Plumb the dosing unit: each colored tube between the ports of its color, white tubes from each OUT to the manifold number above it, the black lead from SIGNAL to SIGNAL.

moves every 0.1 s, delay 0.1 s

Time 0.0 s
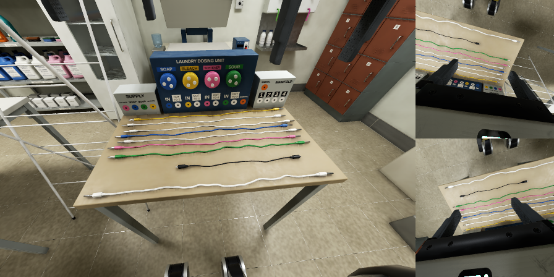C546 R543517312500600500400500490110e599478270 L466505314500600500400500490110e424466258

hold
B500500495
B501500483
B503500467
R501500500 B505500452
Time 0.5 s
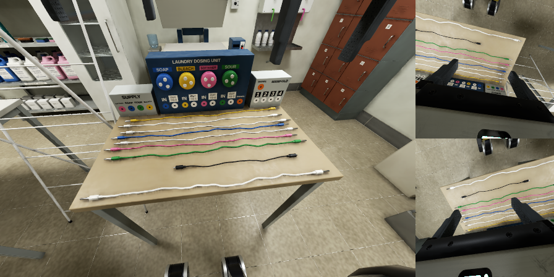C545 R543517312500600500400500490110e599478270 L466505314500600500400500490110e424466258

L502500501 B505500442
R501500500 B505500435
R501500499 B506499433
B506499436
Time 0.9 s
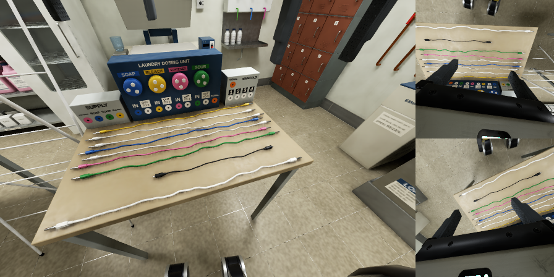C545 R543517312500600500400500490110e599478270 L466505314500600500400500490110e424466259

B505500443
B504500453
B503500467
L499500500 B501500483
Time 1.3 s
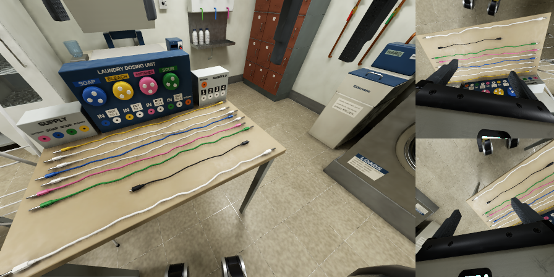C546 R543517312500600500400500490110e599478270 L466505314500600500400500490110e424466259

R498500501 L498500500 B505500496
R498500500 L498500499 B518500501
B533500501
B545500500
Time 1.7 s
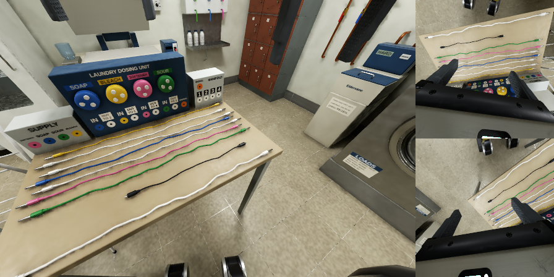C545 R543517312500600501400500490110e599478270 L466505314500600500400500490110e423466259

B550500500
B547500500
B538500500
B523500500
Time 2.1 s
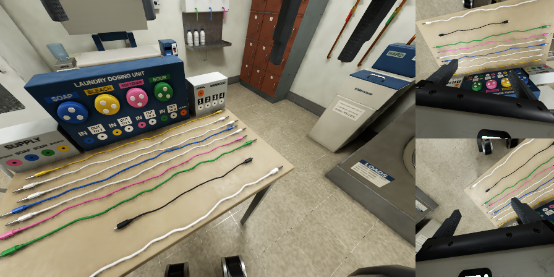C546 R543518312500600500400500490110e599478269 L466505314500600500400500490110e424466258

B507500503
B500500513
B502500528
B507500543
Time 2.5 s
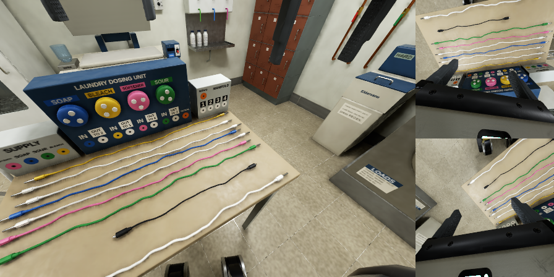C545 R543517312500600500401500490110e599478270 L466504314500600500400500490110e423466259

R498501503 B510501555
L498500500 B512501563
B512500567
B512500566
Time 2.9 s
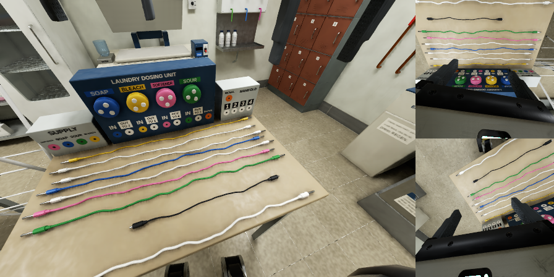C546 R542517312500600500400500490110e599478270 L465505314500600500400500490110e423466258

B511501561
B509501552
B507500540
B504500525
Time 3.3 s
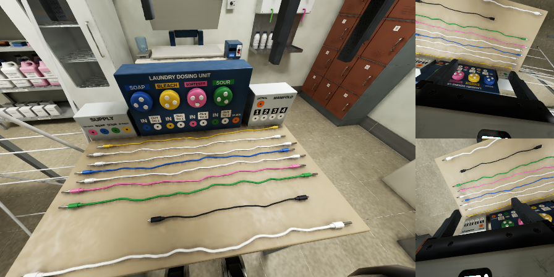C546 R543517312500600500400500490110e599478270 L466505314500600500400500490110e423466258

R502500500 L502500500
L502500500
R501500499
hold
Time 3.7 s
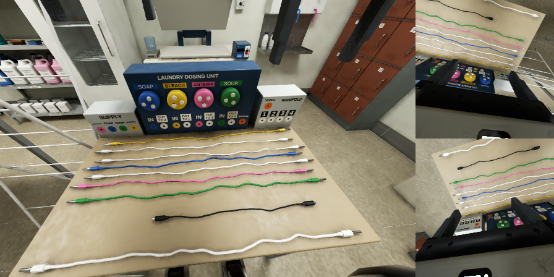C546 R543517312500600500400500490110e599478270 L466505314500600500400500490110e423466258

hold
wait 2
R500499500 L500499500
R500494500e500494500 L500494500e500494500
R500486500e500485500 L500486500e500485500
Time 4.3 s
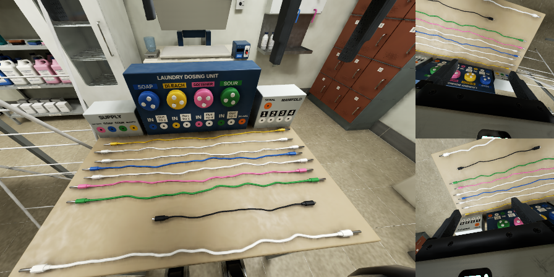C546 R543517312500600500400500490110e599477270 L466504314500600500400500490110e424465258

R500479500e500480500 L500479500e500480500
R500477500e499479500 L500477500e501479500
R500479500e500480500 L500479500e500480500
R500484500e501481500 L500484500e499480500
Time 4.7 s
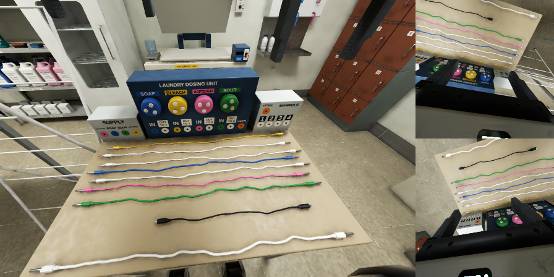C546 R543516312500600500400500490110e599477270 L466504314500600500400500490110e424465258

R500492500e501489500 L500492500e499488500
hold
hold
hold
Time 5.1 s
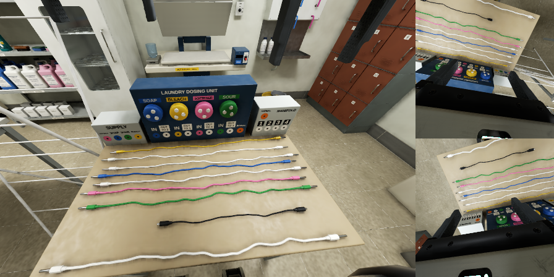C546 R543518312500600500400500490110e599478270 L466505314500600500400500490110e424466258

hold
R506512503504500500460e511512503 L490514500504500500460e481506499
R512525507507500501460e521521502 L480529500507500501460e462515498
R515531509509500501460e525525499 L473538500509500501460e454523498
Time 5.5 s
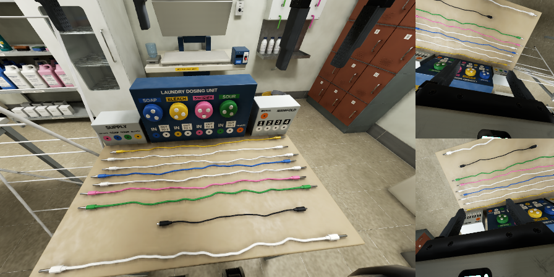C546 R545523314499600505400500490070e604483270 L462511314499600505400500490071e415469258

R516534510511500501460e526529499 L471541501511500501460e454526495
R517536510511500501477 L471542501511500501468e457528493
R518536510511500501500 L471542501510500501500e461530491
R518536510511500501500 L470543501510500501500e465529487
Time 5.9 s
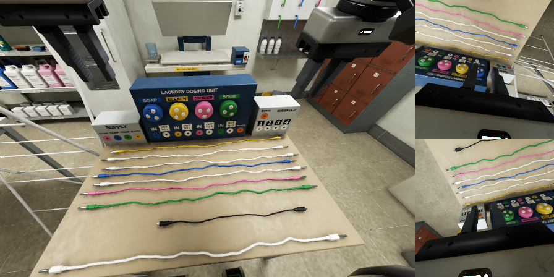C546 R553539318498597522400500490029e615495268 L449530315498598522400500490029e396482255

R518535510510500501500 L470543500511500501500e466532486
R517535510510500501500e520536491 L470542500511500502500e467538486
R517536510511500501500e518540489 L470542501511500502500e471538483
R518536511511500501500 L471542501510500501500e473542481
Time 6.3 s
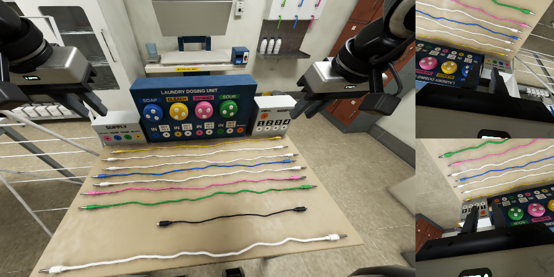C546 R561555323496593538400500490029e624511263 L435549315496593538400500490029e382498248

R517535510511500501500 L471541500510500501500e475547479
R517535510511500501500 L470542501511500501500e479550475
R517535510511501501500 L471542501511500502500e484549472
R517534510511501501500 L471541501511500502500e489543467
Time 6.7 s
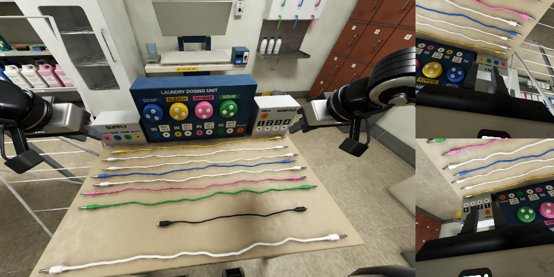C546 R568571327495585552400499491029e629526255 L422569315495585552400500491029e372520237

R517533510510500500500 L472540501511500501500e493535465
R515528508509500500500e503515483 L476534500509500501500
R511522506507500500500e502507487 L481526500507500502500
R506512503e501503494 L489514500
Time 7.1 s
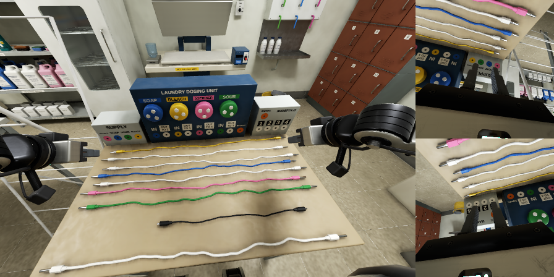C546 R575584331494577563400500490029e630533247 L412584316494577563400500491029e371531225

R503504501501500500500e500500498 L497504500501500500500e500504497
Le500503499
hold
hold
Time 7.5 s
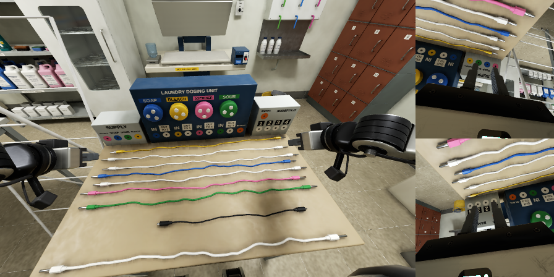C546 R575585331494577564400500490029e630533246 L411585315494576564400500491029e371532224

hold
hold
R502501506500507501500 L498502506499492499500
R503503512499513502500 L497503512498485498500
R504505515498515502500 L498505515498482498500e501486537
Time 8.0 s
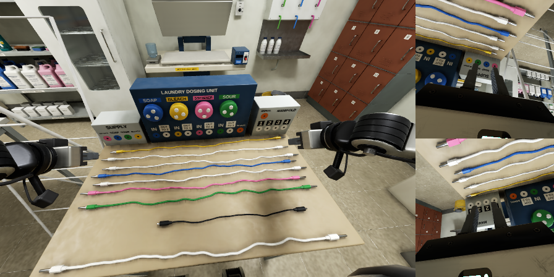C545 R576585333498577564400499498029e629531251 L411585317490577563402501483029e371528231

R505505515499515502500 L498505513498482498500e503491534
R505505514499515502500 L498505513499482497500
R505506514499515502500 L498505514499482497500
R505506515499515503500 L498507514499483497500
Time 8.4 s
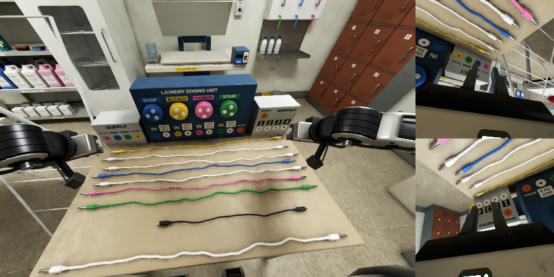C546 R578587339510578562402496521029e626526263 L410587324476579556410504456029e374524246

R505506515499515503500 L498508514499483497500
R505507515499515502500 L497507514499482497500
R504508516500515502500 L497508514499482497500
R505509516500515502500 L498510515499483497500
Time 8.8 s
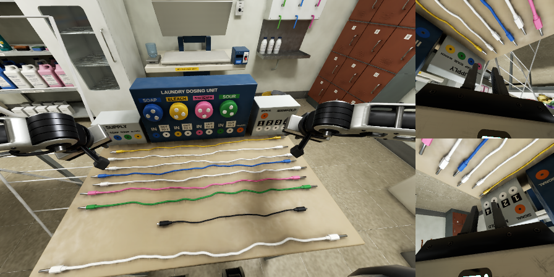C546 R580590346521580557410493543029e621524273 L409590330466582547426507433029e378523259

R505510516500514503500 L498510516500483497500
R505511517500514503500 L497511516500483497500
R506512517500515502500 L497512516500482498500
R506514518500515502500 L497514517501482497500
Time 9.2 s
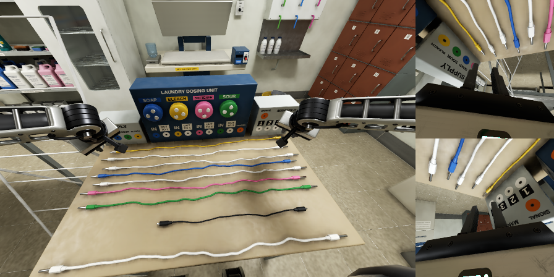C546 R582595354530581551422489562029e615524283 L407595337458583536447509416029e385524270

R506516519501515503500 L497516518501483497500
R506518520501515503500 L497518519501483497500
R507519521501514502500 L497520519501483497500
R506521520501513502500 L497522519501485498500
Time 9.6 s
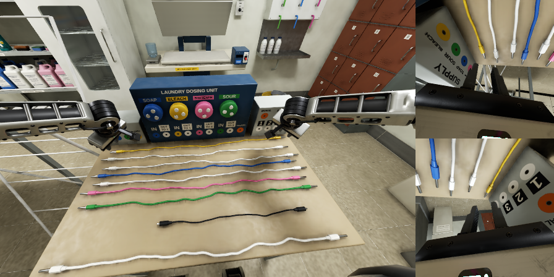C546 R585603363538582544440486579029e608528292 L406603345454585524472512405029e393529280

R506520518501511502500 L497521516501487498500
R503512511501506501500 L498513510501493499500
R501503503
hold
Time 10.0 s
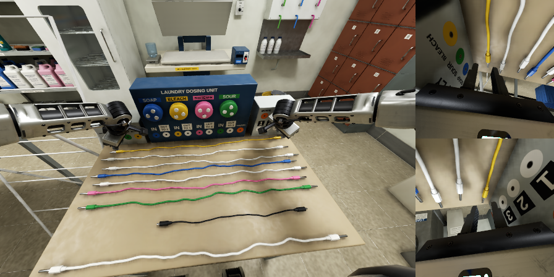C546 R587610369542582539451484586029e603531296 L405610351452586518487513402029e398533284

hold
R504511504502501496514 L497512500501499505504
R507522506504501492500 L493524500502497511500
R505526505503500493500 L492526500501497512500
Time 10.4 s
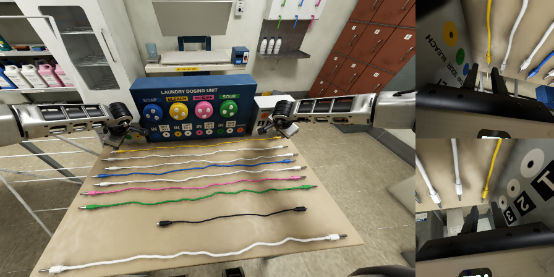C545 R589613370546579541451484586043e600534298 L404614351447583518488514402033e401537287

R503522503502500497500 L494520500501498509500
R501512500 L497511499501499505500
hold
R499500500
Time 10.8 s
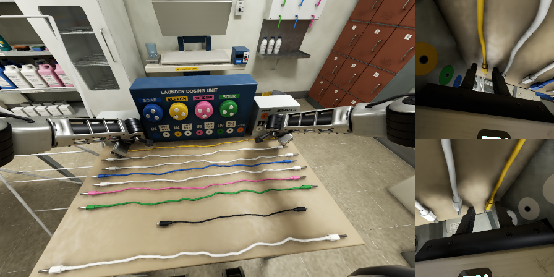C546 R590620371549576543450484585043e598538299 L402621351437576518489514402033e405541289

R500500500500500499460 L500501499500500500467
R500500500500500499460
R500500500500500500460
hold
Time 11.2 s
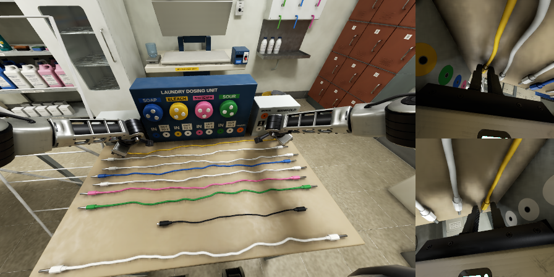C546 R590620371550576543450485585013e598538299 L402621351437576518489514402013e405541289

R500501500
hold
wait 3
R500501500500500500510
hold
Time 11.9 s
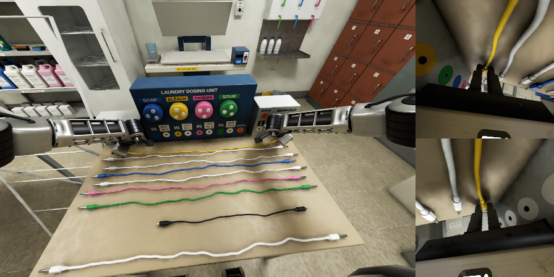C546 R590620371550576543450484585018e598538299 L402621351438576518489514402013e405541289

hold
hold
R498501499499500499500
R495502498496500498500
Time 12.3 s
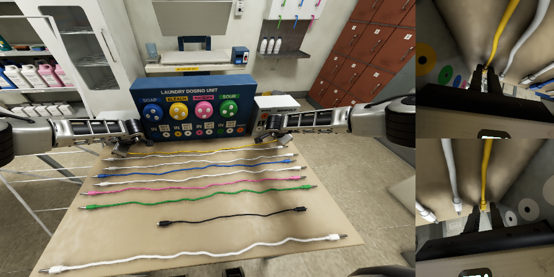C546 R589620370550576542450485585022e597538300 L402621350437576518489514402013e404541289

R495502497496500498478
R497501498498500499500
hold
hold
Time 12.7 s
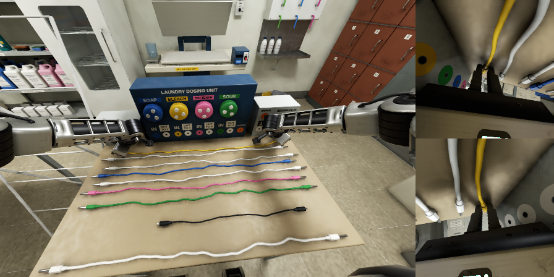C546 R588621370551576539450489586012e596538301 L402621350438576518489514402013e404541289

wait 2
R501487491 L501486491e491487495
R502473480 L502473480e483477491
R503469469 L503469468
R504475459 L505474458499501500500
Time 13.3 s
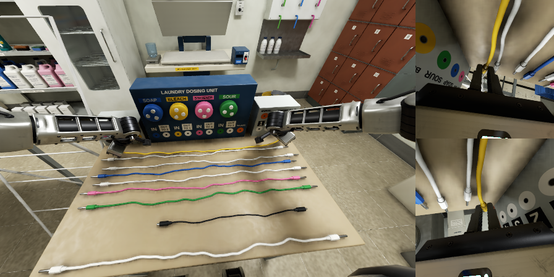C546 R588612361551576540450489586012e603532296 L403611342438576518489514402013e398533284

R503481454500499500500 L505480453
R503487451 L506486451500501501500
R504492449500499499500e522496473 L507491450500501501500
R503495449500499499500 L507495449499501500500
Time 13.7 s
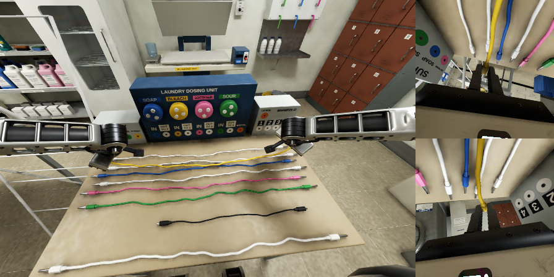C546 R590606340550576541448489585012e615529283 L406605321438576520486514402015e388528274

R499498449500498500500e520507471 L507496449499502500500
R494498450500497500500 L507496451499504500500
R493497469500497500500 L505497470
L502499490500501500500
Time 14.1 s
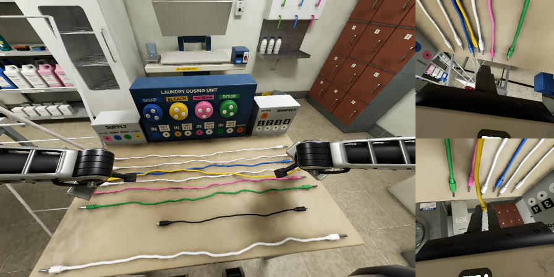C545 R588604321549576544445488582012e622531274 L409603302439576522482514403000e382529267

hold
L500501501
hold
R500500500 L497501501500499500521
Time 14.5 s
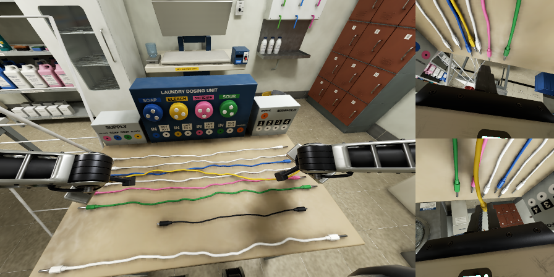C546 R588604321549576543445489582012e622531273 L409603302439576522481514403000e382529267

R500500500 L488505507498493500500
L478511512495487501500
L474515515494485501500
L474517516495484500500
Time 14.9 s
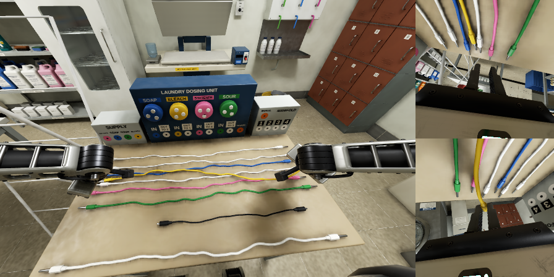C546 R588604320549576543444489582012e622531273 L401607306436576507498508400021e383530268

L475520515495484499500
L477524513495486499500
L484525509497491500500
L493523505499495500500
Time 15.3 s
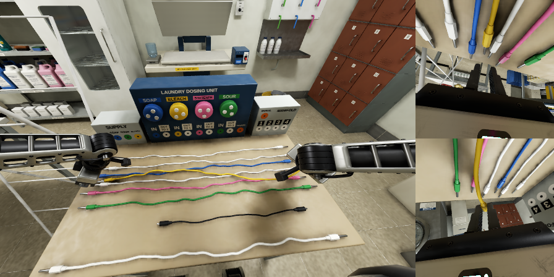C546 R588604320549576543444489582012e622531273 L391618312437577489518501402021e387535273

L505513504
L515503504500500500500
L519499504
L520500504
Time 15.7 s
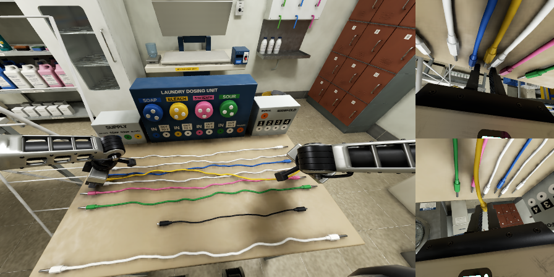C546 R588604320549576543445489582012e622531273 L396621313437576487520500402021e390537277

L519500504
L520501504
L520501504
L518502503
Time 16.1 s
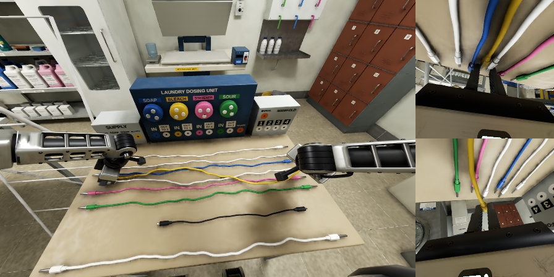C546 R588604321549576543445489582012e622531273 L404621315437576488520500402021e395539281

L511502502
L505502501500500499479
L501502500
hold
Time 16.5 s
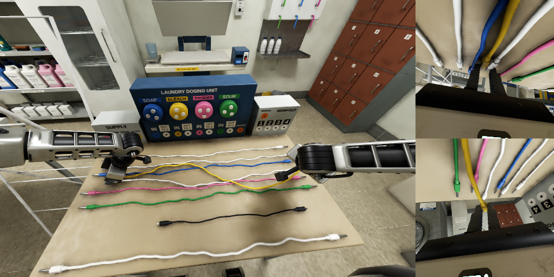C546 R588604321549576543444489582012e622531273 L407621316437576487520501402016e397539283

hold
hold
hold
hold
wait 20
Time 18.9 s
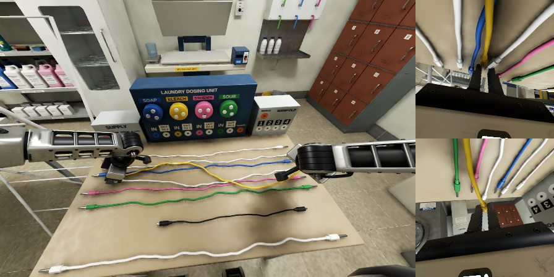C546 R588604321549576543444489582012e622531273 L407621316437577487520500402015e397539283

hold
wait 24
L500502500500500500514
hold
L499500500
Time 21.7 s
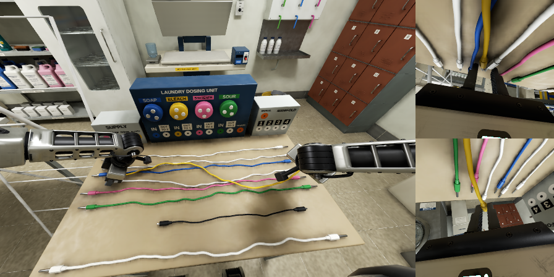C546 R588604320549576543444489582012e622531273 L407621316437577487520500402029e397540283

L501491500501500496500
L505479501502500491500
L506474502502500489500e485482487
L506476501502500490500e487483488
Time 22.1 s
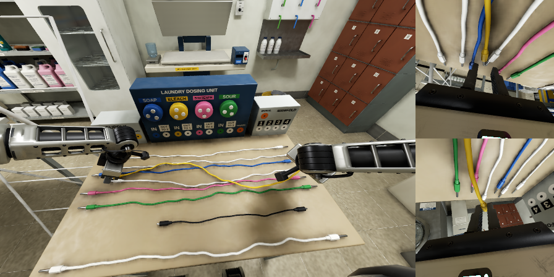C546 R588605321549576543445489582012e622532273 L409614316446583489520500402029e392535279

L504485501501500493500
hold
L500499500
hold
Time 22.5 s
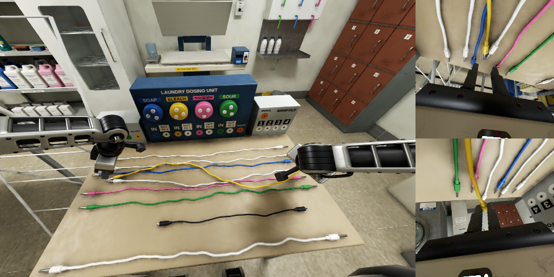C546 R588604320549576543444489582012e622531273 L410610316451587490520500402029e390532277

L500500500500500500471
L493503499499498503500
L482506499498495508500
L477512498498494510500
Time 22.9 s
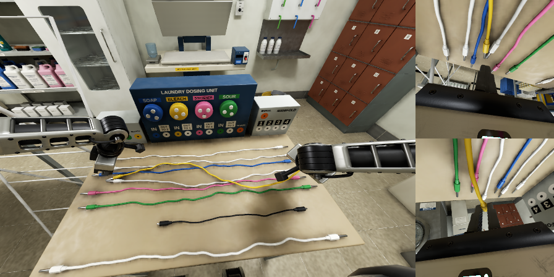C546 R588604321549576543444489582012e622531273 L406611316447584487524500403000e390533277

L478518498498494510500
L484521499498496507500
L491521500499498504532
L497515500
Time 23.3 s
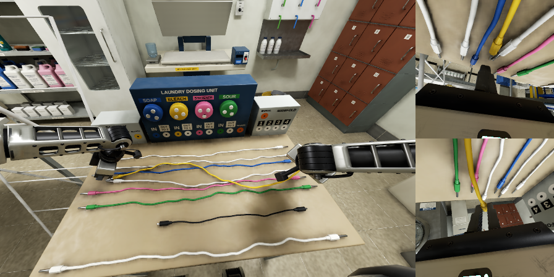C546 R588604320549576543444489582012e622531273 L399620316439577481530500405007e394538280

L499506500
L500500500500500500500
hold
L502500499
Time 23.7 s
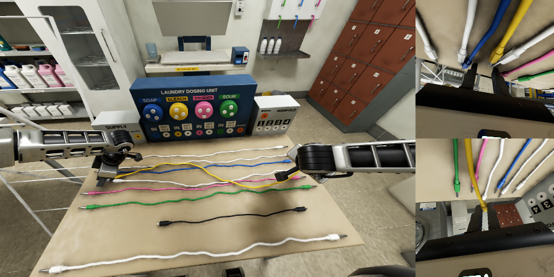C546 R588604320549576543444489582012e622531273 L399621315439576481530500405032e394539280

L505500497500500500489
L510500498
L516500503
L520500506
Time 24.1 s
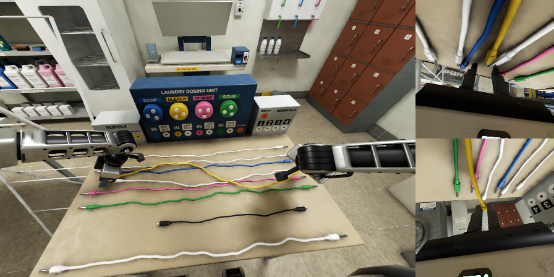C546 R588604320549576543445489582012e622531273 L403621315439576481530500405032e396539282

L521500506
L520500506
L520501506
L515501505
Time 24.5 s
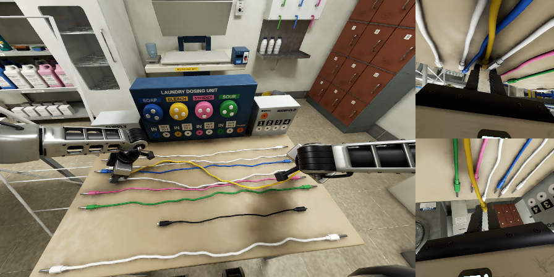C546 R588604320549576543444489582012e622531273 L412621318438576481530500405022e402541287

L507501502
hold
L500501500500500500478
hold
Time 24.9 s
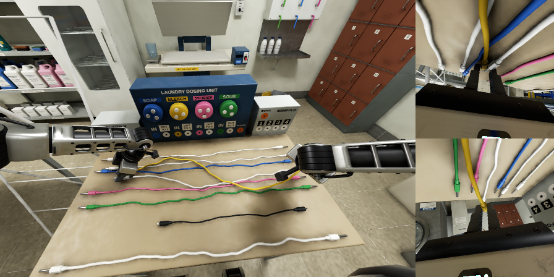C546 R588604321549576543444489582012e622531273 L414621319438576480530500405021e403541288

hold
hold
hold
hold
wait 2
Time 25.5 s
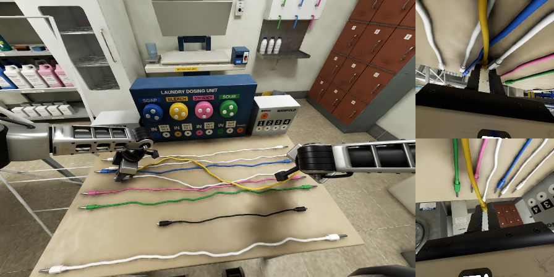C546 R588604321549576543444489582012e622531273 L414621319438576480530500405020e403541288

hold
hold
hold
hold
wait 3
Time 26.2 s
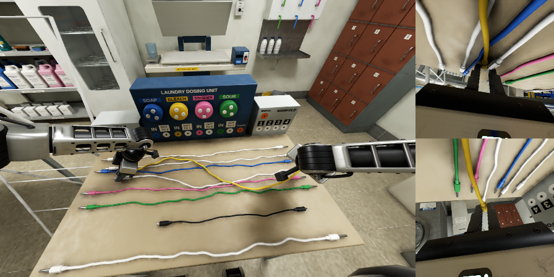C546 R588604321549576543444489582012e622531273 L414621319438576480530500405019e403541288

hold
hold
hold
hold
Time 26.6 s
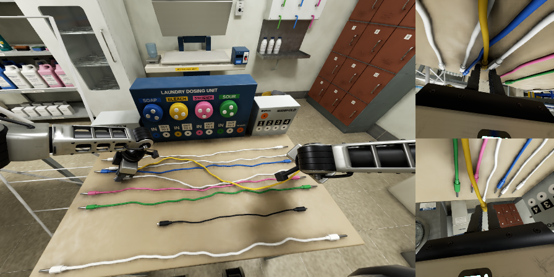C546 R588604321549576543444489582012e622531273 L414621319438576480530500405019e403541288

hold
L500501500
hold
hold
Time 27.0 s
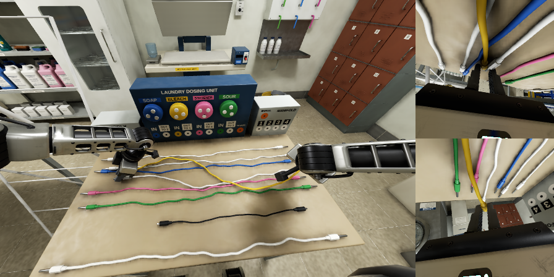C546 R588604321549576543444489582012e622531273 L414621319438576480530500405019e403541288

hold
hold
hold
hold
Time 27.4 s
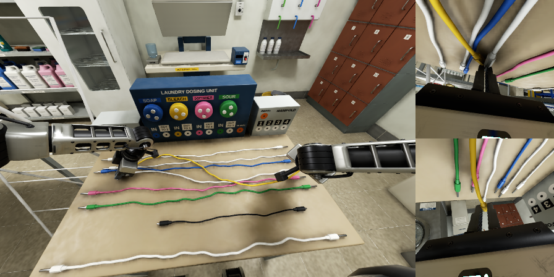C545 R588604321548576543445489582012e622532274 L414620319438576480530500405005e403541288

hold
L500506500500500498540
L500506500500500498540
L499504499500500499539
L499500500
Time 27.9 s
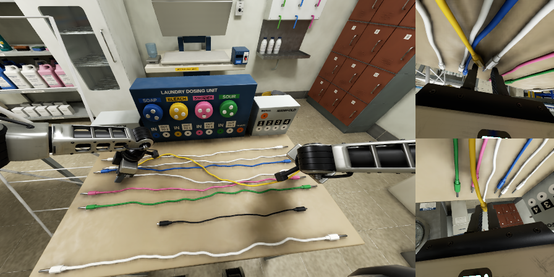C546 R588604320549576543444489582012e622531273 L414621319439577480530500405045e403541287

hold
hold
hold
hold
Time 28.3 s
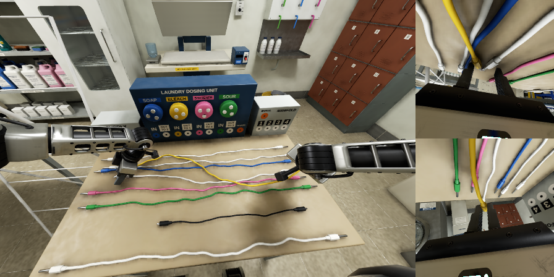C546 R588604320549576543444489582012e622531273 L414621319439577481530500405053e403541287

L501497500500500499476
L503487501502500495500
L505477502503500491500
L506475502503500489500
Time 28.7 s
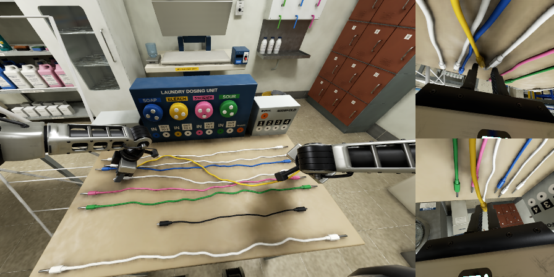C546 R588604320549576543445489582012e622531273 L415617319443580482530500405029e399538285

L506479502503500491500
L503488501502500495500
hold
hold
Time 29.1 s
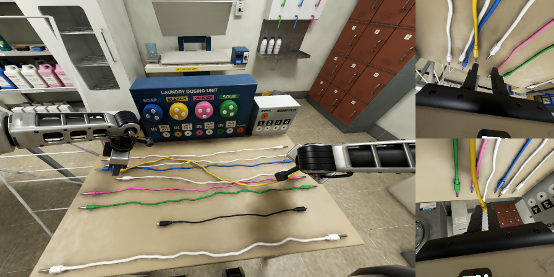C546 R588604320549576543445489582012e622531273 L417610320452587485530500405029e395534282

hold
hold
L486504500498498504471
L472508501497495508500
L467514501496495510500
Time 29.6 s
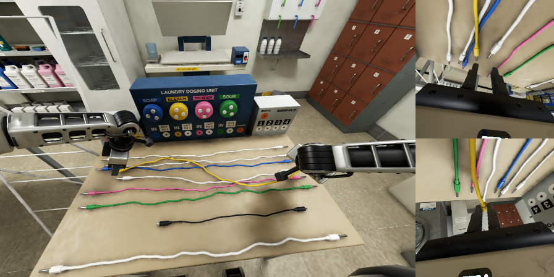C546 R588604321549576543444489582012e622531273 L413611320449584482532500405011e395535282

L470519501496496509500
L480521501498497506500
L490520501499498504532
L496512500
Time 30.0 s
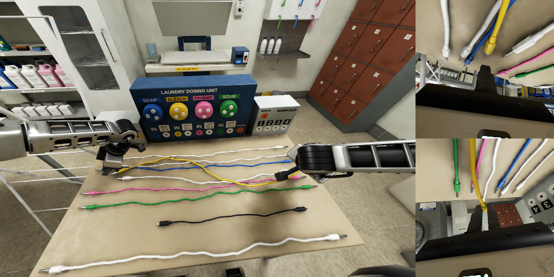C546 R588604320549576543444489582012e622531273 L402619320441577475538499408001e398541284

L499504500
hold
L500500500500500500521
hold
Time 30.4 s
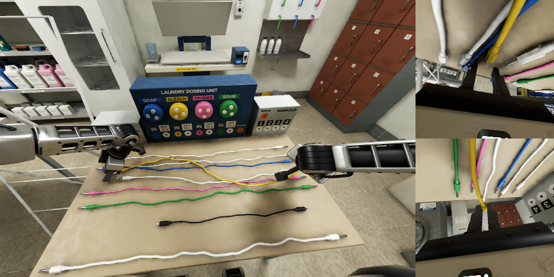C546 R588604321549576543445489582012e622531273 L401621320440576475538500408047e399541284

hold
hold
L501498501500500499476
L507489503501500498500
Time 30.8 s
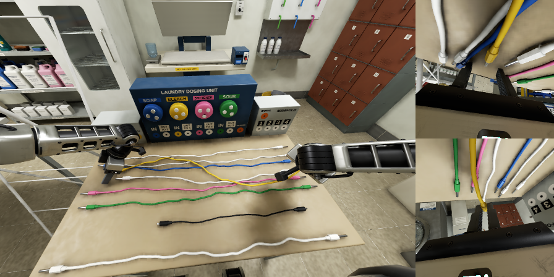C546 R588604320549576543445489582012e622531273 L401621320440576475538500408048e399541284

L515479506502500496500e500486503
L525477510503500494500
L531481513503500492500
L530487513503500491500
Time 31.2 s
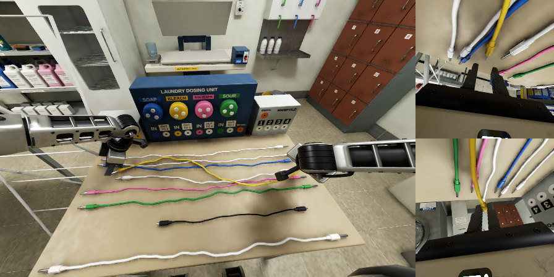C546 R588603321549576543444489582012e622531273 L410612324446581478538500408029e399535286

L524492510503500493500
L513496505502500496500
L504499502
hold
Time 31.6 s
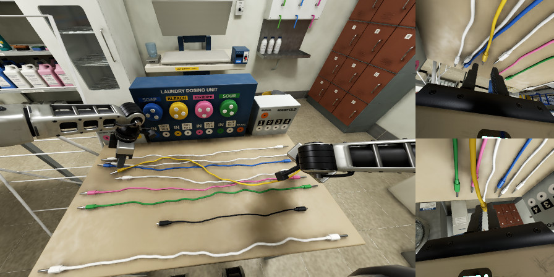C546 R588603321549576543444489582012e622531273 L418609327454586481538500408029e401534287

hold
L487503494498500504492
L473507489496500508500
L469514488496500510500
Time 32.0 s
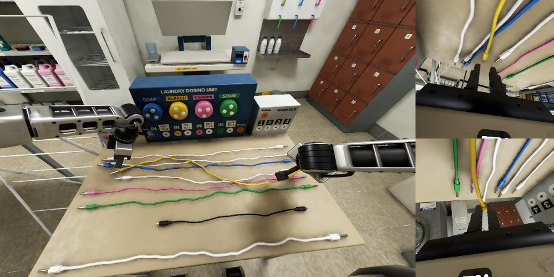C546 R588604321549576543444489582012e622531273 L412611325449583478538499408021e400535286

L473519490497500509500
L483521493498500506500
L493520497499500503500
L504513502
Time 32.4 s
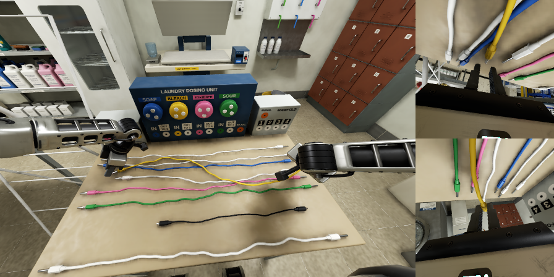C546 R588603320549576543444489582012e622531273 L404619322441577475538500408021e400540286

L513504506
L517500507
L517500507
L517500507
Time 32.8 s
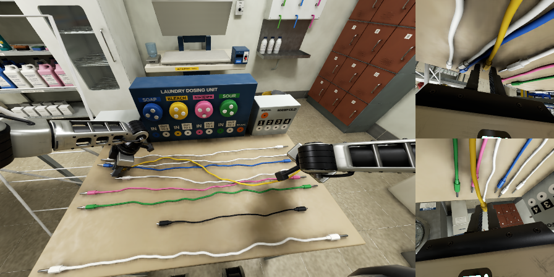C546 R588604320549576543445489582012e622531273 L411621324441577475538500408021e405542289

L516500507
L510500504
hold
hold
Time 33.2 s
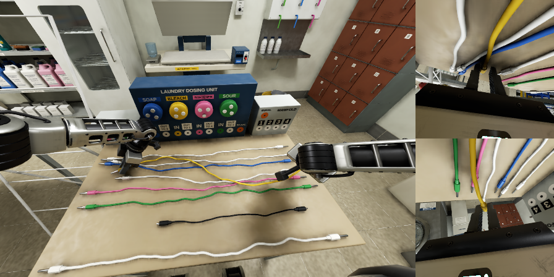C546 R588604320549576543444489582012e622531273 L415620326441577475538500408021e409542291

L500500500500500500479
hold
hold
hold
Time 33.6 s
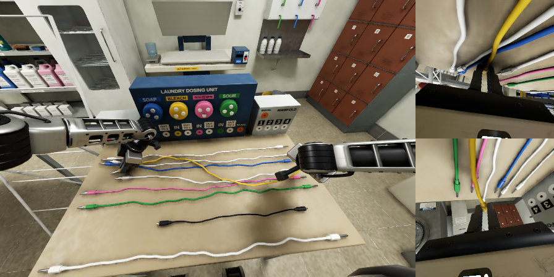C546 R588604320549576543444489582012e622531273 L415620326441577475538500408012e409542291

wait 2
L501485491
R499500500500499500500 L503470481
R497500499500498500500 L504466470
R495500499500498500500 L506470460e477478485
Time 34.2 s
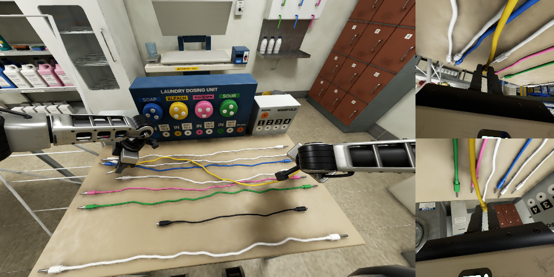C546 R587604320548576544443489582012e622531273 L416610318441577476538500407012e402536287

R493500500501497500500 L507478453e481477487
R489499500501495501500 L508486450499501500500e485485489
R477497500500492501500 L508490456499506500500e489492489
R463494501501490501500 L508491467499511500500
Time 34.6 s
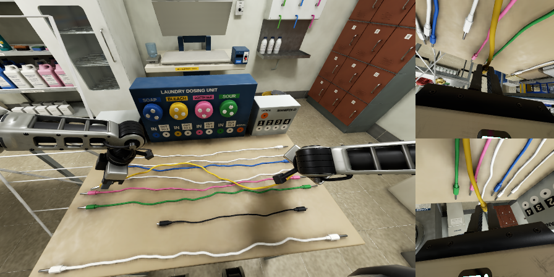C545 R581604320544576548437488577012e620532276 L420603298440577479534500406012e394529282

R456493503501489501500 L505491487499515500500
R454492504501489501500 L503491505500517500500
R454491503501489501500 L502492516500518500500
R454491503501490501500 L501492521500519500500
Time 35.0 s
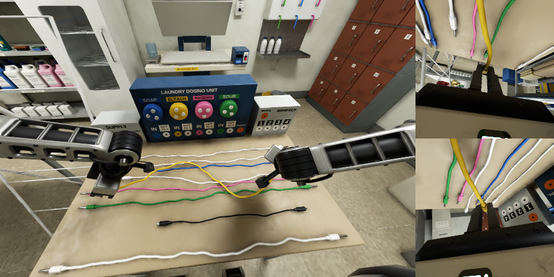C546 R561600322534576556425486565012e609532290 L421599298436577494509500400012e394526281

R455491504500490501500e467495529 L500492524500519500500
R456492504500490501500 L499492526500519500500
R457492504501491501500 L499494526500518500500
R457493504501491501500 L499494526500518500500
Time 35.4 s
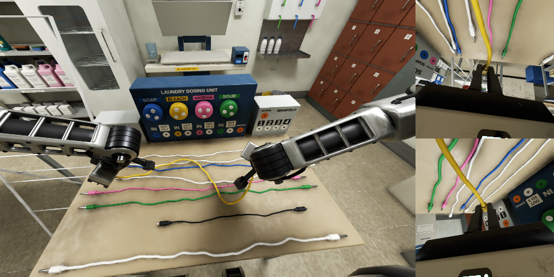C546 R541596323524575561417484553012e595530302 L421596309437577513480500402012e394523281

R457495505500490501500 L500496525500519500500
R458496506500490502500 L500497523500519500500
R459496507501490502500 L500498521500518500500
R460497507501490501500 L501499520501518500500
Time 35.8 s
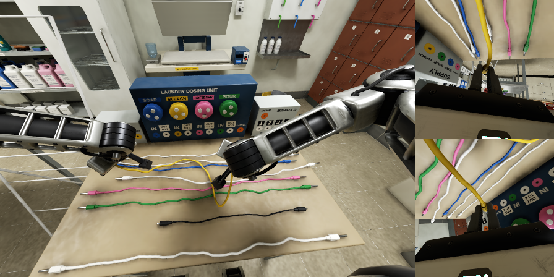C546 R522594326514575564410482540012e581530308 L421594319443577530453499412012e393520279

R460499508501491501500 L501500519501519500500
R461500508501491501500 L501501518500519500500
R462500509500490502500 L501503516500518500500
R463501510500490502500 L502504515500518500500
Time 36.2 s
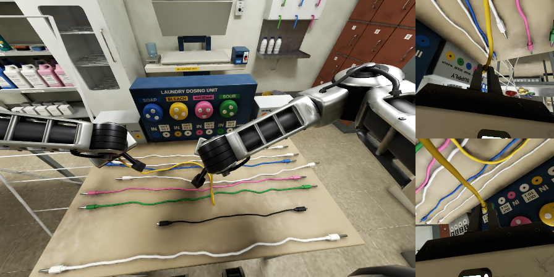C546 R505594330503575566405481526012e570531311 L422595327454576545430500429012e390520275

R464503510500490501500 L502506514500519499500e490506488
R465504510501490501500 L502507513500519499500e488509486
R465506512501490502500 L502508513500519500500e488513486
R465508514500491502500 L502509514500518500500e489512487
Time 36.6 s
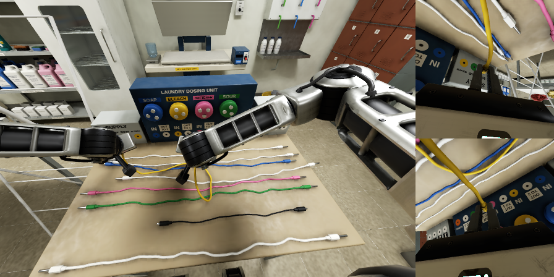C546 R489596335492575566403479512012e560532312 L423598334469577556412500452012e385523270

R466510517500491501500 L501511515500518500500
R467512520500490501500 L501513518500519500500e494508492
R469518526500490502500 L501516522500518500500e497514496
R472522531500491502500 L500518525500516500500e500512502
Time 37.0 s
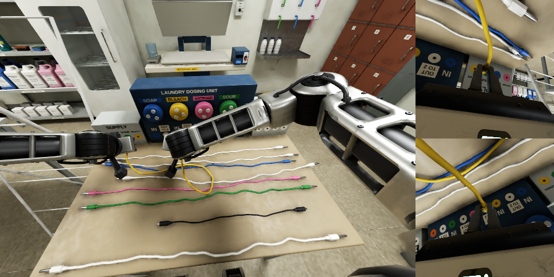C545 R474601344481575564403477498012e552536312 L423604342486577563402499478012e382528267

R481522530500494501500 L499518524500512500500e504508508
R490520524500496500500 L499514520500507500500e506503511
R497513514 L500509510500503500500e504502507
R500503505 L500502503
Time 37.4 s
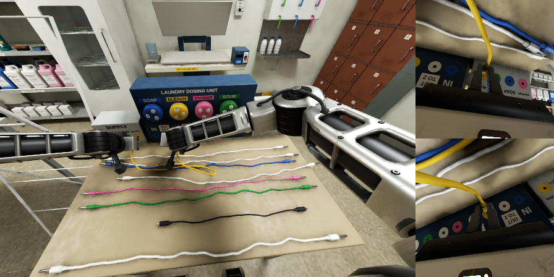C546 R468610354476575562403477491012e547541311 L423611350494577564400500491012e385530270

hold
hold
R501500501 L500500501
R501500504499500500500 L500499504501500500500
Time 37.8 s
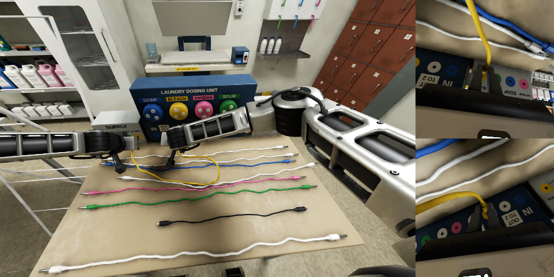C546 R468610354476575562403477491012e547541311 L423610350493577564400499490012e385530270

R500500508497500500500 L499499507503501500500
R499500510 L499500509
R498500510 L499500510
R499500510 L500499511
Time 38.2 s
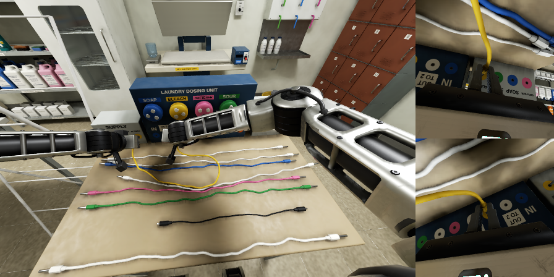C546 R468610358476576560403477492012e546541311 L422610354494575566400500491012e386531272

R500499510 L499499510
L500499507
R501499502
hold
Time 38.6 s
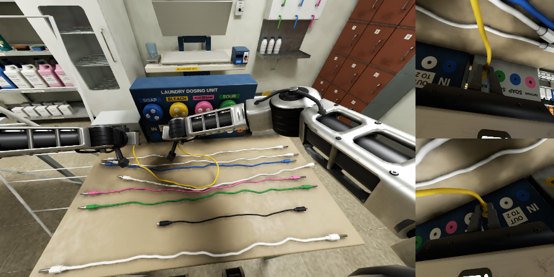C546 R468610361476576560403476491012e546541311 L422610357494575566400500491012e387531273

hold
R501498510503500492500 L500499510500500492500
R501498517505501487500 L499498517499500486500
R501498519504501498500 L499497519499501497500
R502497519502501512500 L499496518501500511500
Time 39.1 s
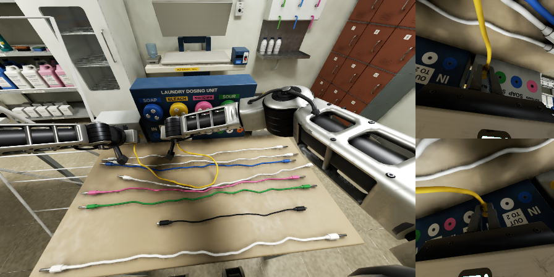C545 R468610364484577561401487491013e541541311 L422610360503577563401511491012e388530275

R503497518501501518500 L499496518501500517500
R503497518502501516500 L499495517502501516500
R503497519503501503500 L499495517504501503500
R502497519505502489500 L499495517505500489500
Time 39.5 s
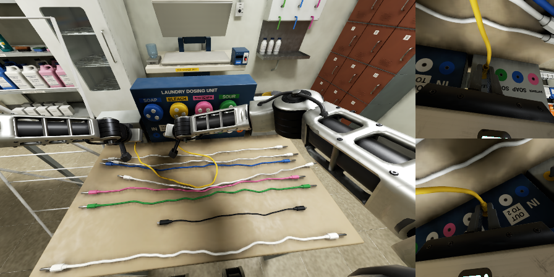C545 R467610365467574559406466491012e548543312 L422611361486578561401489491012e392529280

R502497520506502482500 L499495517506500483500
R502497519506501483500 L499495516506500484500
R502496518506501490500 L499495515505500490500
hold
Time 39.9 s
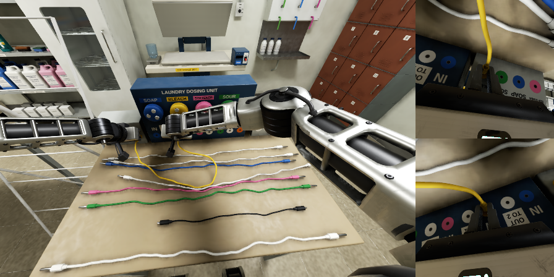C545 R467610365486578560401489490012e538540311 L422611362504578562401512491012e388530276

hold
hold
R503496517503501508500 L500495516503500507500
R504496517502501516500 L500495517502500515500e515495517
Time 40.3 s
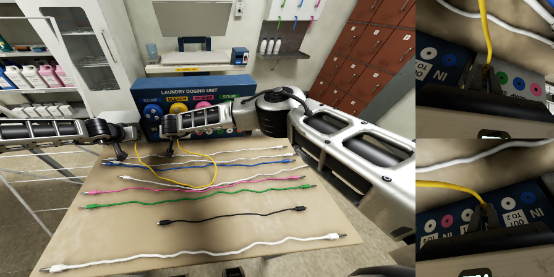C545 R467610365483578561401486491012e540541311 L422611362501578562401509490012e389530277

R504496517502502519500 L500495517502501518500
R504496516502502516500 L499495517502501516500
R503496515503502503500 L499495517504501503500
R503496515504502489500 L499495518505500489500
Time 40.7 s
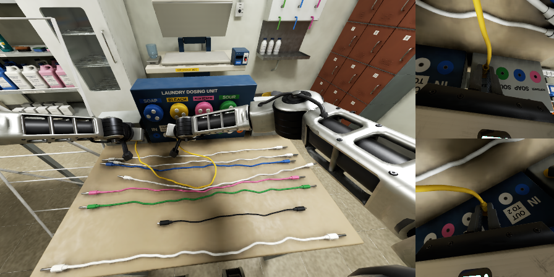C545 R467610366469574559406468491012e547543312 L421611363487578561401491491012e393529281

R503496515505502483500 L499495518505500483500
R503496515505501485500 L499495518506500484500
R503496514504501497500 L499494518505500497500
R504496514503501511500 L499494518504500510500
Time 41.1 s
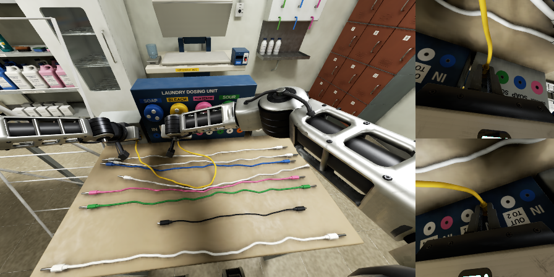C545 R468610366483577561402485491012e540541311 L422611363501579561401508490012e390530278

R504497514502501518500 L500494519504500510500
R504497514501502517500
R504496514501502510500
hold
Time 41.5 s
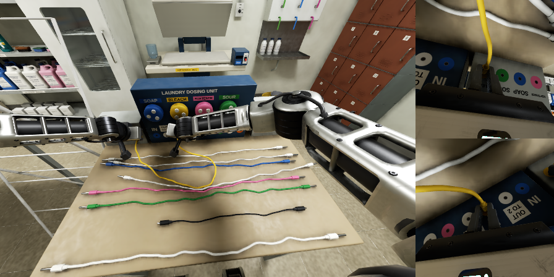C545 R467610366466573559407464491012e549543312 L422611363494579560400500490012e392529280

hold
R503497516504502493500
R503496517505502485500
R503496518505501482500 L500494519505501500500
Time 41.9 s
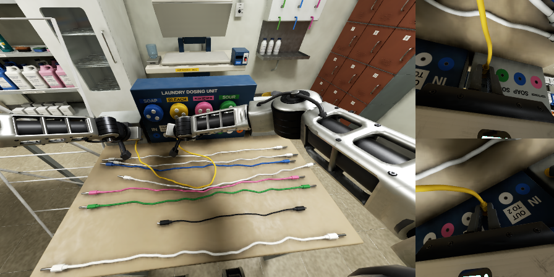C545 R467610366474576560404474491012e544542312 L421611363494579560400500490012e392529280

R503496519505501485500
R503496519504501498500
R503496519503501511500
R504497520502502517500
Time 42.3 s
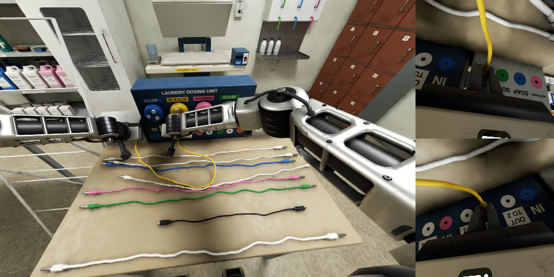C545 R467610367477577560403479490012e542541312 L421611363494579561400500490012e392529280

R504496520502502516500
R503496519503502503500
R503496519505502489500
R503496519506502483500
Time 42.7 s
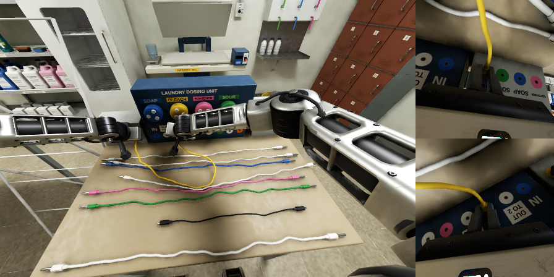C545 R467610367474576559404475491012e544542312 L421611363494579561400500490012e391529280

R503496519506501484500
R503496519506501490500
hold
hold
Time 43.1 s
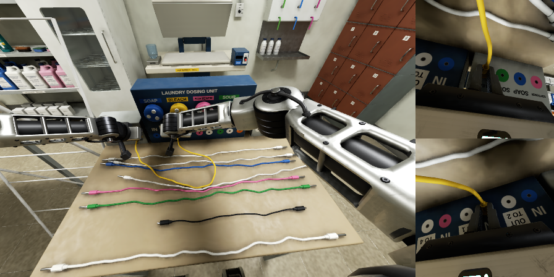C545 R467610367486578561401490490012e537540311 L421611363494579561400500490012e392529280

R502498509 L500497509
R501499502504501500513 L500499502505501500513
R500500500 L500500500
hold
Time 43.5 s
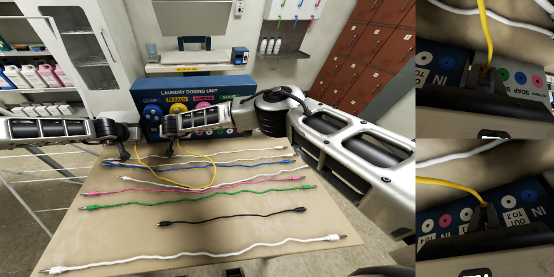C546 R467610366487577563401490491025e537540309 L422611362494577563400500491025e390530277

hold
R500498497501501500503 L499498497501499500503
R507488489500504500500 L499488488500495500500
R518477481499509499500 L500477479499490500500
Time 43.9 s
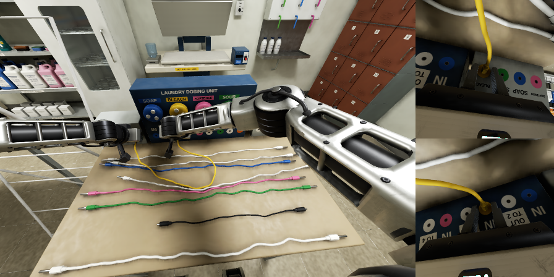C546 R468608364489576564401490494028e538538310 L421609359492577564401500488028e388530275

R530474477498513499500 L499473475498486500500
R539478479498516499500 L496477476498483500500
R545483484498518499500e525482504 L493483479498481499500e498490496
R548488487497518499500e526484502 L493487481498481499500e501491500
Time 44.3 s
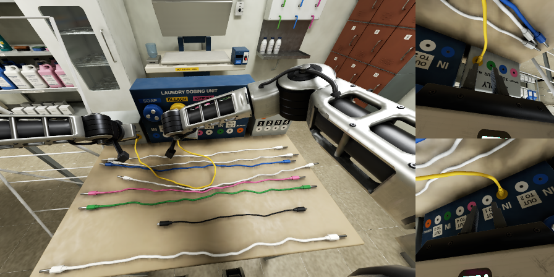C546 R484598355504578563402492516028e549529312 L420599349478578558407500464028e386525271

R550491489497518499500 L492490484498481499500
R551493490497518499500 L492493486498481499500
R552495492497518499500 L492494487498482499500
R552496494498518499500 L492495488498482499500
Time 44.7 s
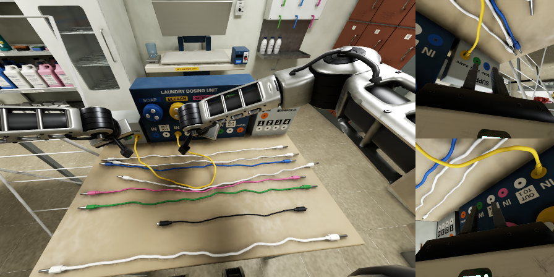C546 R506594351520580556410493542028e562524312 L416595342464580547421500439028e386523272

R551498495498517500500 L492497490498481499500
R550499496497517500500 L491499492498481499500
R550500498497518500500 L492501493499482498500
R549502499497518500500 L492502494499482498500
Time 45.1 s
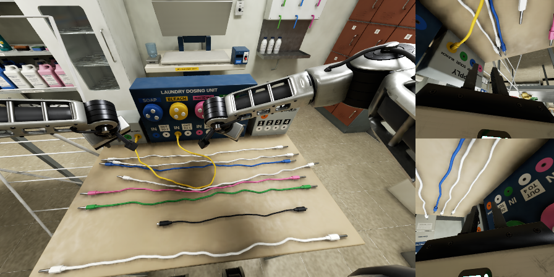C546 R529594349534582546424495565028e576523309 L412594338454582533442500419028e388523274

R548504500498517500500 L492503496499481499500
R548505502498517501500 L493504497499481499500
R548507504498517501500 L493507499499482498500
R547509505498517500500 L492509501499482498500
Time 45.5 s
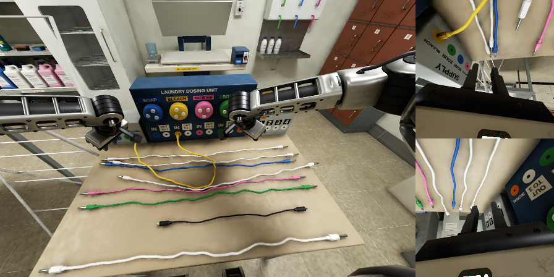C546 R550596350543584533444497583028e589525305 L409596337449584518467500405028e391525278

R546511507498517501500 L492511502499482498500
R545513508498517501500 L492513503500482498500
R544516509498517501500 L491515505500482498500
R542518510498517501500 L490518506500482498500
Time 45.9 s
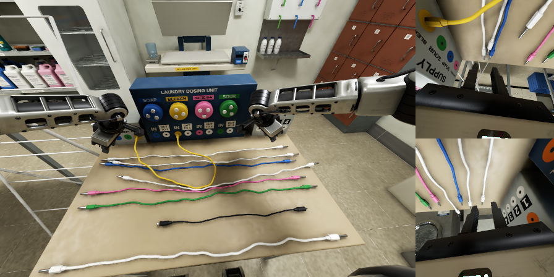C546 R571602353549586518468499595028e596528301 L405602338448586502495500400028e395529282

R533520510499514501500 L490521506500485498500
R523520509500510501500 L491521506500489499500
R512513505500505501500 L494513503
R503504502 L498504501501499500500
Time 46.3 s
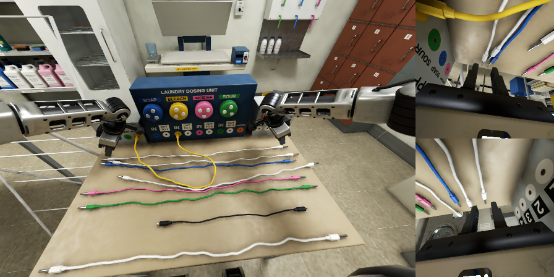C546 R582610356549587508483500599028e596533301 L402610340450586493513499401028e399534285

hold
hold
hold
hold
R503512500501503494500 L488504500499503504493e501499501
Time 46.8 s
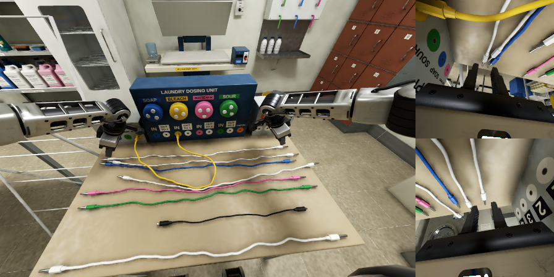C546 R582610357549587509483500599028e596533301 L401610341450587494513500401028e398534285

R506525501501505489500 L476510501499506509500
R505527501501505489500 L473516501499506510500
R505521501501504490472 L477518500499505509500
R503511500501502494500 L484518500500504507500
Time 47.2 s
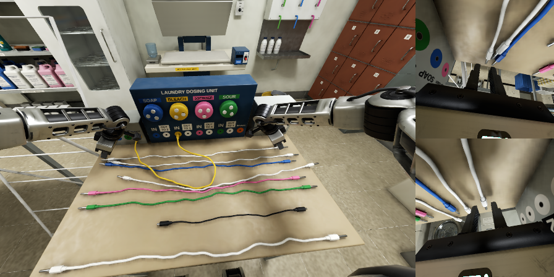C546 R584619357561579506490500600028e587540305 L392615341440580496506500400021e399537285

L492518501500503504500
L497511506500505501500
L499503512500508500500
L500500516500510500500
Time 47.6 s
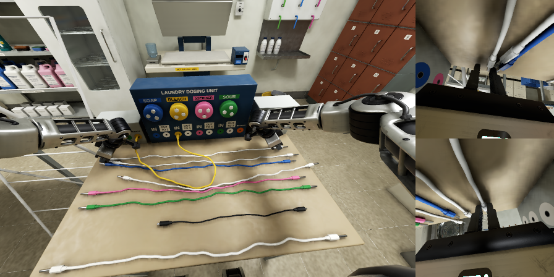C546 R584621357565576506491500600012e586541305 L388621343436577501498500400021e401540286

L500500515500510500500
L501500506500506500500
L502500497
L501500495
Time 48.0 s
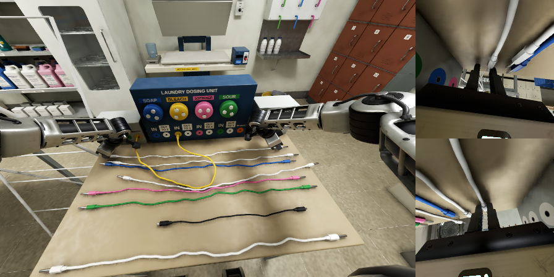C546 R584621357565576506491500600012e586541305 L389621347436577508487500401021e401540286

hold
hold
hold
L511500499500498500500
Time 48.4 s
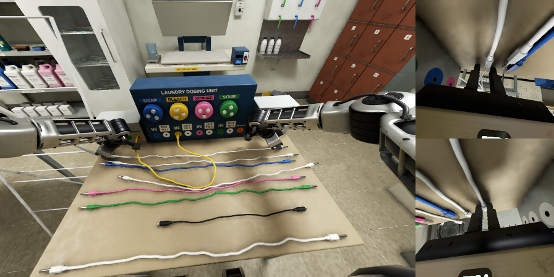C546 R584621357565576506491500600012e586541305 L389621346436577508487500401021e400540286

L522500497500495500500
L524500497500495500500
L518500498500496500500
L511501499
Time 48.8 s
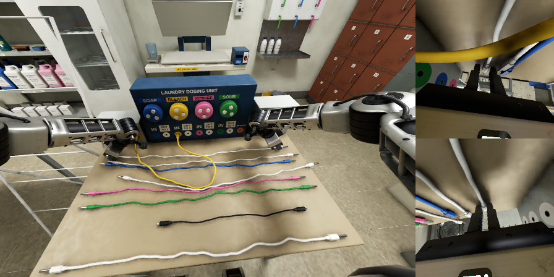C546 R584621357565576506491500600012e586541305 L398621345436577504493500400021e404540289

L503501499500499500500
hold
L500500500500500500479
hold
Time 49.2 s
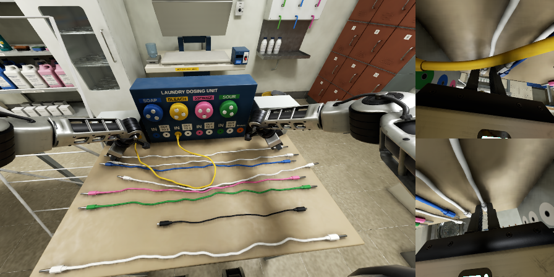C546 R584621357565576506491500600012e586541305 L399621344436577504494500400012e405541289

hold
hold
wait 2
R501488490 L501486491
R502475479 L502472480
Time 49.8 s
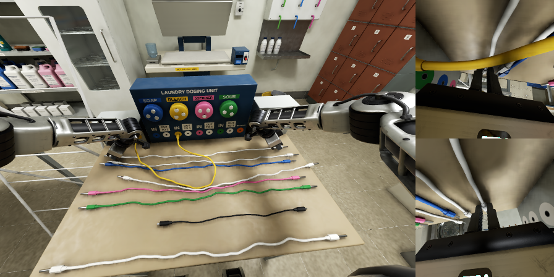C546 R585619355564576506491500600012e588539304 L399619342436577504494500400011e403539287

R502470469500499500500 L504469467500501500500
R502474460e529478484 L505474457
R503480455499499500500e515487492 L505481452e476484477
R503486452499499500500 L506487450499501500500
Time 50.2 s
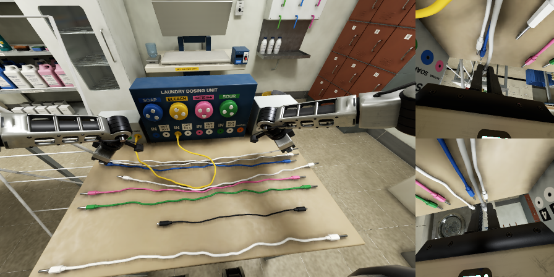C546 R585608339564576507489500599012e600530298 L401607325436577505493501400011e391530278

R504491451500498501500 L506491449
R504494451 L507495448499501500500
R503495451499498500500 L508496448500502501500
R502496452499496499500 L510496449500503501500
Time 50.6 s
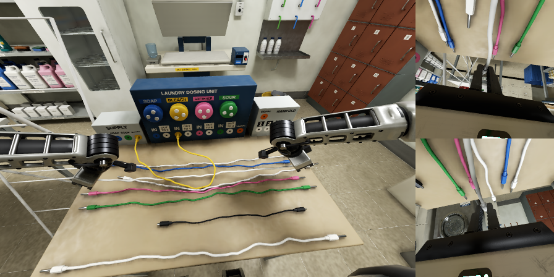C546 R587605317563577509486500599012e611529288 L404605303436577507490500401011e383529268

R500495456500493499500 L517495454499506500500
R498493463500490500500 L525493462499510500500
R495491481499486500500 L531491481500513500500
R493490499499483500500 L534490501500515500500
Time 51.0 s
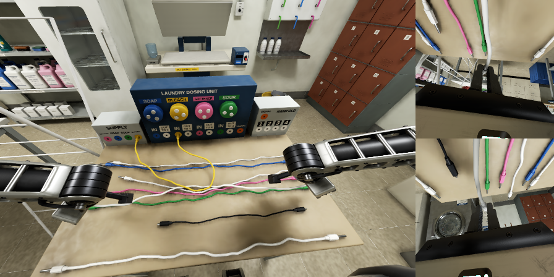C545 R585602302561576519470500595012e616530282 L415602287438577516475501403011e383531268

R492490515500482500500 L535490518499516500500
R491490525500482500500 L535491528499516500500e529489532
R490491531500482500500 L535491534500516500500
R490492533500482500500 L534492537500517500500
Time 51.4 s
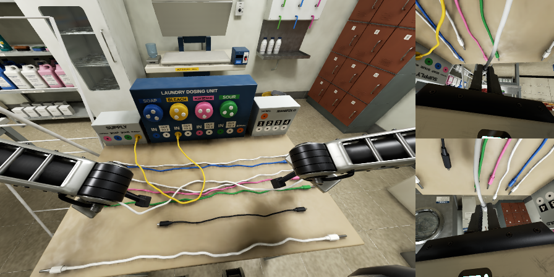C546 R581596312554576535445500584012e617527280 L430596298443576531452500412011e395526282

R490494532500482500500 L533493536500517499500
R490496530500482500500 L532495534500516499500
R490497529500482500500e504502495 L532497532500516500500
R491499528500482500500e505502494 L532498530501517500500
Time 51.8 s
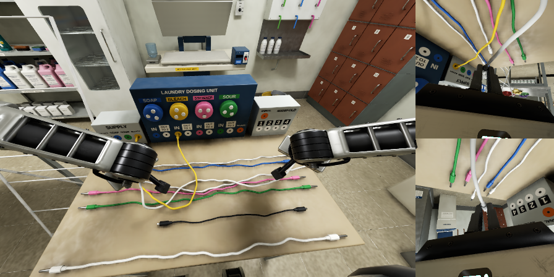C546 R577594326542576549424501565012e618525280 L445594313453577543432499427012e404523289

R491501526500482501500 L532499529501517499500
R490502525501482501500 L531501527500516499500
R490504523500482500500e504506495 L530503525500516500500
R491506522500482500500 L529504524500516500500
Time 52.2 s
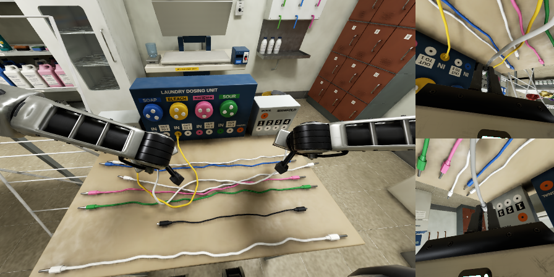C546 R573595337527577558409500542012e619526278 L459594325465577554415500447012e412522293

R491508522500482500500 L529506523500516500500
R491509521500482500500 L529508523500517499500
R491511524500482501500 L527511526500517499500
R491514527500482501500e498507504 L526514530500516500500
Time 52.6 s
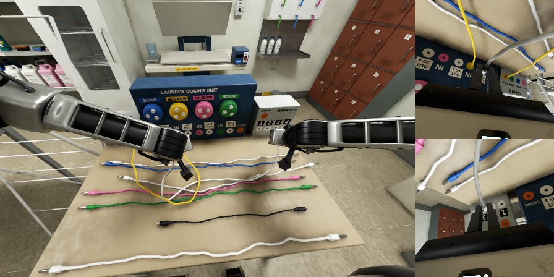C546 R569599347510577564401500515012e619528277 L471598336480577561405500470012e418524296

R491518530500483500500e494508510 L523519535501515500500
R491520532500485500500 L518523538501513499500
R493518528500489500500 L510523534500510499500
R496515520500494500500 L503519526500506500500
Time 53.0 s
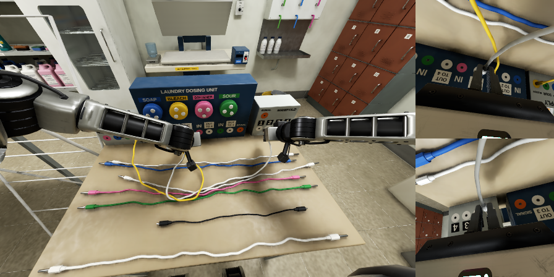C546 R565607360496577564400500493012e615530283 L479607352493577564401500489012e423529298

R499508511 L500511514
hold
hold
hold
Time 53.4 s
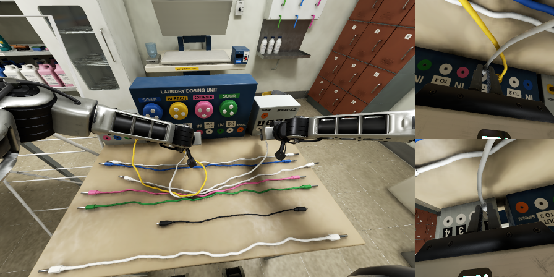C546 R565609363494577564400500491012e614531285 L480610356494577564400500491012e424532299

R500500504 L499500504
R499500508501499500500 L499500508
R499500509 L499500509
R499500509 L499500510
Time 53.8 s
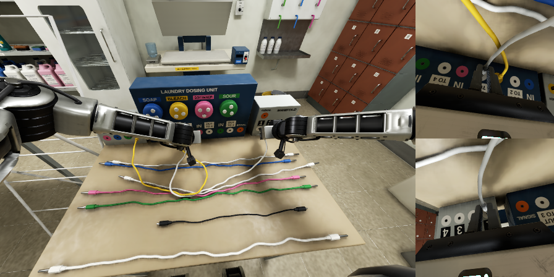C546 R565609366494576565400500490012e612531287 L479610358494577564400500491012e425532299

R499499510 L499500511
R499499510 L499499510
R499499507 L499499507
hold
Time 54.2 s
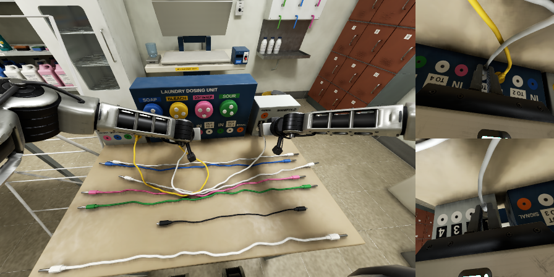C545 R565609370494576564400500490012e611531289 L479610361494577563400500491011e426532299

L499499506502500500500
hold
L499499507502500499500
R499499510501500494500 L498498511502500493500
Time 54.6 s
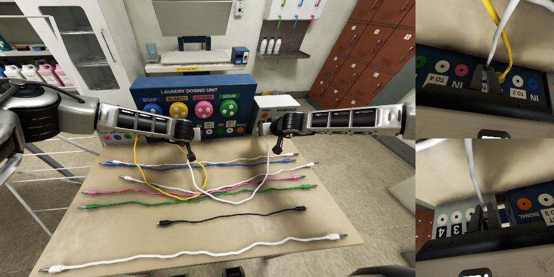C545 R564609369494577564400500491012e610531289 L479610361494577563400500491011e426532299

R498498516501500488500 L497497516502500487500e486502496
R497498517501500496500 L496497518502500496500e499499500
R498497516501500510500 L496496517502500510500e517495505
R498497517501499517500 L496497519502500518500
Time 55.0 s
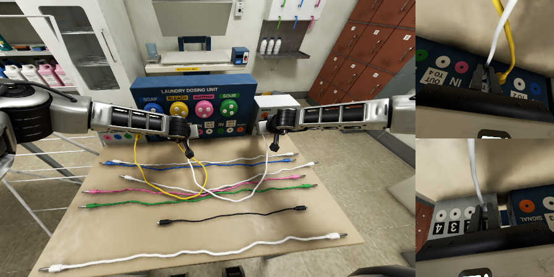C545 R564609373497578562400503491012e607530293 L479610364497579562400503491011e425532300

R498497517502500517500 L496497519502500517500
R498497517504500505500 L496497519504500504500
R498497516505500490500 L496497520505500490500
R497497515505500483500 L495497519506500483500
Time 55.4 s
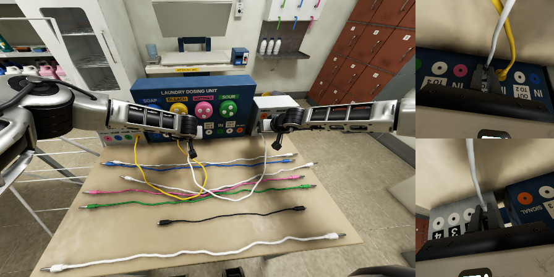C545 R564610374493578562400497491012e607531293 L478611365492579560400497491012e428532301

R497497514505499484500 L495497518506500483500
R498497512504499490500 L496496516505499490500
R498497512
L496496515505499500500
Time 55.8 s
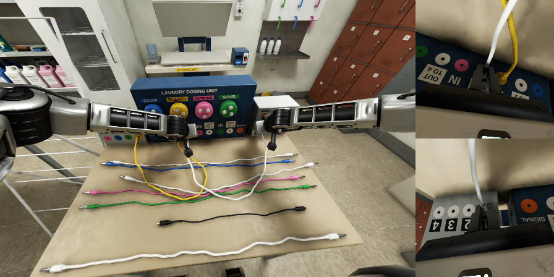C545 R564610374505578563401514491012e604531296 L478611365505578562401513491011e422533299

hold
L496496515504499500500
hold
R498497512503499501500 L496496514504499501500
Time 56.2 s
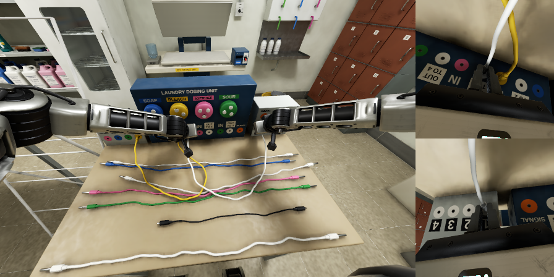C545 R564610374505578563401514491012e604531296 L478611365505578562401514491011e421534299

R498497514503499507500 L496497515503499507500
R498497516502499515500 L496497517502499515500
R498497516502499518500 L496497518502500518500
R498497516502500517500 L496497518503500517500
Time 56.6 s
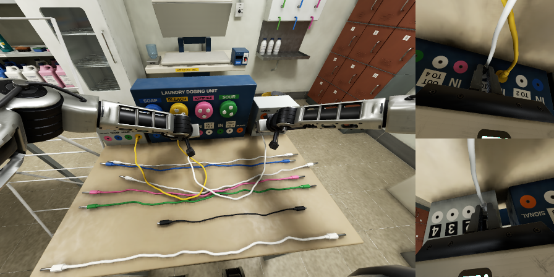C545 R564610375492579561400496491012e607531294 L478611366492579561400496491011e429532301

R498497515503500505500 L496497518504500505500
R498497515505500492500 L496497518505500491500
R497497515505500491500 L495496519506500483500
L495496519506500484500
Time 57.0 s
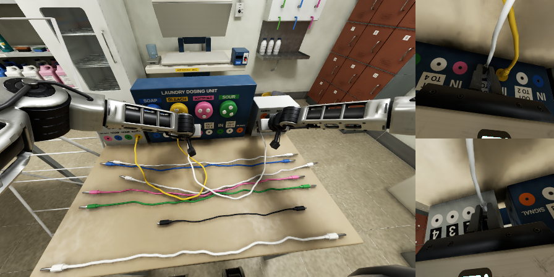C545 R564610375494579561400499491012e607531294 L478611367498579561400504491012e426533300

L496496518505499496500
L496496518504499509500
L496496518503499510500
hold
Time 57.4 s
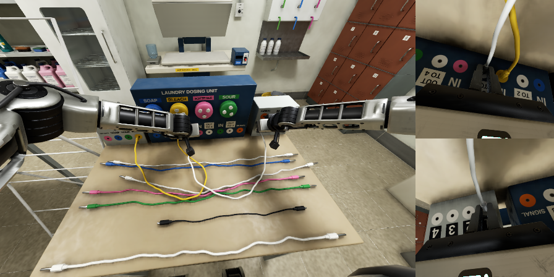C545 R564610375494579561400500491012e606531294 L478611367495579561400501491012e427533301

L496496518505500501500
hold
hold
R499498508 L498498509
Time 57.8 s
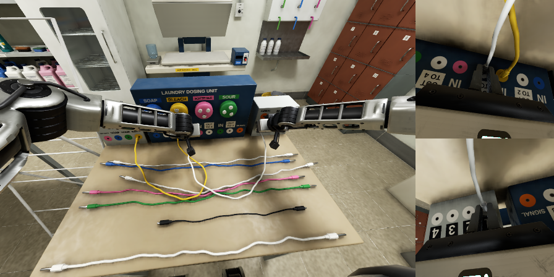C545 R564610375494579561400500491012e606531294 L478611367495579561400500491012e428533301

R500500502504499500513 L499499502505500501513
R500500500 L500500500
hold
hold
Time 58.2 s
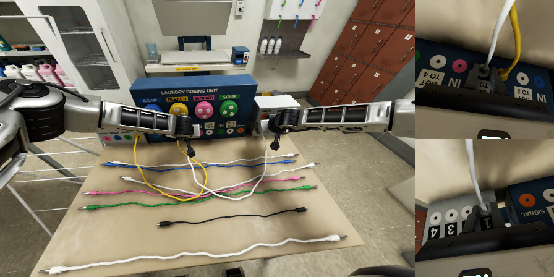C546 R564610374494577564400500490025e608532291 L478610366494577564400500491025e427532299

R500498498501501500504 L499498498500499500504
R502488489500505500500e507493494 L497488488499496500500
R505477479499510500500 L494476478499492500500
R507474475498514500500 L487473474499488500500
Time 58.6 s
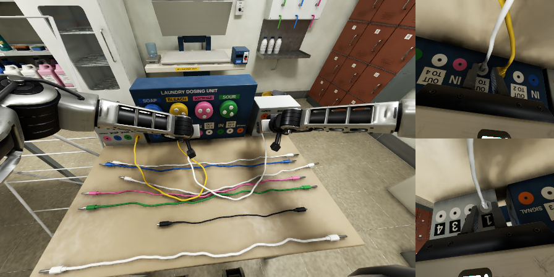C546 R565605369499577564400500498029e611530288 L477606361490577563401500485029e425529299

R509478477498517500500 L480478475498486499500
R510483482498518500500 L474484479498485499500e487483494
R510488484498518500500 L471487481498484500500e485487493
R510491486498518501500 L471490483498484500500e485492493
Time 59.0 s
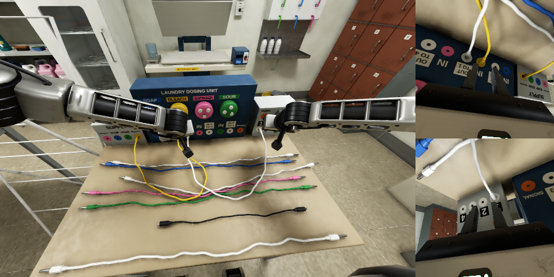C546 R569596360515579560403500525029e613527285 L466597351477579557407500463029e418522296

R511493488498518501500e498494502 L470492485498485499500
R511495490498518501500 L469495486498485499500
R510496490498518501500 L469496487498484499500
R510498490498518501500 L470497488498484499500
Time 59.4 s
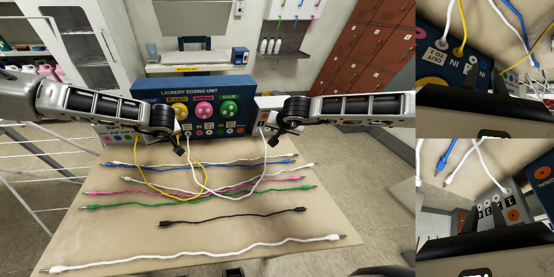C546 R574594355529581551414499551029e613525286 L453595344466581548418500442029e411520292

R510500491498518501500 L470498489498485499500
R510501491498518501500 L470500490498485499500
R509502491498518501500 L470502491498485499500
R509503492498518501500 L470504492499485499500
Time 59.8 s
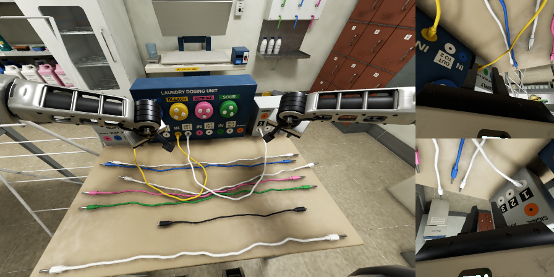C546 R578594351541583539431500572029e611526289 L439594340458583537434500425029e404520288

R508505493499518501500 L470505494499485499500
R507507494499518501500 L471507495499485498500
R508509494499518502500 L471509496499485498500
R508510495499518502500 L471510497499485499500
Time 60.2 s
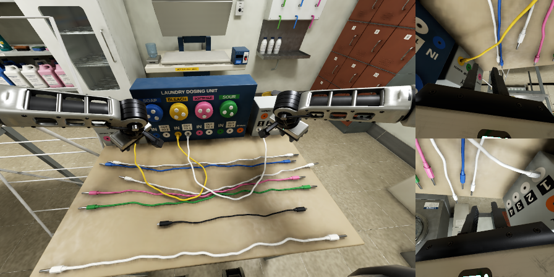C546 R582597348548584525454500589029e609528291 L426597337453584525453500412029e399522285

R508512495499517502500 L472512497499485499500
R509515495499517502500e495505505 L472516497499485498500
R510518495500517502500e495504504 L472518498499485498500
R510521497500515501500 L476521498499487498500
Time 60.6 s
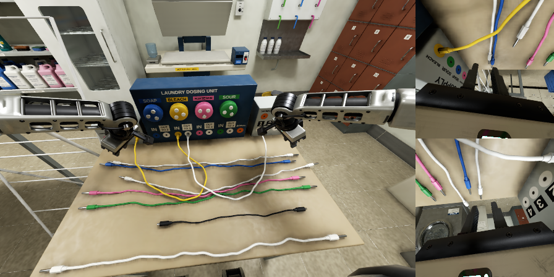C545 R586604346550586511479500598029e606530293 L414604336451586512475500403029e395526282

R510522499500512501500 L482522498500491499500
R506514499500507501500 L490513499500495500500
R502504500 L497504500
hold
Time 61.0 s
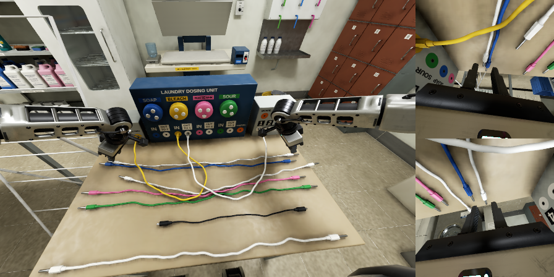C546 R589610345550587505491500600029e605532294 L408610336450587507484499401029e395529282

L500500500
R500502500500499499500 L497500501501500500493
R503512500500500494500 L483501505501499504500
R506523500501500490500 L468504510501498509500
R507526501501500489500 L462512512501498510500
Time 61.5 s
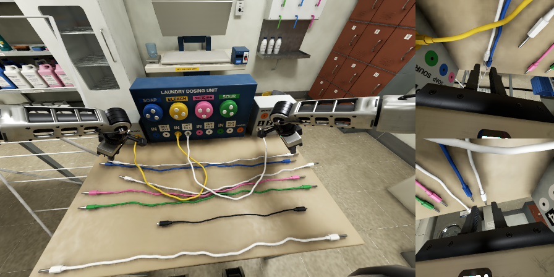C545 R590613346555583505491500600029e602535297 L403610337447584508486500401022e395530282

R506521501501500490500 L464518510502498509500e505510504
R503512500 L476522506502499507500e508513507
L488522503e508514507
R500500500500500500500 L496514501500500501500
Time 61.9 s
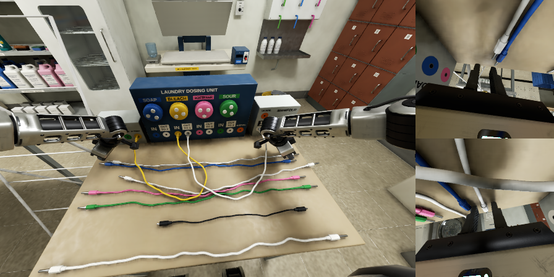C546 R592621346564577506491500600029e598539299 L390618341437577508488500401022e398535284

L499504499500500500533
L500500494
L499500490500500500538
L499500492
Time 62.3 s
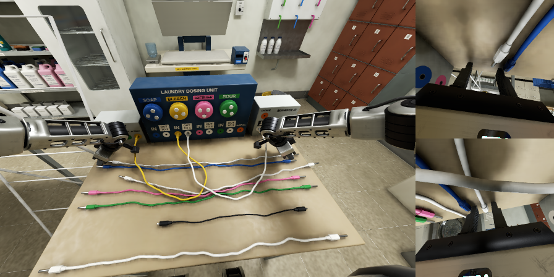C546 R592621346564577506491500600029e598539299 L390621339436577508488500401070e397536283

hold
hold
L500500500500500500460
L500500500500500500460
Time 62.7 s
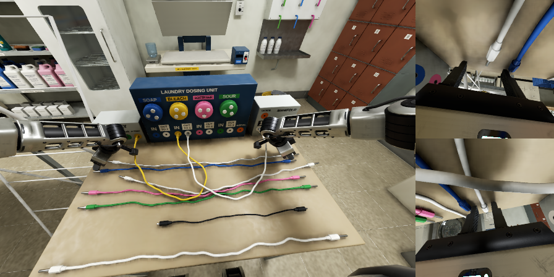C546 R592621346564577506491500600029e598539299 L389621338436577508488500401069e396535283

L500500500500500500468
hold
hold
hold
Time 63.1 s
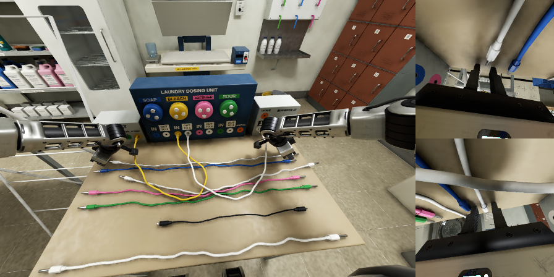C546 R592621346564577506491500600029e598539299 L389621338436577508488500401022e396535283

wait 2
L512500499
L524500497
L528500496
L527500497
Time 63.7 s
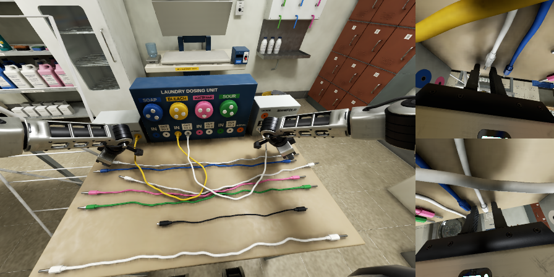C546 R592621346564577506491500600029e598539299 L398621337436577508488500401022e399536285

L523500498
L518501498
L510501498
hold
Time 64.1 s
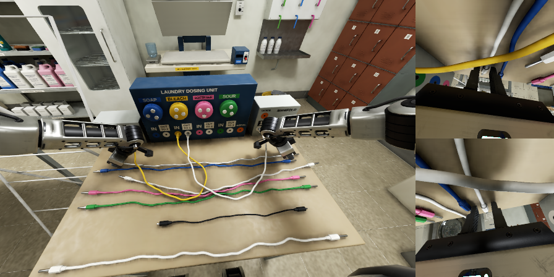C546 R592621346564577506491500600029e598539299 L406621336436577508488500401022e402536287

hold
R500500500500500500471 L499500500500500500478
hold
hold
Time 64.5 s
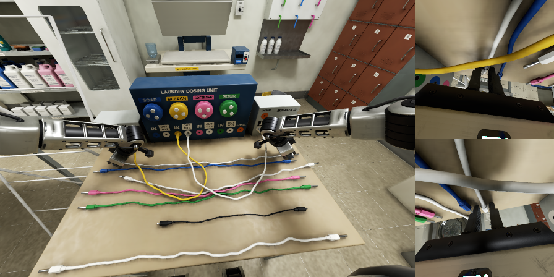C546 R592621346564577506491500600012e598539299 L405621336436577508488500401012e402536287

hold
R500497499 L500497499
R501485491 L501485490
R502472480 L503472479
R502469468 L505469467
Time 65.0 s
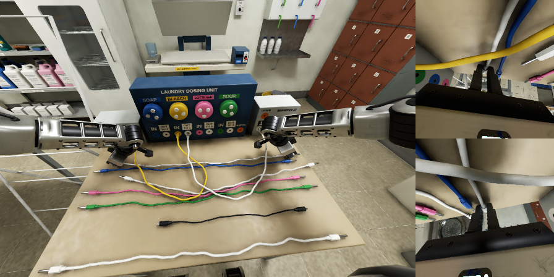C546 R592616343564577506491500600011e603535296 L406616333436577508488500401012e398532284

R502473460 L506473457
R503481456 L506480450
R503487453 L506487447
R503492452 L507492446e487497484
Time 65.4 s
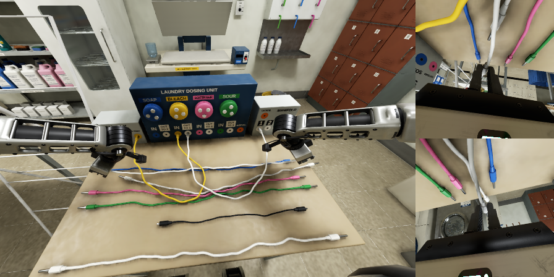C546 R593606325564577506491500600014e613531286 L409605313437577509487501401013e389527275

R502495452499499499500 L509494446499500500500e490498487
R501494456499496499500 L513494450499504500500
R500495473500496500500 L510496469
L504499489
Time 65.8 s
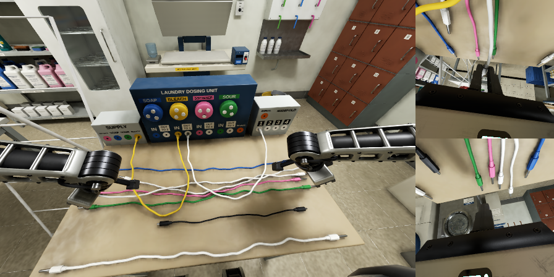C545 R593603306564576509487500599000e620532277 L413603291437577511484500401013e385527271

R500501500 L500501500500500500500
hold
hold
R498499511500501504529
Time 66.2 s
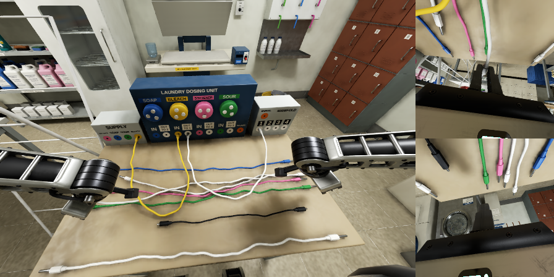C546 R593603305564577509486500599000e620532277 L413603290437577511484501401013e385527271

R495500524499503507500 L500500500
R494506530499504509500
R493513531499504509500
R495516525499503508500
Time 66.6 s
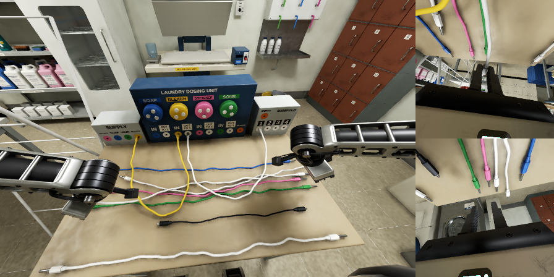C546 R591605315556583505491500600029e618531280 L413603290437577511484501401013e385527271

R497515517500502505500
R498509508500501503500
R499503502
hold
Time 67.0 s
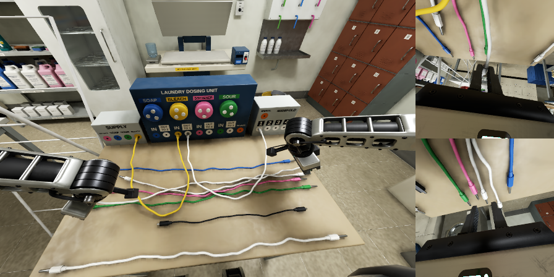C546 R590610321550587503494500600029e616532282 L413603290437577511484501401013e385527271

hold
R514502501501499495492
R528506503501498490500
R532513503501498489500
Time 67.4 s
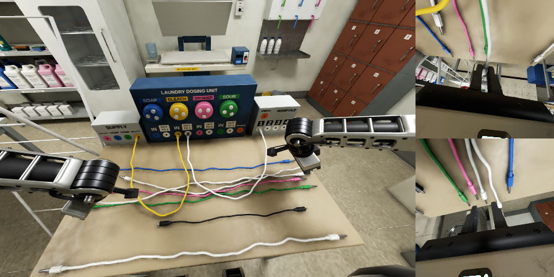C546 R594611322554584504493500600021e617533281 L413603290437577511484501401013e386527271

R528519502501498490500
R519521501501499494500
R508520501501500497500e494506507
R495512500e492504510
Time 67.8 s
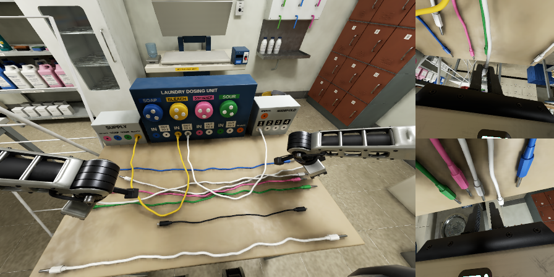C546 R604619322564577506491500600021e615536283 L413603290437577511484501401013e385527271

R485504499e492502510
R481500498
R482500498
R482500498
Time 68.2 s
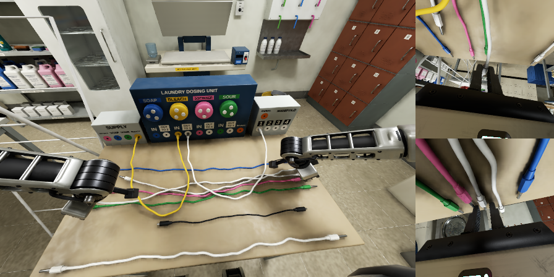C546 R598621322564576506491499600021e612538287 L413603290437577511484501401013e385527271

R483500498
R490500499
R496500500
hold
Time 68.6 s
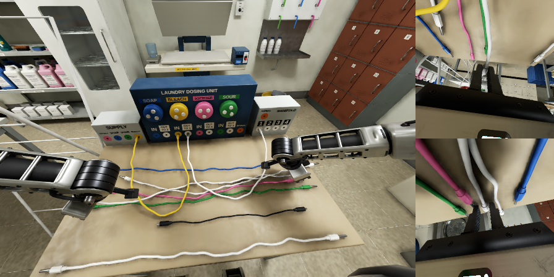C546 R593621321564576506491499600021e609538289 L413603290437577511484501401013e386527271

R500500500500500500479
hold
hold
hold
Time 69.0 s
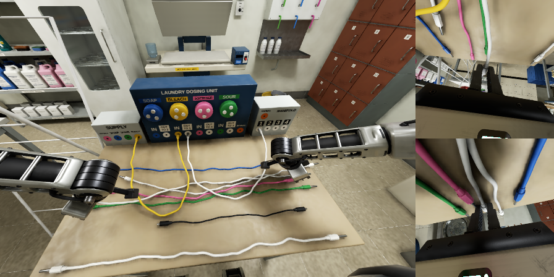C546 R592621321564576506491499600012e609538289 L413603290437577511484501401013e385527271

hold
hold
R501485492
R501470483 L501500500500501500500
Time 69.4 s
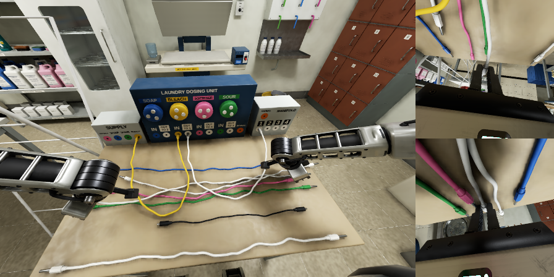C546 R593620321564576506491500600011e611537288 L413603290437577511484501401013e385527271

R501465473 L502500500500502500500
R501469464499500500500 L503500500500504500500
R500477458499498499500 L505499502500507500500
R499484458500496499500 L508498505500510500500
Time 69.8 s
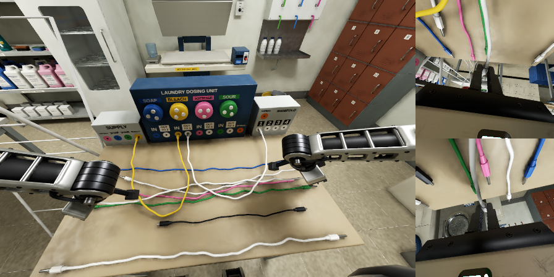C546 R593606308564577507490499599011e619533278 L414603290437577514479501402013e386527272

R497488475500491500500 L513495512500513500500
R495489497499486500500 L518492518500515500500
R494490513499483499500 L520491522500515500500
R493491522500482500500 L519491522500515500500
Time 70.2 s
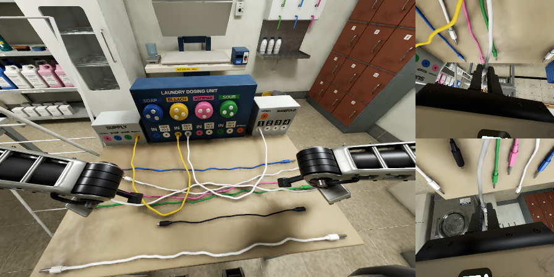C546 R591601300562576517473500596011e622532273 L421600297442577526459501409013e390525276

R493491527500482500500e501492500 L518491522500514500500
R494491529500483500500 L518492522500514500500
R494493530500483500500 L518493522500514500500
R493494530500482500500 L518493521500513499500
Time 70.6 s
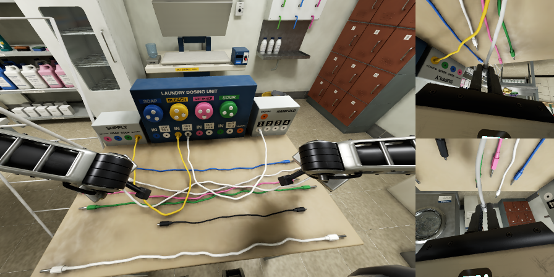C546 R588597312555576533449500586011e622530273 L429597306448577538440500420013e394522280

R493494529500482500500 L518494521500513499500
R494496528500482501500 L517496521500513500500
R494498527500482501500 L517498521501514500500
R493499526501482500500 L517499520501514500500
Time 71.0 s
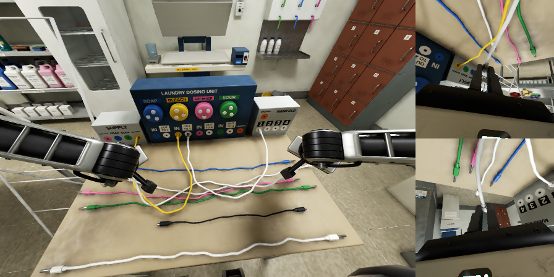C546 R585595325544577547427500568011e623529271 L437595316458577548425500434013e397519283

R493501525501482500500 L515500520500513500500
R493503524500482500500 L515502520500513500500
R493505523500482500500 L515503520500513500500
R493506522500482500500 L515505519500513500500
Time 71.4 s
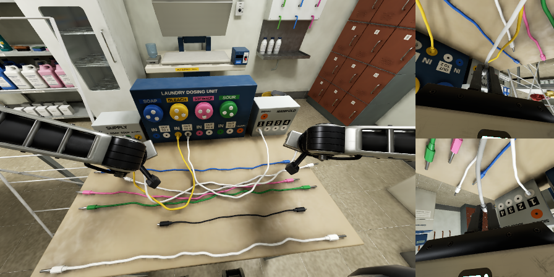C546 R582596336530576557411500546012e624529269 L444595325468576556413500450013e399519284

R494508521500482501500 L514507519500514500500
R494509522500482501500 L513509520500514500500
R493511523500483500500 L513510523500513499500
R492514526500483500500 L513513526500513499500
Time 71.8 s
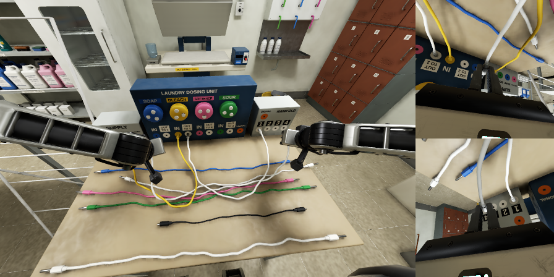C546 R579600346512576563402500520012e623530270 L450599334480577561405500470013e401520286

R492518530500483500500e493505515 L511518531500513500500
R493520533500484500500e491508519 L509522535500512500500e511510509
R495519530500488500500 L505521532500509500500e508513507
R496515523500493501500 L501518525500505500500e502519503
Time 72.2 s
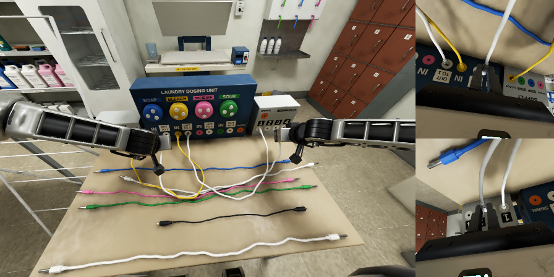C546 R576607360497576564400500495012e619531277 L455607348492577564401500488013e405524289

R498508512 L499510513e500515501
L500502504501501500500
L500499500
hold
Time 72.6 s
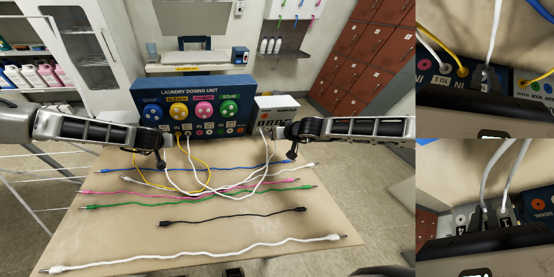C546 R576610364494576564400499491012e618532280 L455610353494576564400500491013e405528290

hold
R499500504 L499501501493499499500
R499500508501500499500 L499501503487499499500
R499500510 L500500505486500499500
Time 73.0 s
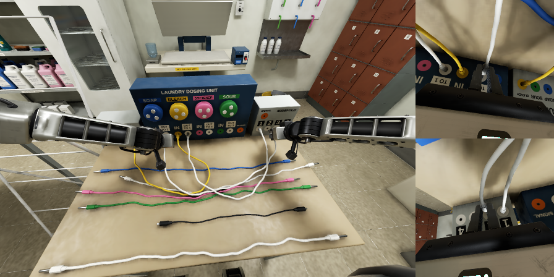C545 R575610366494576564400500491012e617532281 L454611354494581559400500491013e406526291

R500500510 L500500505487500499500
R499499510 L500499507492500499500
R499499510 L500499509
R499499507 L499500510
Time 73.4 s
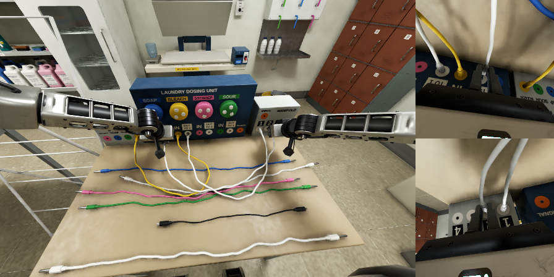C546 R575610370495576565400500491011e614532284 L454610357496589546400500491013e410524292

L499499510
L499500507
hold
hold
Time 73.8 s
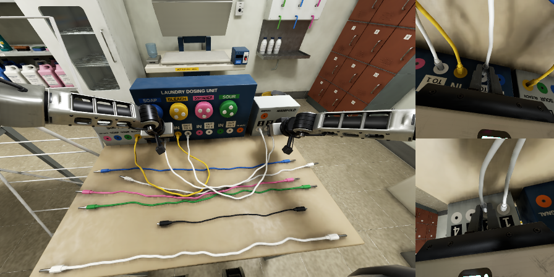C545 R575610371495577564400500491011e614532285 L454610359496589545400500491013e410525293

R499498510501499493500 L500500502
R498497517501499487500 L500500500501500500510
R497497517501500497500 L500500499501500500507
R497497517501500511500 L500500499501500500500
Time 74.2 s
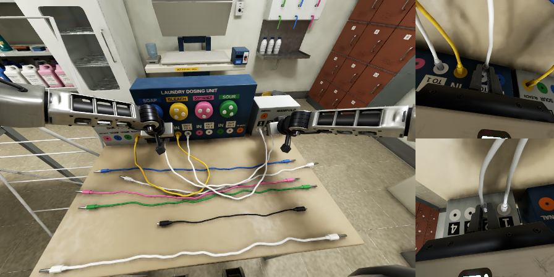C545 R575610373503578563401511491012e611531289 L454610359496589546400500491021e410525293

R498497517502499518500 L500502501506500501500
R498496515502500516500 L500503502511500501500e490511495
R498496514503500503500 L500502501513500501500
R498497514505500490500 L499501501513500501481
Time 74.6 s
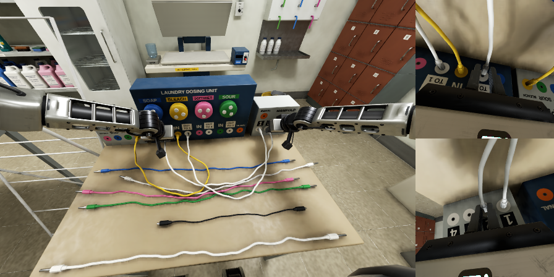C545 R574610375487578561401490491012e612531288 L454611359495583556400500491020e407528292

R498497512506500484500 L500501501508500500500
R498496511505499484500 L500500503503500499500
R498496511504499490500 L499499511501500492500
L498497519501500488500
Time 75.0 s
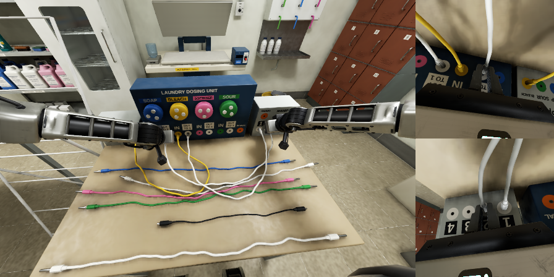C545 R575610375505578562401513491012e608532291 L454611359496577564400502491013e405530290

L497497522501500498500
L497498519501500511500
L497497520502500518500
L497497520503500516500
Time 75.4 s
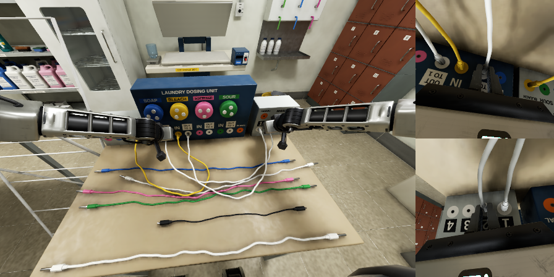C545 R574610376505578563401514491012e608532292 L454611362494579561400499491013e410529294

L497497520504500503500
L497497520505500489500
L497497519506500483500
L497497518507500484500
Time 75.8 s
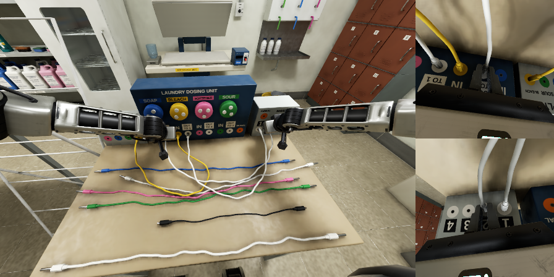C545 R574610376505578563401514491012e608532292 L454610363495579561400501490013e407530292

L497497518506500490500
hold
hold
hold
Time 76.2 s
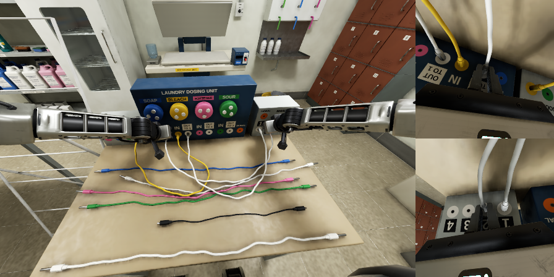C545 R574610376505578563401514491012e608532292 L453611363505578562401514491013e403531290

R498497513503499508500 L498497517503500508500
R498497515502499516500 L498497517503500516500
R498497516502500519500 L498497517503500518500
R498497516502500516500 L498497517502500516500
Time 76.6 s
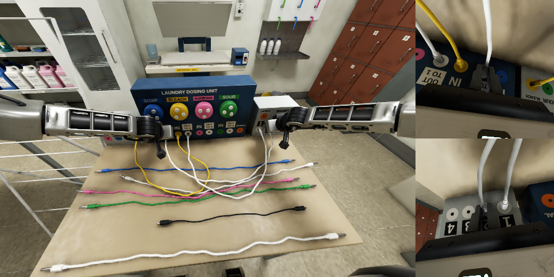C545 R574610376493579561400499491012e611532290 L453611364493579561400499491013e410530294

R498497516504500503500 L498497518503500503500
R498497516505500491500e492498509 L497497518505500489500
R497497516505500491500e491499508 L497497518506501483500
L497497518506500485500
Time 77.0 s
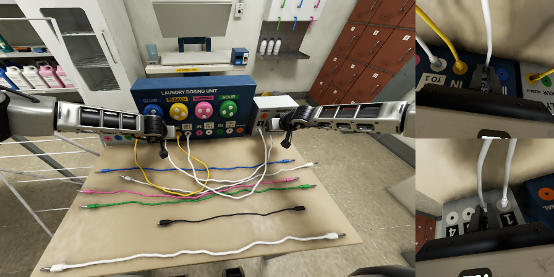C545 R575610376494579561400499491012e610531291 L454610365496579561400502491013e407530292

L497497518504499498500
L498497519503499511500
L498497520503500518500e527494515
L498497520503500516500e525495513
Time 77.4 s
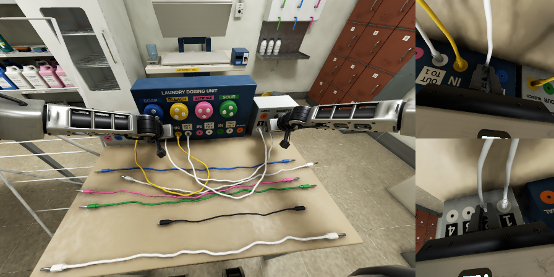C545 R575610377495579561400501491012e610531291 L453610365494579561400499490013e411529295

L497497520504500503500e508498504
L497497520506500490500e488504494
L497497519506500483500e479508489
L498497519506500483500e482507489
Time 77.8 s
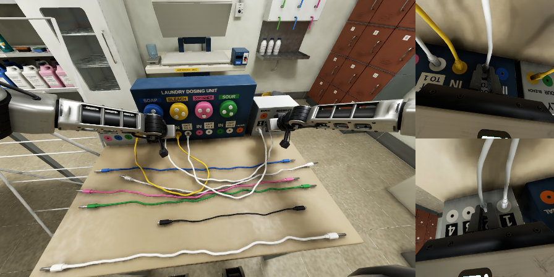C545 R574610377495579561400501491012e610531291 L453610365495579561400501491013e408530293

L498497518506500490500e489506493
hold
L498497518504499499500
hold
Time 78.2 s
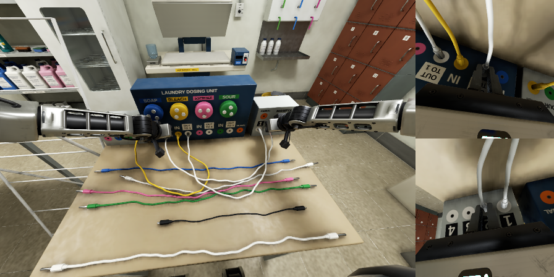C545 R574610377495579561400501491012e610531291 L453610365505578562401513491013e405531291

hold
R499498508 L499498509
R500499502504499501514 L500500501504500500513
R500500500 L500500500
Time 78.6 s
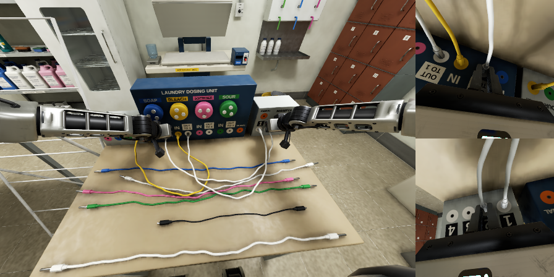C545 R575610375495578562400500491012e611531288 L453610364505578563401514491013e403531289

hold
hold
R500498498501501500503 L500498497501499500503
R501488488500505500500 L500488487500495500500
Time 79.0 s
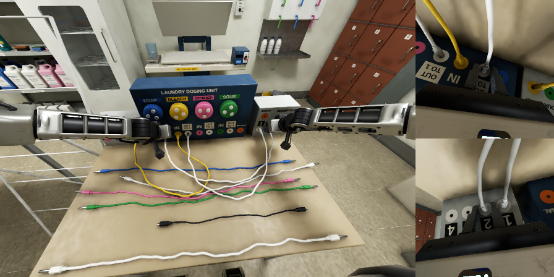C546 R575610375494577564400500491029e612531287 L453610364504576565401514491029e403531288

R501477477499510500500 L500477477499490500500
R501473472499514500500 L502474473498486501500
R500478473498517500500 L504478474497484501500
R499483477497519500500 L506484477497482501500
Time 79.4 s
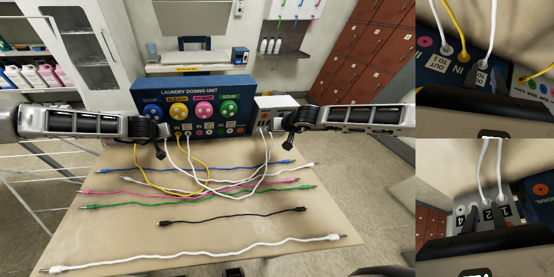C545 R575601365505577563400500508029e617529282 L454601354493577563404513474028e402526287

R499488478497519500500 L507488479497482501500
R498491480498518501500 L507491481497482501500
R498493482498518501500 L507492482497482501500
R498495482498518501500e493495509 L508495482497482501500e520496511
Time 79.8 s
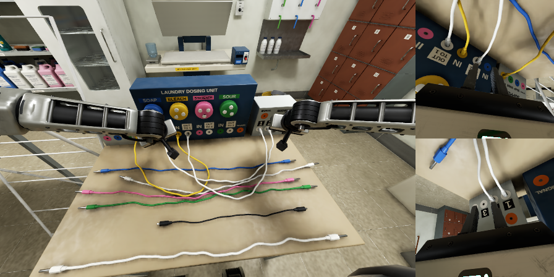C546 R574595356521580557407500536029e616527283 L457595345476580556415510448028e408525292

R498496479498518501500 L508497481498482500500
R498498476498518501500 L508498478498482500500
R498499474498518501500 L509499474497482500500
R498501471498519501500 L509500472497482499500
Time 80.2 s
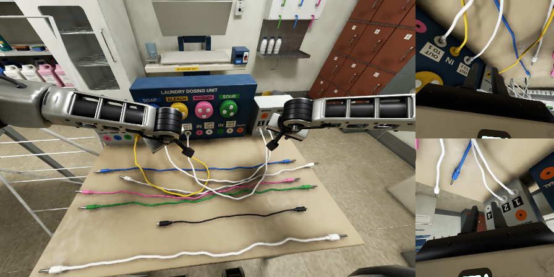C546 R573594346534582546420500560029e613526286 L460594335462581544433508427028e417525296

R498502468498519501500 L510502469497482499500
R498504464499518501500 L510504465497482499500e516504506
R498506461499518501500 L511505462497482499500e519496506
R498507457498518502500 L511507458498482499500e523490506
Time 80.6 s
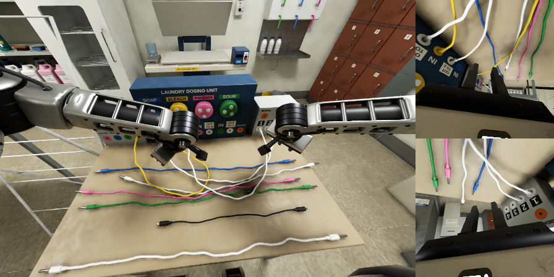C546 R572595331544583533440500580029e612528287 L465595321453584528456505411028e424526298

R499509453498518502500 L511509455498482499500e522491505
R500512451499519502500 L511512453497481498500e519498504
R500513451499519502500 L510514451497481498500e516506504
R501516451499518502500 L508516451498482498500e512516503
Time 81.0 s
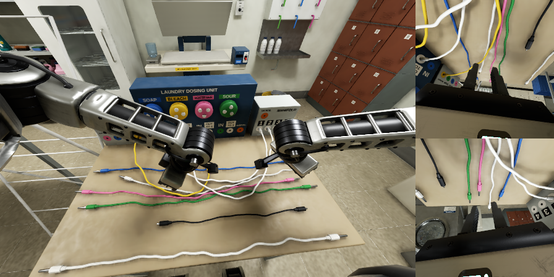C546 R572599310549585519465500594029e613531287 L470599300449585511482502402028e432524300

R503520452499518502500 L506520453498483498500
R506521462500515501500 L503521461498485498500
R507519474500510501500 L499519472499489499500
R504512486500505501500 L498512486
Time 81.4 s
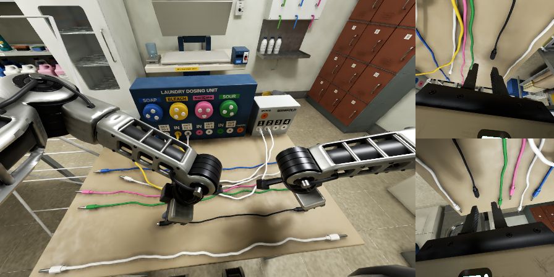C546 R574608291550586506488500599029e615538284 L471608281450587497506500400028e435534301

hold
R500500500 L500500500
hold
R501502500500500499500 L499502500500499501500
R503513501500500494500e489507512 L496513501500499505500
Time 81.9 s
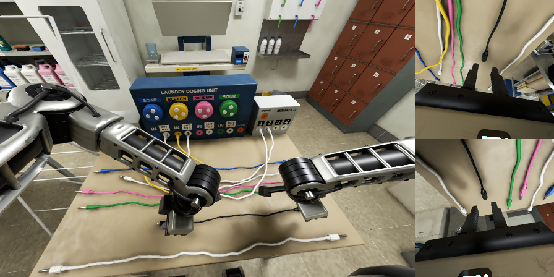C546 R574610289550586505491500600029e615538283 L471610279450586496508500400028e435535301

R505524502500500490500e481513520 L494523501499500510500
R506525502501500489500 L493525501499500511500
R506521501501500491500 L494521500499500509500
R503512500501500495500 L496512500500500505500
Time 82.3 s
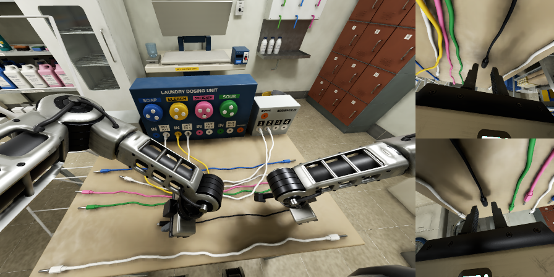C546 R577619289562578505491500600029e607545290 L468619279439579494509500400028e442542300

L499504500500500502500
hold
R500500500500500500471 L500500500500500500472
hold
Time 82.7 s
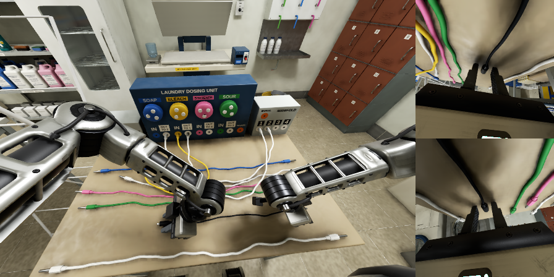C546 R577621289564577506491500600023e606546291 L468621279436577494509500400028e443543300

hold
hold
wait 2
R498484507500498500500 L499483506501502500500
R495467515500496500500 L499467514502505500500
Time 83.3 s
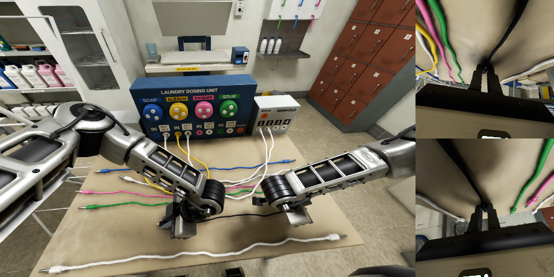C546 R577620290564577506491500600012e606544291 L468620280436577494509500400013e442541301

R495460523501492500500 L499460524503508500500e497462503
R497460531501489500500 L501461532504511500500e502453501
R498466536501486500500 L505467537505514500500
R498473538502484500500 L509475539507516500500
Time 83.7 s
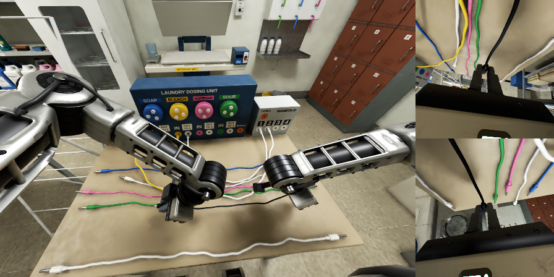C546 R575604301562577516477499597012e609534291 L468604292437577508495506400013e442525301

R498478536502483500500 L516481537507517499500
R498481531502483501500 L522486533507517499500
R498484527502483501500 L528490529507517498500
R497485524502483501500 L532492527507517497500
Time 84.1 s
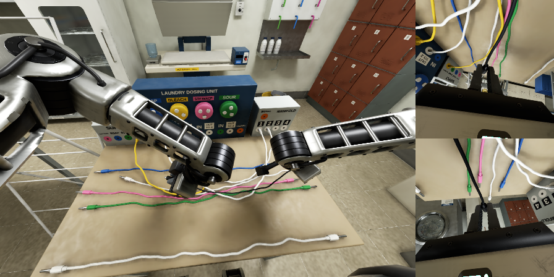C546 R574594316555577533453496588012e612528287 L476596307443576531470516406013e447518301

R496485522502483501500 L534494526507517497500
R496486521502483501500 L536496525506517497500
R497488521502483501500 L537497524506517496500e512503499
R497490521501483501500 L536498523506517495500
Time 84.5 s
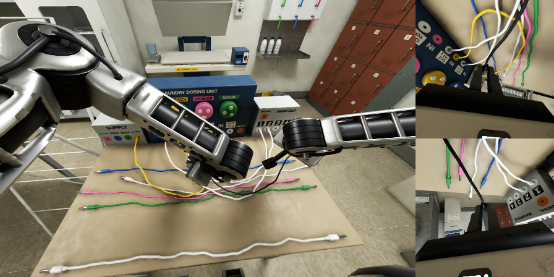C546 R573588326543576548432493573012e617525281 L492594319457574552448526419013e454517300

R496491521501483501500 L535500523505517495500
R496492521501483502500 L535500524505517495500
R496495521501483502500 L535502524505517495500
R496496523501483502500 L534503523505517494500
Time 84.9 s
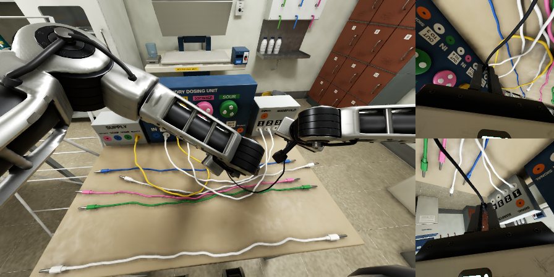C546 R571584336527576559415490552012e621525275 L508593329478571566431537438013e458517299

R495497523501483502500 L533504523504517494500
R495498523501484502500 L532505524503517494500
R496500523501484502500 L532506524503517493500
R496501524500483502500e501497497 L531508525503517493500
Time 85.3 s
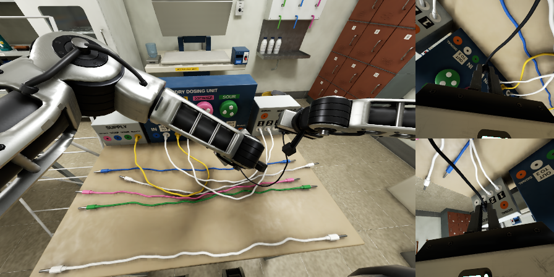C546 R569582346509576564405487529012e623526271 L522595340502568573421546459013e459521300

R496503527500483502500 L531511528503517493500
R495505530501483502500 L529514532502516493500
R495510531500484502500 L525519537501515493500
R495513532500487501500 L520523539501514494500e498540499
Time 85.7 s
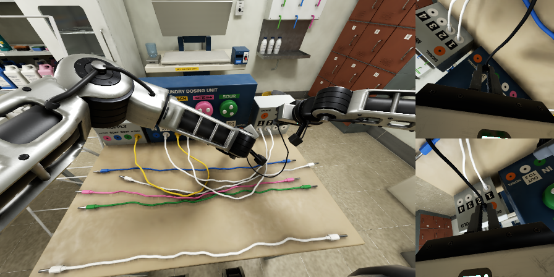C546 R567584359490576565401484504012e621524274 L536600353527564572419556482013e461529300

R496513527500491501500 L511523534500510496500e502540498
R497511520500494501500 L502520527500505497500e504529496
R499507510 L501511514e503517497
R500502503 Le501507499
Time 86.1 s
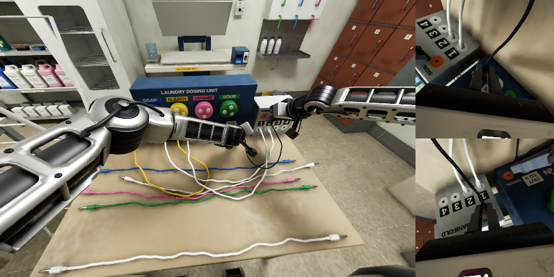C546 R566590369481576563402483491012e617525280 L540609367540561568420560493013e462543299

L499501500
hold
hold
hold
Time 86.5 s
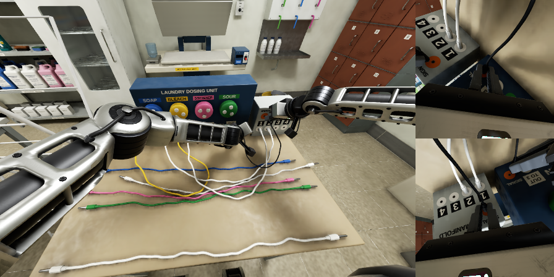C546 R566590370481576563402483491012e617524280 L540609367540561568421560492013e462543299

hold
L500501500
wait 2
L500500500
hold
R499502501 L500501501
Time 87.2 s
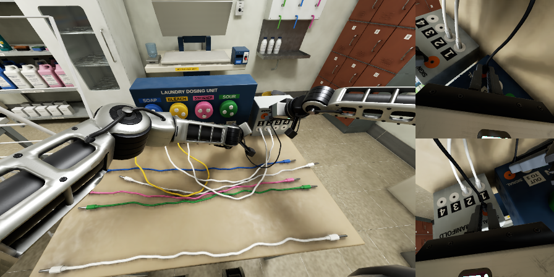C546 R566590370481576563402483491012e617524281 L540609367540561568421560492013e462543299

R499504503 L501503504
R499505505 L502504505
R499502505501500500500 L501502505
R499500504 L500500504
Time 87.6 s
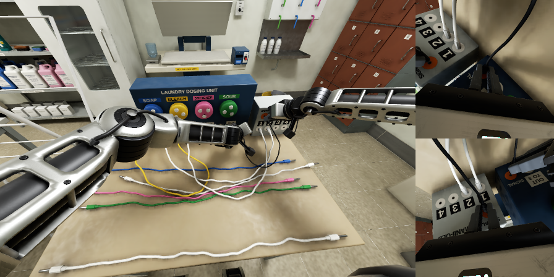C546 R565591371481575563402483491012e616525282 L541611369540561568421560492013e464544298

R499499504 L499499504
R499499506 L499499506e501504499
R499499509 L498499509e500506498
R499498510 L497499510501500500500
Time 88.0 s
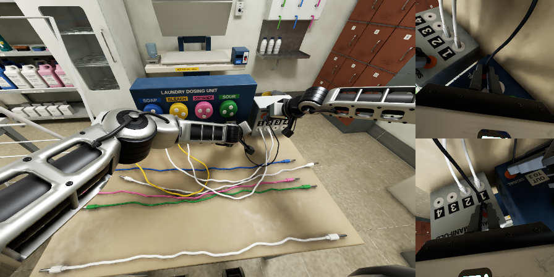C545 R565592373481576562402483491012e615525284 L541611371540562567421560492013e464546298

hold
hold
hold
R499499511502500492500 L497499511502499492500
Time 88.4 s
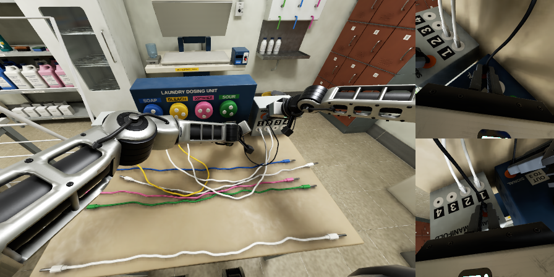C545 R565591373481576562402483491012e614525285 L541611371540562567420560492013e464546298

R499498514503500487500 L496499514502499487500
R498498516502500498500 L495499515502499497500
R498498517502499512500 L495499516501499511500
R498498517502500518500 L496498514500498518500e524491495
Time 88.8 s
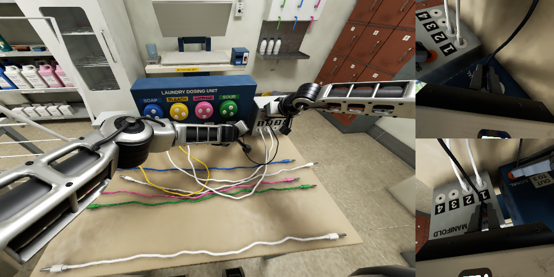C545 R565591375483578560402485491012e613524287 L540611373543561567422562493013e464547299

R498498517502501516500 L496498514501498516500e521500493
R498498516504500503500 L495499515502499503500e504506497
R498498516505500489500 L495498515504499489500
R498498516505500483500e487491514 L495498516504499483500
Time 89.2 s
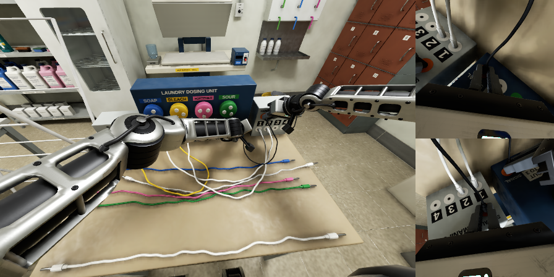C545 R565591375480577560402481492012e613525287 L540611373539564566419558492013e465548298

R498497516505500484500e486490514 L494498516503499483500
R498497516505500491500 L494498515503498489500
hold
hold
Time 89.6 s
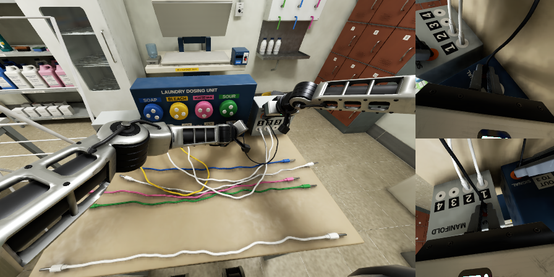C545 R565591375492579561400496491012e610522290 L540610373550556567429571494013e459552298

hold
R499498508 L497500508
R500500502504500500513 L499500502502498500513
R500500501 L500500500
L501501499501499500500
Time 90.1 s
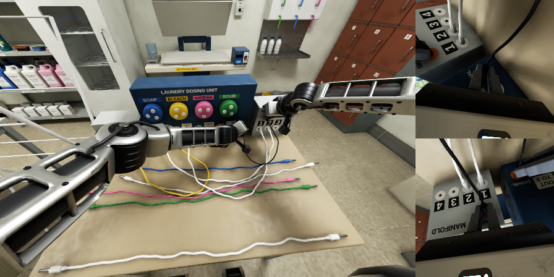C546 R565591374492577563400497491025e611522287 L540610372548555568429570494026e458553297

R500500499 L501500499
R501498497501500500503 L499499497500499500503
R503490490500504500500 L489492488499496502500
R503482482500508500500 L476484480499492504500
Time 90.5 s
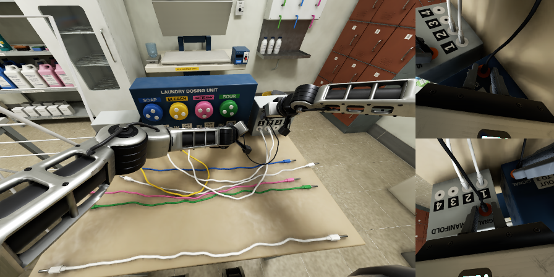C546 R565590373492577564400497492028e613522285 L540610370547555569429570492029e455552298

R504482478499511499500 L464480475498489505500
R506488479498514499500 L456482474497487507500
R507494482498515500500 L451485477496485508500
R506499484498516500500 L449487479496484508500e472482501
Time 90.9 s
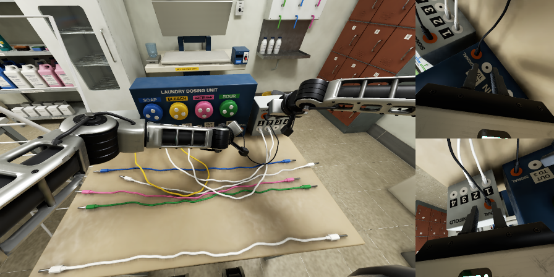C546 R568584364505578563401497511028e615520282 L523602360529561574426563477029e440546300

R506503486498516500500 L447489480495483507500e475481500
R506507487498516500500 L446490482494483507500e474484498
R506509488498516500500 L445492483494483507500
R506509489498517500500 L446493484493483507500
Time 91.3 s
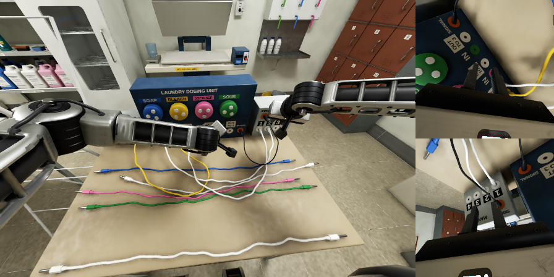C546 R570586358519580557406498535028e614520284 L500597351504568573428553455029e428539299

R506509489498517500500 L446494484493483506500
R506509489498516501500 L445495484493483506500
R505509489498516501500 L445498484492483505500
R505509489498516501500 L446499485491483505500
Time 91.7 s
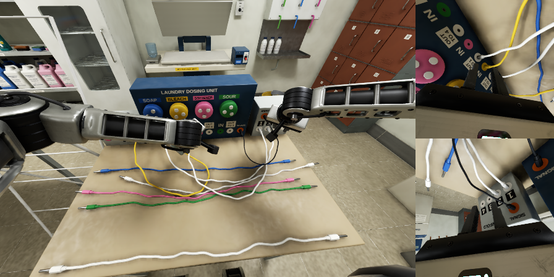C546 R573590353532581549418498558028e611521288 L476595344480574564438541433029e417536296

R505510488498516501500 L446500486491483504500
R505509488498516501500 L446502486492483503500
R505509488498516501500 L445504486492483503500
R504510488499516501500 L446505486491483502500
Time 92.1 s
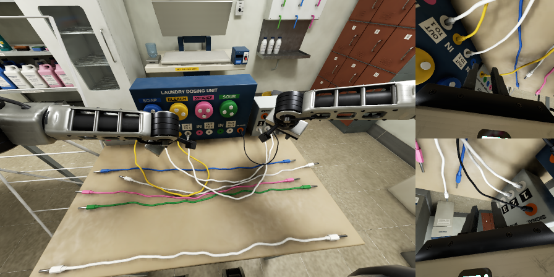C546 R575594348542583537435499576028e609523291 L452595338462580547456529415029e405534289

R504510488499515501500e495501505 L446507487491484502500
R504510487498515501500 L446509487491484501500
R505510488499516501500 L447511487491483500500
R505513488499516502500 L448512488492483500500
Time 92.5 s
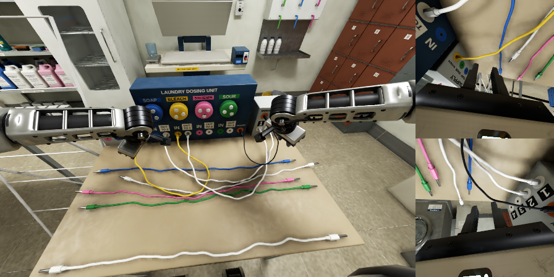C546 R577598342548585524455500590028e607525293 L428598332452584524479516403029e394535281

R506516488499515502500 L450515489492484500500
R507518490499515501500 L453518489492484499500
R508520493499513501500 L463520492493487498500
R508519496500509501500 L474520495495490499500
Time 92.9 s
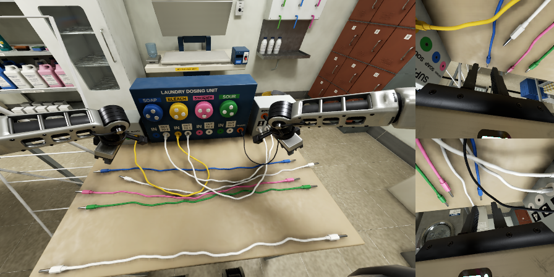C546 R580606337550586511478500598028e606529293 L406606327450586501504504400029e388537275

R505512498500505501500 L487512498
L497503499499499500500
hold
hold
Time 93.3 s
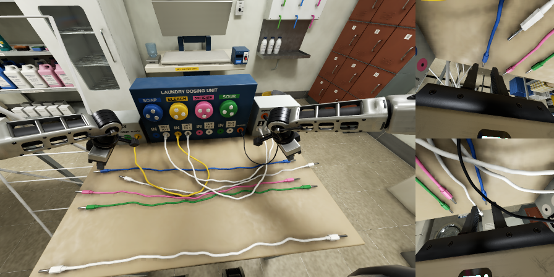C546 R582610336550586508484500599028e606530293 L401610326450587494511500401029e388538274

L500500501
hold
R502507501500501497500 L498507500500500503500
R505519502501502492500 L495519499500499508500
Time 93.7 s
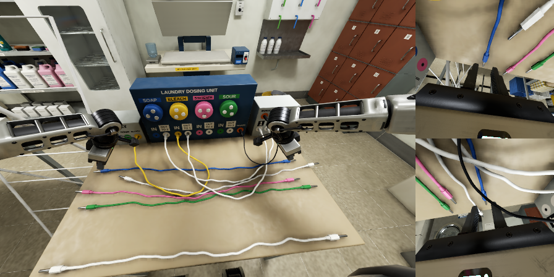C545 R582611337551586508485500599028e605531294 L401611326449586495510500401029e389539275

R506526502502502489500 L493526500499499511500
R506524502502502489500 L494524500499500511500
R504516501501501493500 L496516499499500508500
R502507500500501497500 L498507499
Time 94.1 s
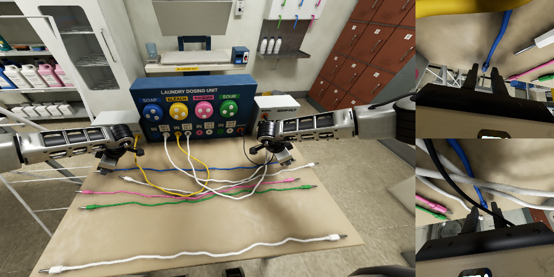C546 R584621337563577508488500599028e598537299 L398621326437577493511500401029e394545279

hold
hold
R499500500500499500472 L500500501500500500472
hold
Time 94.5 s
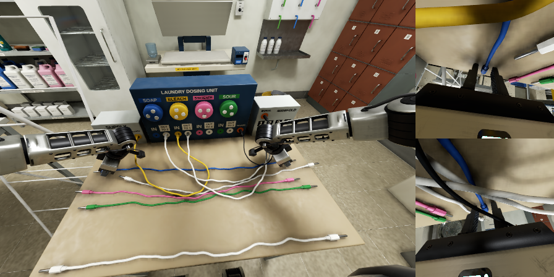C546 R585621337564576507488500599020e597537300 L398621326436577493512500401014e395545280

R500500500 L501500500
hold
hold
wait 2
R501484491 L501485491
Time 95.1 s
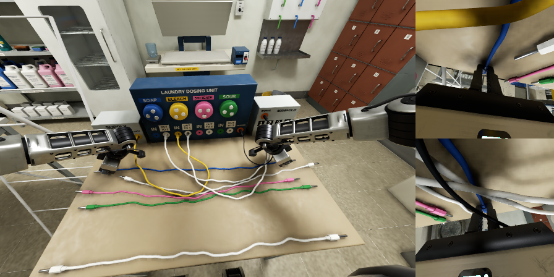C546 R585621337564576508487500599011e598537300 L398621326436577493511500401011e395545280

R501470481 L502470480
R501467469 L504466467
R502472461500501500500 L505472457
R503480456e520489482 L506480451e480489475
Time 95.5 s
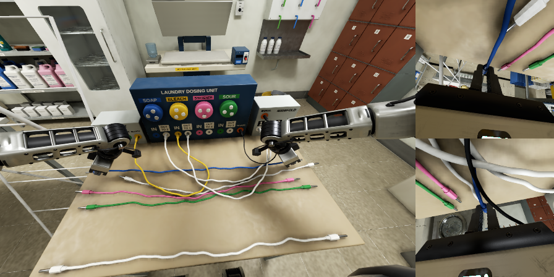C546 R585610327564577508487500599011e607531293 L400610315436577494511501401011e386539271

R502487453 L507486448e483492476
R497491452500499499500 L507491446499501500500e485497475
R490493455501497500500 L507494449499503500500e488499477
R475493466503493501500 L506493462500507500500
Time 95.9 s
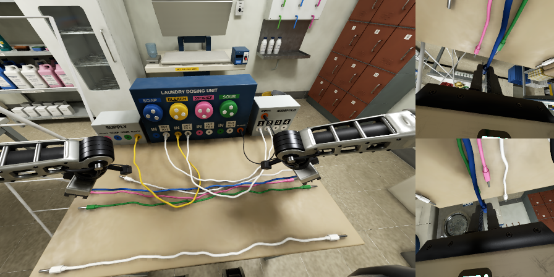C546 R584604307564576510486499599011e612529287 L403604292436577495509501400011e379536260

R459492480505488501500 L504492478500512500500
R449491495506485501500 L501492495499515501500
R445491507506485502500 L499491509499516501500
R445492514506485503500e439477536 L499491518500516500500
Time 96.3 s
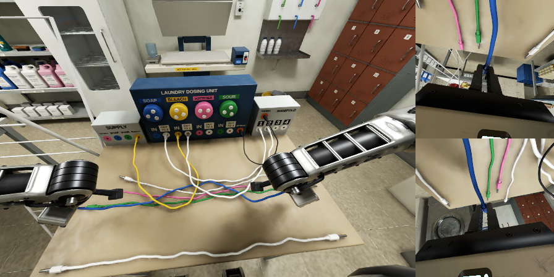C546 R565600300559576528468491594011e596532301 L404600285436577507490500401011e376535255

R447493518506485503500e439469529 L498492523500516500500
R447492521506485503500e448476518 L497493526500516500500
R447493522506484504500e454485510 L497493527500516500500
R446494522506484505500e463490507 L497494527500516500500
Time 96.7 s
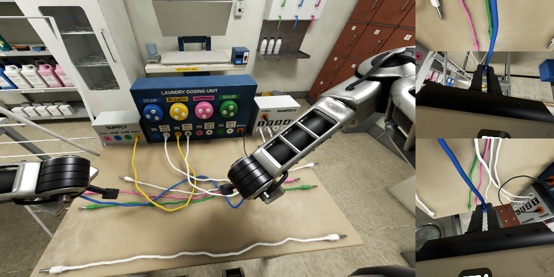C546 R542597308547575547447480583011e571521310 L404597296440577522466500406011e375532252

R445495521505484505500 L497495526500516500500
R445496521505483505500 L498496526501517500500
R445497521505483506500 L498498527501517499500
R445498520505483507500 L498500526500517500500
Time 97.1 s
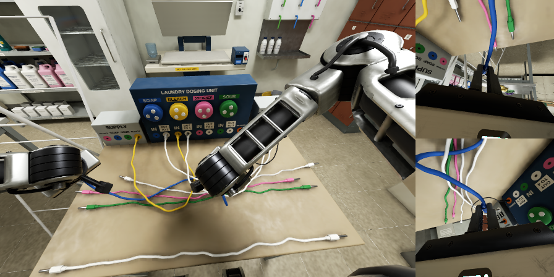C546 R517595318527573563430470565011e557520312 L402595307447577537443500418011e374531249

R445499519505483507500 L498501525500518500500
R445501518505483507500 L499502524500518500500
R446502516504483507500 L499503523500518500500
R447504515503483507500 L499505523500518500500
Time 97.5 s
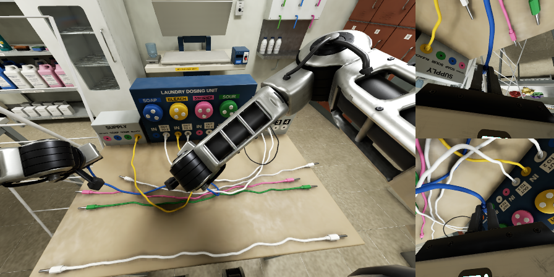C546 R492594326503569572420458543011e547521312 L402595319459577549423500436011e373531245

R447505515503482508500 L499507522500517500500
R448507515502482508500 L500509522500517500500
R449509516502483508500 L500510522500518500500
R450512519501483508500 L499513524500518499500
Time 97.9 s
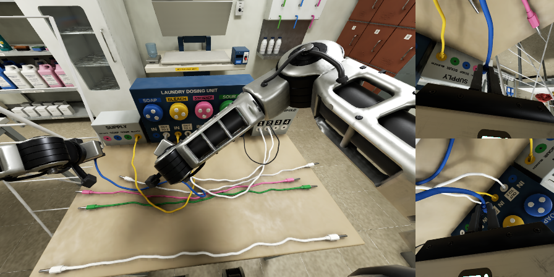C546 R469597333476565572417448520011e541525311 L401599329473577558409500459011e373531245

R451515523501483508500 L499515526500517499500e503499512
R457519528500484507500 L499517529500516500500
R465523531500486506500 L498517530500514500500
R478523529500490505500 L499517526500509500500
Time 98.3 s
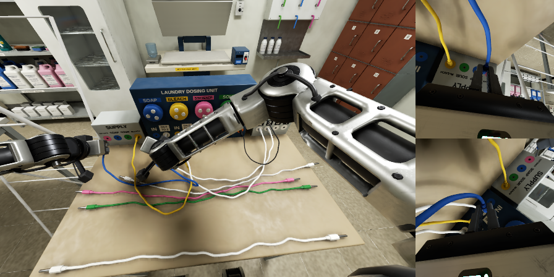C546 R448603344452561564421439499011e535535310 L401606341489577563401500483011e375531252

R489521525499495503500 L499513520501505500500
R497513515499498502500 L500507511501503500500
L499502503500501500500
R502501500500500500500
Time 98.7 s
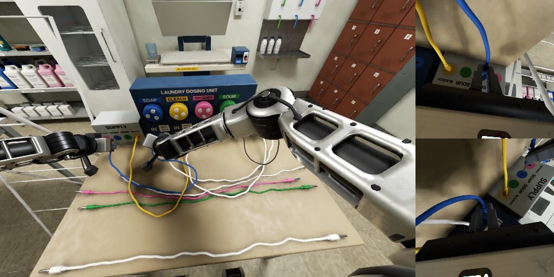C546 R443610352445559559424436493011e534541308 L400611348494576564400500491011e377533256

hold
hold
hold
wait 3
R499500504499499500500 L500499503
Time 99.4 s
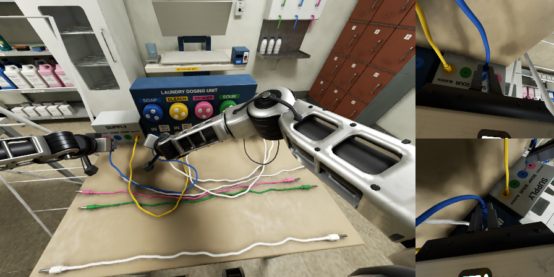C546 R443610352445559559424436493011e534541308 L400610348494577564400500491011e377533256

R499500508498498500500 L500499507
R499500510498499500500 L500500510
R499500510e499504499 L499500511
R499499510e501506499 L499500510
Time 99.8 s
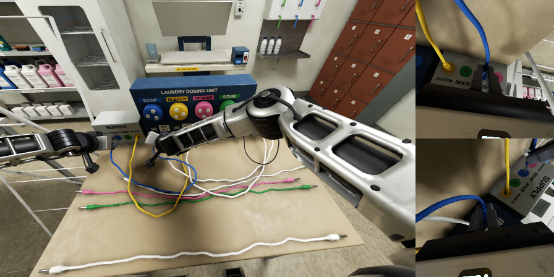C546 R443610356444560557424436493011e533541308 L400610352494577564400500491011e378532259

R500500510e500504499 L500499511
R500500507e500502499 L500499507
L500498504501501500500
R500500504
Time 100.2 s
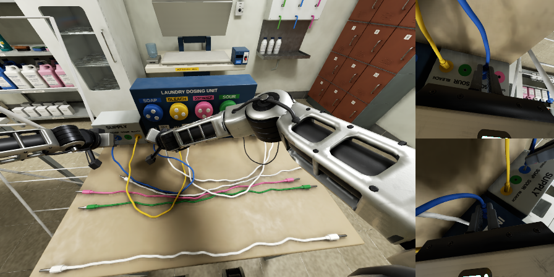C545 R443611358444561557424436493011e533542308 L400611354494577563400500490011e379532262

hold
R500500505501501499500 L501499505502500499500
R500500511503502492500e489498496 L501499510502500492500
R500499518504502488500e484501494 L500498516501501488500
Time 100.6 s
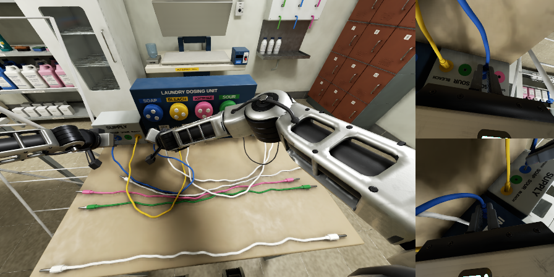C545 R442611360447562558421440493011e531542308 L400610355498577564401505490011e379532262

R501499518503502498500e498510497 L500497518501501498500
R502498518501501511500e515517501 L501496517501501511500
R502498519501501518500 L501496518501501517500
R502499518501502516500 L500496518502501515500
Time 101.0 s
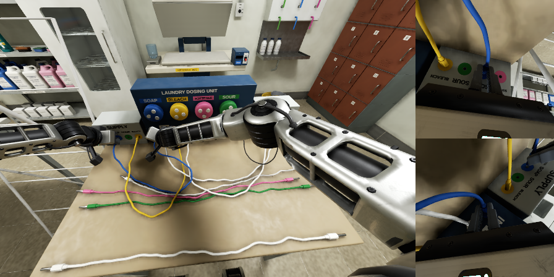C545 R442611363441558557427432493012e535548308 L399611358490579560401495490012e382531267

R501499516502502503500 L500496518504501502500
R502499515503502489500 L501496517505501489500
R502499514504502483500 L501496516506501483500
R502499514504502483500 L501496515506501483500
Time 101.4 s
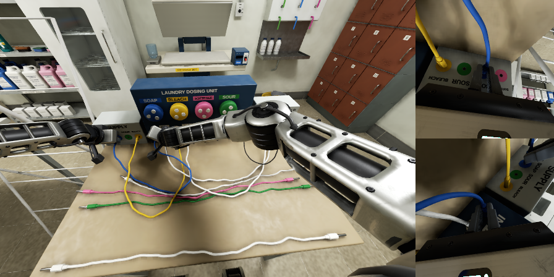C545 R442611363447562558421439493011e531544308 L400611359498579561401505490012e382531267

R502499513504502489500 L501495515506501490500
hold
L501495514504500499500
L501495514
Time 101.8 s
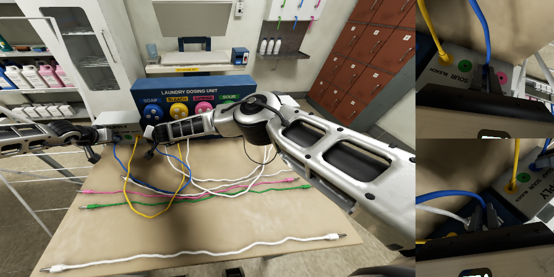C545 R442611363453566559416447492011e527542307 L399611359504578562401513490012e381532265

hold
R503498513502502501500 L501495514504501501500
R502498516501502508500 L501496515503501508500
R502499518501502515500 L501496517503501515500
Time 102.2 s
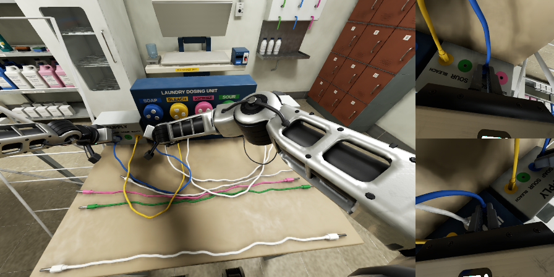C545 R442611364450564558418443493011e528543307 L399611360501579562401508490012e382532267

R502499518501502518500 L501496517503501517500
R502499517501502516500 L501496518503501515500
R502499517502502503500 L501496517503501502500
R502499517503502491500 L501496517505502489500
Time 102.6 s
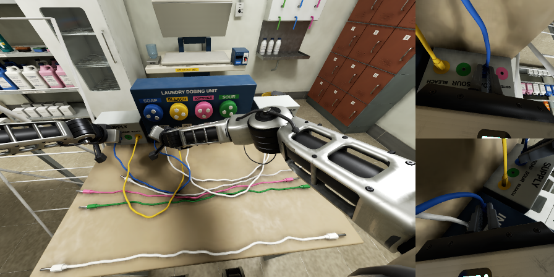C545 R442611364439556556430429494011e534549308 L399611360487579560401491490012e383532270

R502499517504503491500 L501496517506501483500
L501495517506500483500
R502499517503502499500 L501495517506500489500
hold
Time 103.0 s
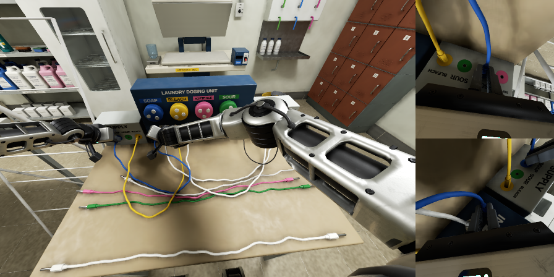C545 R442611364444560557424436493011e531545308 L399611360504579561401512491012e382532267

hold
R501500509 L501497509
R500500502503503500514 L500499502505500499514
R500500501 L500499500
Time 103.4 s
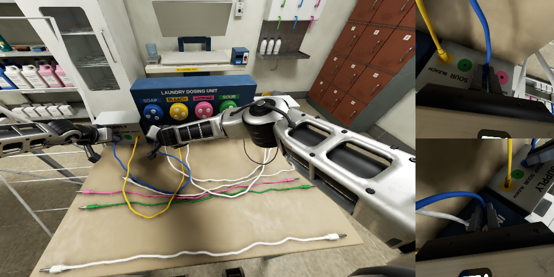C546 R442611363445559559424436493011e532545307 L399611359505577563401514491018e381532264

hold
hold
R501499497500500500503 L499499498501499500503
R512492491500503498500 L500490490500497500500
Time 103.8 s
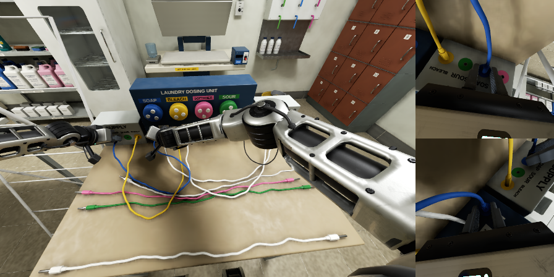C546 R442610363445559560424436493028e533545307 L399610359505576565401514491029e380532263

R526485485500506497500 L502481482499495500500
R537481483499509496500 L504477480499492501500
R547484484498512494500e530475509 L506480481498491501500e495491486
R551485487498512493500 L508484483498490501500
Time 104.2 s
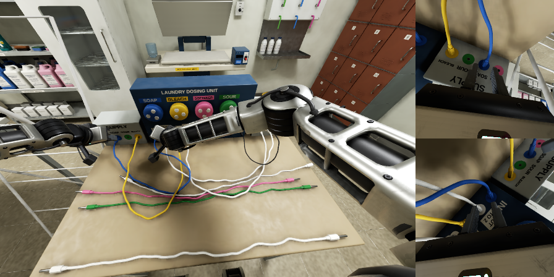C546 R457603356457563565420441504028e545537312 L401601351497577564403513480029e376529255

R552488489498512493500 L509487485498489501500
R553490491497513493500 L509489487498489501500
R554491493497513493500 L510491489498490501500
R554492495497513494500 L511494490498490500500
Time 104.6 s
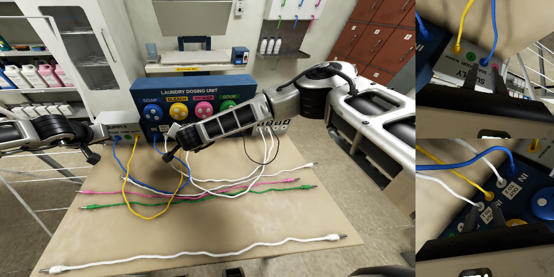C546 R480598351476568569416449521028e558529313 L405596345485579560407511464029e376528255

R555494495496513494500e528483497 L511495491498489500500
R555495495496513494500 L512496491498489500500
R555495495496514494500 L512496491497490500500
R555496495495514494500 L511498490497490501500
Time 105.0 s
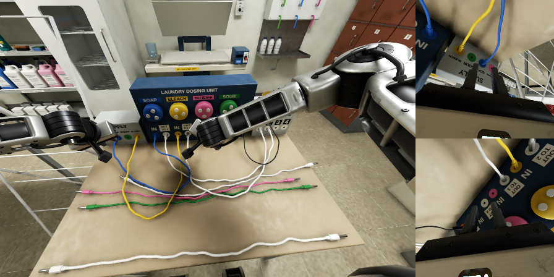C546 R504595349496573568419458540028e571522311 L410594340476581554415509449029e378527259

R555497494495513494500 L512498490498489501500
R555498493495513495500 L512499489498489500500
R555500493495513495500 L512500489498489500500
R554501492495513495500 L512502488498490500500
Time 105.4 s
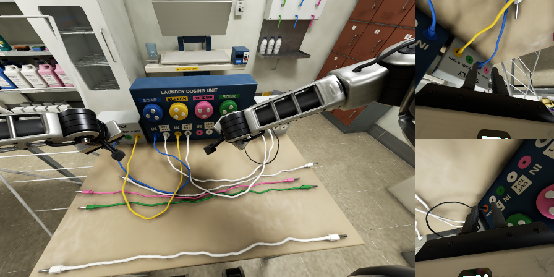C546 R529594346515578561426468559028e585520306 L415593336467582547425507435029e381527265

R553502492494513496500e529494485 L512503488498490500500
R553502491494513497500e528495483 L512503488498489499500
R553504491494513497500e530498481 L512504487498489499500
R553505490494512497500e530503479 L512506486497490500500
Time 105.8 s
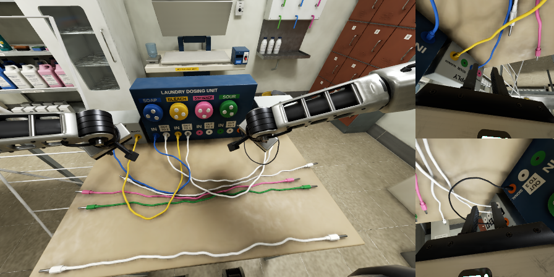C546 R553595342529582550438477575028e599518298 L420595330460583538436505423029e385527271

R552506490494512497500e531511477 L512507486497490500500
R551507489494512497500e529513476 L512508486498490499500
R551509489494513497500e526512476 L512509485498490499500
R551510490494513498500e525514474 L511510486498490499500
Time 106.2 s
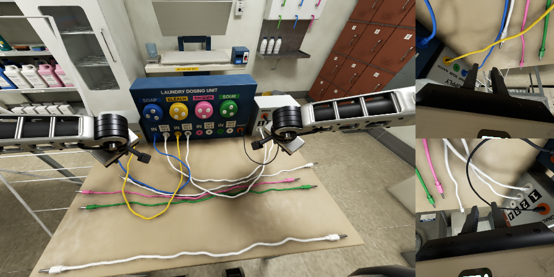C546 R576599337541584535452487587028e612523287 L426599323456585529449503414029e389529276

R551512490494513499500e521511475 L510511486498490499500
R550514490494513499500 L508514486498490499500
R546516491494512499500 L506517488498490499500
R536518494495510499500 L501519491499491499500
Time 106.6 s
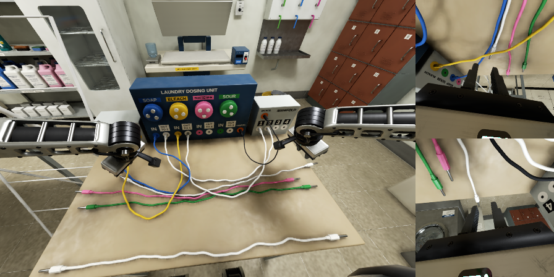C546 R598605333547586518470496595028e619527277 L429605317453586519463501407029e393533280

R525518497496508499500 L498518494499494499500
R513511498 L498511497499497500500
L499504499500499500500
R500500500500500500500
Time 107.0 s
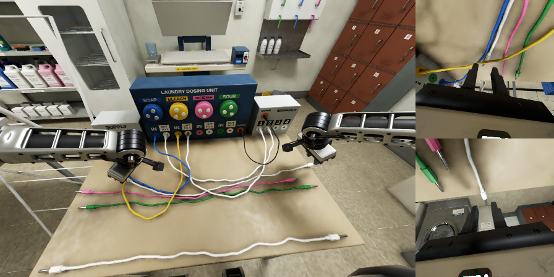C546 R605610332549587512477500597028e620529277 L429610316453587516469500405029e393536280

hold
L497500501500500501487
L484498505501502504500e497494497
L470498508503504508500
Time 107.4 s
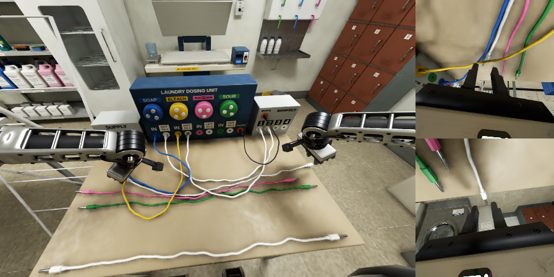C546 R605610332549587512477500597028e619529277 L426610317450585517468500405016e392535279

L471510508504505510500
L479524506503505510500
L489528504502504506500
L496524501501502503500
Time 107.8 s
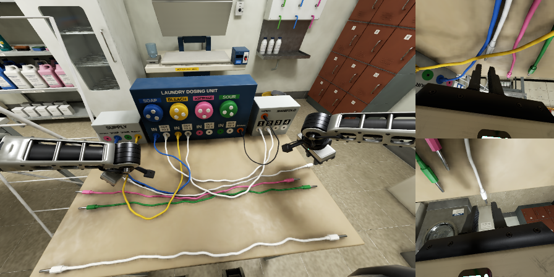C546 R605610332549587512477500597028e619529277 L416618319441577524462500408016e392539279

L500513500
L501504500
hold
L500500500501500500484
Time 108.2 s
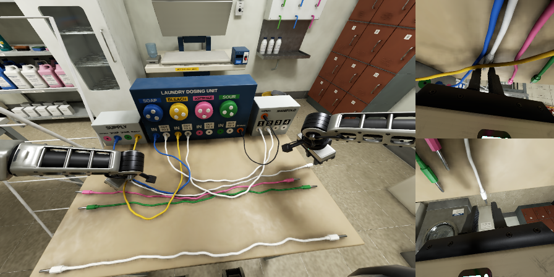C546 R605610332549587512477500597028e619529277 L416621319441577525461499408016e394541280

hold
hold
hold
L498500500499499500500
L491500500499495500500
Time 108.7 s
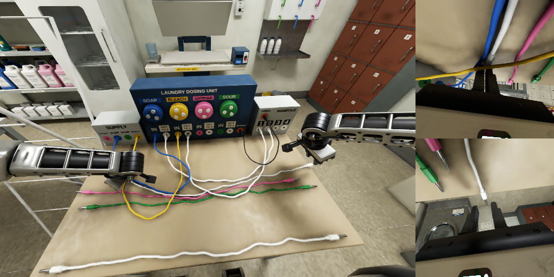C546 R605610332549587512477500597028e619529277 L416621319440577525462500408005e393541280

L483500500500491500500
L478500500501489500500
L477500500500489500500
L479499500500490500500
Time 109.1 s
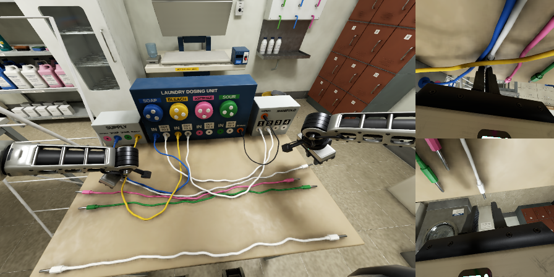C546 R605610332549587512477500597028e619529277 L407621319437577515476500403005e391541277

L482499500500491500517
L489500500500494500500
hold
hold
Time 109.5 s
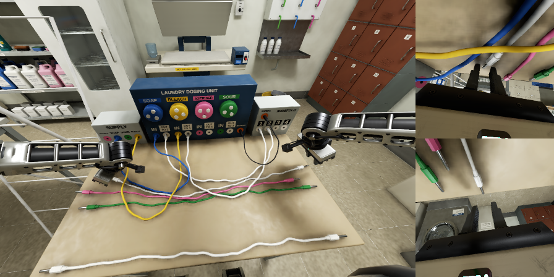C546 R605610332549587512477500597028e619529277 L402621319436577509485500401022e390540276

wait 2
R490504497501499495500 L503500500500507500500
R480509495502499491500 L506500500500514500500
R478515495503499490500 L506500500500516500500
R482519495503498491500 L507500500500515500500
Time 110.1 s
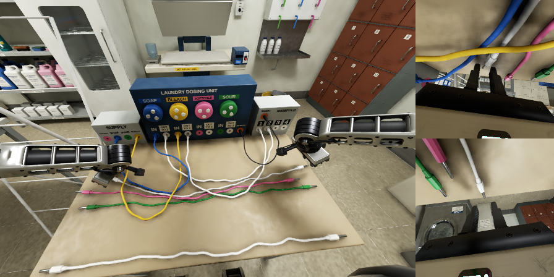C546 R599613330556582514476500597028e614531285 L404621319438577518472500404022e388539274

R489520497501498494500 L513500497500509500500
R496519499500500497500 L518500493500503500500
R500512500 L520500492
L518500493
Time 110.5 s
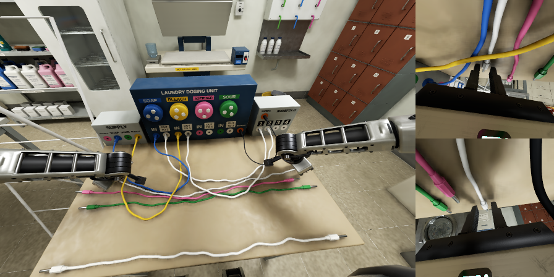C546 R595621329562576516475501597028e609535290 L410621317441577525461500408022e389540275

L510501495
L503501498
hold
R499500500500500500472 L500500500500500500478
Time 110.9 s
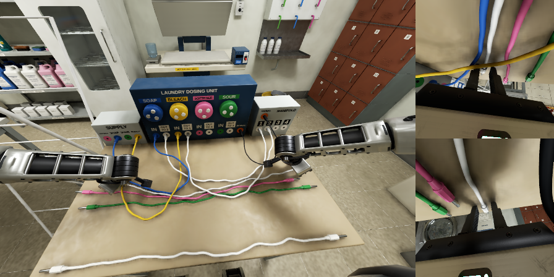C546 R595621329562577516475500597028e609535290 L414621316441577525461500408022e391541276

hold
R500500500
hold
hold
hold
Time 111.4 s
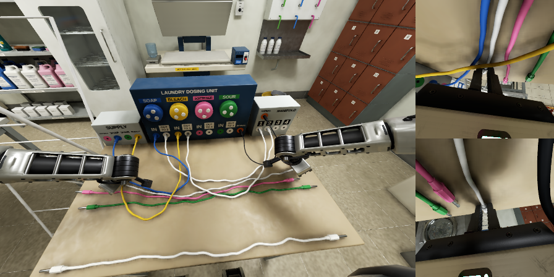C546 R595622329562577516475500597012e609535290 L414621316441577525461500408012e391541276

R497486499500499500500 L502485493
R494471497 L506471485
R493466496500499500500 L510467474e491484493
R494469497500497500500 L513470465e493488494
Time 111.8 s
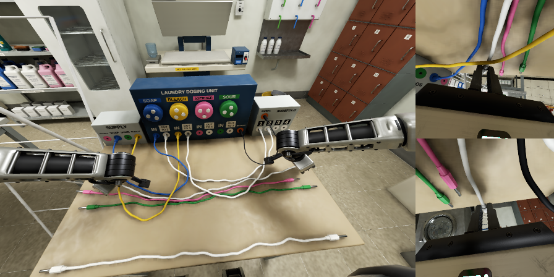C545 R593611328562577517473500596012e612531288 L416611309441577525461500408012e388536274

R495476498500496500500 L515479458e498498497
R496482500500494500500 L518488456500500500500e504505503
R499485503499490499500 L526492466500504500500e513506515
R501486506499486499500 L535492481499508500500e528497531
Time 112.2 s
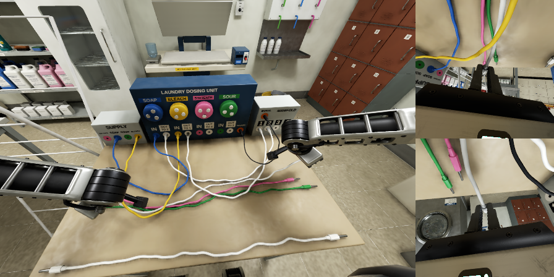C546 R592602328560576523463501593012e615527284 L425604292442577527458501409012e390537276

R502489509499484500500 L539491500499511500500e538485538
R503491511499483500500e512501483 L539490516500513500500e541477535
R504492511500482500500e513505480 L538490526500513500500e537475527
R505493511500482499500e512504481 L537490532500514500500e531482518
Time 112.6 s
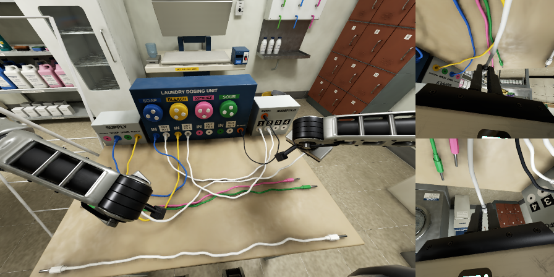C546 R593598333552577537440502580012e620527276 L442600297447576537442500418012e407528291

R504494512499483499500 L537491535500515499500e525488512
R504495512499483500500 L537492535500515499500e523490510
R504496513500482500500 L538493534500515500500
R504499513500482499500 L539494533500515500500
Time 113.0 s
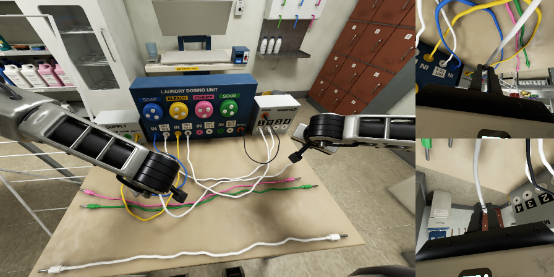C546 R595595338541577549421503561012e624527268 L459595312457577548425499434012e418523296

R503501514500483499500 L539497532500515499500
R503502514500483499500 L539498531501515499500
R503504514499482499500 L540500530501515500500
R503506515499482500500 L541502528500515500500e520507506
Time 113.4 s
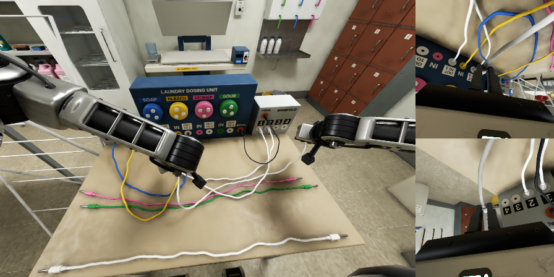C546 R596596345528576558407505538012e626529263 L476595326469577557412500452012e428522299

R502509516500482500500 L541505527500515499500
R501511517500483499500 L540507528500515499500
R501513519500483499500 L539511530500515500500
R501515522500483499500 L536515533500515500500
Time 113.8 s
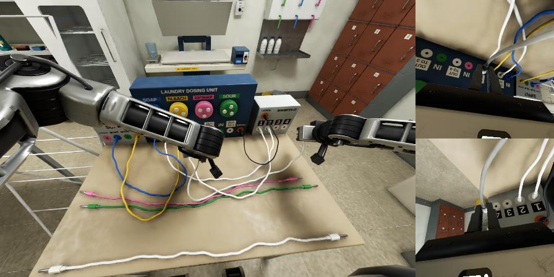C546 R597600353512576563401506512012e626529263 L494598339483577562404500474012e438526301

R501517525500485499500e494505516 L529520536501513499500e510507502
R499518526500488500500 L521523538501510499500e516518500
R498517522500492500500 L512523533500507500500
R498512518500495499500 L504520525500504500500
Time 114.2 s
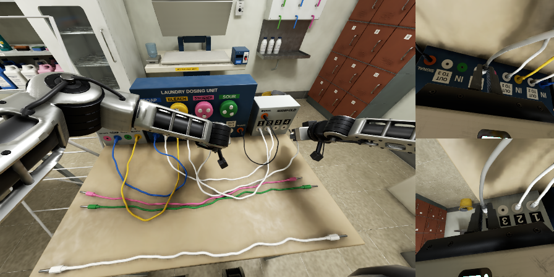C546 R597609363501576565400507493012e623531270 L504607354493577564401500490012e446533301

R499507510 L499511513
L498504503
hold
hold
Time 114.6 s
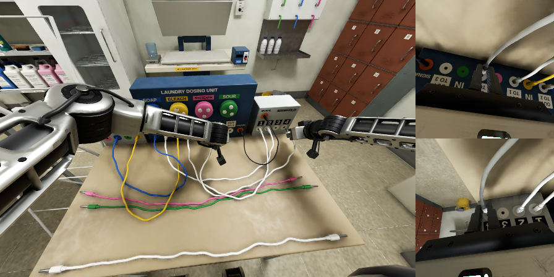C546 R596610366500576565401507491012e622532274 L504610358494576564400500491012e447535302

L500501500
R500500503 L499501504
R500499507499500500500 L499500507
R499500510 L499500509
R499500510499500500500 L499500510
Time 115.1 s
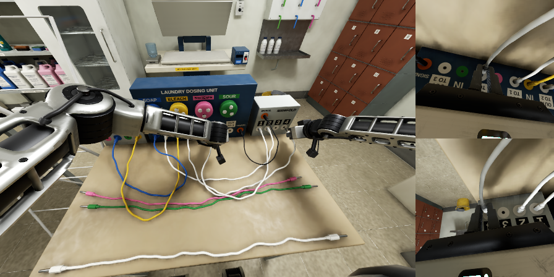C546 R596610368500577564401507491012e620531276 L504610360494577564400500491012e447536301

R499500510 L499500510
R499499510 L499500510
R499499507 L499500506
R499499504 L499499505
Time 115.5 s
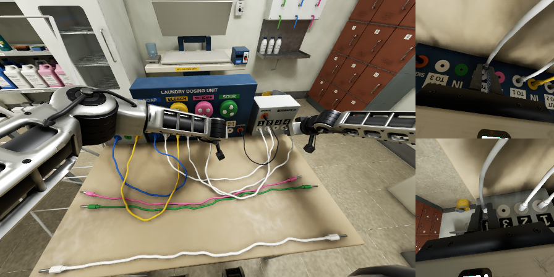C545 R596610372500578563401507491012e618531280 L504610364494577563400500491012e448537302

L499499505
hold
R499499504501500499500 L499499506502500499500
R498499510503499493500 L497499511502500492500
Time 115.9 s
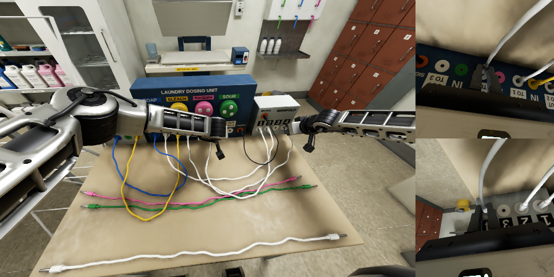C545 R596610372501578563401508491012e618531280 L504610364494577563400500490012e448537302

R497498517504499489500 L496498517502500488500
R496497518502500498500 L495498518501500498500
R496496516501500511500 L495497517501500511500
R496497517501499518500 L495497518502500518500
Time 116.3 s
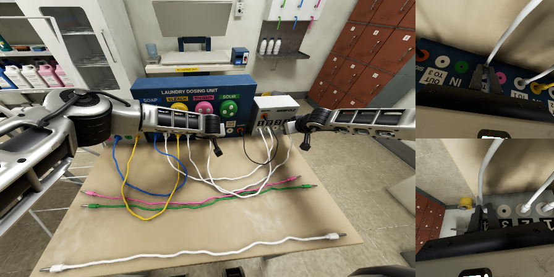C545 R596610375502578562401510492012e616532284 L503610367496579561400502491012e448537303

R497497517502499516500 L495497518503500516500
R497496516504499503500 L495498519504500503500
R497497515505500490500 L495498519505500489500
R496497515505500484500 L494498519506500483500
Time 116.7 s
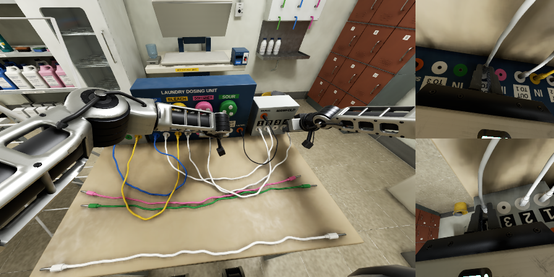C545 R595610377499579562400505492012e615531285 L503610367493579561400498491012e450537302

R496496514505499484500 L494498518506500483500
R497496513505498491500 L495498516505499490500
R497496513504498497500
hold
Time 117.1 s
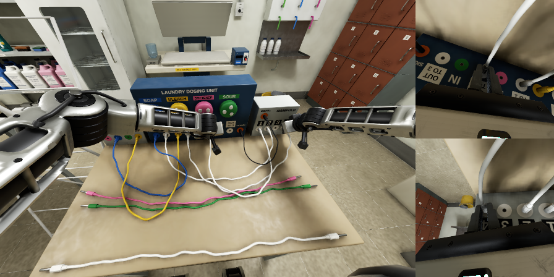C545 R595610377511577563403521492012e614532286 L503610368505578562401514491012e443538302

hold
R496497514502499509500 L495498516503500508500
R496497516502499516500 L495498517502500516500
R496498516502499519500 L495498517502499518500
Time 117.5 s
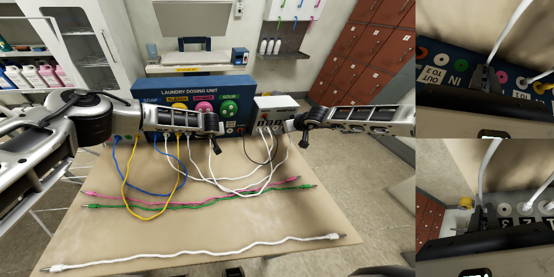C545 R595610378502578562401510491012e614531286 L503610369497579561400502492012e449537303

R496497516502500517500 L495498517503499516500
R496497516504500503500 L495498518504500503500
R496497516505500491500 L494498518505500490500
R496496516505500492500e495504505 L494498518505500483500
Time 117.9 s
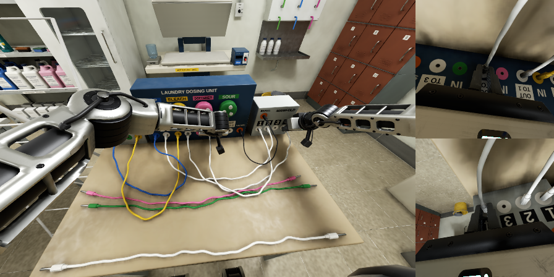C545 R595610378498579561400504491012e614531286 L503610370493579561400498491012e451538302

L494498518505499485500
L494497518504499498500
R496496516504499500500 L494497518503500510500
L495497518504500510500
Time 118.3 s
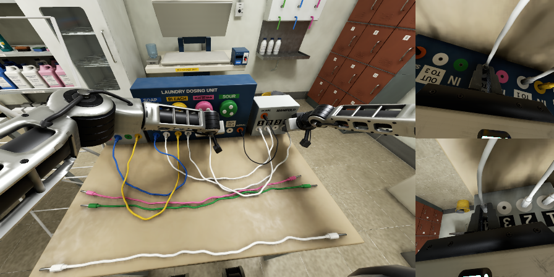C545 R595610378500579562401507492012e614531286 L503610370497579561400503492012e449537303

hold
hold
R498498508 L497499509
R499500502505499501513 L499500502504499500513
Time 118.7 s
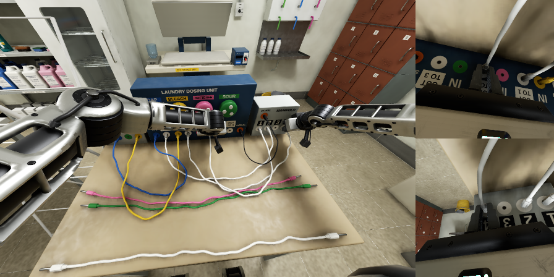C545 R596610377501578562401507491012e615531284 L503610369495578562400500492013e450537302

R499500500 L500500500
hold
R501500499
R501498497500501500504 L500498498501500500503
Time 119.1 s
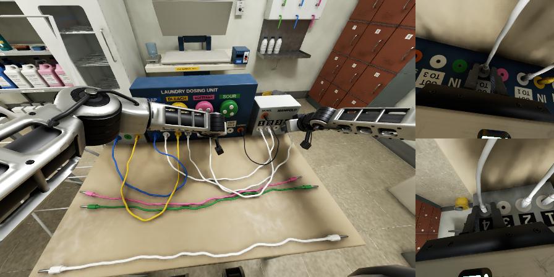C546 R595610377500576565401507491025e616532282 L503610368494577563400500491025e450537301

R500489489499504500500 L496489489500497500500
R498478480499508501500 L490478479499493500500
R496474476499512501500 L478474474499488500500
R494476475498515501500 L467477473498485500500
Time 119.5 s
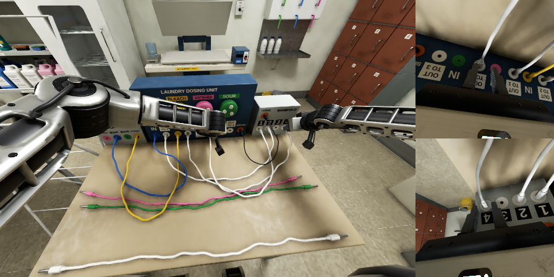C545 R595602369506577563400506503029e620530276 L498602360488577562402500481028e444530302

R492482479498517501500 L459482475497484500500
R492487482498517501500 L454486477498484499500
R492490484498516501500 L451490480498484499500
R492492485498516501500 L450493482497484499500
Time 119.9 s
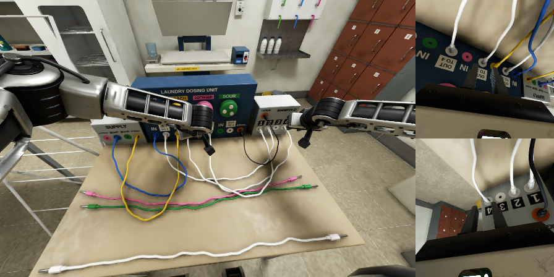C546 R591595360520579558404505528029e621528274 L479595350475579555409501458028e430523300

R491494485498517501500 L450495481497483499500
R491496484498517502500 L450496480498484500500
R491498482498516502500 L451498479498484500500
R491500480498516502500 L453500477498484499500
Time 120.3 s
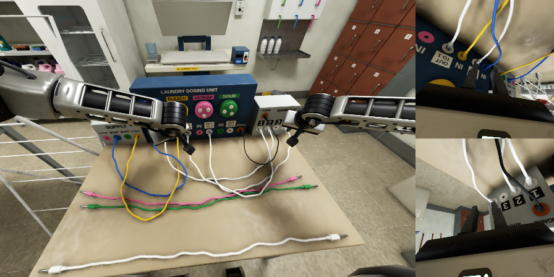C546 R587593353532581549414503551029e619528278 L457593341464582545422500437028e414521294

R491502478499516502500e495497508 L454501475498485499500
R491503475499516502500e495497507 L455502473498485499500
R491504473499516502500 L457504471499485498500
R491506471498515502500 L457507470499485498500
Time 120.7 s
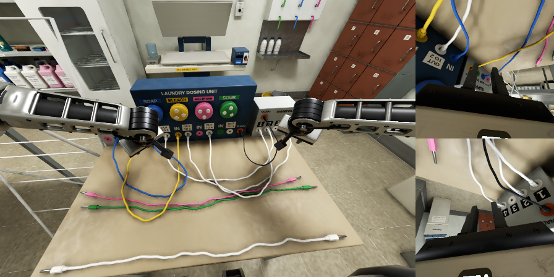C546 R583596342540583538429502571029e617528281 L437596329457584534439500421028e399521285

R491507470499515502500 L459507469499486499500
R492510468499515502500 L461509468498486499500
R493511467499515502500 L461511468498486499500
R493513468499515502500 L461513468499486499500
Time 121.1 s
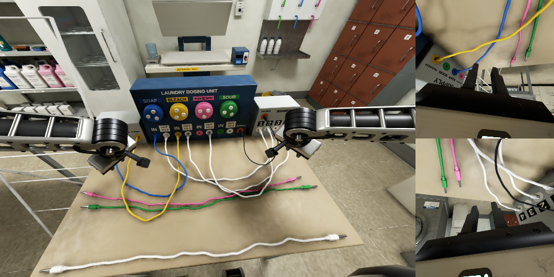C546 R580599328545585527447501585029e616530282 L419600315452585522457500410028e386524272

R494516470500515502500 L463516469499486498500
R497518473500514502500 L465518472499487498500
R501520481500511502500 L472520479500489499500e486515474
R503520489500508501500e498506502 L480520487500492500500
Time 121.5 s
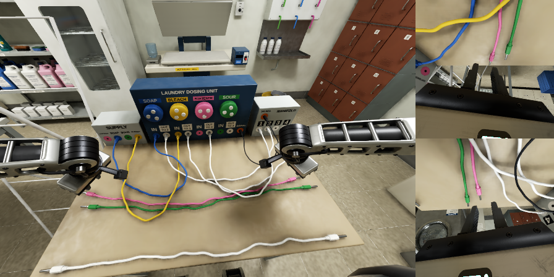C545 R578607316547586518465500594029e615534283 L404607303451587512476500403028e378528258

R503512495500505500500 L489512494499495500500
R501504499
L500500500500500500500
hold
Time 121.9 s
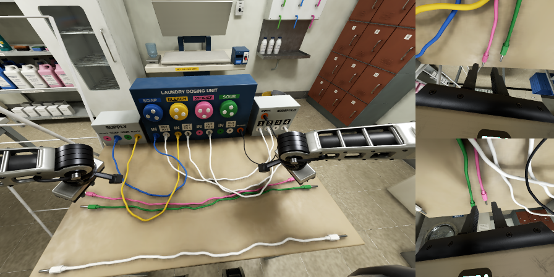C546 R579610315548586516470500595029e615535284 L401610302451587510480500402028e377530257

R500502501 L500502501
R503512502501501495500 L497512501501500505500
R506523502503502490500 L494523502502500511500
R506525503503502490500 L493526502503500511500
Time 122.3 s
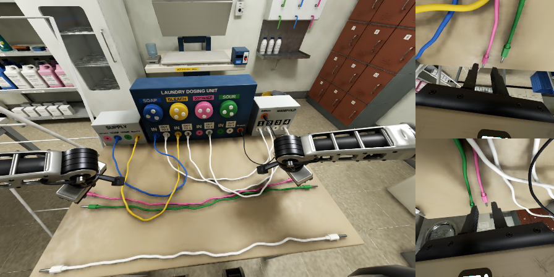C546 R580616316555582517471500596029e612538287 L399615302444582511480500402028e379532262

R505521502503502491500 L495521501503500509500
R502511501 L497511501
L499504501500501502500
R500500500500500500500
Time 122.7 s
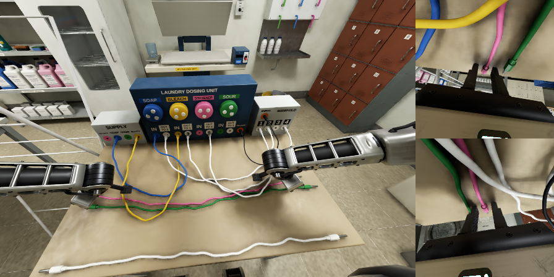C546 R581621316561577518473500596029e607542291 L398621303437577513480500402028e382536266

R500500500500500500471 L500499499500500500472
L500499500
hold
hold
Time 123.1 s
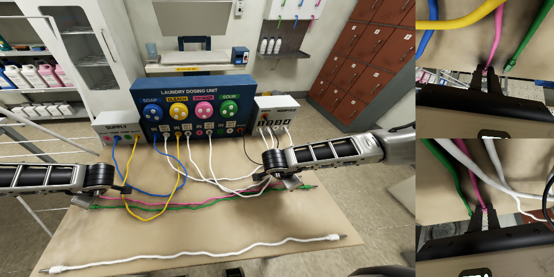C546 R581621316561577518473500596012e607542291 L398621302437577513480500402012e382536266

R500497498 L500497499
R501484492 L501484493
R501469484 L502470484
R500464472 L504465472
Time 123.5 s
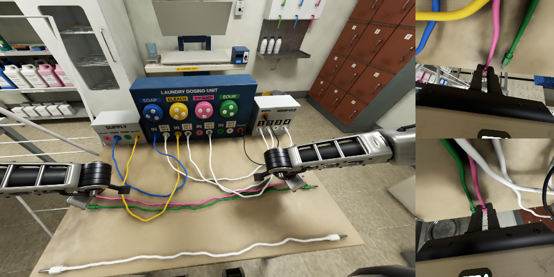C546 R582614313561577518473499596012e611539288 L399614299437577513479500402011e380533262

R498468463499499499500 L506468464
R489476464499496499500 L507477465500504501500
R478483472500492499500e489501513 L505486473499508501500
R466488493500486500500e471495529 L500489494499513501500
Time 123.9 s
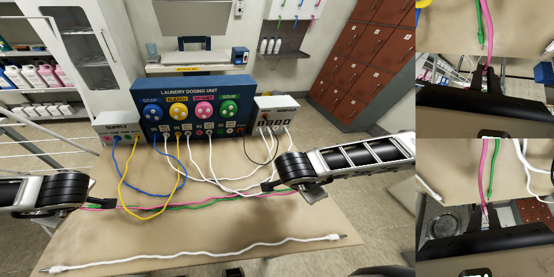C545 R576603298560577522466500594013e611537288 L401603285438577517473500404011e375531251

R458489514500483500500e461481539 L495489515499516500500
R455489525499482500500e456477536 L493489527499517500500e495499481
R455489530499481500500e460480527 L493489532499517501500e496503482
R456490531500481500500e461477521 L492490533499517501500
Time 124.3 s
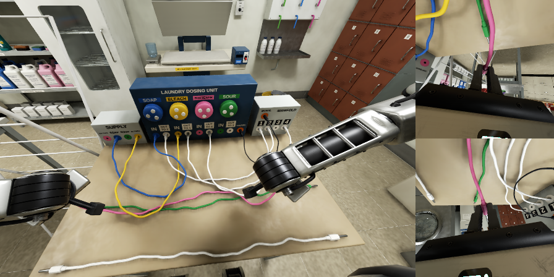C546 R557598307552577537441501581012e594529302 L399598295444577531450498413011e372531242

R457491531500482500500e466479516 L492492532499518500500
R457493530500482501500e472486511 L493493532500518500500
R457495528500481501500e474493508 L493495531500517501500
R457497527500481501500 L494498530499517501500
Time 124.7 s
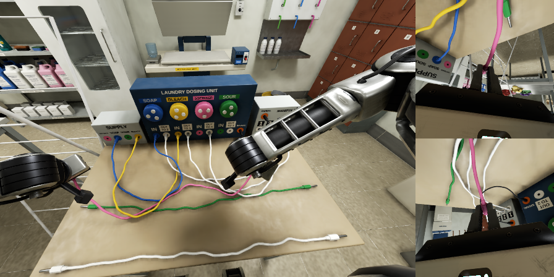C545 R538595320540577550421501561012e580522308 L395596309453577544429497430011e372530238

R458499526500481501500 L494500529499518501500
R459500524501481500500 L494502528500518501500
R459502522501481500500e484504505 L495504527500517500500
R460505520500481501500 L496508525500517500500
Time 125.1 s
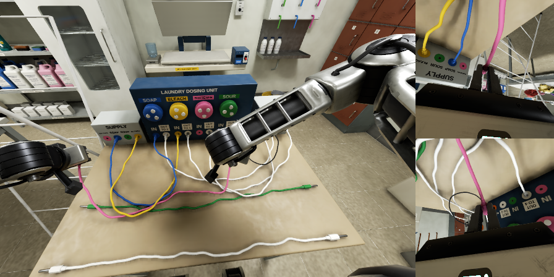C546 R519595331524576560407501536012e571522311 L393596322466577554413495451012e372530237

R461508520500481501500 L496510525500517501500
R461511523500481500500 L496512527500517501500
R462515526500482500500 L495514530500517501500
R466521532500483501500 L495518533500516501500
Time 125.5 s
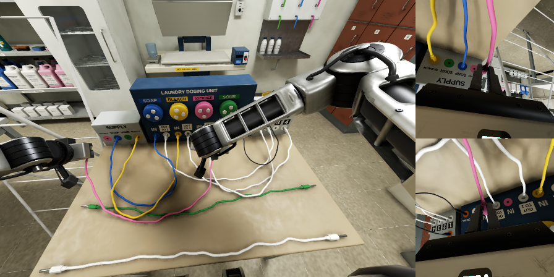C546 R502600342506577564400501508012e563525312 L391602334480576561403494476012e372530242

R472525536500485501500 L496520533500514501500
R482524533500490500500 L497518528500509500500
R491520526500494500500 L498514521500505500500
R497512514 L500508511
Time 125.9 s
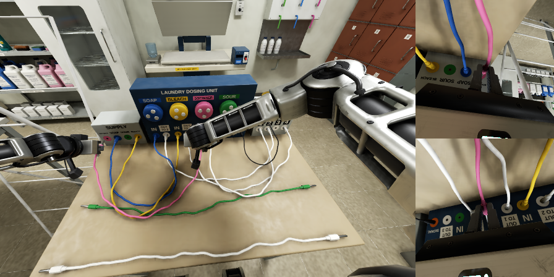C546 R493610356495577564400501491012e558531312 L389610347489576564401493491012e376531253

R500504504
hold
hold
R501505503495500500500 L499500504
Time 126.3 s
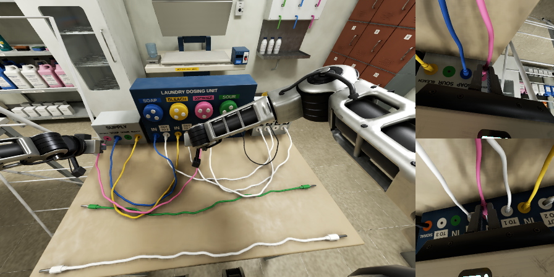C546 R493611357494577564400500491012e558532313 L389611347489576564401493491012e376532254

R500509506490500500500 L498500508
R500511507489501499500 L498501509
R500510506490500499500 L499500509
R499504507494500500500 L500500510
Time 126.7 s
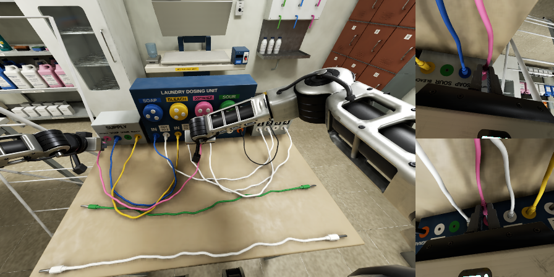C546 R493615360495586551400500491012e556534312 L389611351489576564401493491012e377531257

R499498509498500500500 L500499511
R500495510 L500499507
R501495511
R501495512
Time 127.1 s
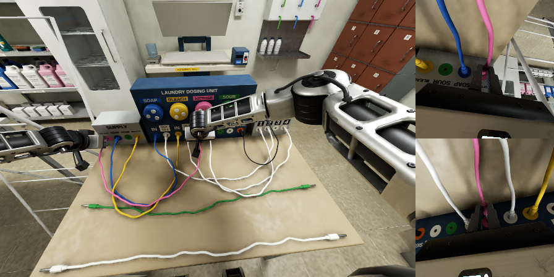C545 R492615362495588548400500491012e555534313 L388611353489577563401493491012e378531260

hold
hold
R501494510505501500500
R501493508506501500500
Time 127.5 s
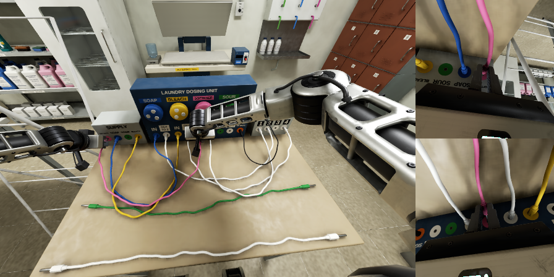C545 R492615362495588547400500491012e555534313 L388611353489577563401493491012e378531260

R501491507508501500500
R501489507510500501500
R501490508510500501500
R501492510510501501500
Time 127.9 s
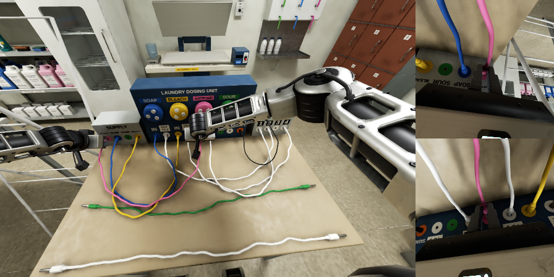C545 R492612361495583555400500491012e556533313 L388611353489577563401493491012e378531260

R501493511510501501500
R501493512509500501500
R501494512507500501500
hold
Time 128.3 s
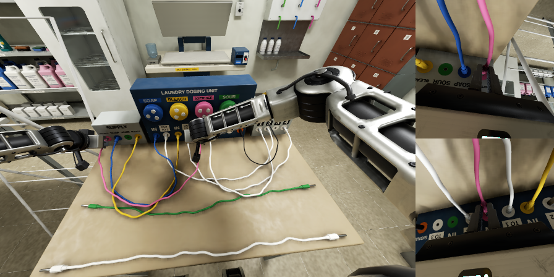C545 R492612361494579561400500491012e557533313 L388611353489577563401493491012e378531260

hold
R501498505502501500500
R501499498499501500500
R502500495492501499500
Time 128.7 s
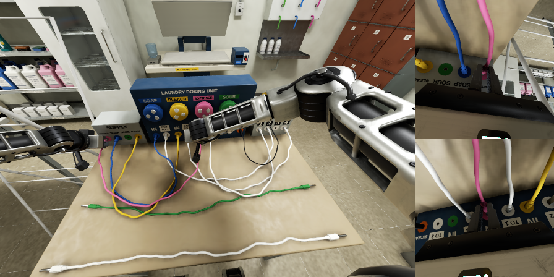C545 R493611361494579561400500491012e557532313 L389611353489577563401493491012e378531259

R502500494486500498500
R500499497490500499500
hold
hold
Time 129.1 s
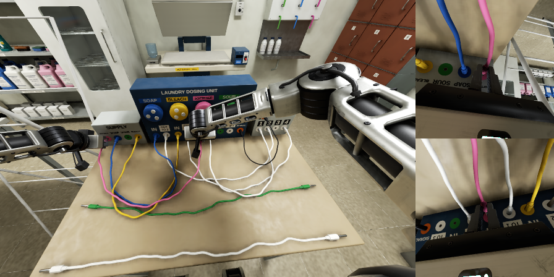C545 R493611359496587550400500492012e557531313 L388611353489577563401493491012e378531259

hold
hold
R500501501
hold
R500501501
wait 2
R500500502499499500500
R499499504
R499499508499500500500
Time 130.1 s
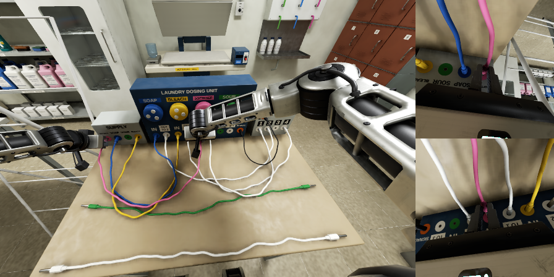C545 R493611359495587549400500491012e557531313 L388611353489577563401493491012e378531259

R499500511
R499499515
R500497519
R501496520
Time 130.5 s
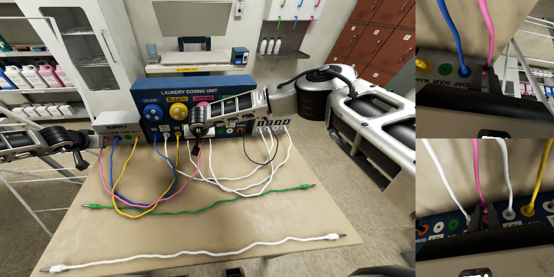C545 R492612360496589545400500490012e556532313 L388611354489577563401493491012e378531260

R502496520
hold
hold
R503498508505501500500
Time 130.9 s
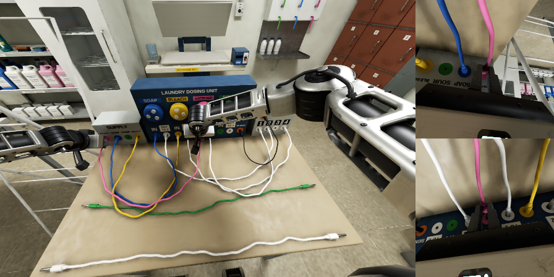C545 R492612360495590544401500490012e555532313 L388611354489577563401493491012e378531260

R504499498504501500500
R504502496502501500500
R501502496
hold
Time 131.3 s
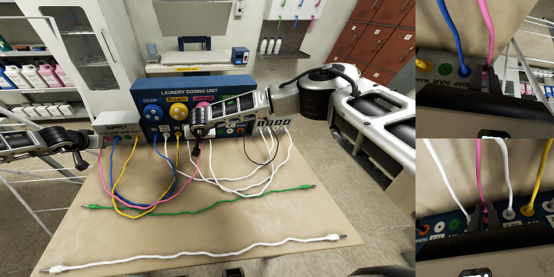C545 R493611358495588547400500491012e557531313 L388611353489577563401493491012e378531259

hold
hold
R499499501499498500500
R498497501500496500500
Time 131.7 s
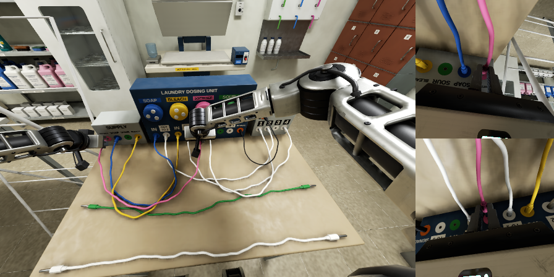C545 R493611358495588546401500490012e557531313 L388611353489577563401493491012e378531259

R499497502500496500500
R500499502
R500500504500500500500
R499501505
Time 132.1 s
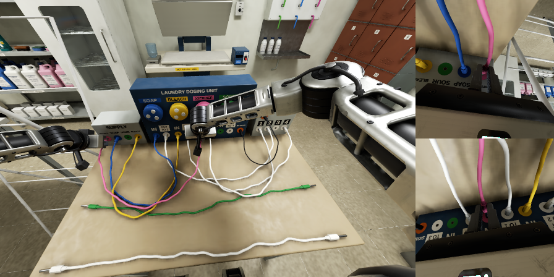C545 R493610359494588546401500487012e558531313 L388611353489577563401493491012e378531259

R499501507
R499500507
R500500505
hold
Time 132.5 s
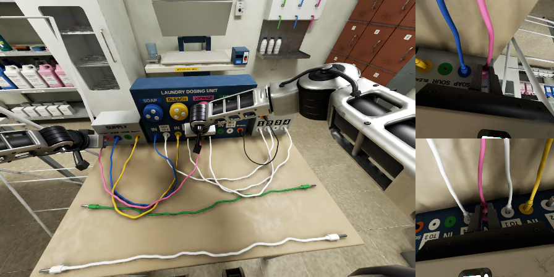C545 R492610362494588546401500487012e557531313 L388611353489577563401493491012e378531259

hold
R500500504
R500499507
hold
hold
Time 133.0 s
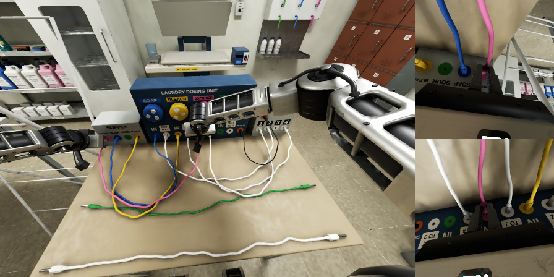C545 R492610362494589546401500486012e556531313 L388611354489577563401493491012e378531260

hold
R500500503 L501499508501501492500
R500501501501500500510 L501498514501501487500e502500504
R500501501501500500508 L501496518501500498500e506502511
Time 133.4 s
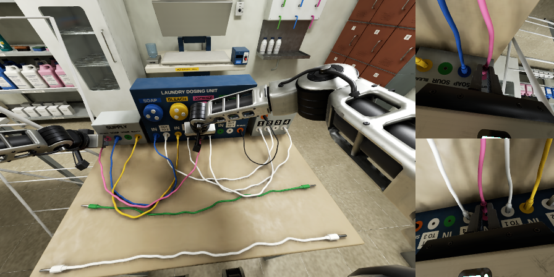C545 R492610363494589546401500487015e556532313 L388611354495578562400501491012e378531260

R500501500501500500500 L501496517501500511500
R500502501506501501500 L501496518502501517500
R500503502511503501500 L501495518503502515500
R501503503512503501500 L501496519504502502500
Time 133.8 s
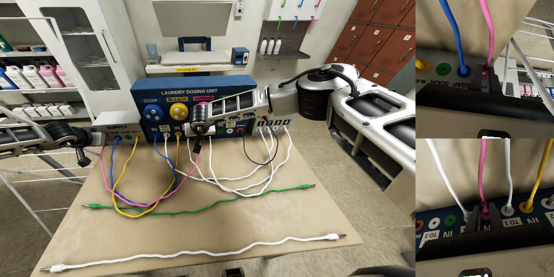C545 R492610363494585552401500488020e556532313 L388611356482579559402485490012e381532265

R500503503512502502480 L501496519506501489500
R500503502507501501500 L501496519507501483500
R500504504502501499500 L501496519507501483500
R500503512501500492500 L501495518506501490500
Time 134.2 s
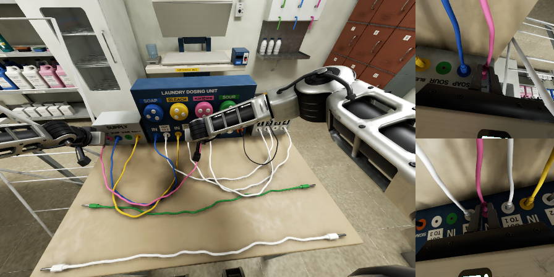C545 R492610363494577564400500491012e556533314 L388611357495580560400501490012e379531263

R501502520501500488500 L501495518
R502501525500500497500e490498500
R502500527502501510500
R503499528503501517500
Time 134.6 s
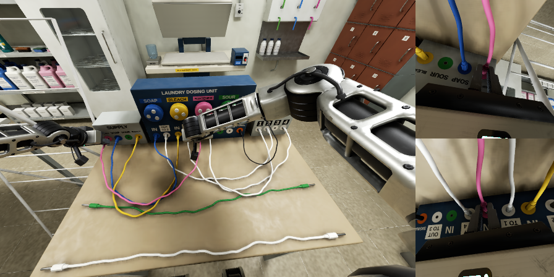C545 R492610364499580561401506490013e554531314 L388611358499579561401506490012e380532264

R502499526503501517500 L501496517
R502501520503501503500
R502501518505501489500
R502501518505501483500
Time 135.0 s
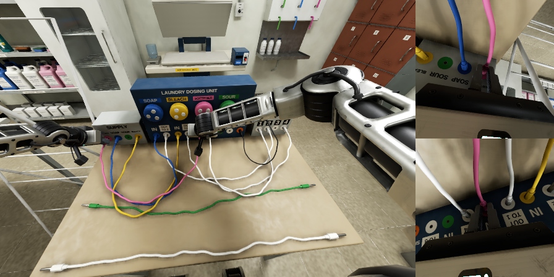C545 R492610367489579561401494490012e556532314 L388611357499579561401506490012e379532263

R503501518505500483500
R503501517505500489500
hold
hold
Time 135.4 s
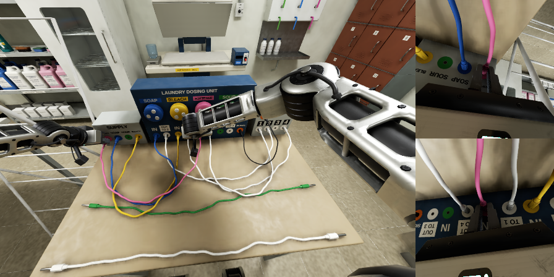C545 R492610367504578562401513490012e548531313 L388611358499579561401506491012e380532263

R503501518503501508500 L502496516503501507500
R503500519502501515500 L501496517502501515500
R503500519501500518500 L501496518502501518500
R503500519502501516500 L501496518503501515500
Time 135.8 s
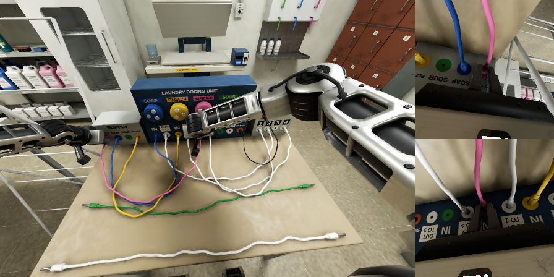C545 R492610368493579561400499490012e556532314 L388611358487579560401491490012e381531266

R503500520504501503500 L501496518504502502500
R503500520505501489500 L501496518505502489500
R502500520505501482500 L501497519506501483500
R502500520505501484500 L501496519506500484500
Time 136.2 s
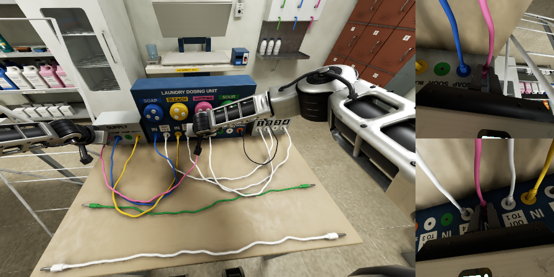C545 R492610368494579561401501490012e552532314 L388611359490579560401494491012e381531266

R503500521504501497500 L501496519505500497500
R503500521503501511500 L501496519504501511500
R503500520503501518500 L501496518503501518500
R503500519503501516500 L501496518503502517500
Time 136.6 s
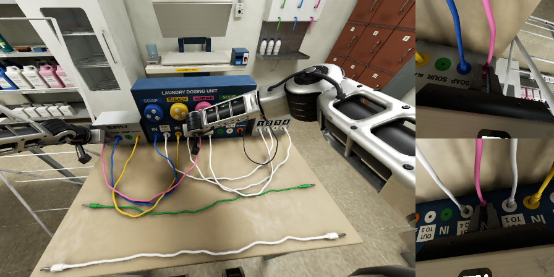C545 R492610369493579561400499490012e556532314 L388611359487579560401491490012e382531267

R503500519503501503500 L501496517503502510500
R503500518504501490500
R503500518505501490500 L501496517
hold
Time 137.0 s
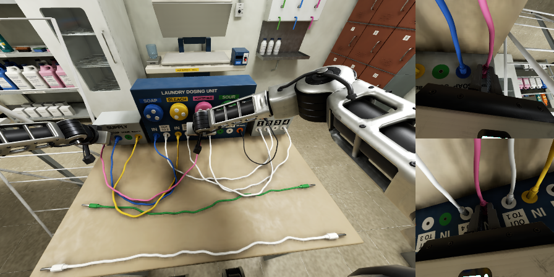C545 R492610370493579561400498490012e554532314 L388611359478578559403479491012e383531269

R503500517
hold
R503500516504501498500
R503501516504501492500
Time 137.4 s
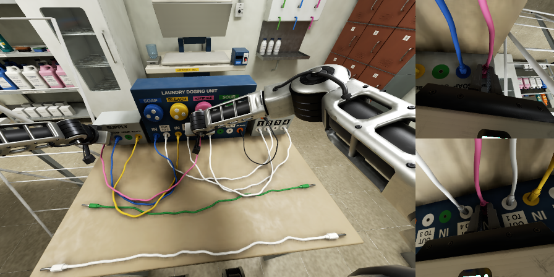C545 R492610370494579561400500490012e554532314 L388611359478578559403479491012e383531269

R503501515505501488500
R503501515504500497500
R503501515502500510500
R503501515501501517500
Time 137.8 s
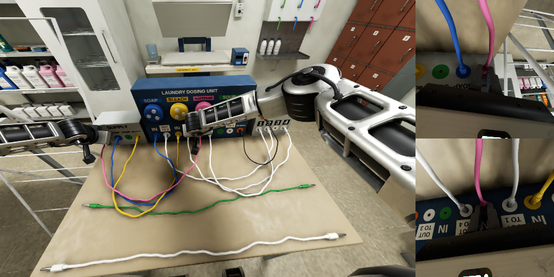C545 R492610370496578562401502490012e553532314 L388611359478578559403479491012e383531269

R503501515501501517500
R503501515502501511500
hold
hold
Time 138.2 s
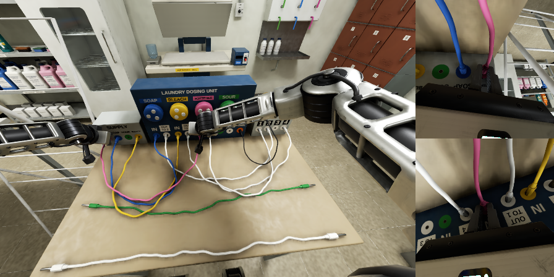C545 R492610370483577561402486490012e560533314 L388611359478578559403479491012e383531269

R501501508 L500498509
R500501502502501500513 L500500502504501500513
R500501501502501500500 L500500501
L500500501
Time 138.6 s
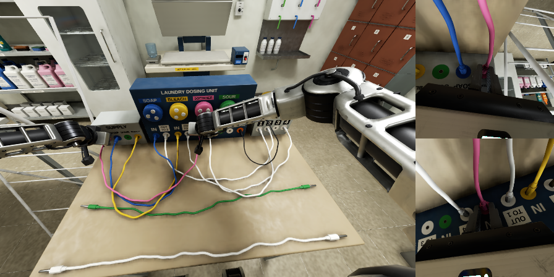C546 R492610369483576562401486491025e561533312 L388611358478576561403479491025e382532265

hold
R500497498500501500503 L499498497501499500504
R506488489499504499500 L503488489500496499500
R515477481499509499500 L508477480499492499500
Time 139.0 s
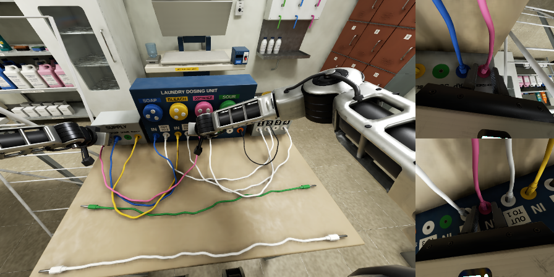C546 R493608366486577563401487494028e562531312 L388609356477576561403480489029e380531263

R525475477499513499500e515477498 L510474476499487498500
R533478478498516499500e517480497 L510478477499484497500
R538483483497518498500 L509483481499483497500
R540488486497518498500 L508487484499483497500
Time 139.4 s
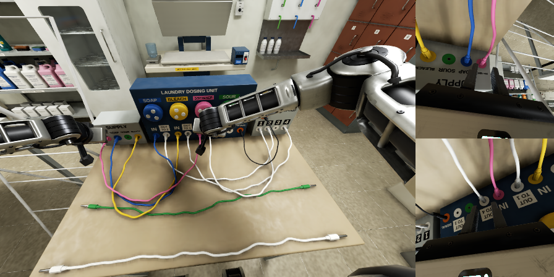C546 R506598357501578562402488517028e569523311 L393599346467577554407483467029e378528259

R540491488498518499500 L507490486499483497500
R540493489498518499500 L507493486499483497500
R541495488497518499500 L507494486499484497500
R541497487497518499500 L507496485499484497500
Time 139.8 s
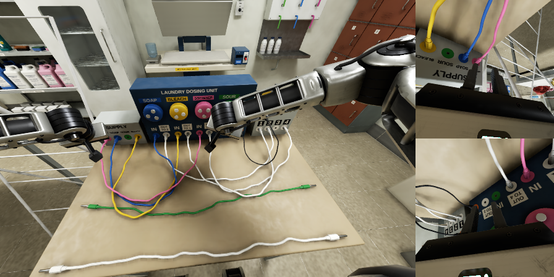C546 R524595352519580557410490543028e579520308 L396595340458580543418487445029e379527261

R541498485497518499500 L508497483500483497500
R541499483497518499500 L508499480500483497500
R541501479497518500500 L509501477500484497500
R541503476497518500500 L510502474500484497500e502498503
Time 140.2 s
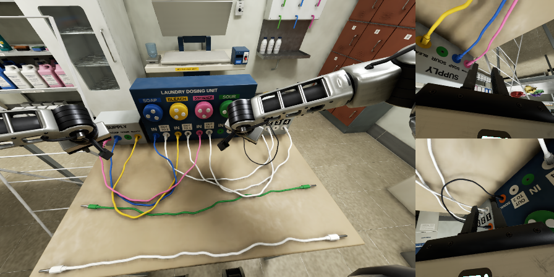C546 R543594344533582546425493566028e589520304 L399594331452582532434491425029e380527262

R541504473497518500500 L511504470500483496500
R541506471497517500500 L511505468501483497500
R541508467497517500500 L512508464501483497500
R540509465498517501500e526504479 L513509462501484497500
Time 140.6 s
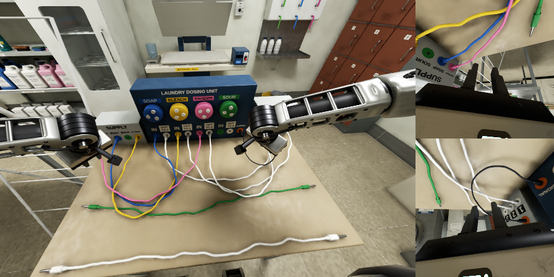C546 R561597331543584532446496584028e601522297 L405597316450584520455495411029e379528262

R538511464498517501500 L512511461501484497500
R538512464497517501500 L510513462501484497500e497506496
R538516466497517501500 L509516464502484497500e499505497
R536519470498516501500e526515470 L507519466502485498500
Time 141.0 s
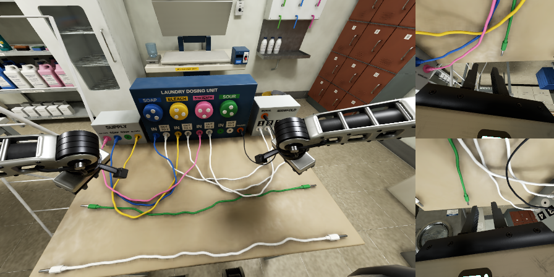C546 R578602315548586517470498595028e614525285 L409602299450586510478498403029e378531260

R529521478498513501500e518518476 L502521475501488498500
R521520487499510500500e511514486 L498520485501491498500
R511512494499506500500 L498513493500494499500
hold
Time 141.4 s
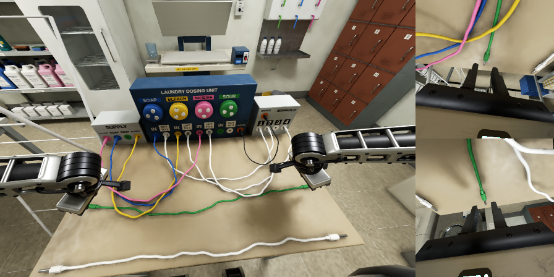C546 R588610308549587507485500599028e619530277 L409610291451587504492500400029e378534258

R500500500500500500500
R499500501
hold
L500500500
hold
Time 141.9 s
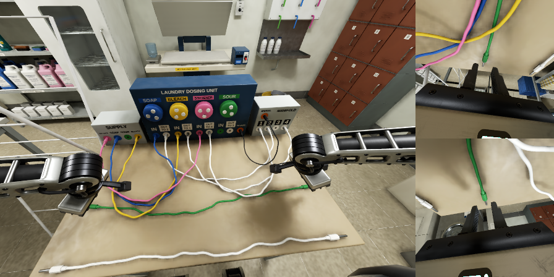C546 R588610308549587507485500599028e619530277 L409610291451587504492500400029e378534258

R500499500
hold
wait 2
R503513501501500494500 L496513501501500506500
R506525501502501489500e485518520 L492525501501500511500
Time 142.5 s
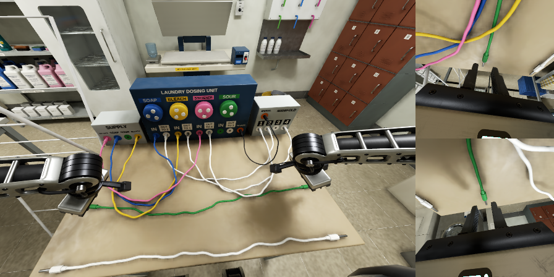C546 R588611309550586508485500599028e618531280 L409611292450586504492500400029e379536260

R507526502502501489500 L492526501501500512500
R506521501501501491500 L494521501501500510500
R503512500501500494500 L497512500
hold
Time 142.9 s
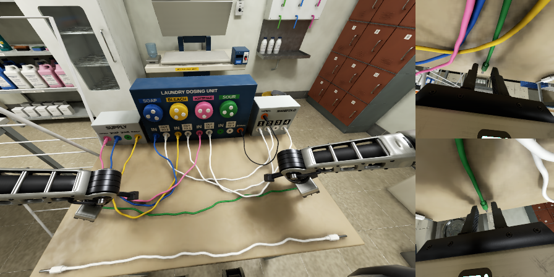C546 R590621309563577508486500599028e612538286 L406621292436577505492500400029e384542267

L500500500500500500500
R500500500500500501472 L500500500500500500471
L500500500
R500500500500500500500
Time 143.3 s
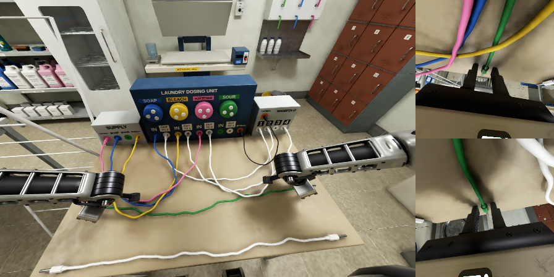C546 R590622309563577509486500599012e612538286 L406622292436577505492500400015e384542267

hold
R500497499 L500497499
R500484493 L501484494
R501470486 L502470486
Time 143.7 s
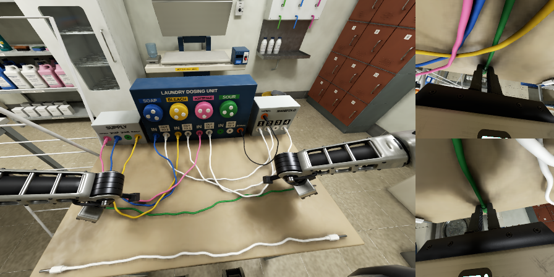C546 R590620308563577509486500599012e614537285 L406620291436577505492500400011e383540266

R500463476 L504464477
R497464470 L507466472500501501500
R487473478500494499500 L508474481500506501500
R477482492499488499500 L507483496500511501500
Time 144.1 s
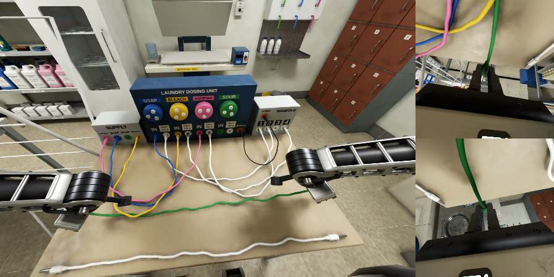C545 R589605298563577510485499599012e618533279 L409606282436577507490501401013e379536260

R470487508499484500500 L504488512499514500500
R468490520500483500500 L502489524499516500500
R468491526500482500500 L501490529500517500500
R469491529500482500500e478490523 L500491531500517500500
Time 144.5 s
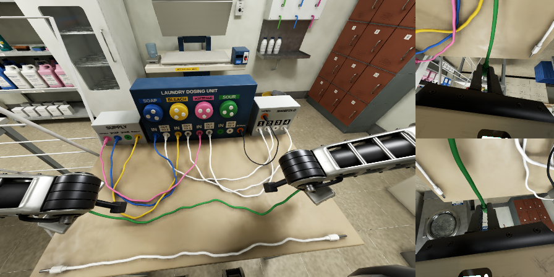C546 R576599303559577525461500592011e610531290 L410600288439577520468500405012e378532259

R469491529500482500500 L499491531500516500500
R469493529500482500500 L499492531500516500500
R469494528500482501500 L500494531501517500500
R470495526500482501500 L500495530501517500500
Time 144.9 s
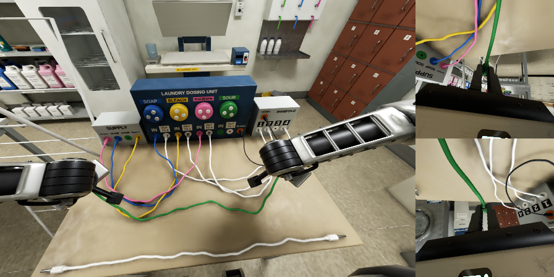C546 R562597315550577540437500578011e601528297 L410597302446577535445500416012e377529256

R470496525500482500500 L501497528500517500500
R470498525500482500500 L501499528500517500500
R470500523500482501500 L501500527500517500500
R471501521501482501500 L501502526500516500500
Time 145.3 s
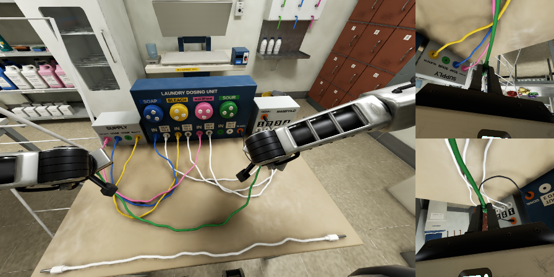C546 R549595327537577552418501557011e595526302 L410596315457577548425500433012e376528254

R471502520500482500500 L502504524500516500500
R471504519500482500500 L502506523501517500500
R472506519500482501500 L502508523501517499500
R473508519500482500500 L502510523500517499500
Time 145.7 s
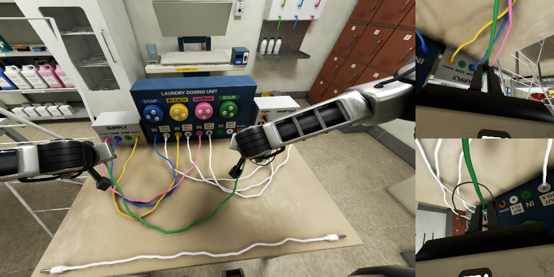C546 R536597336521577561405500533011e590526304 L411598326471576557411500454012e375529252

R472511522500482500500 L502512526500517500500
R472514525500482501500 L501514528500516500500
R475520530500483501500 L500518532500515500500
R479524534500485500500 L500520533500514500500
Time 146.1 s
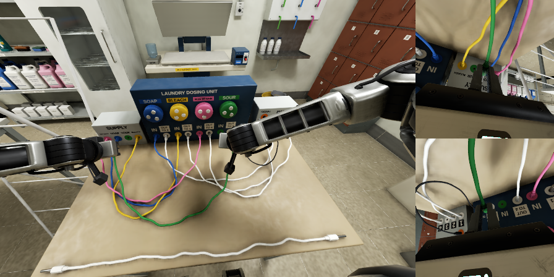C546 R523602346503577564400500506012e585528307 L412604338486577563402500478012e377530256

R485523532500489500500e488509505 L500518529500510500500
R492519525500494500500e490507504 L500514522500505500500
R498510514500497500500 L500508511500502500500
R500503504
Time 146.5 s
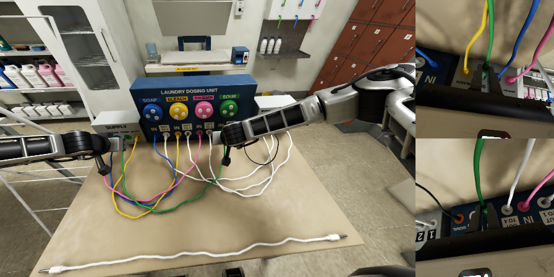C546 R518610359495577564400500491012e580530308 L412610349494577564400500491012e380531263

R501500500
hold
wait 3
R501500499
hold
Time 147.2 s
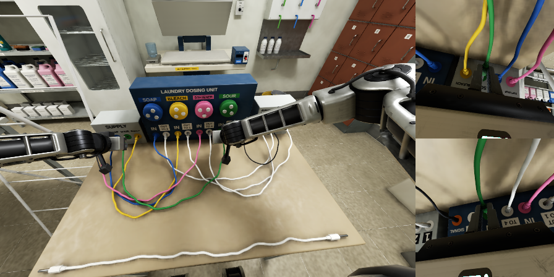C546 R518610359494577564400500491012e581530308 L412610349494577564400500491012e380531263

hold
hold
L499501501492500499500e503496507
L499501502484500499500
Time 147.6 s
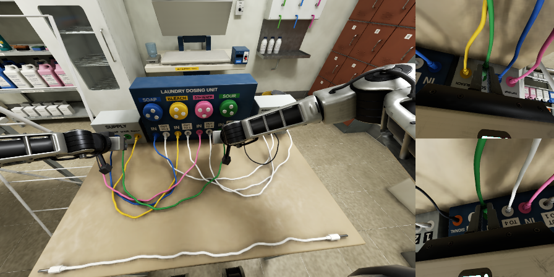C546 R518610359494577564400500491012e581530308 L411611349494580560400500491012e381530264

L501501503482500498500
L500501502481500498500
L500501501481500498500
L501501501483500498500
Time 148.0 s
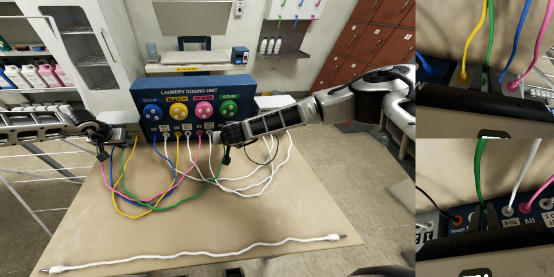C546 R518611359494577564400500491012e581531308 L411611351497594535400500491012e387526273

L501501500489500499500
hold
hold
hold
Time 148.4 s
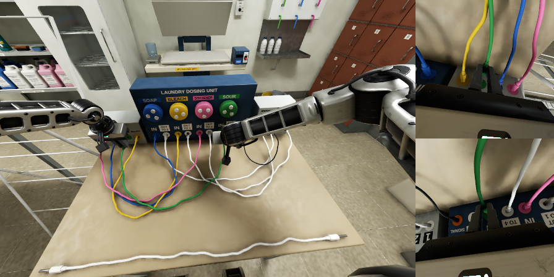C546 R518611359494577564400500491011e581531308 L411611351498597526400500491012e389527276

R499500504501500501500 L500500501
R499500508 L500499503
R499500510 L500499506
R499500510 L500499509
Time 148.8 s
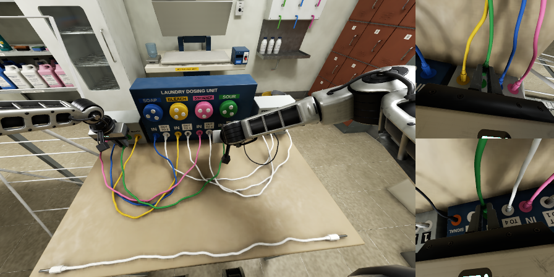C546 R518611362494576565400500491011e580531309 L411611352498597526400500491012e390527277

R499500511 L499499511
R499499511 L499499511
R500499507
hold
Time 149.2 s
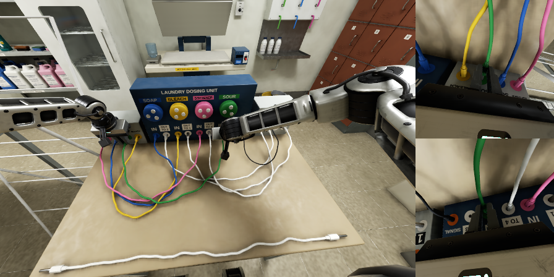C545 R517611365494577564400499491011e579531309 L411611356498597525400500491012e392528279

L500499503
hold
R500498506502501499500
R500498512502501492500 L500500502
R500497517502500487500 L500500500501501500510
R501497517501500497500 L500500500501501500508
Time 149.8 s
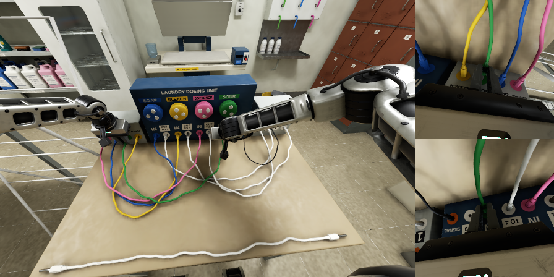C545 R517611367500577563401507491011e573530311 L411611355498597525400500491012e392528279

R501496518501500511500 L500500500502500500500
R501496519502500518500 L500501501508500501500
R501496519503501516500 L499502502515500502500
R501497518504501503500 L499502502518500501500
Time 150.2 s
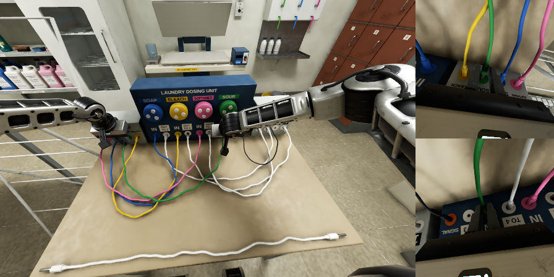C545 R517611368488579561401492490011e581532309 L411610356496594534400499491020e388527276

R501497516505501489500 L500501501518500501500
R501497515506501483500 L500502501518500502500
R501496515506500483500 L500502502517500501500
R501496514505500490500 L501500502511500500500
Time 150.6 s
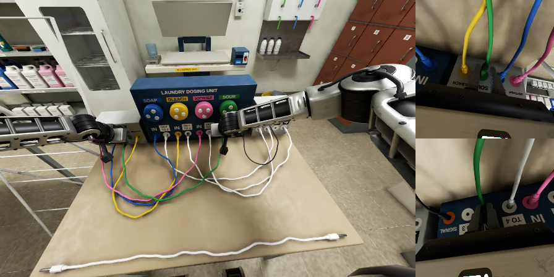C545 R517611369500578562401507491011e572530311 L411611355495581559400500491020e383530268

R501496513504500497500
hold
L499502502500500501480
hold
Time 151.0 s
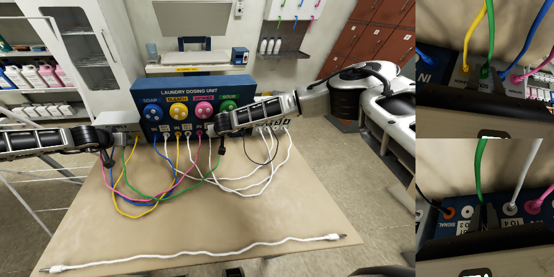C545 R517611370504578563401513490011e571530312 L411610355494576564400500491017e382532267

hold
hold
L500501502499500498500
L499500509500500492500
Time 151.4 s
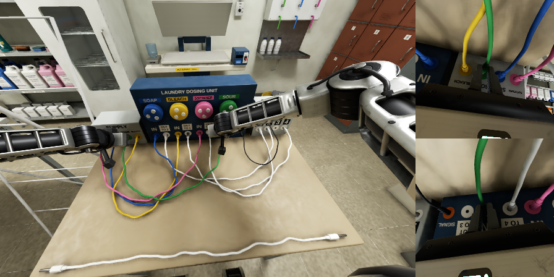C545 R517611370504578563401513490011e571530312 L411610355495577564400501491012e382531267

L499499517501500488500
L499498521501500498500
L499498524502501511500
R501497511 L499497525503501517500
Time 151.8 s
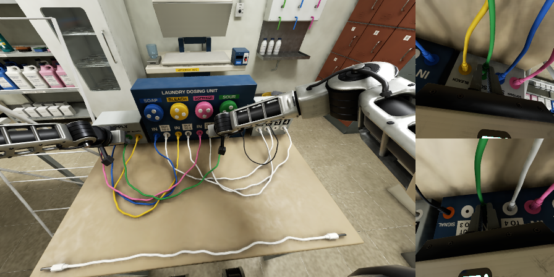C545 R517611371504577563401513490011e571531312 L411611357496580560400502491013e384530271

L500497524504501516500
L500497521505501503500
L500498514505501489500
L500499515505501483500
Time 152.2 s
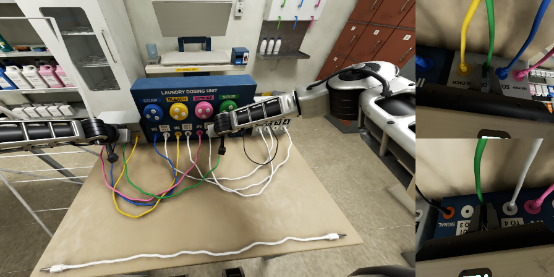C545 R517611370504577563401513490011e571530312 L411610360492579561400497491013e385531272

L500498515505500483500
L500498514505500489500
hold
L501498514
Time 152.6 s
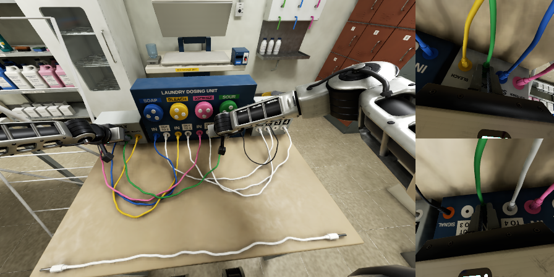C545 R517611370504577563401513490011e571530312 L410610360505578563401514491013e383531270

hold
R501497512503501501500 L501498514504500501500
R501497514502501507500 L501498516503500508500
R501497516501501514500 L501498518502500515500
R501498517502500518500 L501498518502501517500
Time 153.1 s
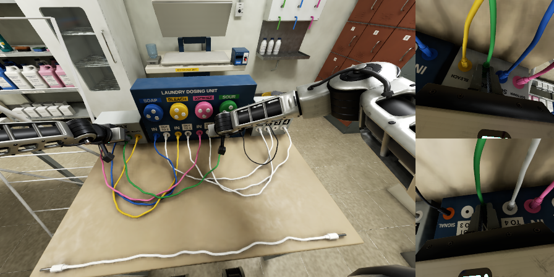C545 R517611371499578562401506491011e575531311 L410610361498579562401505490013e385531272

R501497516502500516500 L500498518502501515500
R501497516503501503500 L500499518504501503500
R501497516505501491500 L500499517505501489500
R501497516505500491500 L500499515505501483500e495500494
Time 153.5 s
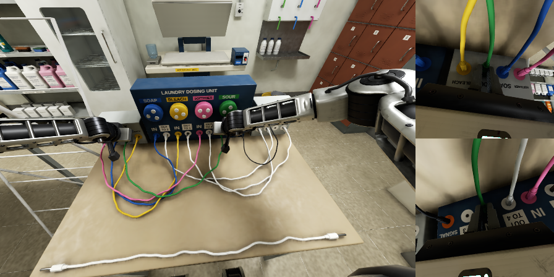C545 R516611371489579561401494491012e577532311 L410610362489578561401494490013e386531274

L500498515505500483500
L501498515505500490500
hold
L501498514504500499500
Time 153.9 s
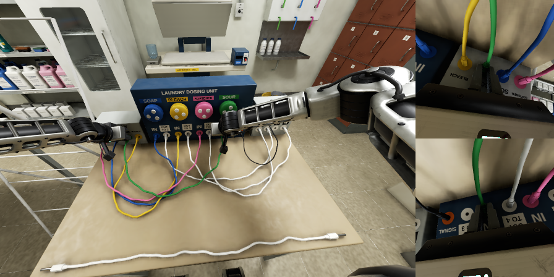C545 R517611371494579561400499491012e576532311 L410610362504578563401513491013e385531272

hold
L501498514503500501500
L501498515503500507500
L501499516502501514500
L501499516502501517500
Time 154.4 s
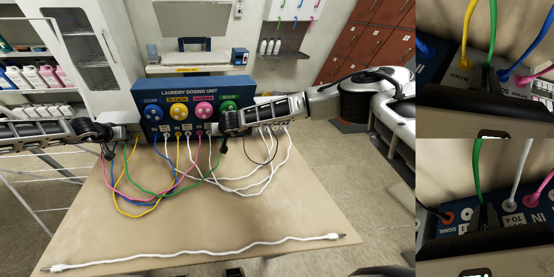C545 R517611371494579561400499491012e576532311 L410610362498578562401505490013e386531273

L501499515502501515500
L501499514503501503500
L500499514504501491500
L500498514504501490500
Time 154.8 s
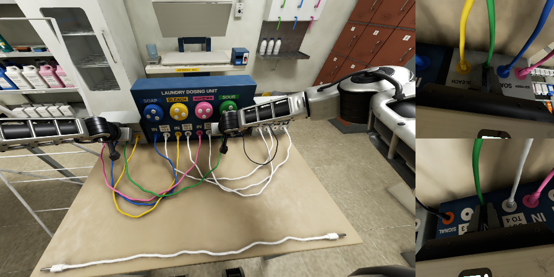C545 R517611371494579561400499491012e576532311 L410610363489578561401493491013e387531275

hold
hold
L501499515504500492500
L501499516505500487500
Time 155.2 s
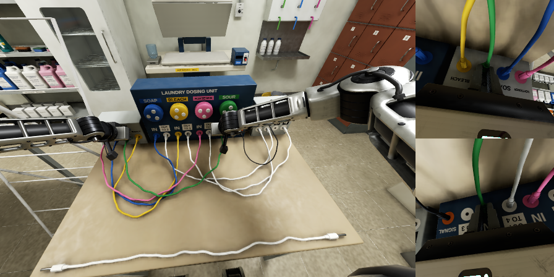C545 R517611371494579561400499491012e576532311 L410610363495579561400501491013e386531273

L501499516504501497500
L501499516503501510500
L501499516502500517500
L501499516502501517500
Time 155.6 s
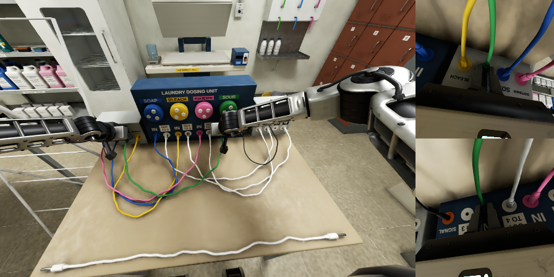C545 R517611371494579561400499491012e576532311 L410610363493579561400499491013e387531275

L501499516503501510500
hold
L500499516504501501500
hold
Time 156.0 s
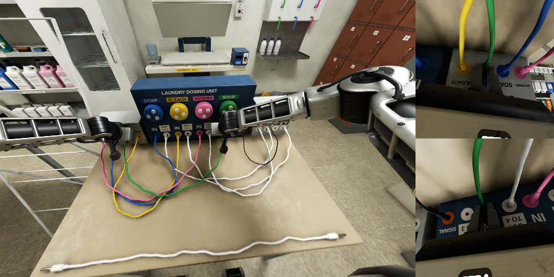C545 R517611371494579561400499491012e576532311 L410610363483578560401486491013e389531277

hold
R500498508 L500499508
R500500502504500500513 L500500502504501501513e496498496
R500500501 L500500501503501500500
R500501500
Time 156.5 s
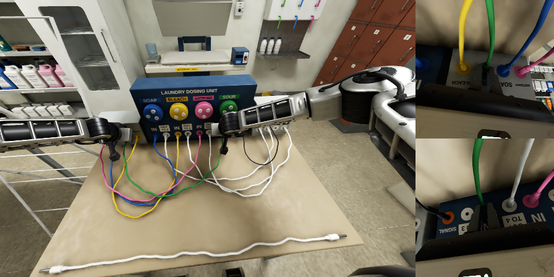C546 R517610370494577563400500491025e577532310 L410610361483577562401486491025e388530274

hold
R501498498501501500504e498496501 L502498499501500500503
R504488489500506500500 L503489489501495500500
R508477478500510500500 L503479478501490499500
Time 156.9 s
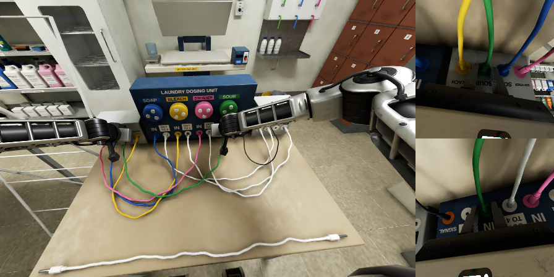C546 R517610368495577564400500493029e577529309 L410609360483576563401486490028e387529273

R514476473501514500500 L503476473501486499500
R519480474500517500500 L501479473500484499500
R522484477500519500500 L500485474500483499500
R524487479500519499500 L498488476501482499500
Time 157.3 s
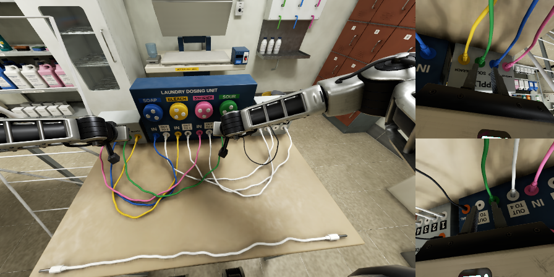C546 R524600357509576564401499515029e582525308 L411599349471576558406488468028e383526268

R524490480500518499500 L497491478501482499500
R525493482500518500500 L497493479501482499500
R526495482500519500500 L497494479501482499500
R526496482500519499500 L497496479500482499500
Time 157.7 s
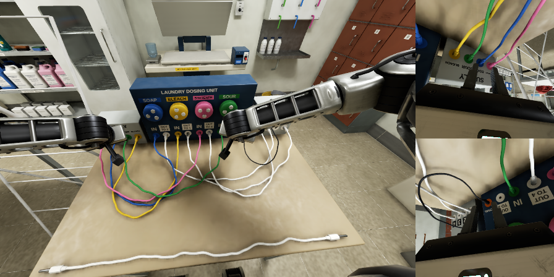C546 R535596349527576559409499542029e585524306 L410595339457575550418491443028e383526268

R525496481500518499500 L497497478500483499500
R525497479500518500500 L498498476501483500500
R526499476500518500500 L498499472501482500500
R526500473500518499500 L499500470501482499500
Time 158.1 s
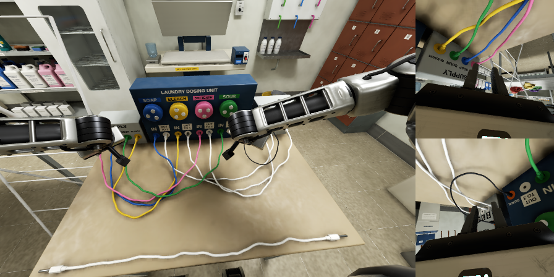C546 R546594340543576549425499566029e589524304 L409594328446575538436492423028e384527269

R526501470500518499500 L498501468501483499500e501500500
R525502468500518499500 L499503465501483500500
R525504465500518499500 L500504462501482500500
R525505462500518500500e511500493 L501505459501482500500
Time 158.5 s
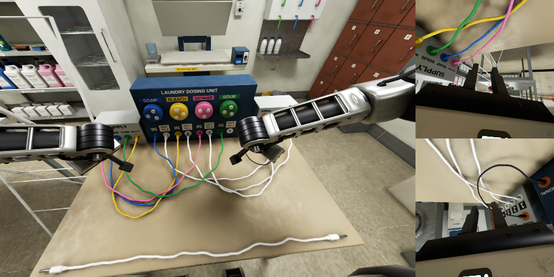C546 R558595326555575536446500584029e595527302 L409595313438575523459494409028e383528268

R526506459500518500500e512496492 L501506456502482500500
R526507456500519499500e515502491 L502508453501482500500
R525509453500519499500e516510489 L502509451501482500500e498506496
R525510452500518500500e519512486 L503510450501483500500e498503497
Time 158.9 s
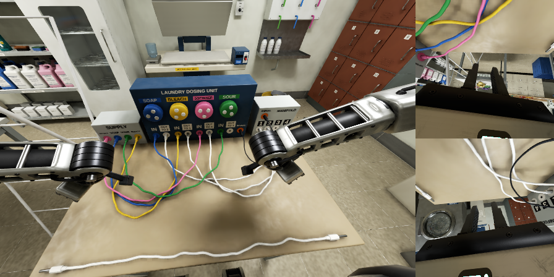C546 R569598307563575519472500596029e601528297 L409598293434575507485497401028e382532266

R525511452500517500500 L502511449501483500500e496508493
R525513453500517499500 L501513449501483500500e496512491
R524515454500517499500 L500515450501483501500
R523516456500517500500 L499516454501484501500
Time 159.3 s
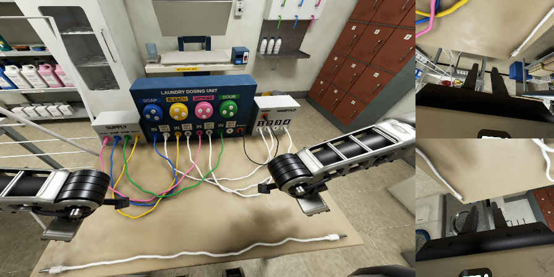C546 R580603286567574502498499600029e611534289 L410603270434575492511499401028e380537262

R520516463499514500500 L497517462501486500500
R515515473499509500500 L497516472501490500500
R507509486500505500500 L498510485500495500500
R502503496 L499503496
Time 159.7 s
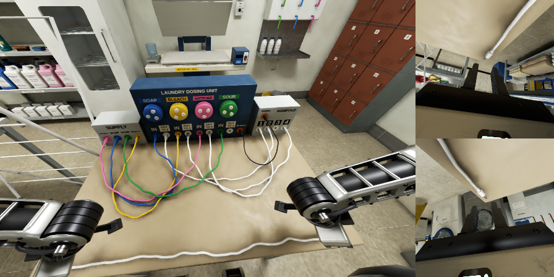C546 R588610271566574489516500599029e617538281 L409610255436574481528500404028e378541257

hold
hold
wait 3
R499499501
hold
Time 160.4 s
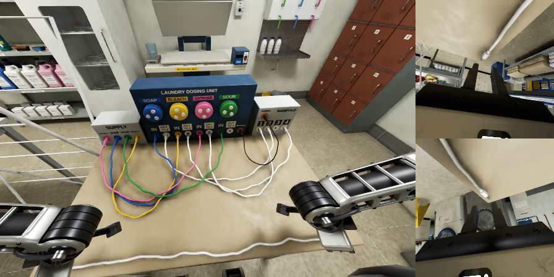C546 R588610271566575489517500599029e617538281 L409610255436574481529500404028e378541257

hold
hold
R504513500500501501505 L496512498500499499505
R508525499500501502500 L492524497501498498500
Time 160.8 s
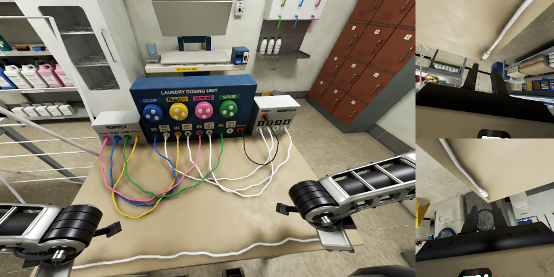C546 R588612271565575489517500599034e617538281 L408612255437575480529500404033e378542256

R508526498500501502500 L492526497501498498500
R506521499500501502500e504509492 L494521498501498498500
R504512500e503507493 L496512499
hold
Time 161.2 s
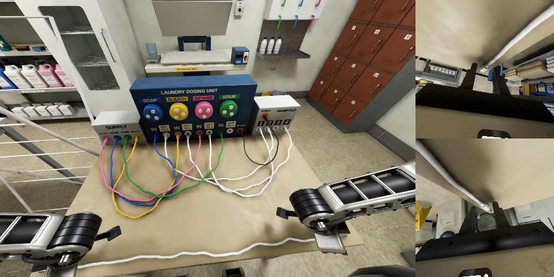C546 R591621270563576488518500598034e618541278 L405621254439576479532500405033e377543254

R500500500
R500500500500500500466 L500500501500500500467
hold
hold
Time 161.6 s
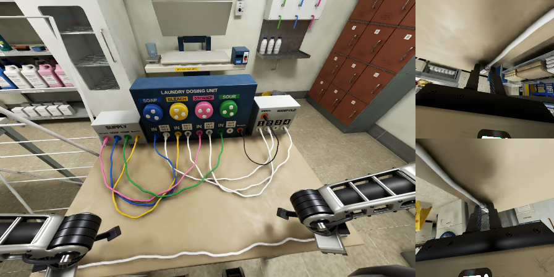C546 R591621270563576488518500598013e618542278 L405621254439577479532500405013e377543254

hold
R499498501 L500497501500501500500
R497484508501498500500 L502483508500502500500
R495470516501495500500 L505469516501504500500
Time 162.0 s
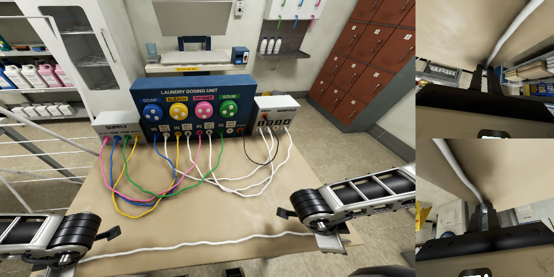C546 R591618272563577489517500599012e619540277 L405618255439577481531500405013e377542253

R495464526500492500500 L509464527502508501500
R496465536500490500500 L511466537502511501500e507485521
R497471544500488499500 L512471545503512501500e510484526
R498477548500486499500 L514477549504513501500
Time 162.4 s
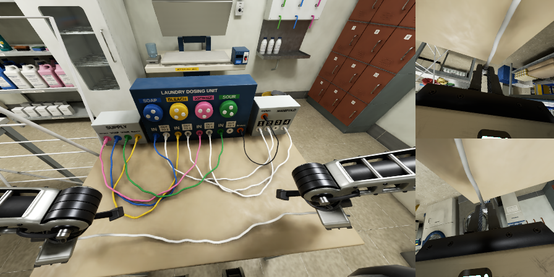C546 R589603287564577499502500600012e619533278 L410603271436577493516504401013e379536261

R498482547501484500500 L521482548504515500500e520485534
R499486543501484500500 L528486546504516500500e526481540
R499489539501484500500 L535489542504516500500e534477542
R499491535501484500500 L541491538504516500500e541476542
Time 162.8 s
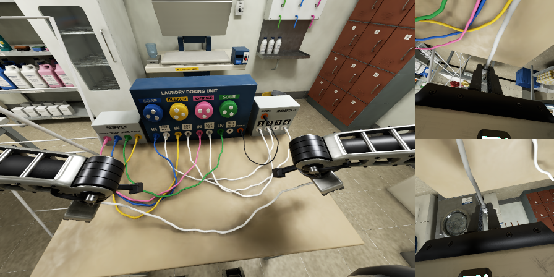C545 R588597306563576515478499598012e618528279 L422597291436576513492510401013e391528278

R500493530501484500500 L544493534504515499500e543479536
R500494527501484501500 L546494531504515498500
R499496524500485501500 L548496529503515499500
R499496523501485500500 L549497527503514499500e545489523
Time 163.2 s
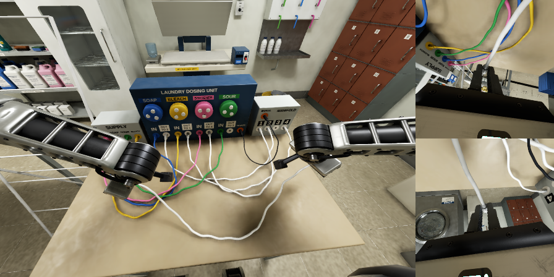C546 R588594319557577530456498590013e619526277 L443594306442575531470515406013e409522292

R499498522501485500500 L550498526504515498500e544487518
R499499521500485501500 L551498526504516498500
R499499521500484501500 L551498525504516497500
R499500521501483500500 L551499525504516497500
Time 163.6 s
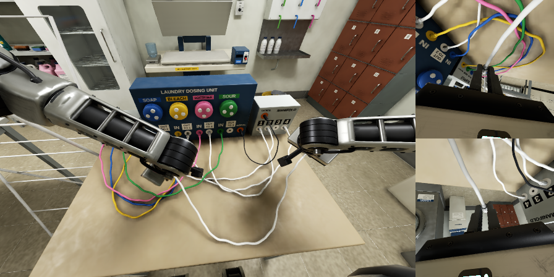C546 R588593329548577543436497576013e622526273 L465593317453575548450522416013e427518298

R499502521501482500500 L551501525503517497500
R500504521501482501500 L551502524503518497500
R500505521500482501500 L549502523504518496500e521508504
R499505519500482501500e505504488 L547503522504518496500e518509503
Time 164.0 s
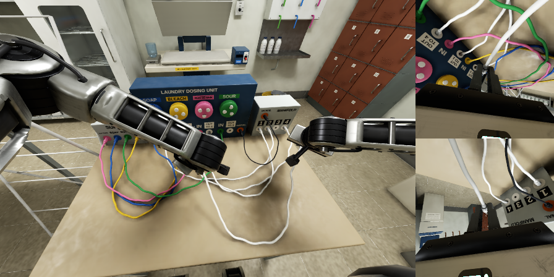C546 R587595338534577555417496556013e624527269 L488594328471573561431528434013e440521301

R499506518501481501500 L545505521503519496500
R500508518501481501500 L544506520502519496500
R499509518500482501500 L542506520502518496500
R499510518500482500500 L541508521502518496500
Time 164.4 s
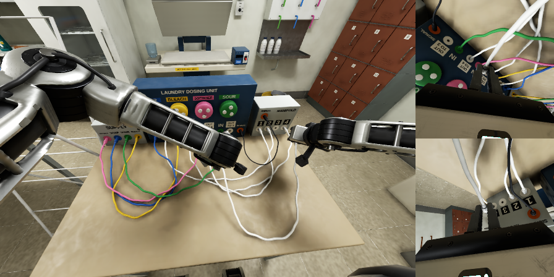C546 R587598346516577562405495530013e626529265 L508596337494572569417534457013e447524301

R499512520500482500500 L540511524502518495500
R499514523500482501500 L537514527502518495500
R498517527500482501500 L532519532501517495500
R497519529500484501500 L526524536501516496500
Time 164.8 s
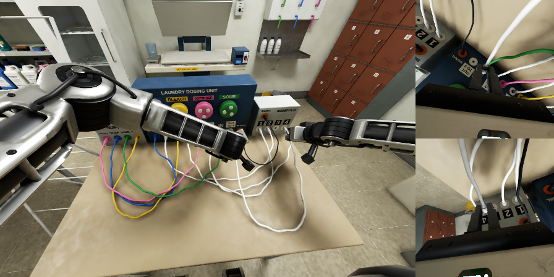C546 R587605357497577564400494503013e624530268 L525602349517570569411541481013e452530301

R497517526500489500500 L516524533501512497500
R498513520500494500500 L505520526500507498500
R499507510500497500500e496510506 L500512515e501508498
Re501508499
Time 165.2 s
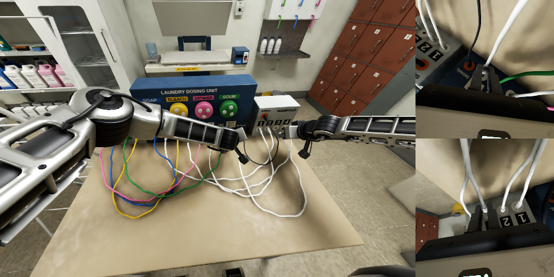C546 R586611365490577563401494491013e620532275 L530610360528569567410544492013e456538300

R501500499
hold
hold
hold
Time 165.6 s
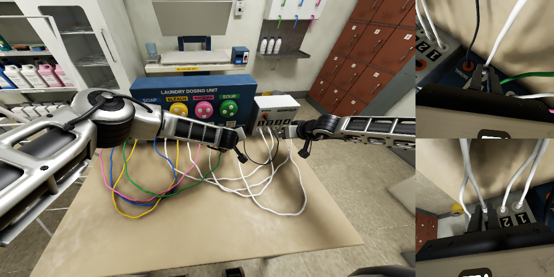C546 R586610365490577563401494491013e621532275 L529610360528569567410544492013e455537301

R500501499
hold
hold
hold
R500500504 L499500504
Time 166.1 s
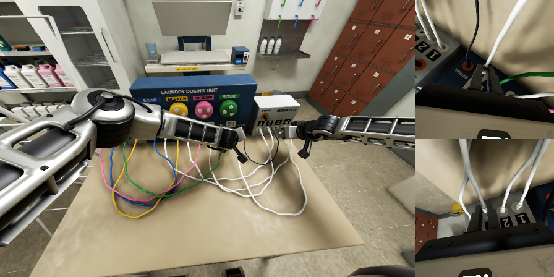C546 R586610365490577563401494491013e621532275 L529610360528569567410544492013e455537301

R500500508 L498501508501500500500
R499500510 L499501510
R499500510 L499500510
R499499510 L499499510
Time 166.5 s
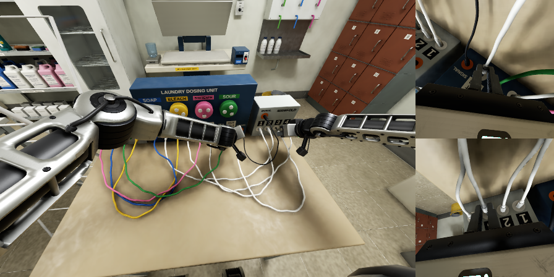C546 R586610369489577563401494491012e619532279 L529610364528568568410544492013e456538301

R499499511 L499499510
L499499507
hold
hold
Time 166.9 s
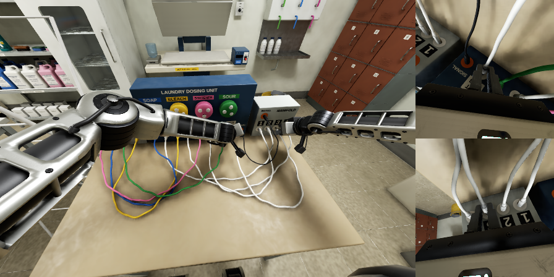C545 R585611371490577563401494491012e617531281 L529610366528569567410544492013e457539301

R499498511502500493500 L498500510501500492500
R498498516503500488500 L496499517501500487500
R497497519502500498500 L495499519501500497500
R497497516501500511500 L495499517500499511500
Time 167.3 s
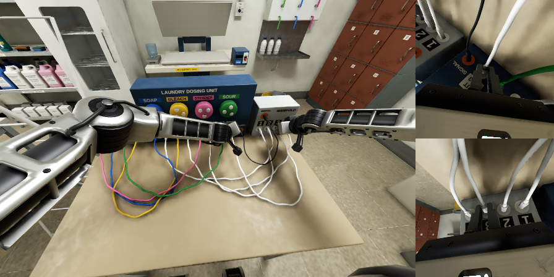C545 R586611373496578562400502492012e616532284 L529610369535567566415552493013e455541301

R497497517501499517500 L496499518501498518500e526499496
R497497518502500516500 L496499518502498516500e521508495
R497497518504501503500 L495499518503499502500e502510499
R497497519506500490500e494502508 L495499519504499489500e484508501
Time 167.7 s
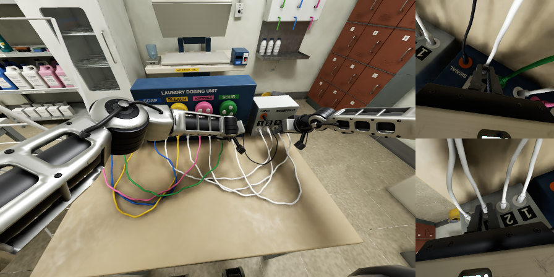C545 R585611374484578560401486492012e615531285 L528611370522573565407536491013e460541301

R497497519506499484500e492503510 L495499519504499483500e479510502
R497496519506499484500 L495499518504499484500
R497496519506499491500 L495498518504498490500
hold
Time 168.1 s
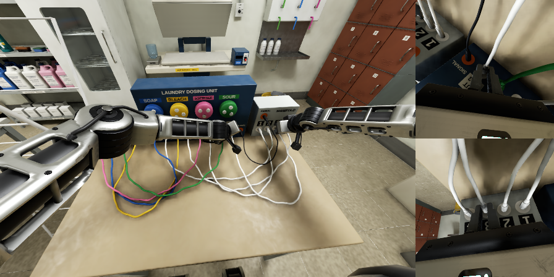C545 R585611375501579561401508491012e614531287 L528611371538565566417555493013e452545301

R497496519505499500500 L495498517503498499500
hold
hold
R497497517504499509500 L495498517502498508500
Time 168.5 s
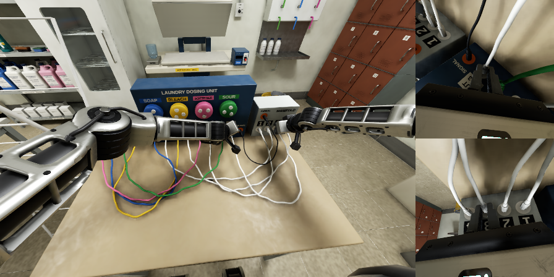C545 R585611375501579561401508491012e613531287 L528611371538565566418556493013e451545301

R496497517503499516500 L495498517502498516500
R497497516503500519500 L495498518502498519500
R497496516503500517500 L495498518502499516500
R497497516504500503500 L494498518503499503500e502508498
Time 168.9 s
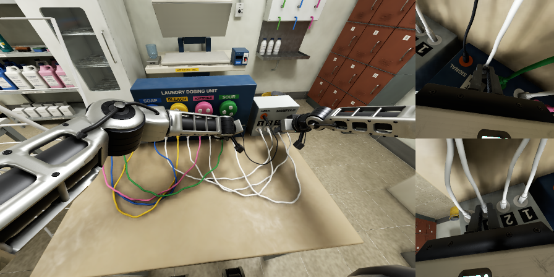C545 R585611375482578560402484491012e615531284 L528611371521574564407534491013e462541300

R497497515505500489500e494500508 L494498518505499489500e483512502
R496497515505500484500e492501508 L494498519505498483500
R497496515506500486500 L494498519505498485500
R497497515504499498500 L494498518504498497500
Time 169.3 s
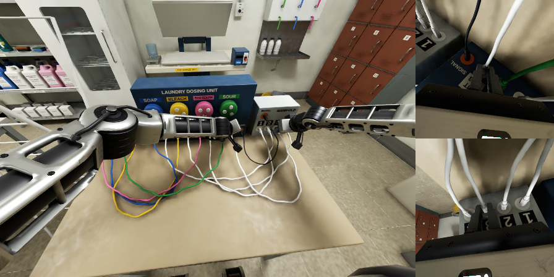C545 R585610375498579562400504492012e614531287 L528610372535567566415552493013e453545301

R497497514503499512500 L494498518502498511500
R497497514502499518500e504505494 L495498518502498518500
R497497514502500518500 L495498519502498516500
R497496514503500511500 L495498519503498503500
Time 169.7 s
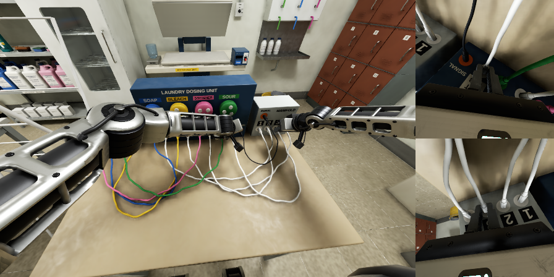C545 R585611376481578560402483491012e615533284 L528611372522574564407535491013e461543300

R497496513504500504500 L494498519505498489500
L494498519506498483500
L494498518505498483500
L494498518504498489500
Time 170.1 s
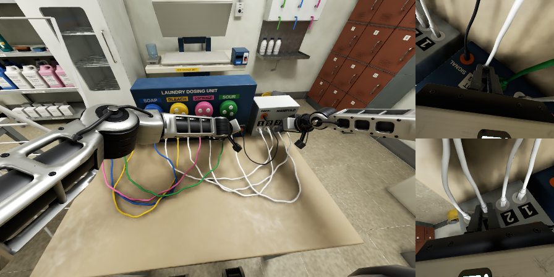C545 R585611376479577560402481491012e616533284 L528611372536567565416553493013e453545301

hold
hold
R497497515504500494500
R497497516505500486500
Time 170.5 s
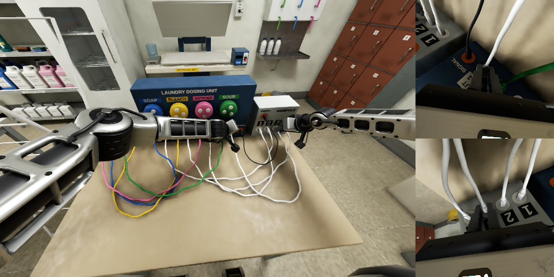C545 R585611376483578560402485491012e615532285 L528611373539565565417556493013e452546301

R497497517506500483500
R497497517505499485500
R497497518504499498500
R496497518503499512500
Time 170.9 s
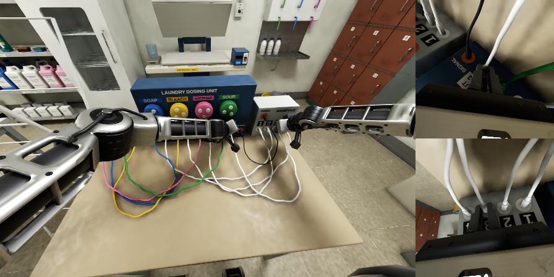C545 R585611376497579561400503491012e613531287 L528611373539565565417556493013e452546301

R496497518502500518500e501507499
R497497518503500516500e501509499
R497497519505500504500e495501507
R496497519506500490500e491495510
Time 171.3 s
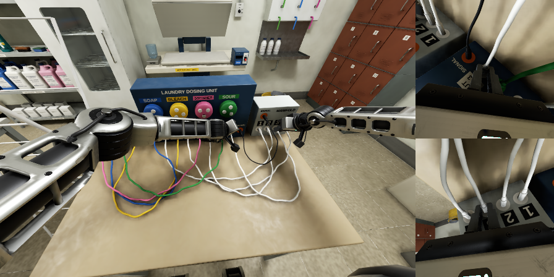C545 R585611377483578560401486491012e614532286 L528611373539565565417556493013e452546301

R496497518506500484500e491500510
R496496518506499484500e492505509
R497496518506499490500e493504508
hold
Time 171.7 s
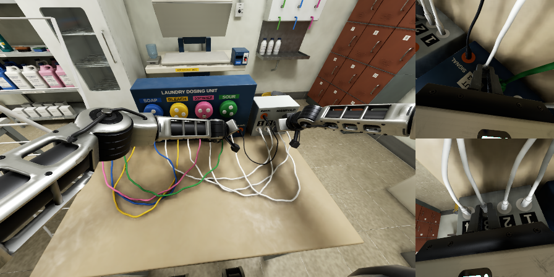C545 R585611377501579562401508492012e612532288 L528611373539565565417556493013e452546301

hold
hold
R498498509 L497499509
R500500502505499501513 L499500502503497500513
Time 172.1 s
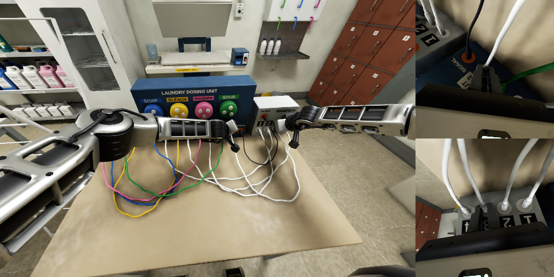C545 R585611376501578562401508491012e613532287 L528611372538565566417556493013e452546300

R500500500 L500500500
hold
hold
R501498498500500500519 L499498498501500501519
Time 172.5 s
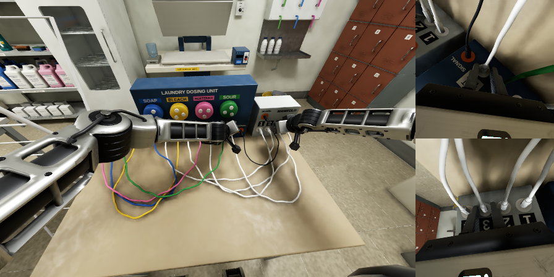C546 R585611376500576565401508491025e614533285 L528611371537564568418556492026e451547300

R500490490 L490491489500500502500
R498481481 L475486480500499503500
R496477478500500501500 L465481475500499505500
R495478477 L452483473498498509500e459471501
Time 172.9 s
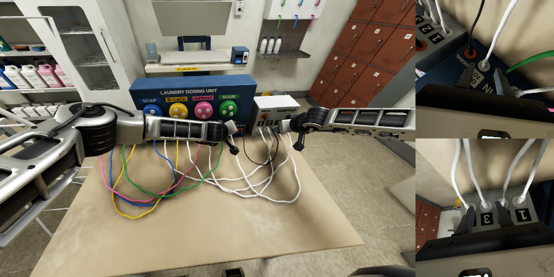C546 R584604369500576565401507491044e618531278 L521605364536564568416553494043e440541300

R494481478500500501500 L446484474498499511500e460467498
R495485481 L452484475498500511500
R495487483500500502500e506495486 L452487477498500511500
R494488483 L451488478499500512500
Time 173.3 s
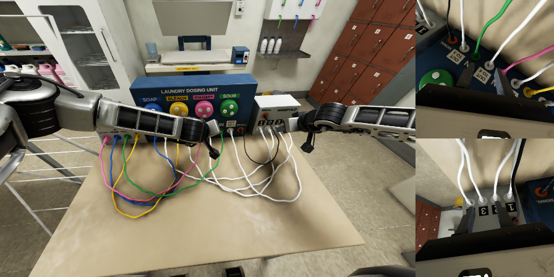C546 R582596360498576565401505491044e623529270 L499597353524570567408539492045e423527298

R494490483499500501500 L450488478499500512500
R494491484499500502500 L449489478498499512500
R494491485 L449490480498499512500
R494491486500500502500 L449491480498500513500
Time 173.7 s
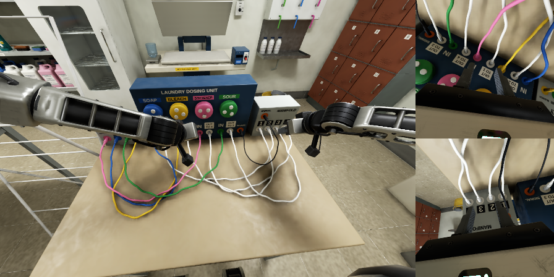C546 R579592353497577564400503491044e626529265 L477593344511574566403522491045e410518291

R494492486500500502500 L449491480498500513500e473479478
R494493486 L450491481499500512500
R495494488500500501500 L457493484499500511500e473495477
R496496492 L466495488499499509500e477501481
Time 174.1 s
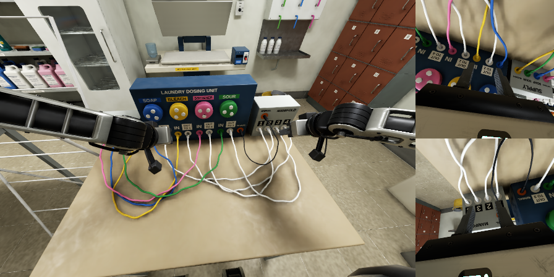C545 R577589347495576564400501491044e627529260 L457589336498576565400504491045e397512281

R498498496 L482497493
hold
hold
L500500500
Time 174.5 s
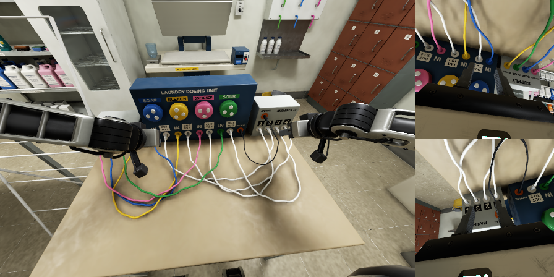C546 R576588346495576564400500491044e628529259 L452588334494576564400500491045e395513279

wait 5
R500500500500500501500
hold
hold
hold
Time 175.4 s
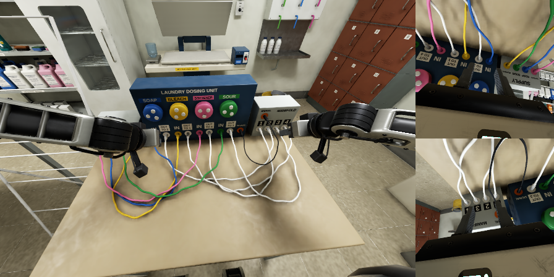C546 R576588346494576564400500491044e628530259 L452588334494576564400500491045e394513279

hold
hold
hold
hold
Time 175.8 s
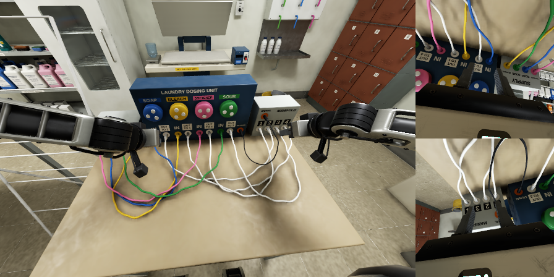C546 R576588346494576564400500491044e628530259 L452588334494576564400500491045e395513279

hold
hold
hold
hold
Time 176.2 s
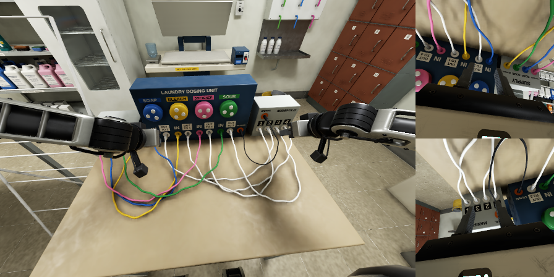C546 R576588346494576564400500491044e628530259 L452588334494576564400500491045e395513279

done
